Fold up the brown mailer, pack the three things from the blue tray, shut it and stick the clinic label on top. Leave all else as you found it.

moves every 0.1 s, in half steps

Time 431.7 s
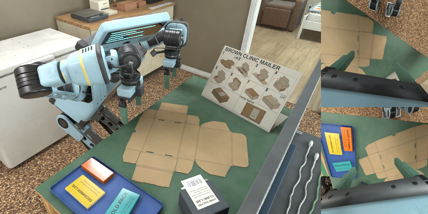C535 R477633432500600500532500595110e404595420 L516644511500600500531500595110e527603585

hold
R500496500 L500496500
R500488500e497486503 L500486500e508508494
R498474499e496470505 L498474499e511508491
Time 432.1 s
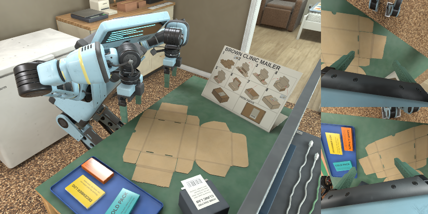C535 R477630432500600500532500595110e403594420 L516641511500600500531500595110e527604585

R500464500e494458507 L498464499e507496492
R499456502e496454507 L500456500e502486492
R499446502e497450510 L500446500499500498500e498480491
R500450500e495452509 L500450500e498478493
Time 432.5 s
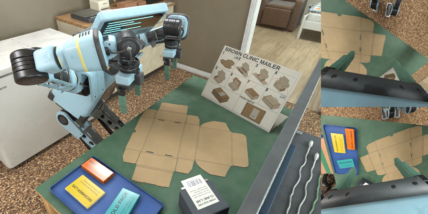C535 R477620432500600500532500595110e403584422 L516631511501600500531500595110e528601583

R500458500499500498500e496456507 L500458500e498476493
R500460500e494458505 L500460500e497474495
R498458499500500500500e498456506 L500458500e497472495
R500460500e499456504 L500460500e497470497
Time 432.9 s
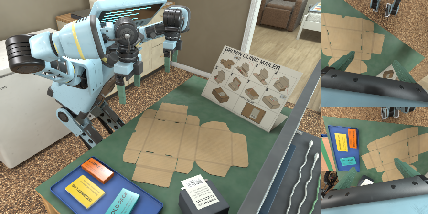C535 R477611432501600500532500595110e402574423 L516622511501600500531500595110e527595582

R500460500e499456504 L500460500e495468496
R500458500e498454506 L500458500e495470496
R500458500e496454505 L500458500e495470496
R500456500e496452505 L500456500e493468496
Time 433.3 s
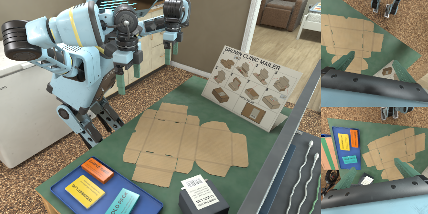C535 R477602432501600500532500595110e402564424 L516612511501600500531500595110e526589581

R500458500e496452505 L500458500e493466496
R500458500e496452505 L498458499e493468496
R500458500e496452505 L500458500e493468496
R500458500e498450506 L500460500e490470497
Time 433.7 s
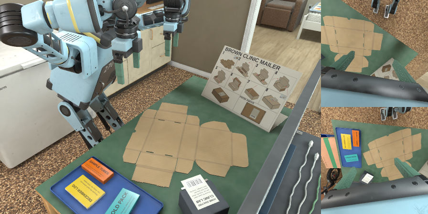C535 R477592432501600500532500595110e401553425 L516603511501600500531500595110e525581580

R501468498e498452506 L502468501e492476498
R502480499e499456502 L502478499e492482498
R504492499e502474499 L502492499e495496496
R502500499501500502500 L502502499501500502500
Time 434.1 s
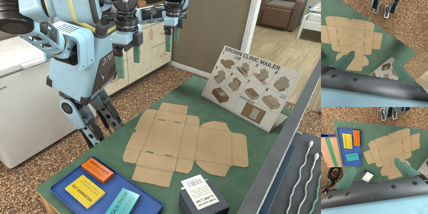C535 R477589432500600500532500595110e401544426 L516599511501600500531500595110e523577580

hold
R500496500
hold
hold
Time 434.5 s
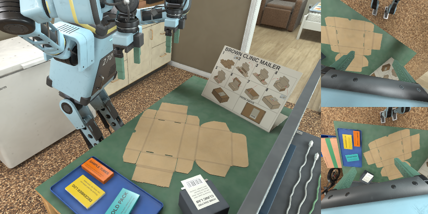C535 R477589432500600500532500595110e402545426 L516600511500600501531499595110e523578579

B499499500
B497494499
B495488499
L495498496 B492481498
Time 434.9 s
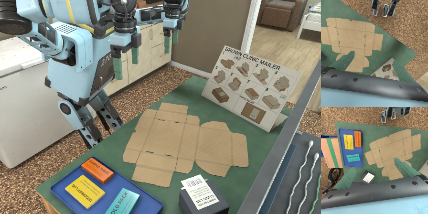C535 R475589429499600500532500595110e400545424 L514600508500600500531500595110e521578577

B489475497
B487471497
B486468497
B485467497
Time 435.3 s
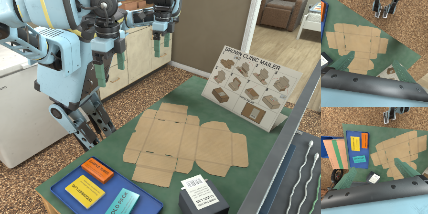C535 R464589418500600500533500594110e390545414 L504600496500600501532500595110e513578567

B485466497
B485466496
B486468496
B487470497
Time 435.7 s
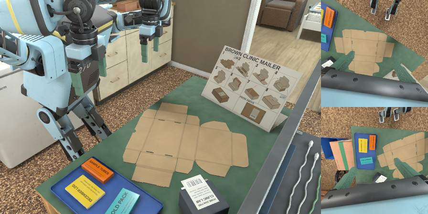C535 R451589405500600500534500594110e377545403 L492600483500600501533499594110e502578554

B489474498
B491480498
B494486498
B496493499
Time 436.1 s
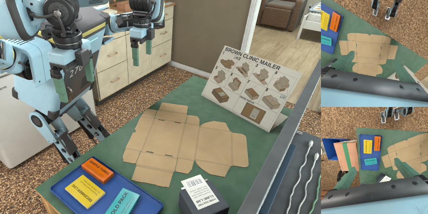C535 R444589398500600500535500594110e370545396 L486599476500600501534499594110e495578545

hold
hold
hold
hold
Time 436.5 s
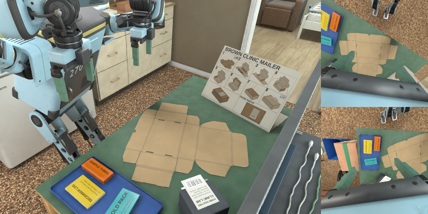C535 R445588399500600500535500594110e369545395 L486600477500600501533500594110e495578545

hold
hold
hold
hold
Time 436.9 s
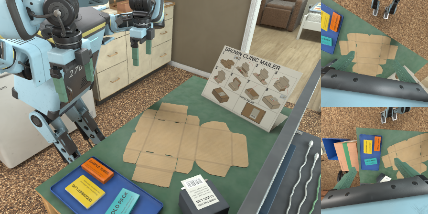C535 R445589399500600500535500594110e369545395 L486599477500600501534500594110e495578545

L520544481489498503482e510504522
L540588464479496506463e519518535
L552604459475494507500e523552534
L550602457472494509462e520570523
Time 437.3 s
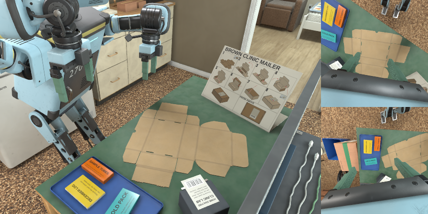C535 R445589399500600500535500594110e369545395 L494617469496599486530514594071e498583550

L549604456472494509500
L549604456473494507472
L549602456473494507500
L550602457473494507477
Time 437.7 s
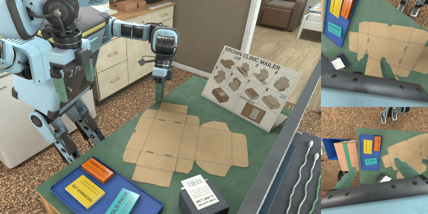C535 R445589399500600500535500594110e369545395 L504639460491594467525534591030e500601553

L550604457473494507500e496574505
L550604457473494507477
L550602457473494507500
L547598460475494505500
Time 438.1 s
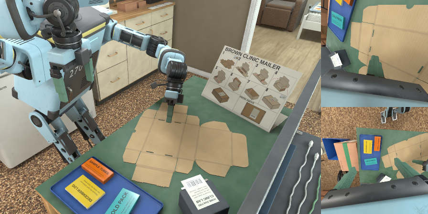C535 R445588399500600500535500594110e369545395 L515662451488586450519552583000e498617552

L530562476485494502500
L511522491494498500500
hold
hold
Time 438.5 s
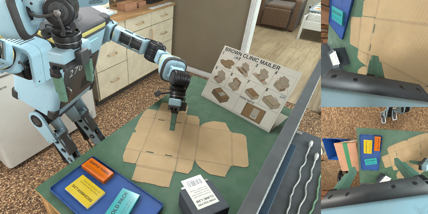C535 R445588399500600500535500594110e369545395 L517667449488583446518556581000e496622550

hold
R499502498
R493504496500502500500
R488508492502504501500
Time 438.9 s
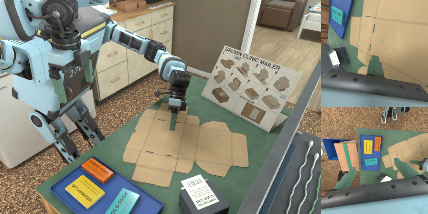C535 R444589398500600500536500593110e368545395 L518667449488583446518556581000e496622551

R481514486504506499500
R476518482504510499500
R470524483504512499500e470522489 L500500500
R467530484506510500500
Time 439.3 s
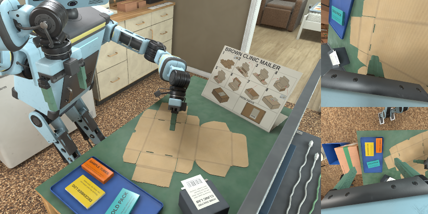C535 R438594395500600504542496591110e363550392 L518667449488583446518556581000e496622551

R465538483508510500500
R463546485510512501500
R464552487510510501500e464550481
R469558493513508500500e466556482
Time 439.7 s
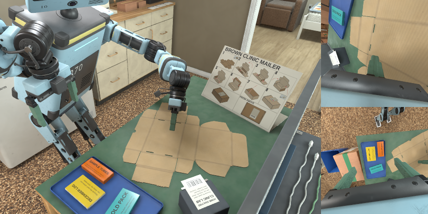C535 R431605392501599512549489587110e355560388 L518667449488583446518556581000e496622551

R476562497513504498500e471568477
R485566502516498496500e480576475
R494568505516492494500
R503570511514488494500
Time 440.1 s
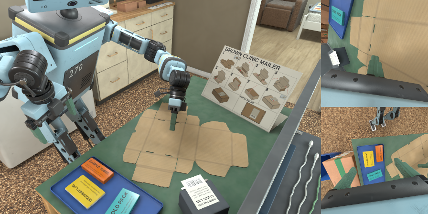C535 R428619392504597523546477586110e350577383 L518667449488583446518556581000e496623551

R513570519515484492500e506578481
R523572528515480490500e516588480
R533570537514476489500e528584481
R541564544512470487500e538578484
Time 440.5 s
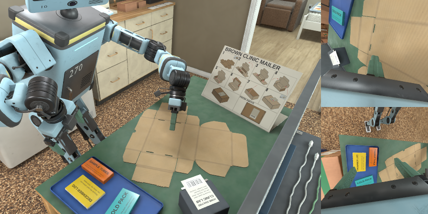C535 R434634399506594535529465589110e354594379 L518667449488583446518556581000e496622551

R547562552510466486500e550574488
R553556560508462486500e559568490
R557552569506458485500e569560493
R557544573505458485500e574548497
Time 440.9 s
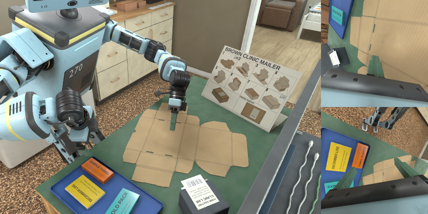C535 R446646413504591542497458591110e366609376 L518667449488583446518556581000e496622551

R556538579501456484500e581540501
R553532582498452485500e586530505
R548528583496452486500e589520508
R544524582494452486500e588510512
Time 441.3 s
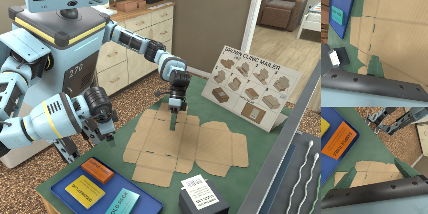C535 R457653431499591540461462584110e385616377 L518667449488583446518556581000e496622551

R539520578492452485500e587500515
R534516575488454484500e584490519
R530516569486454485500e582484520
R524512561485456487500e577478523
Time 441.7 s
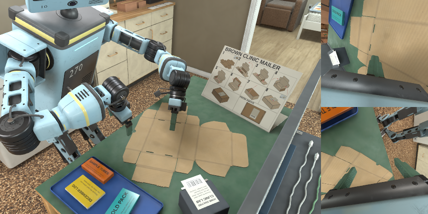C535 R465657447496595530430476567110e404615381 L518667449488583446518556581000e496622551

R520512554484458489500e570474525
R515510546484460489500e563472525
R513512539484462491500e559470526
R509510532484466491500e551470526
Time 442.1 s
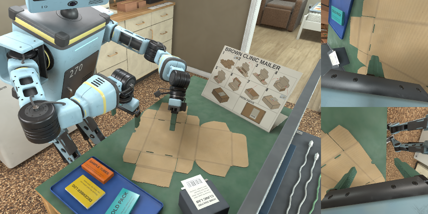C535 R468660456496598517412488545110e419609387 L518667449488583446518556581000e496623551

R510506524484470491500e543468523
R507508519485474494500e539470524
R506508514487478496500e533474522
R505506510488482497500e526476518
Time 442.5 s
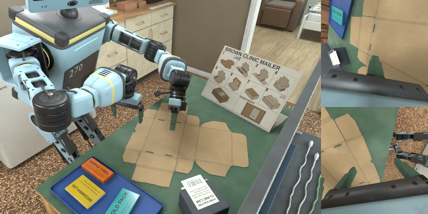C535 R470661460498600505404497529110e427602392 L518667449488583446518556581000e496622551

R505506506491484495500e519482514
R503502505493488496500
R501500502494494498500
hold
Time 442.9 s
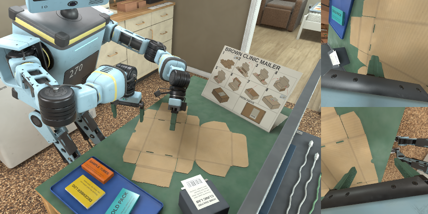C535 R470662461500600500402500522110e430600395 L518667449488583446518556581000e496623551

R502500501500498500500
hold
hold
R498520499500500500474 L492550498500498500500
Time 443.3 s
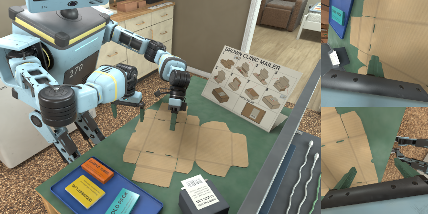C535 R470662461500600500402500521110e431600395 L518668449488583445518556581000e496623551

R496540499500500500460e500514500 L487594494e481540492
R495548496500500500460 L488594497
R497544497498500499460 L497556497
R494546498500500500460 L498530501
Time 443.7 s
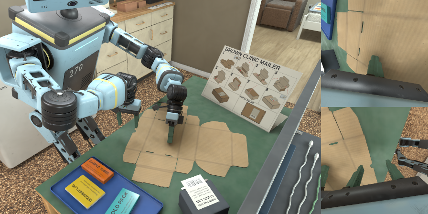C535 R470672461500600499402500521057e431604395 L516684448488583445517556581000e492630549

R494546498501500498460
R497546497501500498460
R497548497500500500464
R498542499
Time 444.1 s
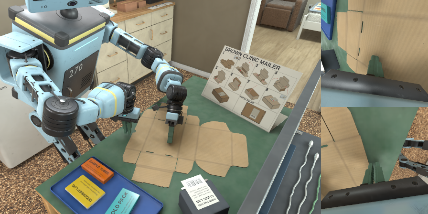C535 R469682460500600500402500521000e430610395 L516684448489583445517556581000e492630549

R498534499
R498520499
hold
hold
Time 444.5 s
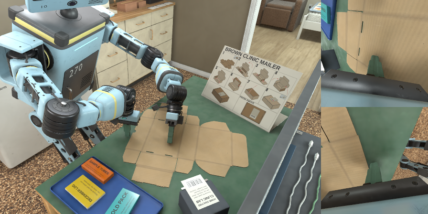C535 R469685460501600500402501521000e430612395 L516684448489583445517556581000e492630549

R505504497 L498514499
R512502495 L498518499
R516502494 L498518499
R518500495
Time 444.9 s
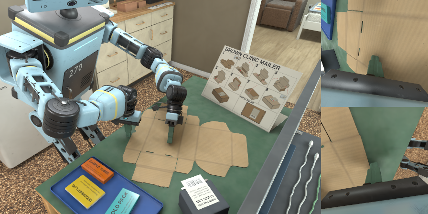C535 R470685460500600500402500521000e430612396 L516685448489582444517557581000e492631549

R514498496
R509492498e504488501
R509484498
R509478497
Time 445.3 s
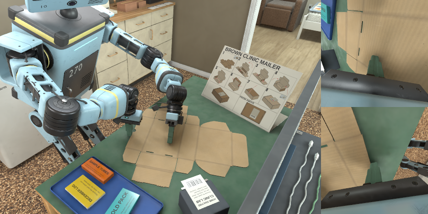C535 R471683460500600500402500521000e431610396 L516685448489582445517557581000e492631549

R511476497
R511476497
R502482499 L498518501
R491494502
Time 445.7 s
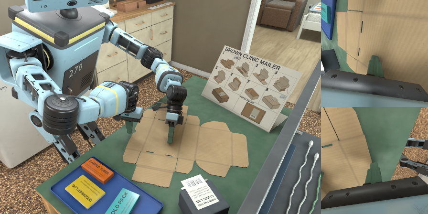C535 R471680460500600500402500521000e430609395 L516685448489582444517557581000e492631549

R487516502
R489534501
R494526500
hold
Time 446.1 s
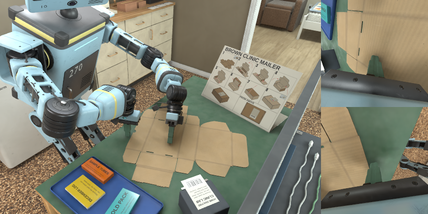C535 R469684460501600500402501521000e430611395 L516685448489582444517557581000e492631549

hold
hold
R502500499
hold
R504500499
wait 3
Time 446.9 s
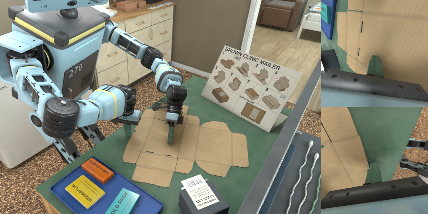C535 R469684460501600500402501521000e430611395 L516685448489582444517557581000e492631549

R505504497
R510508495
R512506495
R511502497
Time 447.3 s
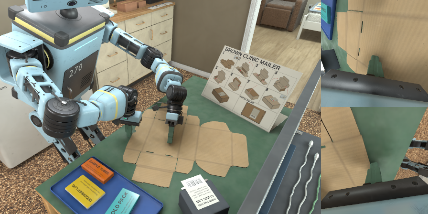C535 R471685459500600500402500521000e430612396 L516685448489582444517557581000e492631549

R513502498
R513502498
R516502496
L498518501504500501500
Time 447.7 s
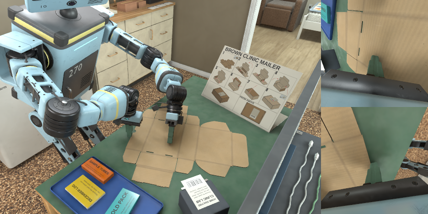C535 R471685459499600500402499521000e430612396 L516685448489582444517557581000e492631549

hold
hold
hold
R511498497
R511496497
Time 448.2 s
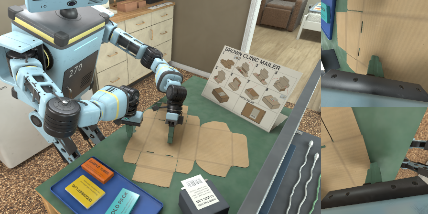C535 R471685459499600500402499521000e431612396 L516685448489583445517556581000e492631549

R513492498
R513486498 L496518501
R514480496
R514478496
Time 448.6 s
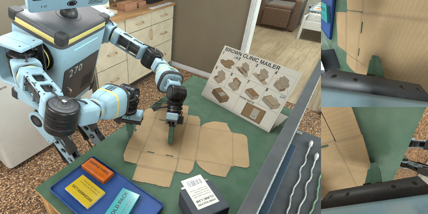C535 R472682459499600500402499521000e431610396 L516685448490583445517556581000e492631549

R514478496
R513484498
R511492497
hold
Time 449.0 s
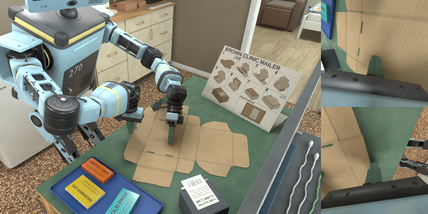C535 R472680459499600500402499521000e431609396 L516685448490583445517556581000e492631549

hold
R496498501e497490495
R482500503
R482510503
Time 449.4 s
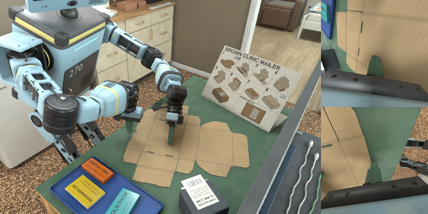C535 R471680460500600500402500521000e430608395 L516685448489583445517556581000e492631549

R492520500
R501522498
R504520499
R504512499
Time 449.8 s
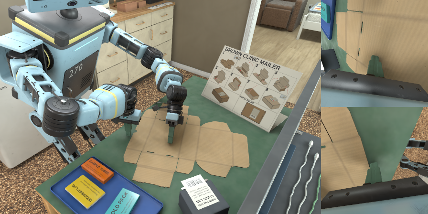C535 R470684460500600500402501521000e430611395 L516685448489583445517556581000e492631549

R502504499
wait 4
R500502500
hold
hold
hold
R504504499
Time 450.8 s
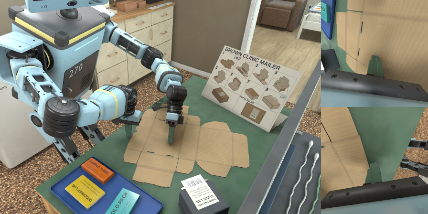C535 R470684460501600500402501521000e430611396 L516685448489583445517556581000e492631549

R509508498500502500500
R511506497
R511502497
R514502496
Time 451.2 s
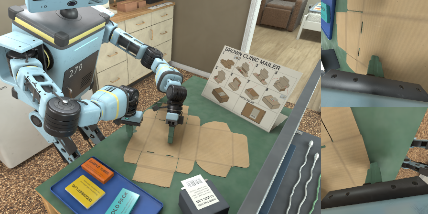C535 R472685460500600500402500521000e431611396 L516685448490583445517556581000e492631549

R514502496
hold
R512500495
R512496495
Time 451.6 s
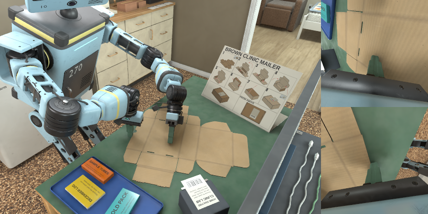C535 R472685460499600500402499521000e431611396 L516685448490583445517556581000e492631549

R514492496499500496500
R514486496498500491500
R513484498496500484500
R513482498496500478500
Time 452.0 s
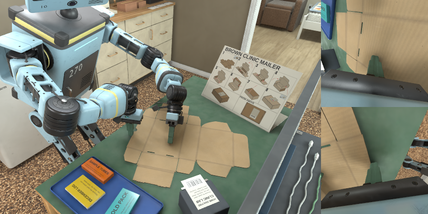C535 R473682459506600498402506521000e431610396 L516685448490583445517556581000e492631549

R513480498496500472500
R516478496493500467500
R518476495492500464500
R523474494492500462500e490490491
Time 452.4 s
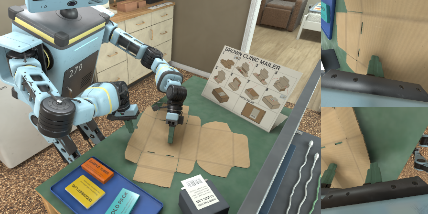C535 R474678459528596494406529520000e428609393 L516685448490583445517556581000e492631549

R523476494493500467500
R520484496496500478500
hold
hold
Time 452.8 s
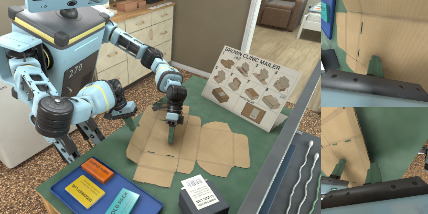C535 R476676459540591491411540519000e427608393 L516685448490583445517556581000e492631549

hold
R518494497498500491500
R527488493497500489500
R535486494499500496500
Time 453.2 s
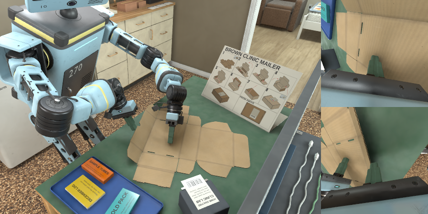C535 R478674458543590491412544519000e427608393 L516685448490583445517556581000e492631549

R538488492503500505500
R531494493
hold
hold
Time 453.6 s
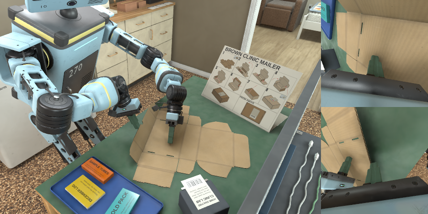C535 R481671458540591492411541520000e428606393 L516685448490583444517556581000e492631549

hold
R494512500499502498500
R474516505497502495500
R469520505
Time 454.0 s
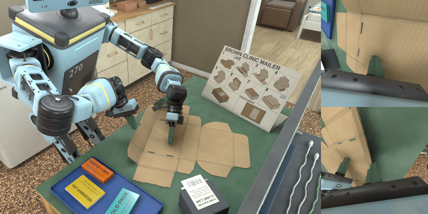C535 R477673459542590490412543520000e428607393 L516685448490583444517556581000e492631549

R472522504499500496500
R476530503
R480534504e499518502
R489524503e501508502
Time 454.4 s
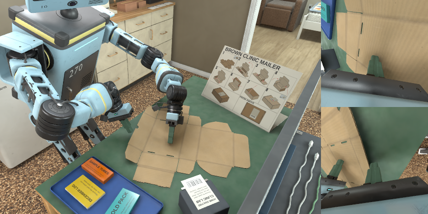C535 R472679460543589490413545520000e427612393 L516685448490583445517556581000e492631549

hold
hold
hold
R512510495
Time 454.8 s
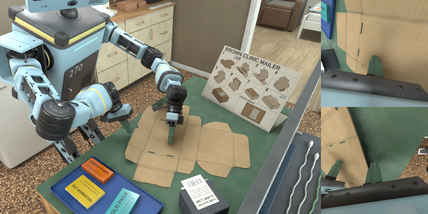C535 R472680460544589490413545520000e427612393 L516685448490583445517556581000e492631549

R523514492
R525500493
R529478494
R540460491501500502500
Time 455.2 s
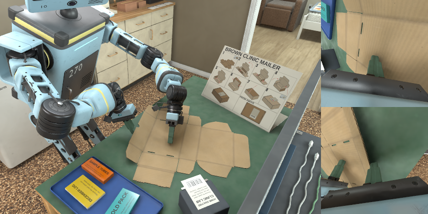C535 R477678458543590490412544520000e427611393 L516685448490583445517556581000e492631549

R554458487506500508500
R558466488527492521500
R555476491552486530500e464504475
R561488491562488531500e472530483
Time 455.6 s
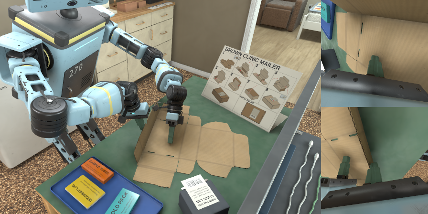C535 R488671457525595517405521522000e424607390 L516685448490583444517556581000e492631549

R570500488560492528500e495540503
R575522487548496521500e517546520
R573548486532498512500e528552533
R549546490517500505500e523536528
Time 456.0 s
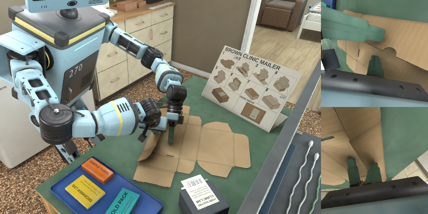C535 R501676455510588547402500521000e427617394 L516684448490583445517556581000e492631549

R525526495
R501500498498500499500 L505502497500500500510
L505500497500500500505
R502504499
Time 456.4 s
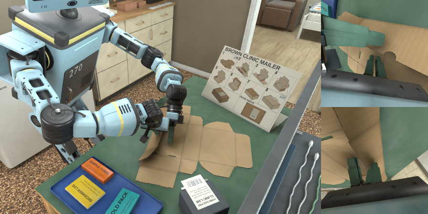C535 R502675455510587548402500521000e427617395 L516684448490583444517556581000e492630549

hold
hold
hold
L511498497502500501500
L520496496503500503500
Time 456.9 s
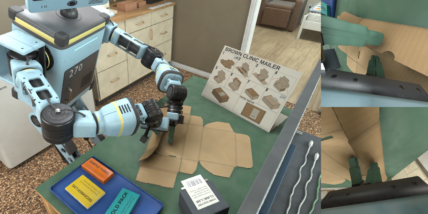C535 R502675455510587548402500521000e427617395 L517684448490583445517556581000e492630548

L523498494
L520504496502500501500
L513514498
R500508500 L504522499
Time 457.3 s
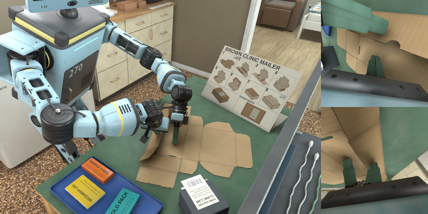C535 R502675455510587548402500521000e427617395 L521684447489583446517555582000e491629544

R504514499 L500520500
R513522498 L500520500
R518526497
R520528496500500500500
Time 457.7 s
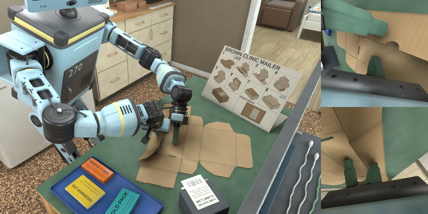C535 R503676455510587548402499521000e428618396 L521685447489583445517556581000e490629544

hold
R507518498496500499500
R471494506490500497500
R434470512483500495500 L500518500
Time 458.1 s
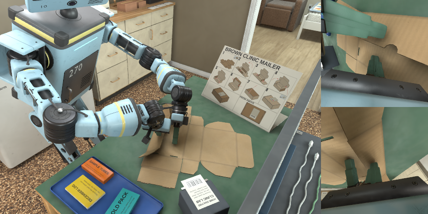C535 R502676455511588546402502521000e428617395 L521685447489583445517556581000e491629544

R409486511478502489500
R406516499478502481513
R414532460486500483500e416494452
R429528410493500489518e398488451
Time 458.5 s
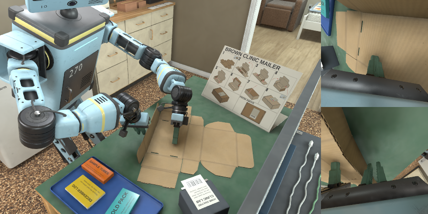C535 R483677453522592532403516521013e413613385 L521685447489583445517556581000e491629544

R433526380493500494500
R438524379495500494532
R457518419497500497500
R484506468
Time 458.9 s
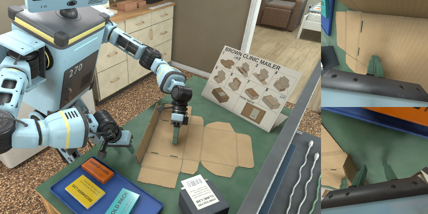C535 R470681430527592528404521520052e391611377 L521685447489583446517556581000e490629544

hold
hold
hold
hold
hold
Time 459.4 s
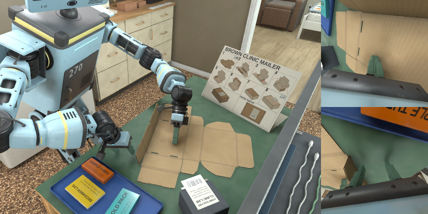C535 R470681429526592528404521520056e390611377 L521685447489583445517556581000e490629544

hold
R502502499
R502504499
hold
R502502499
hold
R505500497
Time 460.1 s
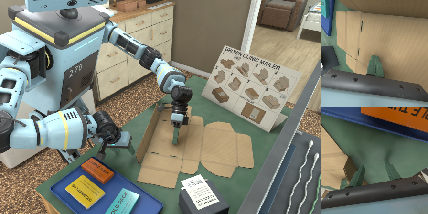C535 R470682429526592528404521520056e391611377 L521685447489583445517556581000e490629544

R519498487
R540492472
R555490470499500498500
R560490480498498493500
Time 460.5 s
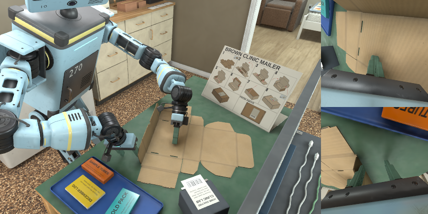C535 R477680425527592528404522520056e394611378 L521685447489583445517556581000e490629544

R559490497e541496510
R559488513
R554488530
R541494545501502498490
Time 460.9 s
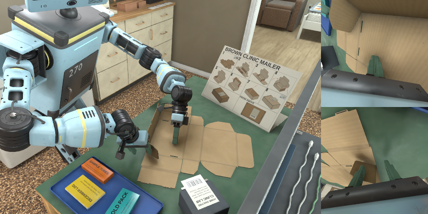C535 R489677428528592528405523519056e405611381 L521685447489583445517556581000e490629544

R530498553
R519500556500500500467
R508504557
R500504548e524502511
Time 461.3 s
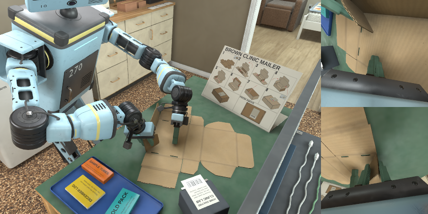C535 R493677440529592527405524520021e412613385 L521685447489583445517556581000e490629544

R499502531e512496503
R501502511
R508504523501500502500
R515506548503500509503
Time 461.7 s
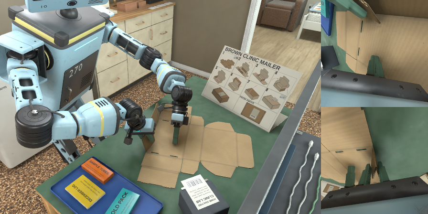C535 R493677446529592528405524520021e416612386 L521685447489583446517556581000e491629544

R520508564503500511500
R522506565503500511477 L499516502
R510506545504500516500 L506494516
R497504518504500520500 L512464537
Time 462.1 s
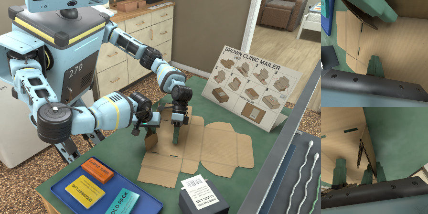C535 R496679458519593530403513520005e426615393 L522684448489583446517555582000e491629546

R497500503502500513500 L508444565502500499500
L497440589503500497500e539476608
R498500501499498502500 L484450604504500495500
R498502499 L479452613504500495500
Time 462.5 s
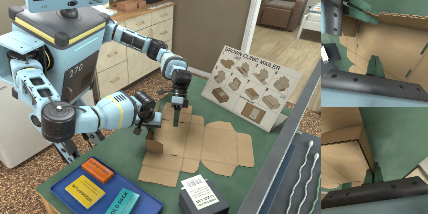C535 R496678459514594531402507520003e428614394 L521672466492585447518553583000e499625567

R500506500 L477456614504500495500
R500508500 L475458613506500495500
R499508498 L463468604505502497500e494476605
L449478589502502499500
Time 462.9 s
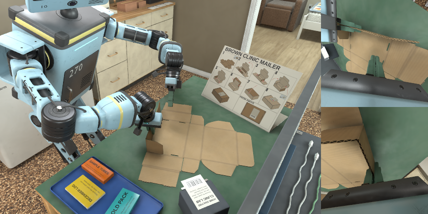C535 R496679459513594531402507520003e428615395 L515663490495586450520550584000e499621592

L430492573
L417504563502500501500
L419518547
L432530532
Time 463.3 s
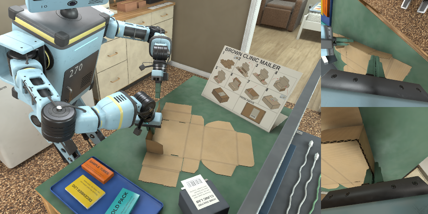C535 R496679459514594531402507520003e428615395 L499663504496587450520549585000e495621607

L458550506e488520511
L484566485e495528488
L504562478e499528481
L520544487
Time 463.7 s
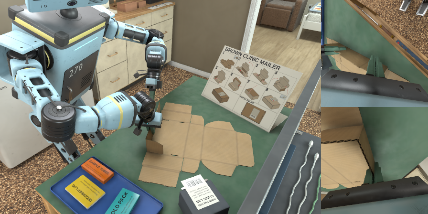C535 R496679459514594531402507520003e428615395 L494675502496587451520549585000e493626607

L540522497
L557506504
L569496493
L572494475
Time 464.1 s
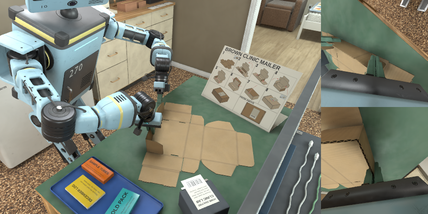C535 R496679459514594531402507520003e428615395 L506677502495587451520549585000e494626605

R498508499 L558496453
L542496435
L515498423e518498426
L490500422
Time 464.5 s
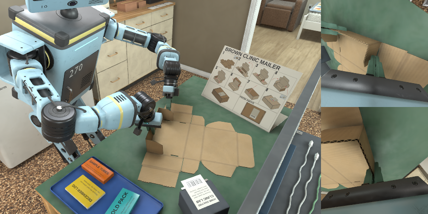C535 R496679459514594531403508521003e428615394 L514677489495587451520549585000e498626591

L462502432
L443504447
L453502469
hold
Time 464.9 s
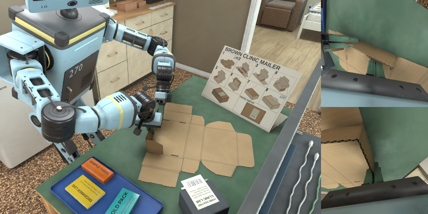C535 R496679459514594531402508520003e428615394 L505677478496587451520549585000e498628582

hold
hold
L545482488
L591462483
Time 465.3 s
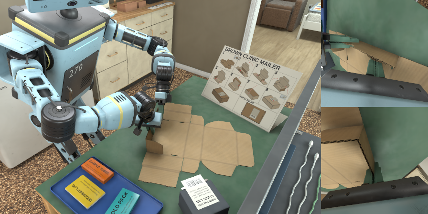C535 R496679459514594531402508520003e428615394 L508676477496587451521549585000e499627580

L609446512
R498506501 L602444551e512458524
R489500507502500499500e493494494 L601440582
R478490517507500498500 L599444594496498499512
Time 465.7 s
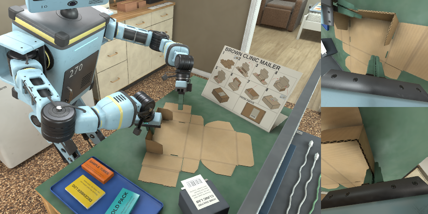C535 R495679459514594531402508520003e428614394 L531663486495587450520549585000e501619583

R473482521509500497500 L598464583482490497500
R473480519509500497500 L598488564464480494525
R473480519509500497500 L599512546445472490500
R473478519509500497500 L601526532431464486524
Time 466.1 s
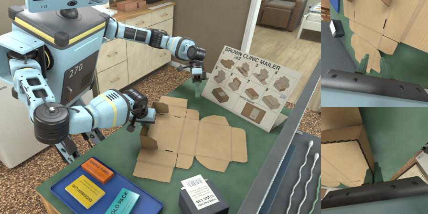C535 R489675463517591537403509521003e423614391 L552659501506571430513569572033e497624597

R473478521509500497500 L596538522431462486500
R476480518509500497500 L581548514439466488500
R486488511 L549568496463478491500
R495496503 L518578476487490496497
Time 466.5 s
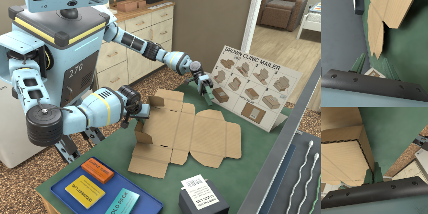C535 R484671467519589542403511521003e420613389 L568670504529537412507591540050e489643595

L500548452e498518451
R500500500 L490518441500500500494
L490500436
L488502442500500500460
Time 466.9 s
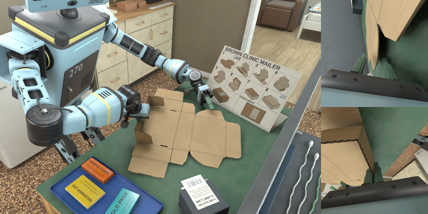C535 R484670467519589542403510521003e420613389 L568676492530535411508592539044e489645585

L494500465500500500460
L498502487500500500470
hold
hold
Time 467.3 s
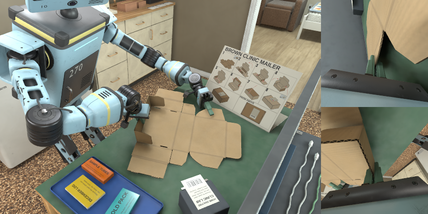C535 R485671467519589542403510522003e420613389 L567676488530535411508592539002e489645582

hold
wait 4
R498500501
hold
R498500501502496501500
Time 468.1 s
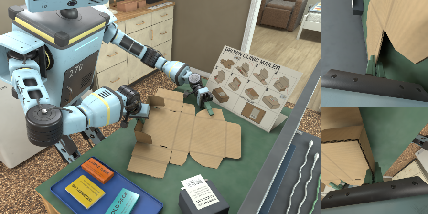C535 R484670467519589542403511522003e420613389 L567676488530535411508592539002e489645582

hold
L500500500502500501500
R498502501500498500500 L500502500501500498500
R499514504494498505500 L498502501495500488500
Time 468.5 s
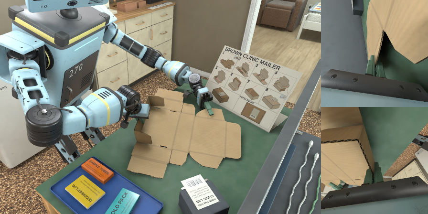C535 R484671467519589541403510521003e420613389 L566676488530534411509592538002e489645582

R502530507488496511500 L497504503492500479500
R504536507486498512500 L497504503488500476500
R505534506486500512524 L497504503488500476500
R505522497491500510500 L497504503492500483500
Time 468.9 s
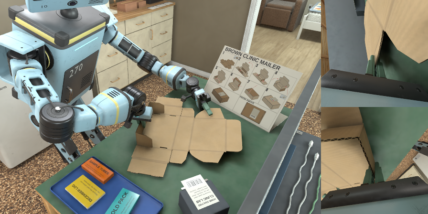C535 R485678469510594533402503520012e427615394 L566676488534522409524592531002e484652582

R505510491498498508540 L498504501
R505506489500498506535
R507504490500500506540e504494501
R507504490502500507533 L498502499497500495500
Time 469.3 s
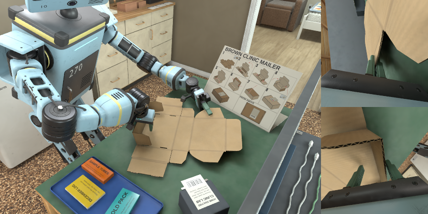C535 R486679466505594533402498520070e428615395 L566676488534522409525592531002e484653582

R508504488502500507540 L498498501498500493500
R506504487500500506531 L498496501498500491500
R505504489501500504500 L496492501498500491500
R504516495501500504500 L496490501497500491500
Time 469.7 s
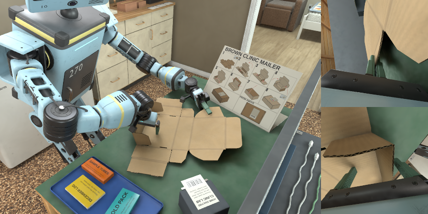C535 R487680464501594534402494520108e429615395 L565675489536518408530591530002e482654582

R501526498 L494486500498500487500
R498520499 L480462503498498466500
R498512499 L465432504495498446500e464532529
L452426507487502438500e449546512
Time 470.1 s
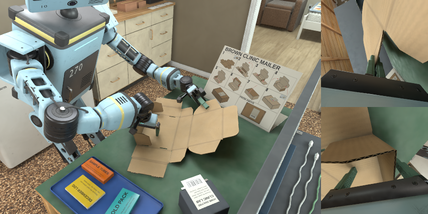C535 R487682464501594534402494519107e429616396 L560665490540504409556578528002e477659586

L444430506483510439512
L438444505484524441500
L432452498492540443500
L431460492502546444500
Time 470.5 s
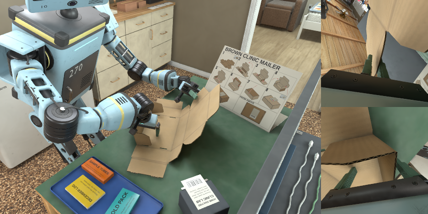C535 R487683464501594533402494520107e429616396 L547654491517482403588548507015e469666582

L429468485510546447500
L430480481517538451500
L435488481520530454493
L439492482517524457500
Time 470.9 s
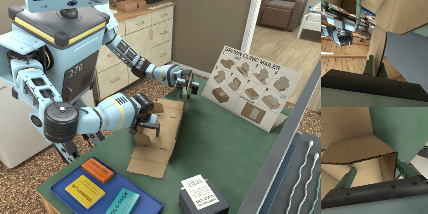C535 R488683464501594533402494520108e429616396 L532649487487494401598513486006e475662583

L449494489513518462491e513486519
L469498493509510478500
hold
L497510495
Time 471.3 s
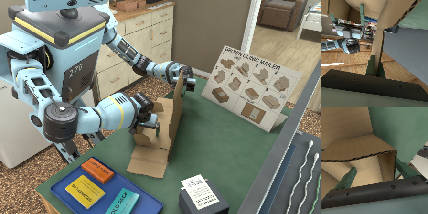C535 R487682464502594533402494520107e429616396 L527648487480499402598499480002e476660586

L500512494
L498512493
hold
L498510491
hold
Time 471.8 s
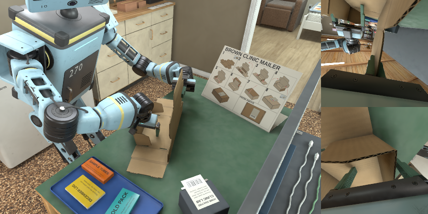C535 R487683464501594533402494520108e429616396 L527649487480498402598499480002e476660586

R498500501
R495458496 L501510490
R495410490e492454483 L502508492
R497388482502502501500e489440480
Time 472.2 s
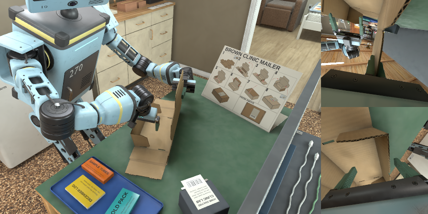C535 R487670462501594533402493520108e428611394 L527649486480499402598500480002e476660585

R500398479504510501474 L502506501
R511430464510538503500
R522464448517564505460
R527482437519576506468
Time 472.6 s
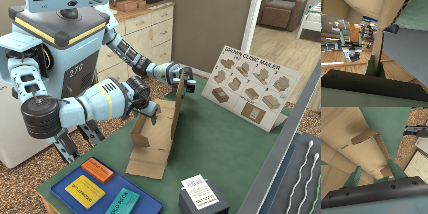C535 R490657453511591540415488551068e421605388 L527649486480498402598501480002e476660585

R531486432521578506463e446498470
R536496421529572507500e445506473
R543504404538568505474e444520477
R547512391546562505500e449530483
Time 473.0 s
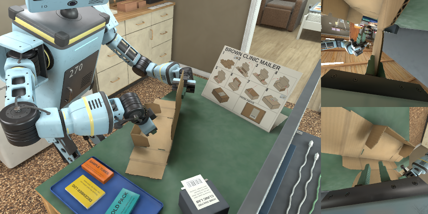C535 R498656435531581550453468582020e409607382 L527649486480499402598501480002e476660585

R553520386549558502484
R561526399544550500500
R571528423533538501493
R587532459518522501500
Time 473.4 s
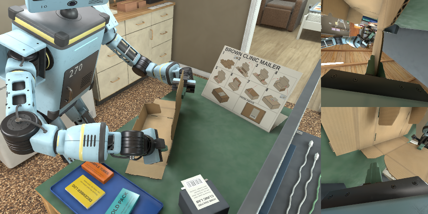C535 R512661415548565559481442579000e407616383 L527649486481499402598501481002e476660585

R592538492506508500500
R561552520e563524540
R519560535e523522521
R492554539e496522505 L500504500
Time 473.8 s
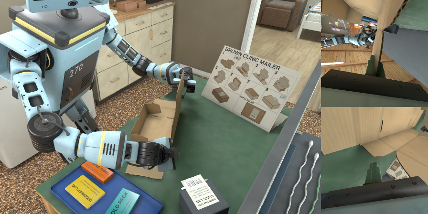C535 R522672419549564559482441579000e419622390 L527649486480499402598501480002e476660585

R480540538496500499500e483514495
R464524523489506503500
R450506514481510507500
R437508529476512512500
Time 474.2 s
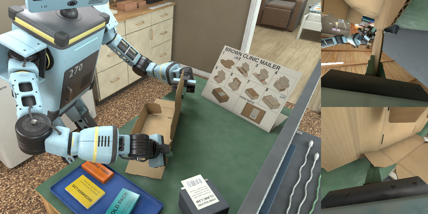C535 R514675424550571549489449585000e412620386 L527649486480499402598501480002e476660585

R439508544478512510500
R452506563486506506500
R470506574495502503500e508480500
R498500579
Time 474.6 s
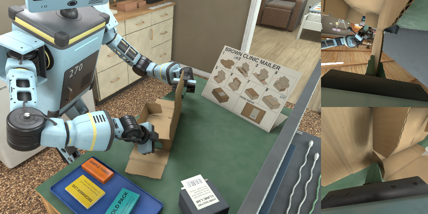C535 R505676437550577539496457590000e409613383 L527649486480499402598501480002e476660585

R519498577
R543498565
R559498547
R543500525
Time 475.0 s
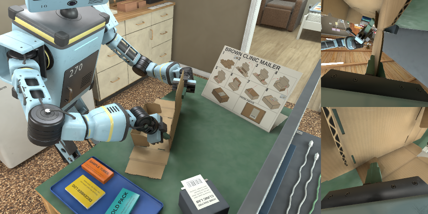C535 R515676449550577540495457590000e421614389 L528649486480499402598501480002e476660585

R508500502
R467500465
R438498434501500502500
R431488417511498514500
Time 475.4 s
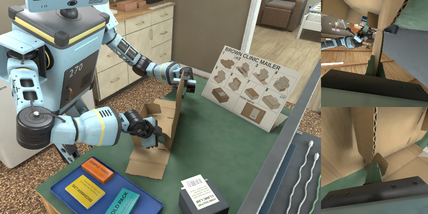C535 R506676440548578541496456589000e414613386 L528649486481499402598501481002e476660585

R437474410519496527500
R444464408527496535500
R446458409532494541500
R446454407534494541500
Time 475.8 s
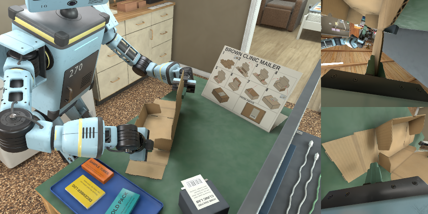C535 R493667420526577558508439579000e404612381 L528649486481499402598501481002e476660585

R451454412532494539500
R470470447520496525500
R491488483508498509500
hold
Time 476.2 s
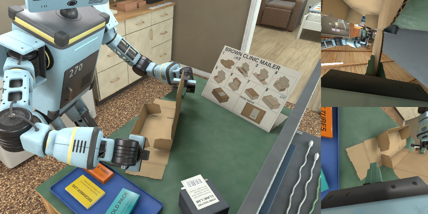C535 R488662411514572568515431571000e404611381 L528649486480499402598501480002e476660585

hold
hold
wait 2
R502502499
hold
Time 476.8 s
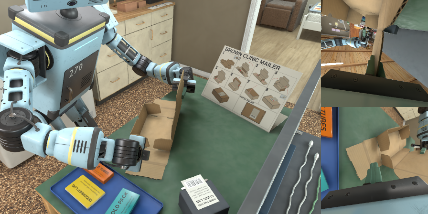C535 R488662411513572568515431571000e404611381 L528649486480500402598501480002e476660585

hold
hold
R490512464504498499500 L500490506498500499500
R484526428511496499500 L503476511494500500500
R483538430511496499500 L505466512491500502500
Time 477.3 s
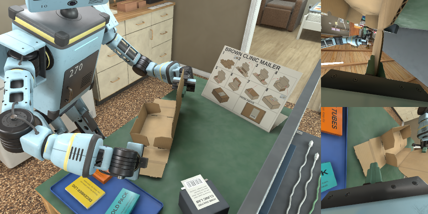C535 R486665403513570571514428568000e405613381 L528647487481498402598501481002e476660586

R489546453509498498500 L503464511489500501500
R494554477507498498500 L502464513487500500500
R497554495506500500500 L502468513487500500500
R504534516e508512507 L502482507
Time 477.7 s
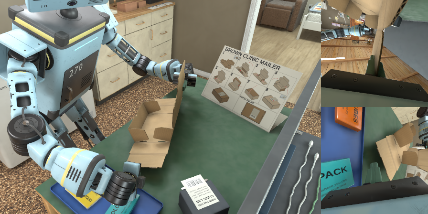C535 R485676397513565575513424564000e409620385 L528640490481491402598501480002e476660586

R507512531500500500500
R507500540
R507500540 L500504500
R507496533 L498520493504500499500
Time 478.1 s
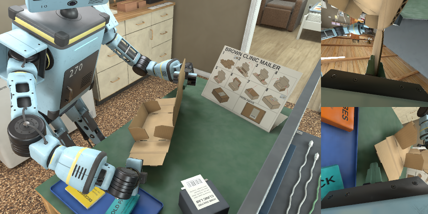C535 R486677405513565575513424564000e408620384 L528639490481490402598500481002e476660586

R506492529 L496540484511500499500
R505488526 L496548480513500498500
R504486528502500499500 L495544482511500497500
R505478525505500497500 L497528489507500498500
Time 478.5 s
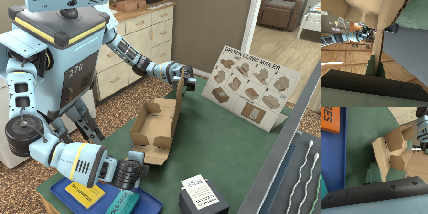C535 R488675411513565575512424563000e407619384 L528648487480500402598501480002e476660585

R504470520507500498500
R504466516504500495500
R502468515502500494500e488482490
R502480509501500496500
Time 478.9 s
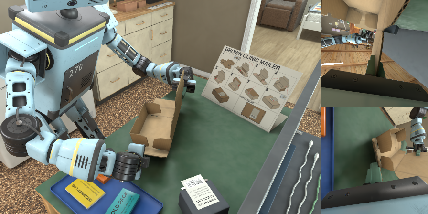C535 R488668415515562577510422561000e405617382 L527649486480499402598501480002e476660585

R501492502
hold
hold
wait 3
R498498499
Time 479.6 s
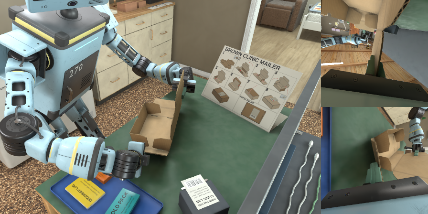C535 R488667415515562577509421561000e405617382 L527649486481500402598501480002e476660585

hold
hold
hold
R493500510509520511524
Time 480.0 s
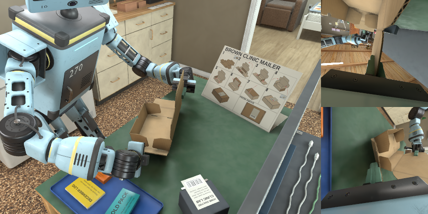C535 R488667415515562577509421561000e404616382 L527649486480499402598501480002e476660585

R486500519518540522540
R482502520522548525540
R483500522524550526540
R482496532525552528540
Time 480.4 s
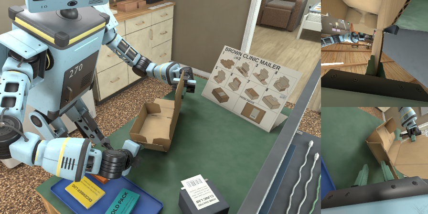C535 R485667419531554578541418541043e393617379 L527649486480500402598501480002e476660585

R481494542528556531540
R480492553532562534532
R483490558530562534526e452474492
R490490562523548528500
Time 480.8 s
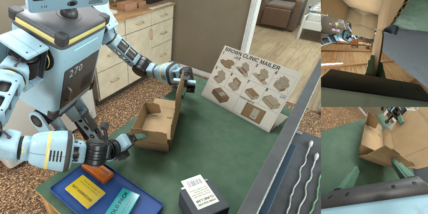C535 R481666430552549570570429498098e381613377 L527649486480500402598501480002e476660585

R498490564517532520500
R505494566
R514492567499500504484
R516498553478480512500
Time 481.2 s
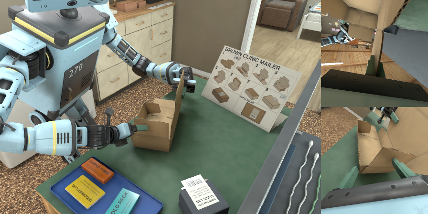C535 R482664444556550566575436484097e385610376 L527649486480500402598501480002e476660585

R515506534458466523478e593456511
R517516522443470531500e608446522 L492502500500500492500
R512524516436484533495e617434535 L483502501500500485500
R508530509432496534500 L479504500498500485500
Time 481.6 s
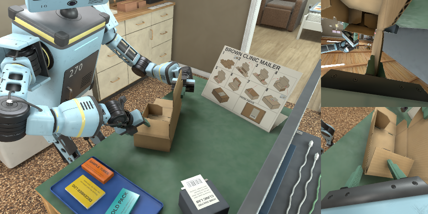C535 R484667449532582548587454520071e406598380 L526649487480500402598495481002e475661586

R505532504435504531500 L481504501498500485500
R502522499457506519500 L487504500
R501510496
L499502498502500499500
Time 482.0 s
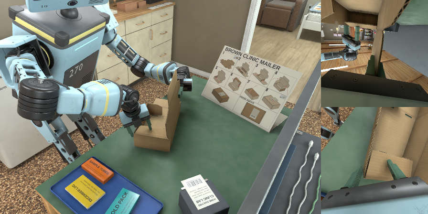C535 R485671450521596519592474529071e421591389 L524649487481500402597489481002e473662587

hold
R501502498499500502500
R501504498495500503503
R500516492477498506500 L499502498501500496500
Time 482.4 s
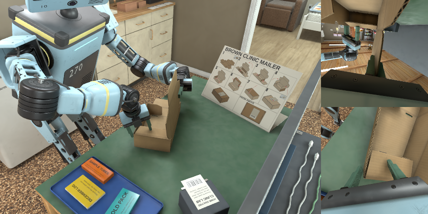C535 R485671450520596517592475529074e422591389 L524649487481500402597489481002e473662587

R501526484458492506510 L498504499500498492500e502498509
R501524475452470492500
R505516470453448476496e513480512 L500502500
R509510471455436468500e501494502
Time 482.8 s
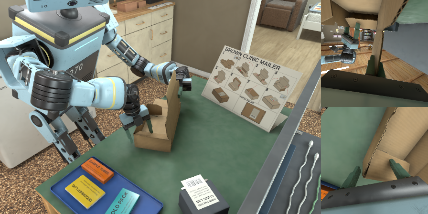C535 R486674445528596491582481554081e429587395 L523650487481500402597486481002e473662588

R516504475456432466487e493516494
R522502490457434469500e489538486
R525504501457436469484e493546489
R525516514461442470500e499554496
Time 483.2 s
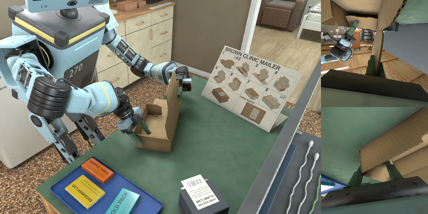C535 R491675443557580483541489590054e427593393 L523650487481500402597486482002e473662588

R524528518468452476500e499564498
R524522509481472486500e498550499
R525510499493490494497e498528499
R520504497e500512500
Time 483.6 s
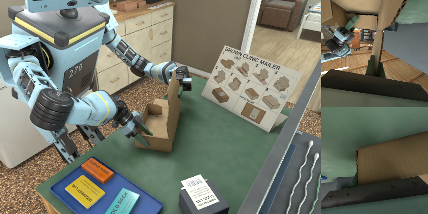C535 R495678445570570486520500598051e427602392 L523650487482500402597485482002e473662588

R509502498500500500490
R503500490500500500490
R502500486500500500490 L495502494502502501500
R500500479500500500490
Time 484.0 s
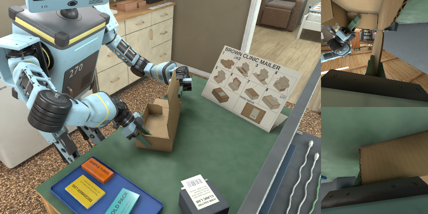C535 R496678443570570486519500598034e425602391 L524650487482500402597485482002e473662588

R500498479500500500490 L497502495
R498498485498502499490
R500500492498502499490
R501502496498502499490
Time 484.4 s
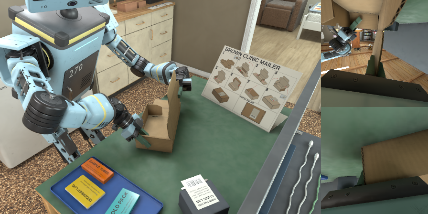C535 R496678441570570487519499598025e423602389 L523650487481500402597485482002e473662588

R501502496498502501490
R501502498498502501490
R501502498498502501490
R500502500498502501490
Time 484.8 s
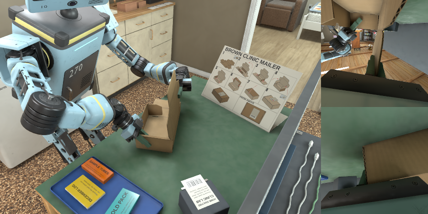C535 R496678440570570488519498598019e422602389 L523650487481500402597485482002e473662588

R500502500495502503491
R502502501497502503492
R502504501498502501492
R502504501498500501493
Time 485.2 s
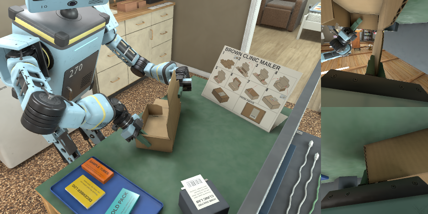C535 R496678440570570487519499598013e422602389 L523650487482500402597485482002e473662588

R501504502498500501494
R501504502498502501494
R501502504498502501504
R500498506
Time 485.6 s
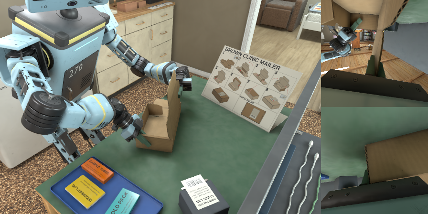C535 R496678440570570486520500598010e423602389 L523650487481500402597485482002e473662588

R503494505499500504500
R521500498502500513500
R544508492504502522500e533464522
R555514489504502528500
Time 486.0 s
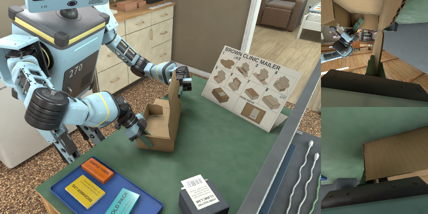C535 R499678439563576487520500598017e426598391 L524650487482500402597485483002e473662588

R555514491504500528490
R537506494503500518500
R516500496500502508491
R507500498496506505492
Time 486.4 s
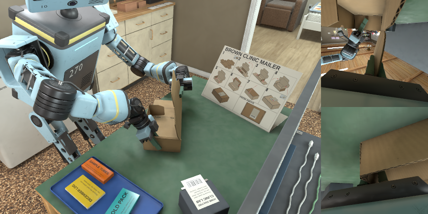C535 R506680438554584492517498599016e430595394 L525650488484501401597483484004e473662589

R507500498494506505492
R506500500494506505492
hold
hold
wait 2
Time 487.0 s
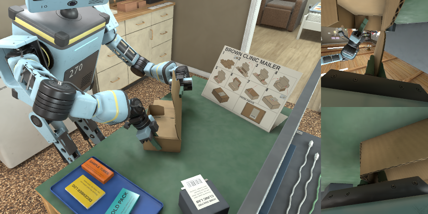C535 R506680438553584493516498599016e430595394 L525650488484501401597483484004e473662589

R486498504
R467498507
R458498508495506503500
R457498510498504501493e496494499
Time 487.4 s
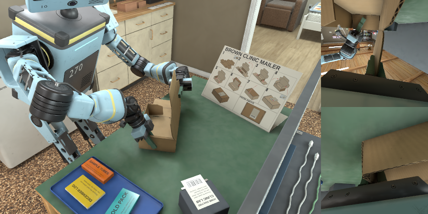C535 R500679439553584491518499598013e427595392 L524650487482500402597484482003e473662588

R473498507498504501494e500492500
R491498503498502501495e503498503
R499498502499500502495
hold
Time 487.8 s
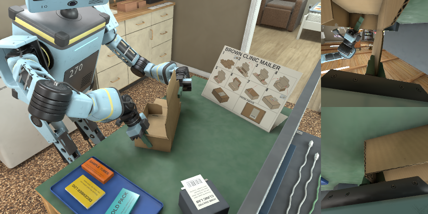C535 R496679440552585488520501598009e427594392 L523650487481500402597486481002e473662588

hold
hold
R501506496491504502505
R503512490482510503500
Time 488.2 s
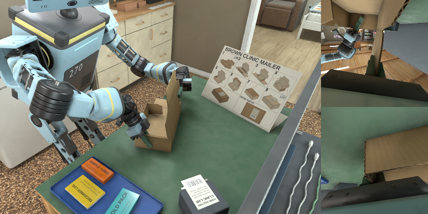C535 R497680439552584486521503598010e428594393 L523650487481500402597485481002e473662588

R505518485475516505500
R507522483473518507505
R509528484475518505505
R509534484478516504505
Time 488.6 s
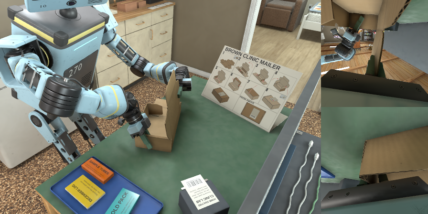C535 R497680438549583473527515595019e433594397 L523650487481500402597484482002e473662587

R508534486484512504505
R508532488489510503505
R505528489489510501505
R505526489491508502500
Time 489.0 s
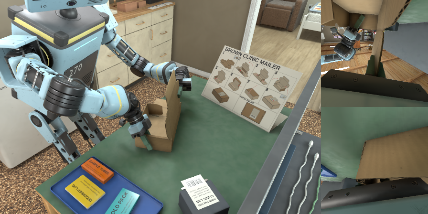C535 R497681438548582470529518594022e435595399 L523650487481500402597485482002e473662588

R505526491493506502505
hold
R505524491494506500500
hold
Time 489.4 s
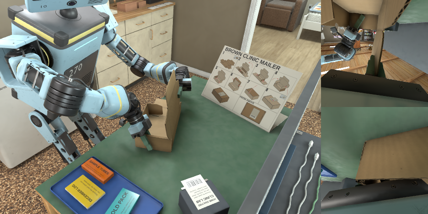C535 R497681438548582469529518594022e435595399 L523650487481500402597485482002e473662588

hold
hold
R507532492494506500508
R507540492
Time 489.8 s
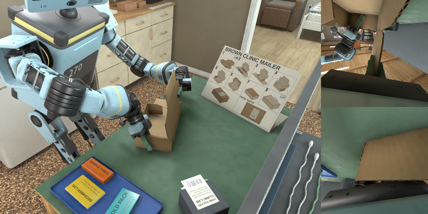C535 R497681438547583469529518594024e436596399 L523650487481500402597484482002e473662588

R507538492494506500508
hold
hold
R507534492
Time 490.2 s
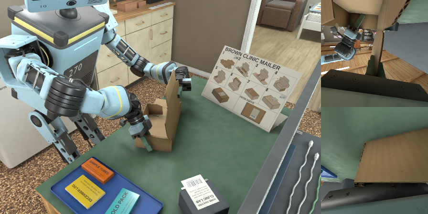C535 R497682438547583469530518594024e436596400 L523650487481500402597484482002e473662588

hold
hold
hold
hold
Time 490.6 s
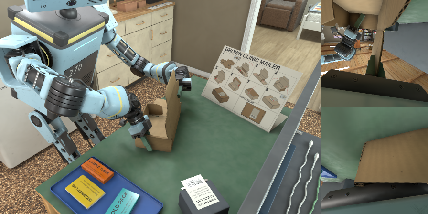C535 R497682438547583469530518594024e436596400 L523650487481500402597484482002e473662588

R509514498508494494510
R511496505521486492490
R526492504522484488494 L512502495503500509500
R537494496516488488474 L518502495504500520500
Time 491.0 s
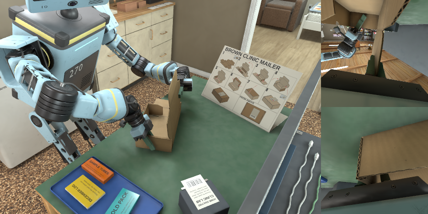C535 R501681439553583485521504598024e431596395 L524649487481500402598490481002e474662588

R528504498509492492500 L523504494505500525500
R513510500503498497500 L522504496506498523500
L514504496504498516500
R501512502
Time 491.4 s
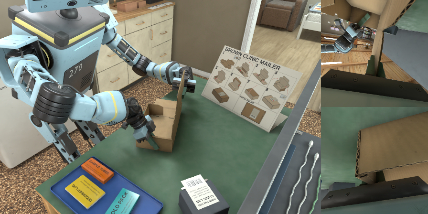C535 R503681438555583488519501598009e429597394 L528649486481500402598504481002e476660586

hold
hold
L503500497500500500521
L505496504500500500525
L516494544
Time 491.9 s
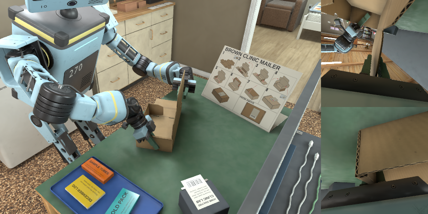C535 R504681438555583488519501598009e429597394 L528649486481500402598504481025e477660585

L525498591502500501504
L529504607503498503500
L528510594504494507493e492490562
L525522555517478526500e485490564
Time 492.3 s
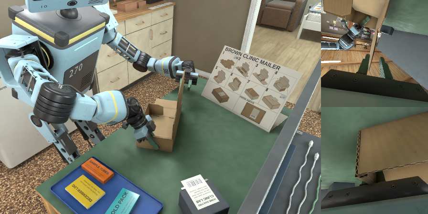C535 R504681439555583488519501598009e429597394 L534649507484501401598507484022e475658598

L521534521533462545493
L518536503535458550500
L518538501534460548494e510458557
L518534501531462545500e526440552
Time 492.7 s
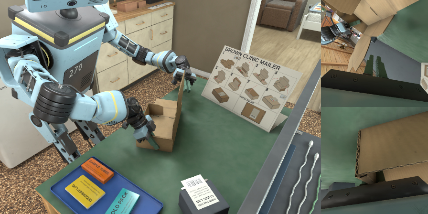C535 R504681439555583488519501598009e430597394 L538657509508525404590540518008e474652611

L518534501531464545500e531440536
L516534501531464545492
L518534501531462545500e528472491
L518536501533462545500e523490471
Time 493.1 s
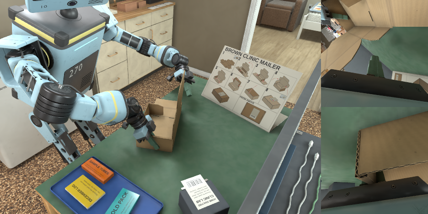C535 R504681439555582488519501598009e430597394 L541664510521551417564557551000e480642615

L515528500525470535500e520496468
L508514500513484519500
hold
hold
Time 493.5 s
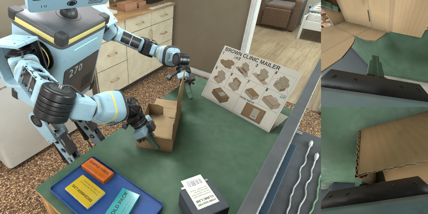C535 R504681439555582488519501598009e429597394 L543667510523564427546559566000e483642611

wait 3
L501502498
hold
L502502499
hold
hold
L490526485
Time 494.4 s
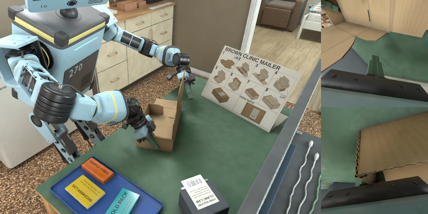C535 R504681439555582488519501598009e429597394 L543667510523564427546559566000e483642610

L477550472
L469552472501500498500
L466534480505498497500
L458516494515494500500
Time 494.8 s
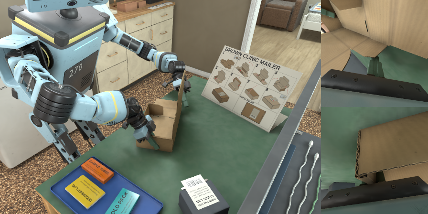C535 R504681439555582488519501598009e429597394 L537677505524565428547558567000e481647608

L448502506522488502500
L436502498525486501500
L432500482523488501500
L437498460515494500500
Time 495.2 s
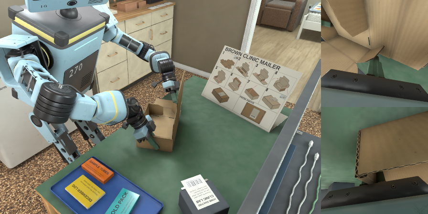C535 R504681439555582488519501598009e429597394 L524677504530576442540546580000e481648607

L449498445
L472500433
L493502425
L520502427
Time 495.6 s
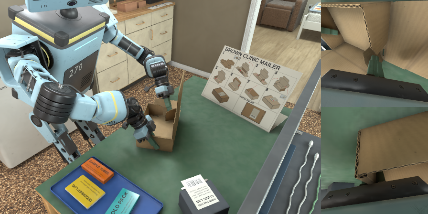C535 R504681439555582489519501598009e429597394 L518677490530577444539544581000e482652594

L535502437e521492437
L528502462
L507500496
L486500542
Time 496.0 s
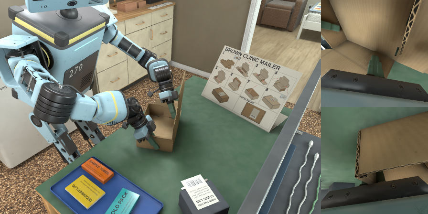C535 R504681439555583488519501598009e430597394 L522677482530577444539544581000e485651585

L472496581499500502500
L474486601495500515500
L486474604490502533500
L496466605489504545500
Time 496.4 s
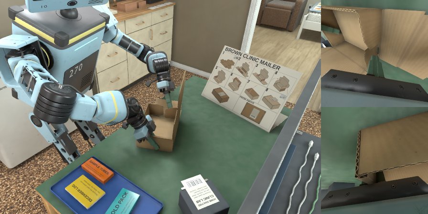C535 R504681439555583488519501598009e430597394 L517673502521578441534551579000e481648605

L500460606488506549500
L502456605485506550500
L503456597486506548500
L503470559491504531500
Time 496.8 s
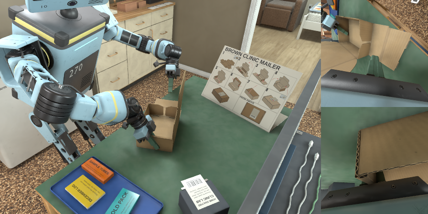C535 R504681439555583488519501598009e430597394 L517664524491573433516568572000e477640622

L502488521
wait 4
L502502501
hold
hold
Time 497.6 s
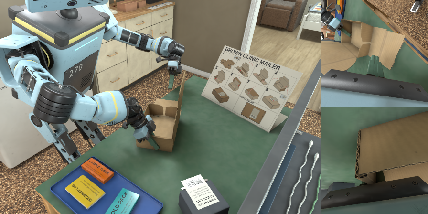C535 R504681439555583489519501598009e430597394 L517663527487572432513570571000e477639623

hold
R499510498506500500500 L507520533496500501500
R499508498511500499500 L512540564491500503500
R499506498511500499500 L514552565489500503500e463496541
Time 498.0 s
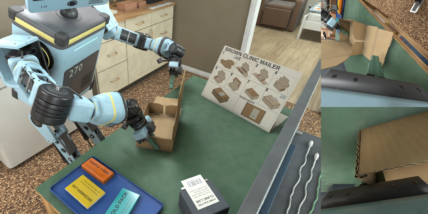C535 R504681439556583493519496598009e428598393 L519668535486568428512573567000e473639628

R499506498511500499500 L510554545491500502500
R499504498513500500500 L506556523494500500500
R499504498511500499500 L501554502494500500500
R499504498506500500500 L497534482
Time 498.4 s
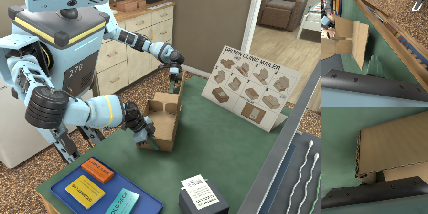C535 R504681438557582499518488598009e425599390 L519680539486564425512577563000e468641630

L495512469
L495502461
R498504499 L493500460
R498506499495502503500 L493494467
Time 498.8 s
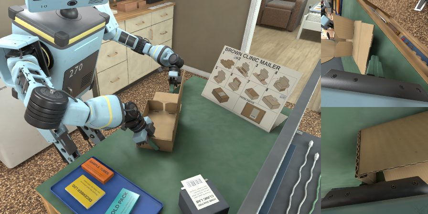C535 R504681438557582499518489598009e424599390 L518680531486565425512576563000e470644626

R498508501486502504500 L494486471
R499510502484500504500 L493482475
R499510502484500504500 L493480475
L492474477496500501500
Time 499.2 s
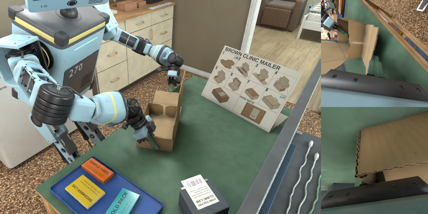C535 R504681439555583489519500598009e428598393 L517676526486564425512577563000e472644624

L494468479491500502500
R498510499499500502500 L493464481494500498500
L492464483497502495500
L497478491499500496500
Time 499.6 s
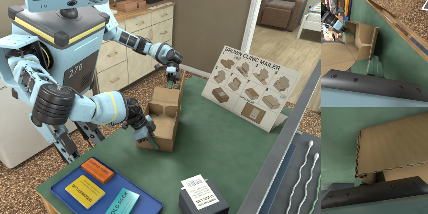C535 R504681439556583490518500598009e429598393 L515669522487562423513578560000e473644623

L499494496499500498500
hold
hold
L492482471498498487518
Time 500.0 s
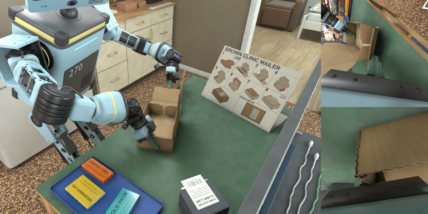C535 R504681439555583490518500598009e429598393 L515668521488562422515578560000e473644623

L486464442495496474540
L491468426493498467540
L500482423493500467540
L509500421495500467536
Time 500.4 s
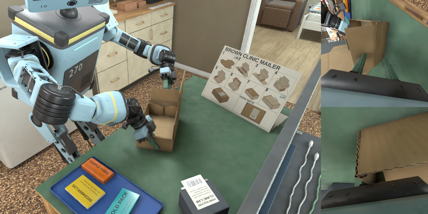C535 R504681439555583489518500598009e429598393 L514663506504560420533575557053e475647617

L512512424499498468523
L509524434512492468500
L504528443525484466491e519516437
L498528464541474466500e525506430
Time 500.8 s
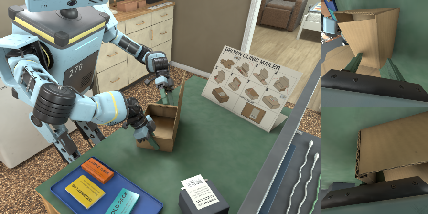C535 R504681439555583489519501598009e429598394 L515668492525566429545557569063e478652604

L494530484553464468481e526508414
L497534497559460476500
L493544502560458487500
L498550501556462496500
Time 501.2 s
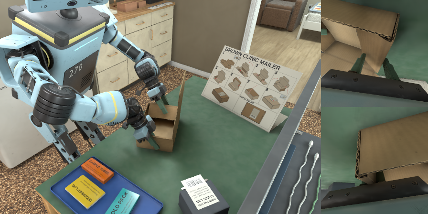C535 R504681439555583489519501598009e429598394 L514675491552581472527516595050e483653583

L502558501546472501478
L503544509528484504500
L500526513509494505490
L502512515501500504478
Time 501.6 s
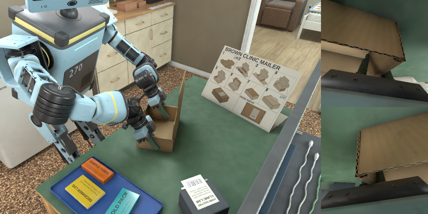C535 R504681438555583489519501598009e429598394 L514681493553585491516500599029e483653572

L504504520499500502471
R498510499500500500500 L504502520
R498510499
hold
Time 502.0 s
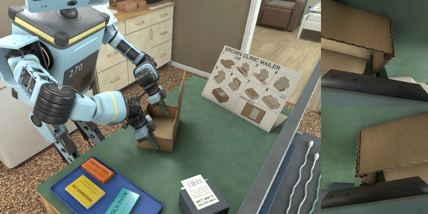C535 R504681439555583489519501598009e429598394 L514680496553584491516501599009e483653576

hold
hold
hold
L503514505510496501505
L503522509521492500500
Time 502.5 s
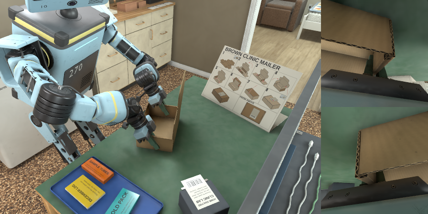C535 R504681439555583489519501598009e429598394 L514680496553584493516498599009e484653575

L504528514526488497500
L504534514526484495505e501496467
L504540516525482495505
L504544514521484498505
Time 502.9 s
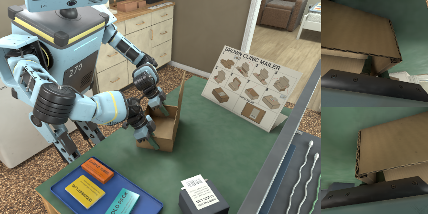C535 R504681439555583489519501598009e429598394 L515681497556583505511487599017e484651569

L502542513519488499505
L503536511516490501505
hold
L503530509511492499505
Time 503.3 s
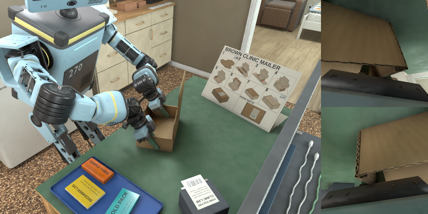C535 R504681439555583489519501598009e429598394 L515682498555583510508483598021e484652568

L503530509509494498508
L504534507
L504538507507494498508
L504538507
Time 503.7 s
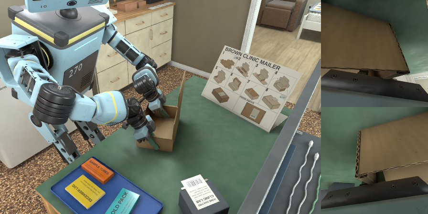C535 R504681439555583489519501598009e429598394 L514683498554583511507482598024e484652567

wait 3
L507534506507496496500
hold
hold
R498504499500500500519 L506514500492504498510
R498492501500498500500e498488499 L507498492479512500500
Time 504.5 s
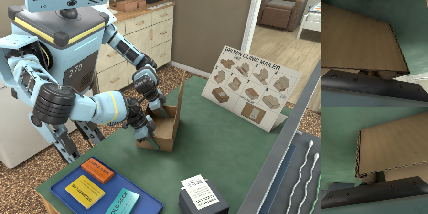C535 R504681439555583489519501598017e429598394 L514683497553584508509485598026e484652569

R489448501e486460492 L509494490476516497497
R476402503e470438483 L508494494479514494467
R464390502500502500500e460434480 L503502497488508497500
R452404494501506504500e454438480 L501510498
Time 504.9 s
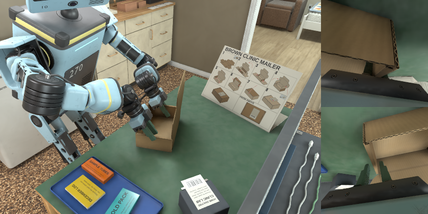C535 R499664439555583489519501598028e424587390 L516682496554583491518499598009e484653576

R418444465505516512500e431462467
R383490436509524519503e400494450
R370516418510528522500e380514446
R372522412510530522523e367536450
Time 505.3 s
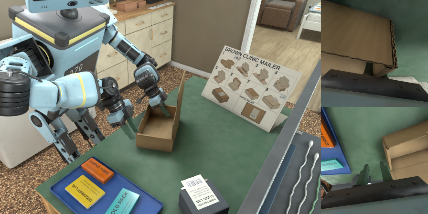C535 R477658427544589486533499594031e404583381 L516682495554583491518499598009e484653576

R385526403508528521500e358548460
R393536395509524519528e355552476
R403540390507522519500e365550491
R406542387507524519529
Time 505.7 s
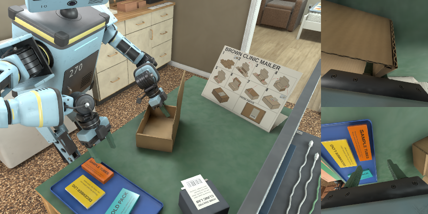C535 R454664405529595485550499586073e373594375 L516682495554583491518499598009e484653576

R411540386507524519500
R415538391506522516500
R447524434503512511500
R480510477
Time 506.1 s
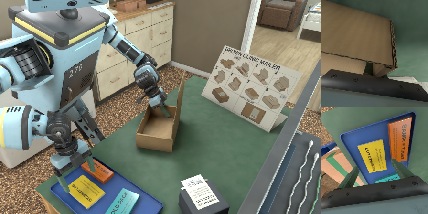C535 R437671385516598487562501578095e354601378 L516682495554583491518499598009e484653576

hold
hold
hold
hold
R502502499
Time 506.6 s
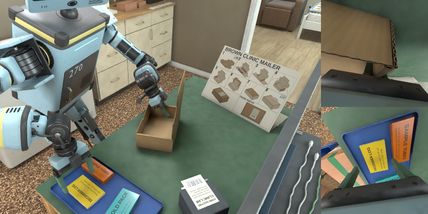C535 R437671384515598486562502578095e354601378 L516682495554583491518499598009e484653576

hold
R502502501
R502502501
hold
R502506499
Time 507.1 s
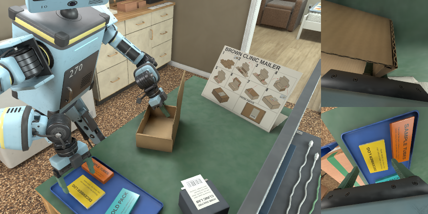C535 R437671384515598486562502578095e354601378 L516682495554583491518499598009e484653576

R512532495
R521556492501498498500
R519558493
R507542498
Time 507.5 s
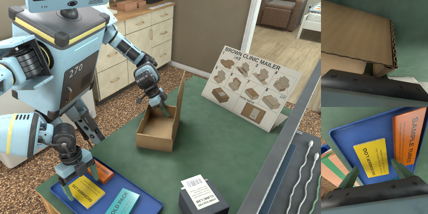C535 R440681383516598486561501579095e360601377 L516682495554583491518499598009e484653576

R500522500
hold
hold
R502500501500500500460
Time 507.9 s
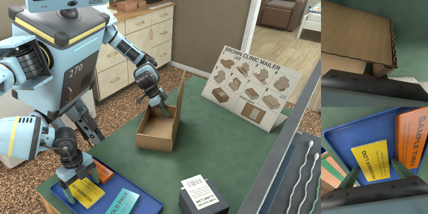C535 R440683383516598486561501579095e361601377 L516682495554583491518499598009e484653576

R502500501500500500460
R500500500500500500460
R501502498500500500460
R502502499500500500490
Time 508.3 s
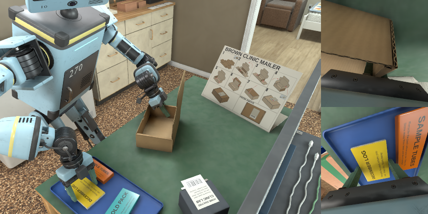C535 R440683383516598486561501579077e361601377 L516682495554583491518499598009e484653576

R502502499500500500490
R500502500500500500490
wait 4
R507466504500498500500
R516434515500494500500
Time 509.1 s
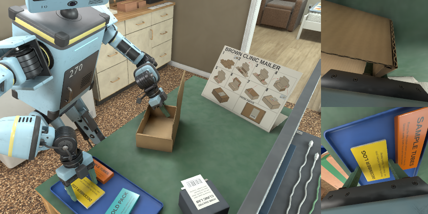C535 R440681384516598486561501579077e360601377 L516682495554583491518499598009e484653576

R543424546500484500500
R569434577499472502500
R581444591499466502500
R586452598502466501500
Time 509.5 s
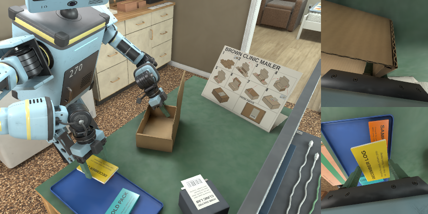C535 R453666398518598489546502589077e373596375 L516682495554583491518499598009e484653576

R585464600502472501500e617464506
R588476603500476500500e628464517
R588488603500478500500e629472530
R588496605501480498500e625480541
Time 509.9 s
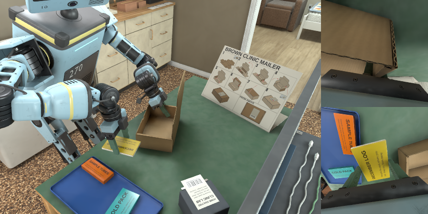C535 R472660421519598493528502596077e401589379 L516682495554583491518499598009e484653576

R586498603501484498500
R584502598502490501500
R582502595
R581502593501498498500e595496572
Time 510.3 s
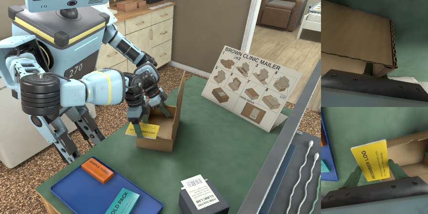C535 R490660443519598495520501598077e426588392 L516682495554583491518499598009e484653576

R581502591
R576508583
R549542552
R521578514
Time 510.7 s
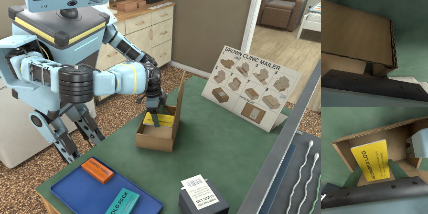C535 R504664461520598495519501598077e442591408 L516682495554583490518499598009e484653576

R506596495e513548512
R504592493
R503566497
R501540498500500500514
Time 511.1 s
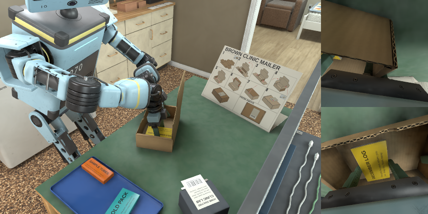C535 R505682460520598496519501598077e445601410 L516682495554583491518499598009e484653576

R502518499
R501506498
hold
hold
hold
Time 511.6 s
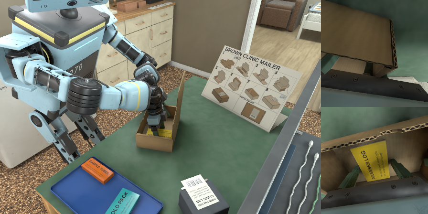C535 R506684460521598495519501598091e445602410 L516682495554583491518499598009e484653576

R497454497
R494402498e488440484
R494376500e486426485
R490390491500496500500e478438481
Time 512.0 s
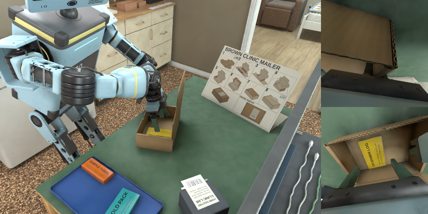C535 R504664460521598495519501598091e443592408 L516682495554583491518499598009e484653576

R477430443500478500500e449464447
R463474393499456502500e418492417
R453500363501444502500e396510407
R453508357502440501500e391514418
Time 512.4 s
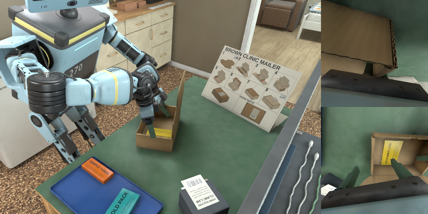C535 R496658437520598503485500599091e427588393 L516682495554583491518499598009e484653576

R454514359500440500500
R457518364498442499500
R458524367498444501500
R461528370499444502497e437520475
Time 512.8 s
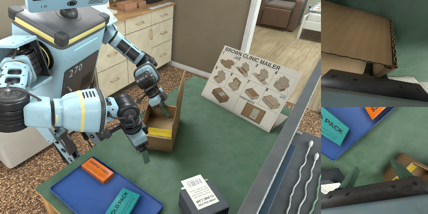C535 R486662407516598511445500584091e406594380 L516682495554583491518499598009e484653576

R463530370500444500500e451518483
R464532368500444500500e464520489
R463532370500444500500e481520494
R461536370498442499500e492522498
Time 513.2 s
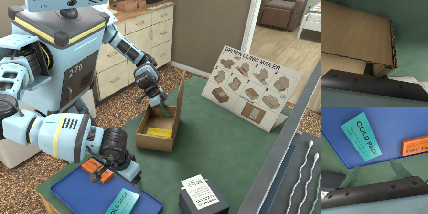C535 R478669379510598518416498554088e398598378 L516682495554583491518499598009e484653576

R472526404498458499500
R489510459498482499500
hold
R502500501
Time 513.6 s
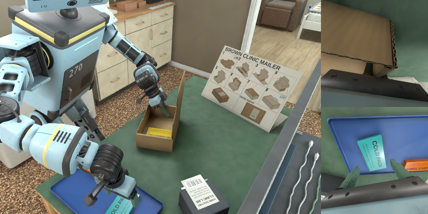C535 R475671370508598519409499542088e398600378 L516682495554583491518499598009e484653576

hold
hold
R500534500499498502497
R498564499
R498564499500498500500
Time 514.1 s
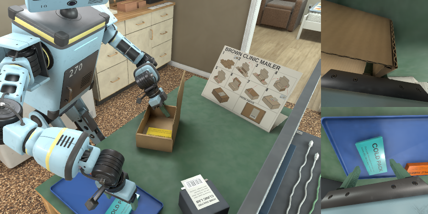C535 R475678370507598519409498541085e399603378 L516682495554583491518499598009e484653576

R501542498
R500522500
hold
hold
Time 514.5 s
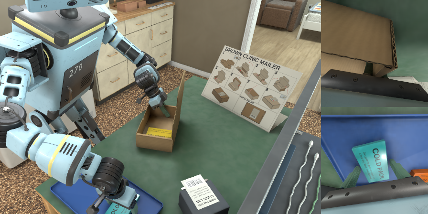C535 R475683370508598518409499541085e400605379 L516682495554583491518499598009e484653576

R500504500502500501460
R500504500502500501460
R500504500499500502460
R500504500499500502490
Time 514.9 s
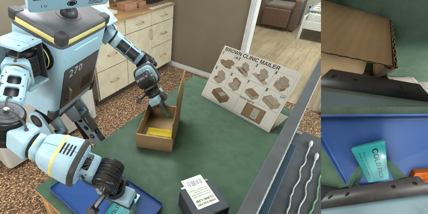C535 R475683370508598519409499541069e400605379 L516682495554583491518499598009e484653576

R500504500499500502490
R500504500499500502490
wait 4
R503470505499502502500
R506440516499510502500e487468494
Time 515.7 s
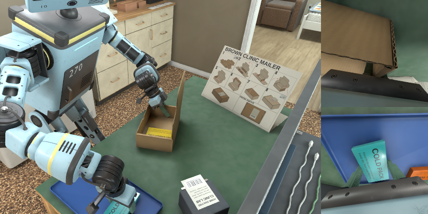C535 R475679371508598519410499543069e399605378 L516682495554583491518499598009e484653576

R518432545500532500500e481462494
R523448576500556500500e485470495
R528454588500566500500e494474498
R530460590502566501500e506478502
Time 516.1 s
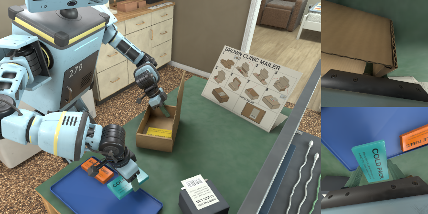C535 R480668387514598513434500575069e396597377 L516682495554583491518499598009e484653576

R530464590502566501500e517478505
R532468597502566501500e531478509
R532476601500564500500e546482514
R537482607500562500500e562480523
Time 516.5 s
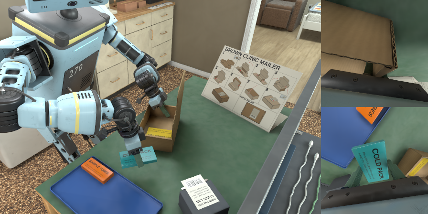C535 R487662408519598503477501597069e403593379 L516682495554583491518499598009e484653576

R538488611502562501500e578480533
R540492618502558501500e587482543
R540500618502548501500e593490553
R541500616501532498500e593494561
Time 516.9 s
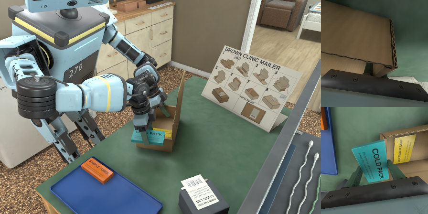C535 R495660434520598496516501599069e421589389 L516682495554583491518499598009e484653576

R542498613501514498500e585494565
R540504612e578500567
R539500608e573502572
R529522584e557514561
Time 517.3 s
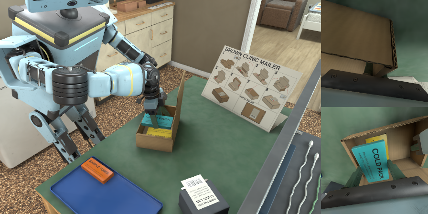C535 R503661458520598495519501598069e439589403 L516682495554583491518499598009e484653576

R517558541e533532535
R508582507e516544515
R506586495
R506568495
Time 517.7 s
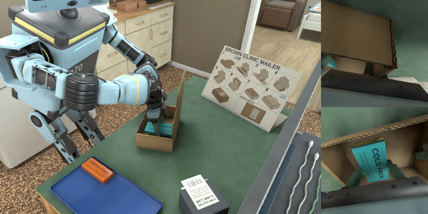C535 R505677460520598496519500598069e444597409 L516682495554583491518499598009e484653576

R503546497
R502522499500500500514
R501510498
R501504498
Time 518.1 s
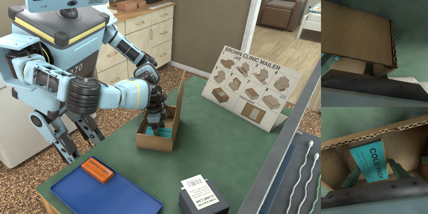C535 R506681460521598496519501598083e444601410 L516682495554583491518499598009e484653576

hold
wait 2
R496456499
R494408498500502500500e489444486
R492386498e484430485
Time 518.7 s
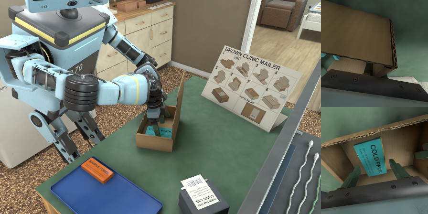C535 R505672460521598495520501598083e443595408 L516682495554583491518499598009e484653576

R482398490e478442481
R455436449499506502500e450462450
R423480408499514502500e421484422
R406502387502518501500e394496408
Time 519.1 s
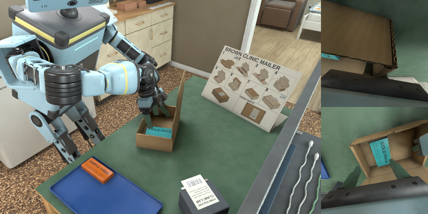C535 R495657450520598494525501597083e432587398 L516682495554583490518499598009e484653576

R405508384502518501500e385506416
R402514387499518502500e378510426
R399518391499520502493e369518436
R400526401499524502500e372522452
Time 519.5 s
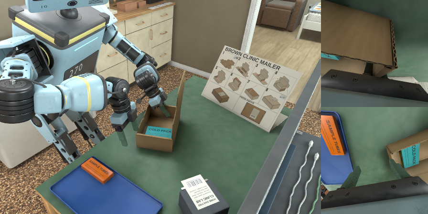C535 R474659425520598492538500593080e405589381 L516682495554583491518499598009e484653576

R400538410499530502490e377528466
R398544414500532500500e371532476
R402546423499530502500
R438528455499518502500
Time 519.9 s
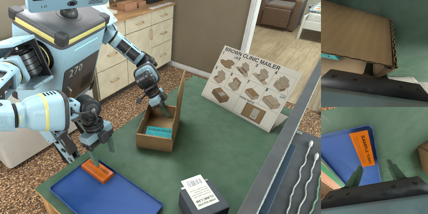C535 R452668406517598487558500582070e378596375 L516682495554583491518499598009e484653576

R481510486
hold
hold
hold
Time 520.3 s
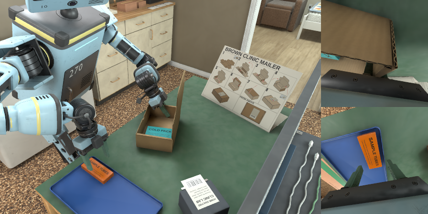C535 R449670405516598487560501580070e375596375 L516682495554583491518499598009e484653576

R491530503500502500496
R481558507
R484560504
R496540501
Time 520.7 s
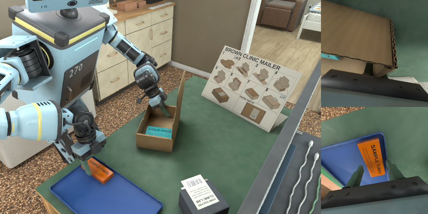C535 R447679405516598487560501580066e375599375 L516682495554583491518499598009e484653576

R500520500
R500508500
hold
R500502500500500500460
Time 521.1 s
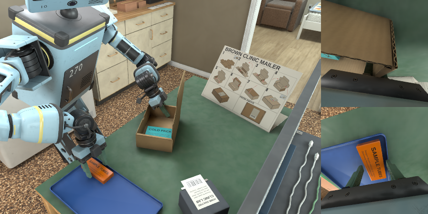C535 R447681405517598487560501580066e376600375 L516682495554583491518499598009e484653576

R500502500500500500460
R500502500500500500460
R501502498500500500460
R501502498500500500490
R501502498500500500490
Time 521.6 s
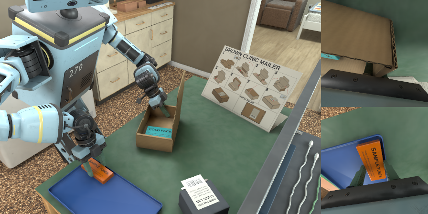C535 R446681405517598487560500580051e375600375 L516682495554583491518499598009e484653576

R502502499500500500490
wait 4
R505468504500498500500
R516434511500496500500
R542422533499482502500e541470502
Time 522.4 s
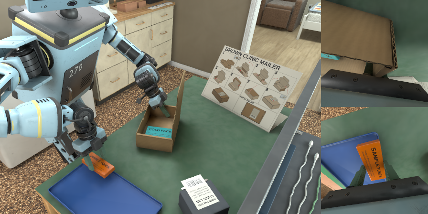C535 R449672407517598487558500582051e375598375 L516682495554583491518499598009e484653576

R570428558499468502500e582460504
R590438570500462500500e607456513
R597450575500464500500
R603464576500466500500
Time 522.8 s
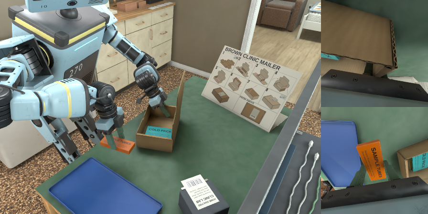C535 R468659423519598492534501594051e396590378 L516682495554583491518499598009e484653576

R604482577500470500500
R600494578501478498500e610484549
R593500582501486498500e606490558
R583500585e600496565
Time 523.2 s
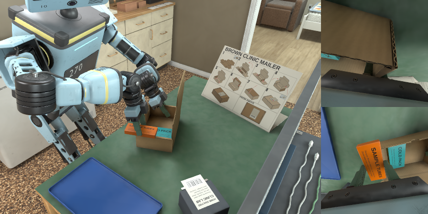C535 R489658441520598495519501598051e421586389 L516682495554583491518499598009e484653576

R578502588e592504569
R576504589e586506576
R571508584e575508577
R545534551e546520549
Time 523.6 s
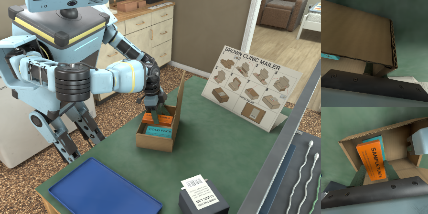C535 R504659460520598495519501598051e440587405 L516682495554583490518499598009e484653576

R519564514e521534521
R507574496e510540507
R506564495e507536504
R502548499e505526504
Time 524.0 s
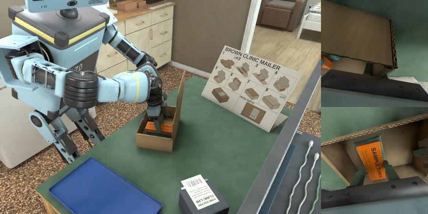C535 R505674460520598495520501598051e444595409 L516682495554583491518499598009e484653576

R503530497500500500514
R501514496
hold
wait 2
R502500501
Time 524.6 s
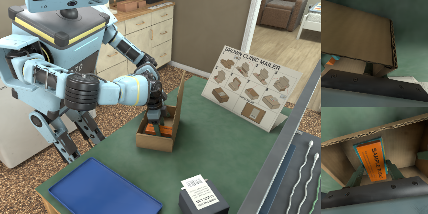C535 R506676460520598495520501598065e444597409 L516682495554583491518499598009e484653576

hold
hold
hold
R489458501 L502508501500500500519
R479416500500498500497 L499496502
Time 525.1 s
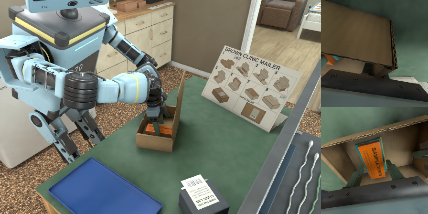C535 R504670460521598495519501598065e444596408 L516682495554584491519499598021e484653576

R480404482502484499500e465446464 L486450504
R485420460507470498493e448458449 L471400508
R492440435510454495500 L471392512499512502500
R497458418511442493500 L482410518501524504500
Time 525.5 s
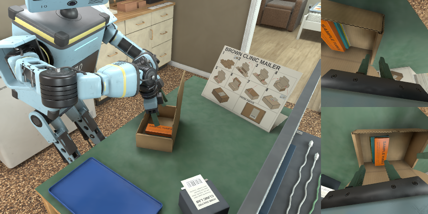C535 R501654450523597506492496600055e433587398 L511664497553584487524500597028e487649575

R501466413511438493493 L501428525502540507505
R500466415511438493500 L515444534505558512500
R502466415511438493494e450532464 L525454541504572516507e521452585
R503464413511436491500e464550475 L527454543503578518500
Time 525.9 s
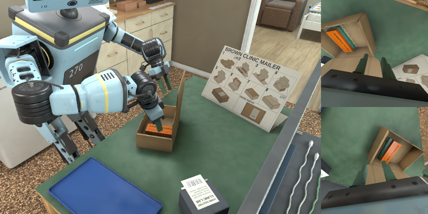C535 R501646431521595525448489585042e420592387 L514652505534589469564502576037e492640588

R503466411511434491500e483556487 L529452544503580518500
R513474422514436488500e506544502 L532456539500580515503e513444556
R527484443516438482500e526534516 L542464533497582510500e515434546
R540488464517440478500e542524527 L549468525493580502500e515446521
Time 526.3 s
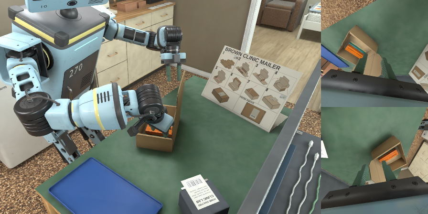C535 R505640416514588545414488550042e419602387 L522642513503590457596510526040e495628601

R542500479517448478497 L550484513489570495500
R541502487516458480497 L554494499483558487500
R539500489514462481491 L554498495480554484493
R531510509511472484500 L537510482485540487500
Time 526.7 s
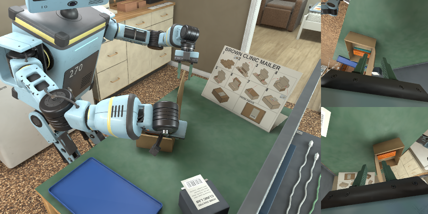C535 R514641414509580560402497519042e432605396 L533641513489585448598502482040e496625599

R520526537504488493484 L509526461493518494486
R511536553 L491536447
R508536559498500499472 L485538444501500498460
R506526543 L489528459
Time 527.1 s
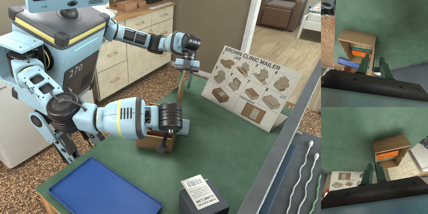C535 R516648425508579560401499516005e434609399 L532648502488584448597500477023e497628591

R504512520 L497514482
hold
L500502500
hold
hold
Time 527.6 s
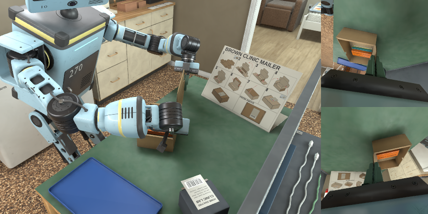C535 R516648426509579560401499516002e434610399 L532649501488584448598500478002e497629590

R493504504500524500500e462504468 L494502500498476499500
R481504507500546500500 L485502500499454498500
R474504511501556498500 L480502498499444498500
R473504515502562499500 L478504496499438498500
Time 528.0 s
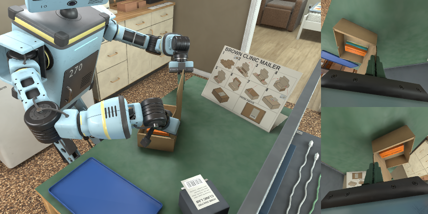C535 R513648427530579553412501548002e422611390 L529649501507584446599498511002e495631595

R472504517502566499500e421494456 L477504493498434499500
R473506521502564499500e435486466 L478504489496434499500
R477506522503560497500 L479504487497440497500
R478506525503558497500e469502486 L481506488497442497500
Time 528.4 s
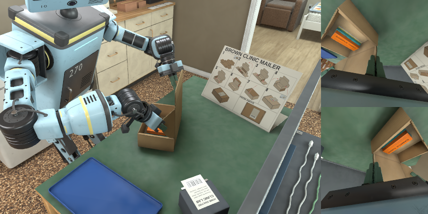C535 R508649431555577533445504583002e408609382 L524650500535582455583496556002e493635595

R481508528504556495500e484528497 L481506486495442496500
R483510528504556493500e497554510 L482506484495442496500
R484512533505560491500e511566520 L480508482492438493500
R486514533506562485500e521564527 L478512481491438489500
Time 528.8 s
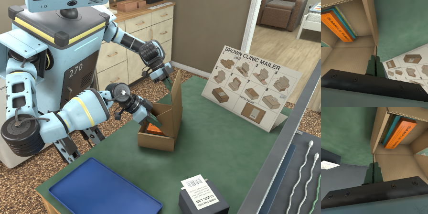C535 R504650437570571505488505599002e406619383 L520650497558577472549495587002e492640584

R484522533507556475500 L476518482485442479500
R483528530508548465500 L475522484481450472500
R482534526506538458500 L474528488481462467500e477534466
R483538522504528457500 L476532491482472463500e477530481
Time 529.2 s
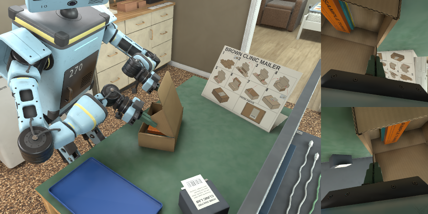C535 R501655442586546480524499597002e408635390 L515655494583555487515501599002e488647573

R482540518503518455500 L476534495485482460500e478530491
R484544512499508454500e458558521 L480538498488492457500e480528504
R485544508497500455500 L481538501490498455500e483524509
R489530507497496474500 L487524500495500474500
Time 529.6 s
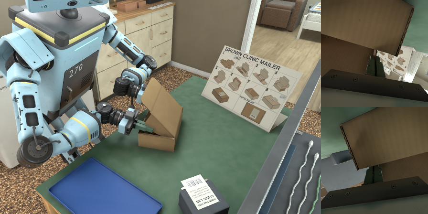C535 R498662444595514473528492596002e400649396 L510662494596523488511507599002e483653574

L496510499
hold
hold
L498502499502502501518
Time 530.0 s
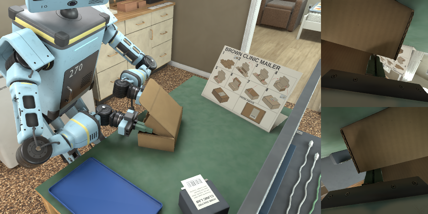C535 R498662444595513473528491596002e399650396 L510662494597522488511507599002e483654574

L491500503e489512503
L473494507e475526501
L454488507e466534496
R498506499499500502500 L445486509e456540493
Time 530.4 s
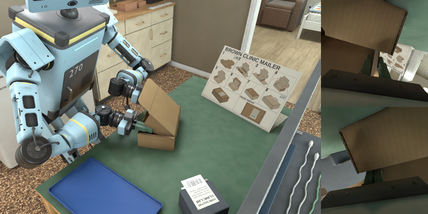C535 R497663445596513475526490596002e398650396 L503660496596523487512506599020e478659574

L450486514503500503500e450544500
R499506496495498503500 L478486539523502513500e472524517
R499504496493496504500 L510484564545508524500
R499504496493496504500 L535476558552526528500
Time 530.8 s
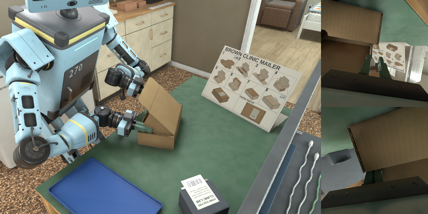C535 R497663444596513477524495597002e398649395 L500657505592538489518486597020e473663578

R501504490495498503500 L543470544550544529500
R500506492497494503500 L542464527545554530500
R498504491495494503500 L535462517543554530500
L528460510539554530512
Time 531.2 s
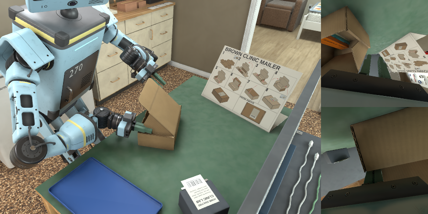C535 R497663444597513481520499598002e397647393 L509649510572564473558465574021e484651591

L520460502532556532500
L512460495527558537517
L507456490525560541500
L502452480525564543513
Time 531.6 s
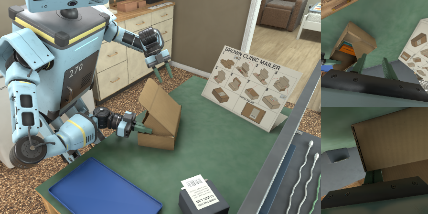C535 R497663444597513481520499598002e396646393 L512639509536586464591476534052e492637594

L498456472524568545500e543418467
L495462461523564542505e544396465
L490472436514544531500e533408445
L484482406504526522504e519446416
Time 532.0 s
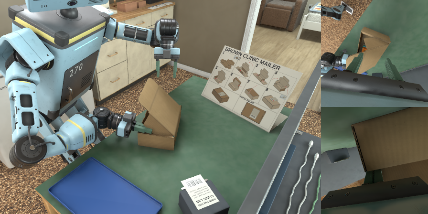C535 R497663444597513481520499598002e396646393 L510632498497595469600501494067e501618584

L480498386501518517500e507478393
L477506374500516515505e495488382
L477510372498514514500e485488381
L476512384499512512500
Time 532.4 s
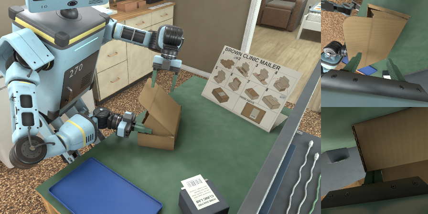C535 R497663444597512481520499598002e396646393 L505633471482594470597513481072e500613559

R501504496 L469530435
L467544484
L472554509498500499500
L481558509497500495496
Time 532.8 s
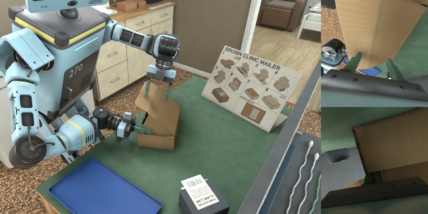C535 R497664443597512481520499598002e396647393 L499641466480593469597514479071e498618553

L496558505494500471500
L509552505492500450479
L514540502491500447500
L516528501492500456500
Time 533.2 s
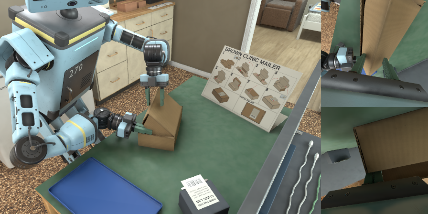C535 R497664443597513480521499598002e397647393 L500649467509593464596483479048e498623559

L513518500495500474500
hold
hold
L504504501
R498498501501498498518
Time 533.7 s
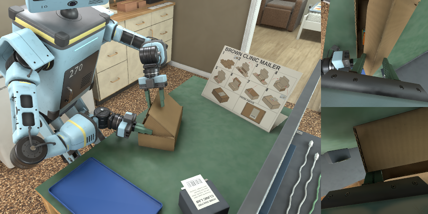C535 R497663443597514479521499598002e397647393 L500650467515591462595476479048e498623560

R494498500
R485496500
R468498501
R452496507
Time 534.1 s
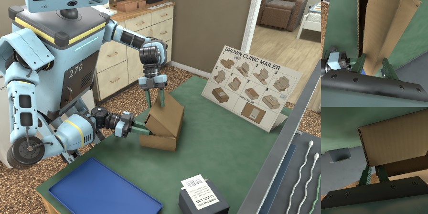C535 R494663443597513480520499598020e394646392 L501650467516591462595475479048e498623561

R445494509
R450492500498502506500e476488489 L502504501501498498497
R470492468494510527500e496468478 L502504501501500498509
R492492441488514549500e515450471
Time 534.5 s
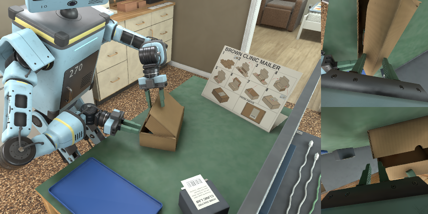C535 R483661441595521477523503597020e389643389 L501650467516591463594475479048e498623561

R516494444480488553500e508424461
R538492457476458545500e491400452
R543492467478446537500
R541492475482448534500
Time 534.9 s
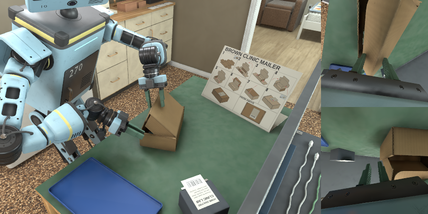C535 R490660431586550491497524597020e389625380 L501650467516591463594475479048e498623561

R537496480484450533521
R531496486487450530500
R521500498492452527500 L502502501
R513502504495452525500
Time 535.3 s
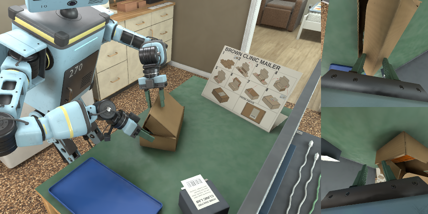C535 R496659429572568514456529585041e393612378 L501650467516591463594475479048e498623561

R510504507495450525525
R510506509496450526500
R509508513496448528500
R509510517495442530524
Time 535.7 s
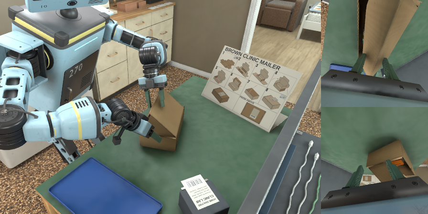C535 R498660431547581534423519561066e402607380 L501650467516591463594475479048e498623561

R510512522496432536500
R509516532499436533516
R510526543500458521500
R506534535499480510500
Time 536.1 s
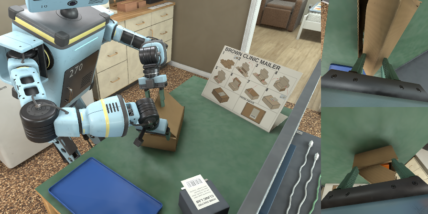C535 R500664438510588546403500523096e421609388 L501650467516591463595475479048e498623561

R503532520e519506512
R500524506498500499500
hold
hold
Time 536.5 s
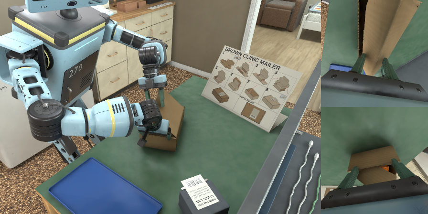C535 R501667440509589546402500520096e423610390 L501650467516591463594475479048e498624561

hold
L503516505496500484495
L503530509493500469500
R500514500 L499542510492500462500e497518524
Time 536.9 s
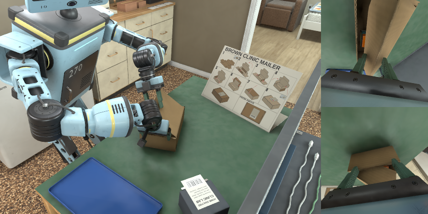C535 R501667440510588546402500520096e423610390 L500654468530586459589460480044e498626563

L495544509492498462500
L491544503492500464500
L491542503493500467500
L496526501497500480500
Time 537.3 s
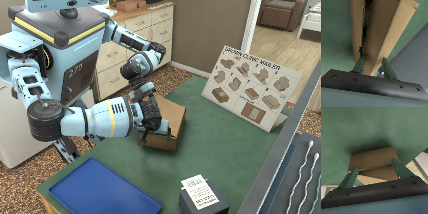C535 R501667440510588546402501520096e423609390 L498662469550574455576437483045e496631566

L500510500500500494500
hold
hold
L488512505504502520518
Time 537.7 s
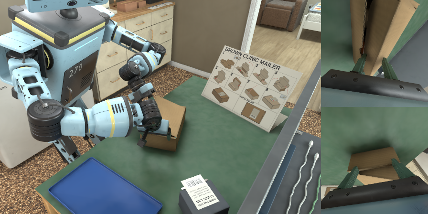C535 R501667440510588546402501520096e423609390 L497663469550574455577438482048e496631565

L476524512510506538523
L476538512512504545500
R499510496501502504477 L481544507510502543500
R501492475501504504500 L489534503508500529500
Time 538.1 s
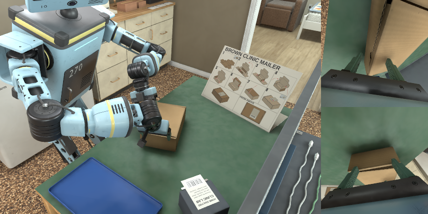C535 R501667439510588546402500521087e422610390 L493669471524588460591465477068e495634567

R502476451497510503469 L496528501504500516500
R507468440481522486500 L498516499
R512480437465534469492
R516490438459540461500
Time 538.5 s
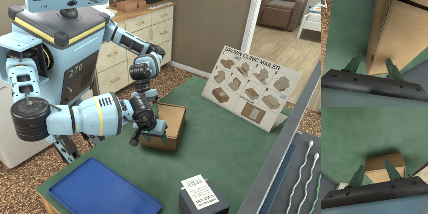C535 R503662426531592526409520538058e415605385 L493671471521589460592468477069e495635568

R520494441459540461493e462472480
R518494445461536461500e478472489
R518494445461536461500
R518496445463536464494
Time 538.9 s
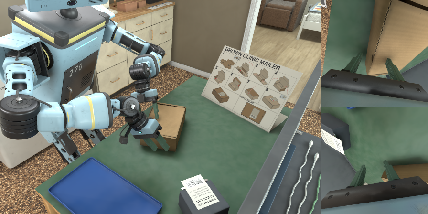C535 R507661414558580487433556549045e410601382 L493671471522589460592468477069e495634568

R520496441459538461500 L498512499503500505500
R522494440458540458494
R522496440456542458500
R527498443458542458497e550544529
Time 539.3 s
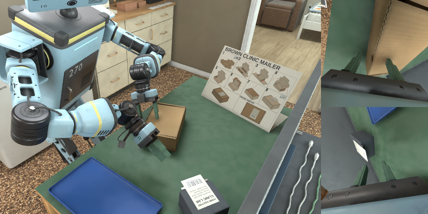C535 R511659402569550447470586542036e413608384 L493671471521589460592468477069e495634568

R536508454466532467500e554540535
R545522467477522479500e553538539
R556536481488512490500e550532542
R555542491495504496500e542528540
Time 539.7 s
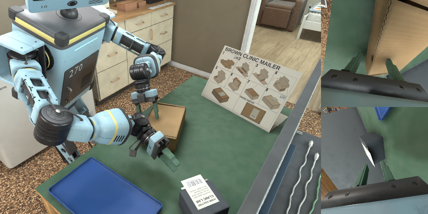C535 R522664396567531433488594532036e424616392 L493671471521589460592468477068e495635567

R534526498
hold
R501502498
hold
hold
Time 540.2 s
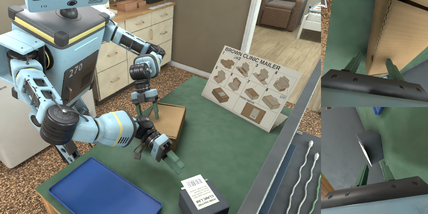C535 R524666396567531432488594531036e427618395 L493671471521589460592468477069e495634568

R514500479500500500494 L504484501503500505496
R528496460500500500489 L514458502502500509474
R531494457 L538448505502502515500
R528496462500500500497 L561458512504502522471
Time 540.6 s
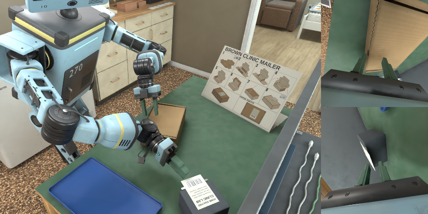C535 R529666389567531432488594531025e428618396 L496664472516591462594474477042e497631568

R526500468 L573466515503500526500
R524500474500500500490 L575468516502500528471
R515498486 L573468513505500526500
R506494495 L567470512503500524500
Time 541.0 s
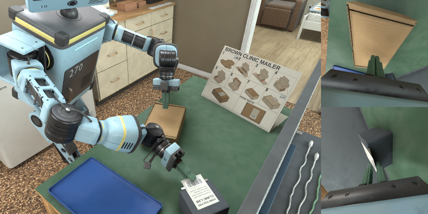C535 R534665384567531432488594531012e430618397 L512657475497593464597494476000e499625568

L539482508502500515500
L515494505
hold
R500500500500500500488
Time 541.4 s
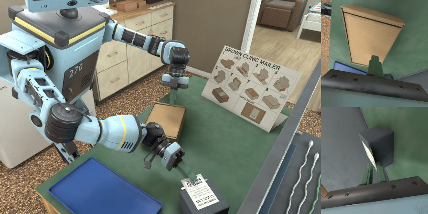C535 R534664384567531432488594531012e430618397 L518654476490593465597501476000e499622567

hold
hold
hold
hold
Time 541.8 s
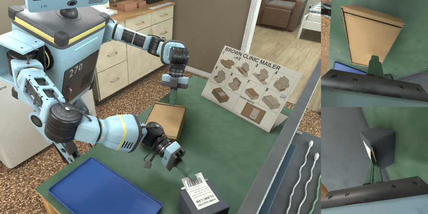C535 R534664384567530432489595531000e430617397 L517654476490593465597501476000e499622567

hold
R494496513
R489480524498500499500e498484493
R482458540492498498500e497478491
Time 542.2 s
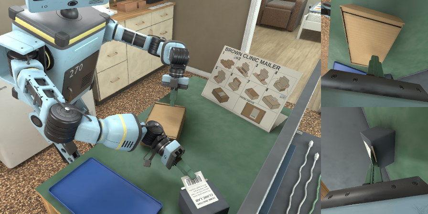C535 R533662386567530432489595530000e430616396 L518654476490593465597501476000e500622567

R481440544485500494500e500480494
R479432548478500489500e504482499 Le501494504
R479432548474500488500e508484502
R487456530483502493500
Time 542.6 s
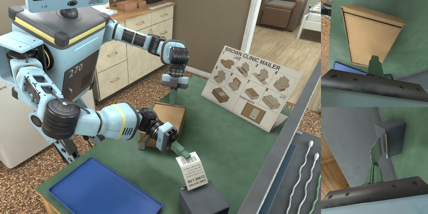C535 R528648396569515429495599516000e430612395 L518654476491593465597501476000e500622567

R497486512
R502498501498500499500
hold
hold
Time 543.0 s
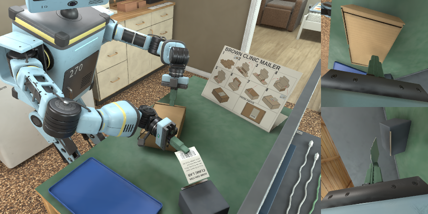C535 R528646398569512428496599513000e430612396 L518654476490593465597501476000e500622567

R469504549 L520500502
R437508598e507512511 L538500505
R427508618e517516520 L528498504
R430506611e523520528 L510498501
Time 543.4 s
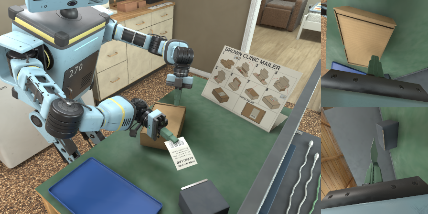C535 R517647414569512429496599513000e432614398 L523654477490593465597501476000e500620566

R446510582e522520525 L500502500500502500500
R466506552
R476506539502502501500
R478504537 L501498498
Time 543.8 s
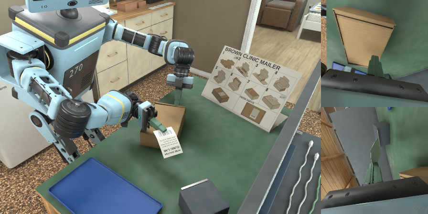C535 R508649428568513428496599514000e436617402 L523654477490593465597501475000e500621566

R478506539
R479506542500498500500e485568514
R475506555500484500500e463592504
R469508570500464500500e466556494
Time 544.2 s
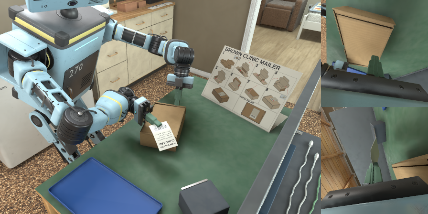C535 R503650438571514431495599514000e433629405 L523654477490593465597501475000e500620566

R473506584499442498500e470506474
R483508585499426498500e463478456
R488510582499420498500e456466445
R491512581501418498500e452458444
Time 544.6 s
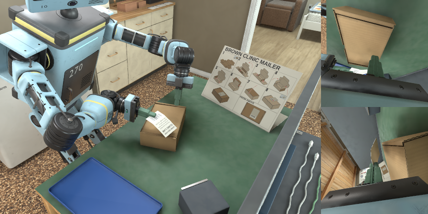C535 R499652456596512474490599509000e426627397 L523654477490593465597501475000e500621566

R494522563500432500500e460468459 L495514469
R498540541500456500500e477492481 L486534429
R501550519500478500500e490512497 L482552422
R503548503 L487556444
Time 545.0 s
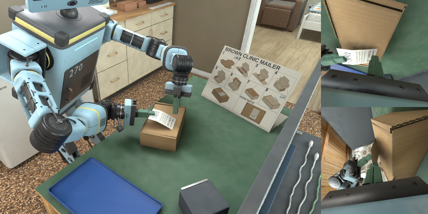C535 R499658465599511508489599505000e421625392 L520660465490593465597501475000e497622555

R502532501499496502500 L495552474
L498538493
R501502498 L500520500
R500502500500500500500
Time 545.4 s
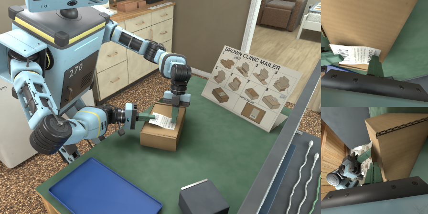C535 R499662465599511510488599504000e420626393 L520667462490593464597501475000e495625552

hold
hold
R500490500500500500516
R496480499
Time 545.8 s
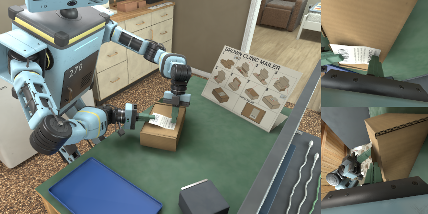C535 R499662465599511510488599504005e420626393 L520667462490593464597501475000e495625552

R476476495
R456478487 L502510501
R457480456497496510500e448458457 L501494502
R473482421492490519500e424424440 L491476502
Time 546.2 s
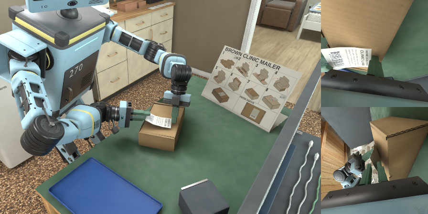C535 R493658461598514510485599503016e414622387 L519667462490593465597501475000e496625552

R494486400491488522500e411412442 L473480507
R502492396491488524513e409418456 L459502513
R509492400491488531500e425418471 L468518509
R513494408492488535523e447416482 L488526505
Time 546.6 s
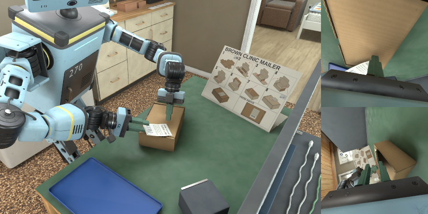C535 R493655439593534517467594493029e396603377 L513666464491593465597500475000e496626556

R516496411492490535500e471420493 L496512501
R516496419492490533500e489420501 L496486501
R513494427495490530500e511412512 L489476501
R509494455497496518500e516434511 L473486507
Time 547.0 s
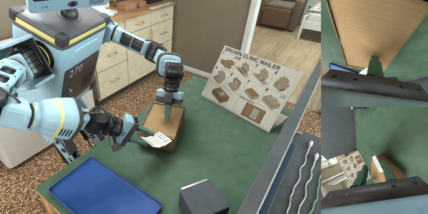C535 R496655421580557522446582485040e392586378 L512665464490593465597501475000e496627557

R505494485e508474507 L459502511
Re504498501 L467524511
L487524502
L496504501
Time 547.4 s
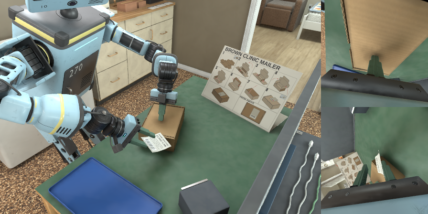C535 R496654419578559521443581484040e393583378 L505668466490593465597501475000e496629560

L494476500
L475482505
L459502511
L468522509
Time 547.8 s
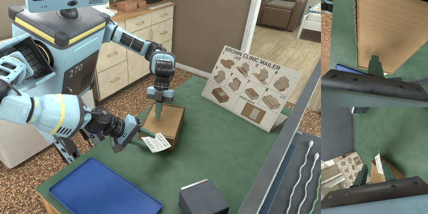C535 R496654419578559521444581484040e393583378 L501665467490593465597501475000e496630561

L487528502
L498522499
hold
hold
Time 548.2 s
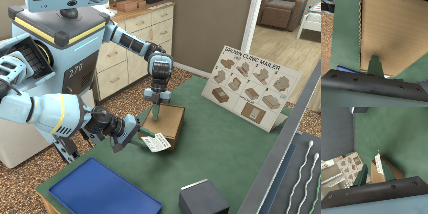C535 R496654419578559521444581484040e394583378 L499668467491593464597500475000e495631562

hold
R497508497500500500480
R491516495500500500460
R487520494e483524493
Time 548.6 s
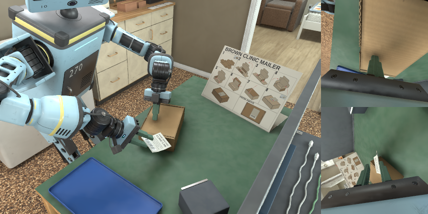C535 R495656419578559521443581484020e393584378 L499668467490593464597500475000e495632562

R488516497e483524493
R494508498e490514497 Le501498502
Re498504499
R502498499
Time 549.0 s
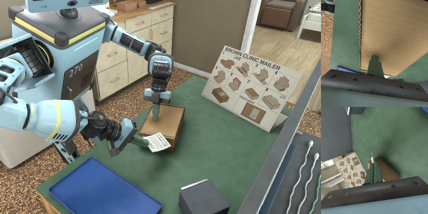C535 R494658418578559521444581484000e390588377 L499668467491593464597500475000e496631562

hold
hold
hold
R499486502491502483500
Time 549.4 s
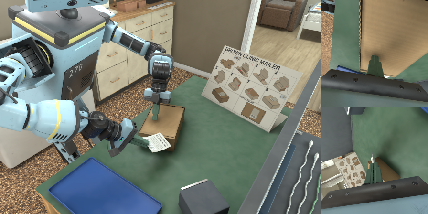C535 R494658419579558520445582483000e390588377 L499668467490593464597500475000e496631562

R495470503483506466500
R489462503485512458500
R489458509492516456500 L500506500
R487460523507524454500 L503482503
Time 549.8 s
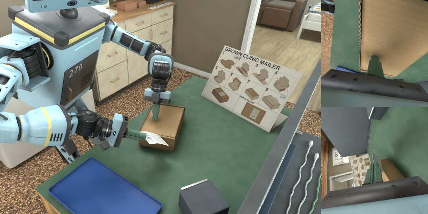C535 R491649420595532507470593481000e380602375 L499668467490593465597501475000e496631562

R485460535522530452500e511554505 L508452507
R487470530521520464500e521534506 L520432518
R493486517511508483500 L531434530
L524458524
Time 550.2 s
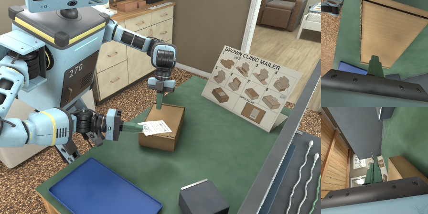C535 R489644425599511498489599495000e382610376 L504654472491593465597500475000e498625564

R502502501500500500500 L510484509
hold
hold
hold
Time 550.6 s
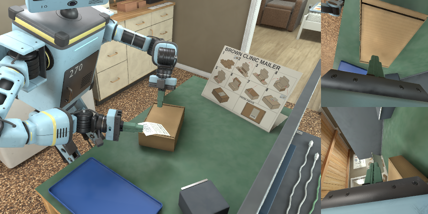C535 R489645425599511498489599495000e382610376 L504654472490593465597501475000e499624565

hold
hold
R498500501
hold
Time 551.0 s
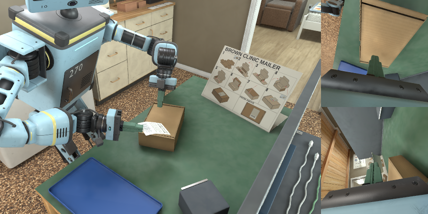C535 R489644425599511498489599495000e382610376 L504654472490593465597501475000e499624565

hold
hold
B500501499
B500504497
B501509493
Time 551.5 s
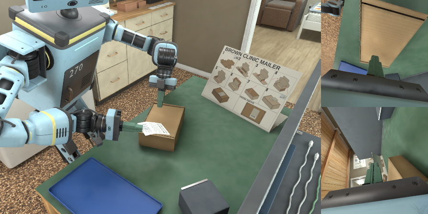C535 R489645425599511498489599495000e382610377 L504654472490593465597501475000e499624565

B502515489
B502520485
B503524482
B504528478
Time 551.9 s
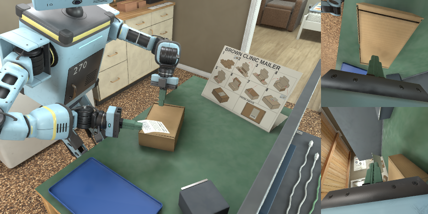C535 R488644429599511493488599495000e379610384 L506654475488593465595501470000e505624568

B504531476
B504534474
B504535473
B504535472
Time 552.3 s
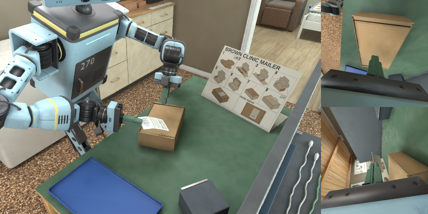C535 R487644435598511485488599496000e376610398 L509654479486593466593501462000e515624571

B505536472
B505535473
B504534474
B504531476
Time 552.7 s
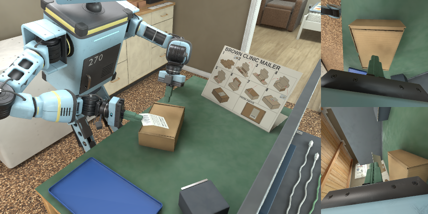C535 R487645440597511477488599497000e373610413 L512654483483593468589501455000e526624574

B503528478
B503524481
B502520485
B502515489
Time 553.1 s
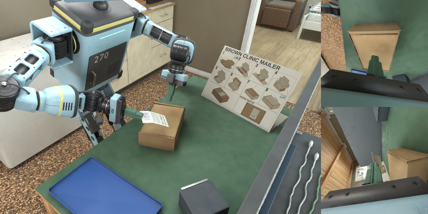C535 R487644444595511472487599498000e371610424 L515654485481593469587501450000e534624576

B501510492
hold
hold
hold
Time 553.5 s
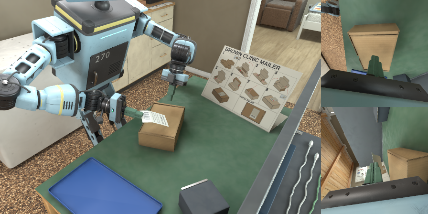C535 R487645444595511471487599498000e371610426 L515654485481593469586501449000e535624576

hold
hold
R513504527499518498500e549534496 L507500490500492500500
R524508553499536498500e604576502 L512500474500482500500
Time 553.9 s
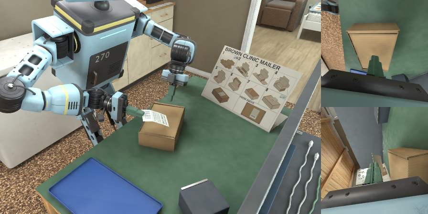C535 R489645448592510463489599499000e375612426 L515654483482593468588501453000e535624575

R531516565501544498500e635598515 L515502469500478500500
R532518568499544498500 L518500468498476499500
R530520569499540498500 L517502465500474500500
R528520567500534500500 L517500465500474500500
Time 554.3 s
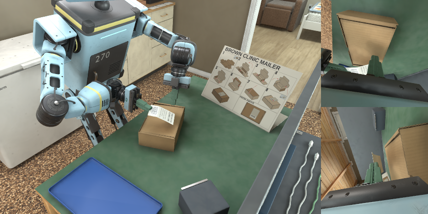C535 R495649463577510437490599503000e405633433 L519654476488593465595501470000e533622570

R521528548500522500500 L512500474498482499500
R510536522500510500500e535528529
R501538504e507514511 L501500498500498500500
R498532501e496512505
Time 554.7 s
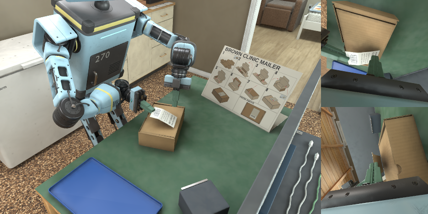C535 R497657467572510431490599504000e415641440 L520654474491593464597501476000e532622568

R495530503e494512505 L495512475
R496528501 L487532440
R496522499 L484550433
L489556453
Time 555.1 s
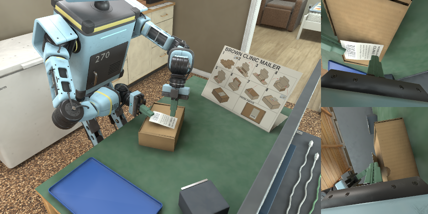C535 R496661467572510431490599504000e414643441 L518661463490593465597501476000e526623560

L496550478
L500540494
L502522501
hold
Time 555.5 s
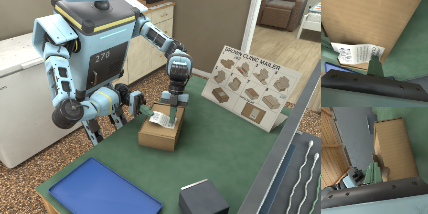C535 R496661467572510431490599503000e414643441 L518667461491593464597500476000e523625558

L502514501
hold
hold
R500492500501500498516
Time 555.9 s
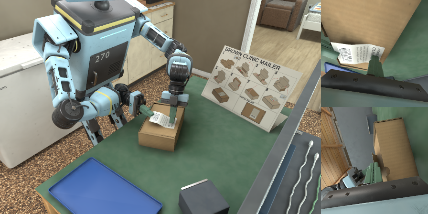C535 R496661467572510431490599504000e414643441 L518667461491593464597500476000e523625558

R498486501
R489488503
R477496506e479512500
R460498507e459526505
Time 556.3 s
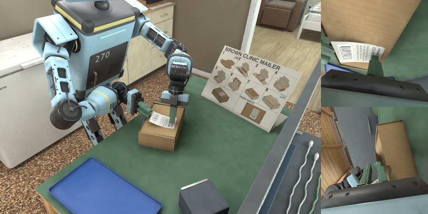C535 R492660468572510431490599504016e412644441 L518667461491593464597500476000e523625558

R449494502500498500504e438526498
R447490480505484504500e407484468
R450486456513470506506e376430438
R456482437514462508500
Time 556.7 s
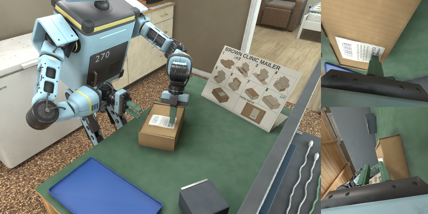C535 R481657463581516444486599508026e393640435 L518667461491593464597500476000e523625558

R464482431514462510507
R475480424512464514500e365372477
R483480416510466515500e384382497
R488478413508470517507e398412514
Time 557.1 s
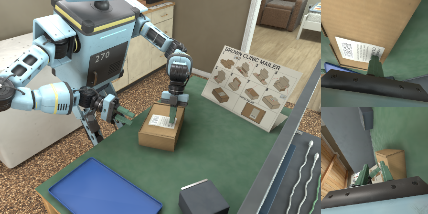C535 R476653445590528468473596509039e364614429 L518667461491593464597500476000e523625558

R488480419506472516500e423438521
R491480424506472514500
R496484451504482507500
R500490479501492502500
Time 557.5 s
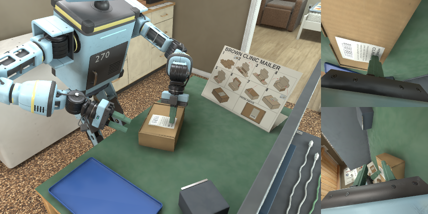C535 R475649433591537483464593507040e352604433 L518667461491593464597500476000e523625558

R501500496
hold
hold
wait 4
R503502497
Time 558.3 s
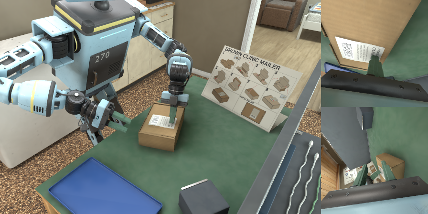C535 R475649432591537483464593507040e351604433 L518667461491593464597500476000e523625558

hold
hold
hold
L499496502
L493482504
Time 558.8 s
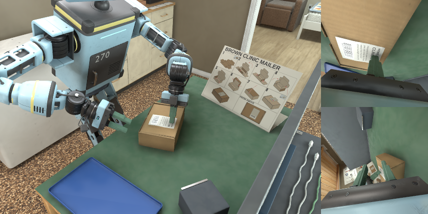C535 R475649432591537484463593507040e352604432 L518667462491593464597500476000e523625558

L475484507
L461502511
L471522508
L487528502
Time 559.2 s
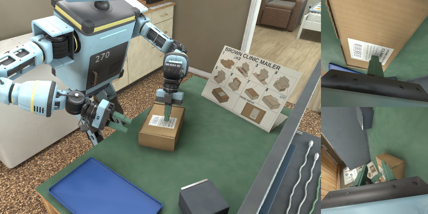C535 R475649432591537484464593507040e352604433 L512667463491593464597500476000e523627559

R500502500 L498518499
L498512499
L496496501e504492499
L489482503
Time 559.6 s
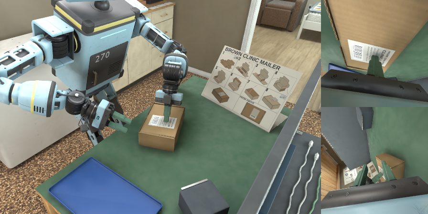C535 R475649432591537484463593507040e352604433 L511667463491593464597500476000e524627559

L473484507
L459502511
L469522507
L487526502
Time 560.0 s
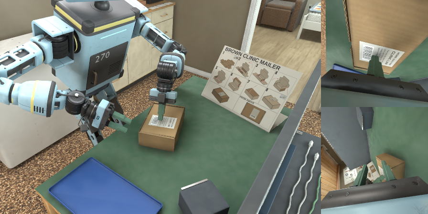C535 R475649432591537483464593507040e352604433 L505667465491593464597500476000e524628559

L498518499
L498512501
L496498501
L491482503
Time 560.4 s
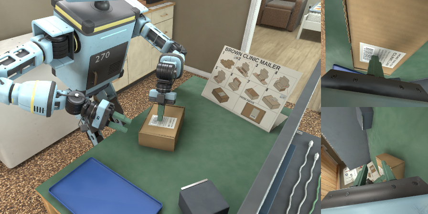C535 R475649432591537484463593507040e352604433 L504667465491593464597500476000e523629560

L473484507
L459502511
L469522507
L489526503
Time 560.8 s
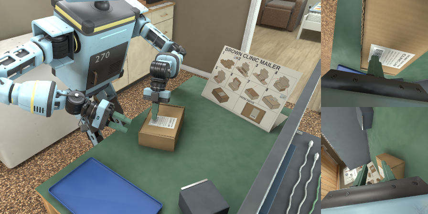C535 R475649432591537484464593507040e352604433 L498667466491593464597500476000e523630559

L498518501
L499516502
hold
hold
L499480504
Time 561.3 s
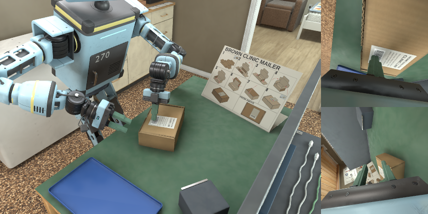C535 R475649432591537483464593507040e352604433 L498668466491593463597500476000e523630560

L500446513502500501513e513470498
L503428540500500500500e531468522
L506440577500500500523
L512454601
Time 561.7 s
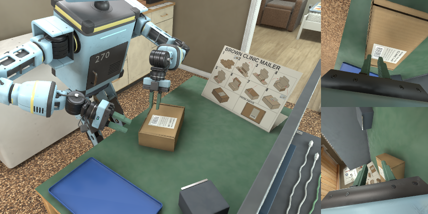C535 R475649432591537484464593507040e352604433 L498656475491593464597500476027e529626565

L513460612502500501517
L510462614
L510462615502502501517
L509462617
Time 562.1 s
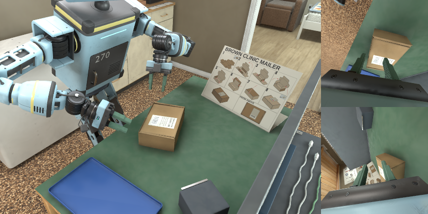C535 R475649432591537484464593507040e352604433 L500647500491593464597500476058e538625583

L509464609502500501500
R500500500 L507478569
L501494523
hold
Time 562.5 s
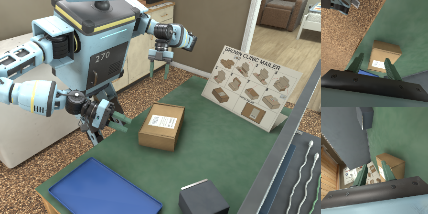C535 R475649432591537484464593507040e352604433 L502641515491593464597500476060e541624594

hold
hold
hold
hold
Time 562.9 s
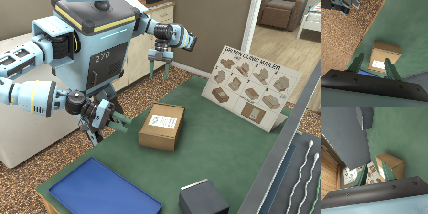C535 R475649432591537484464593507040e352604433 L502641514491593464597500476060e541624594

L500500500
hold
hold
hold
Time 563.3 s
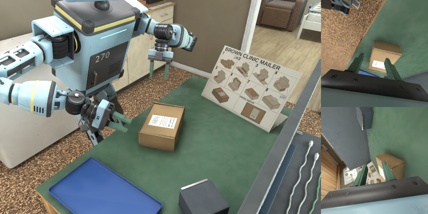C535 R475649432591537484464593507040e352604433 L501641514491593464597500476060e541624594

hold
hold
hold
hold
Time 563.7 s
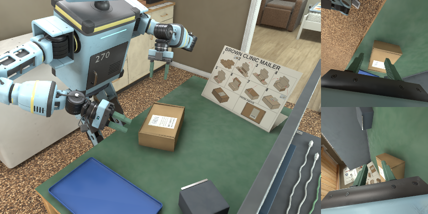C535 R475649432591537484464593507040e352604433 L502641514491593464597500476060e541624594

done
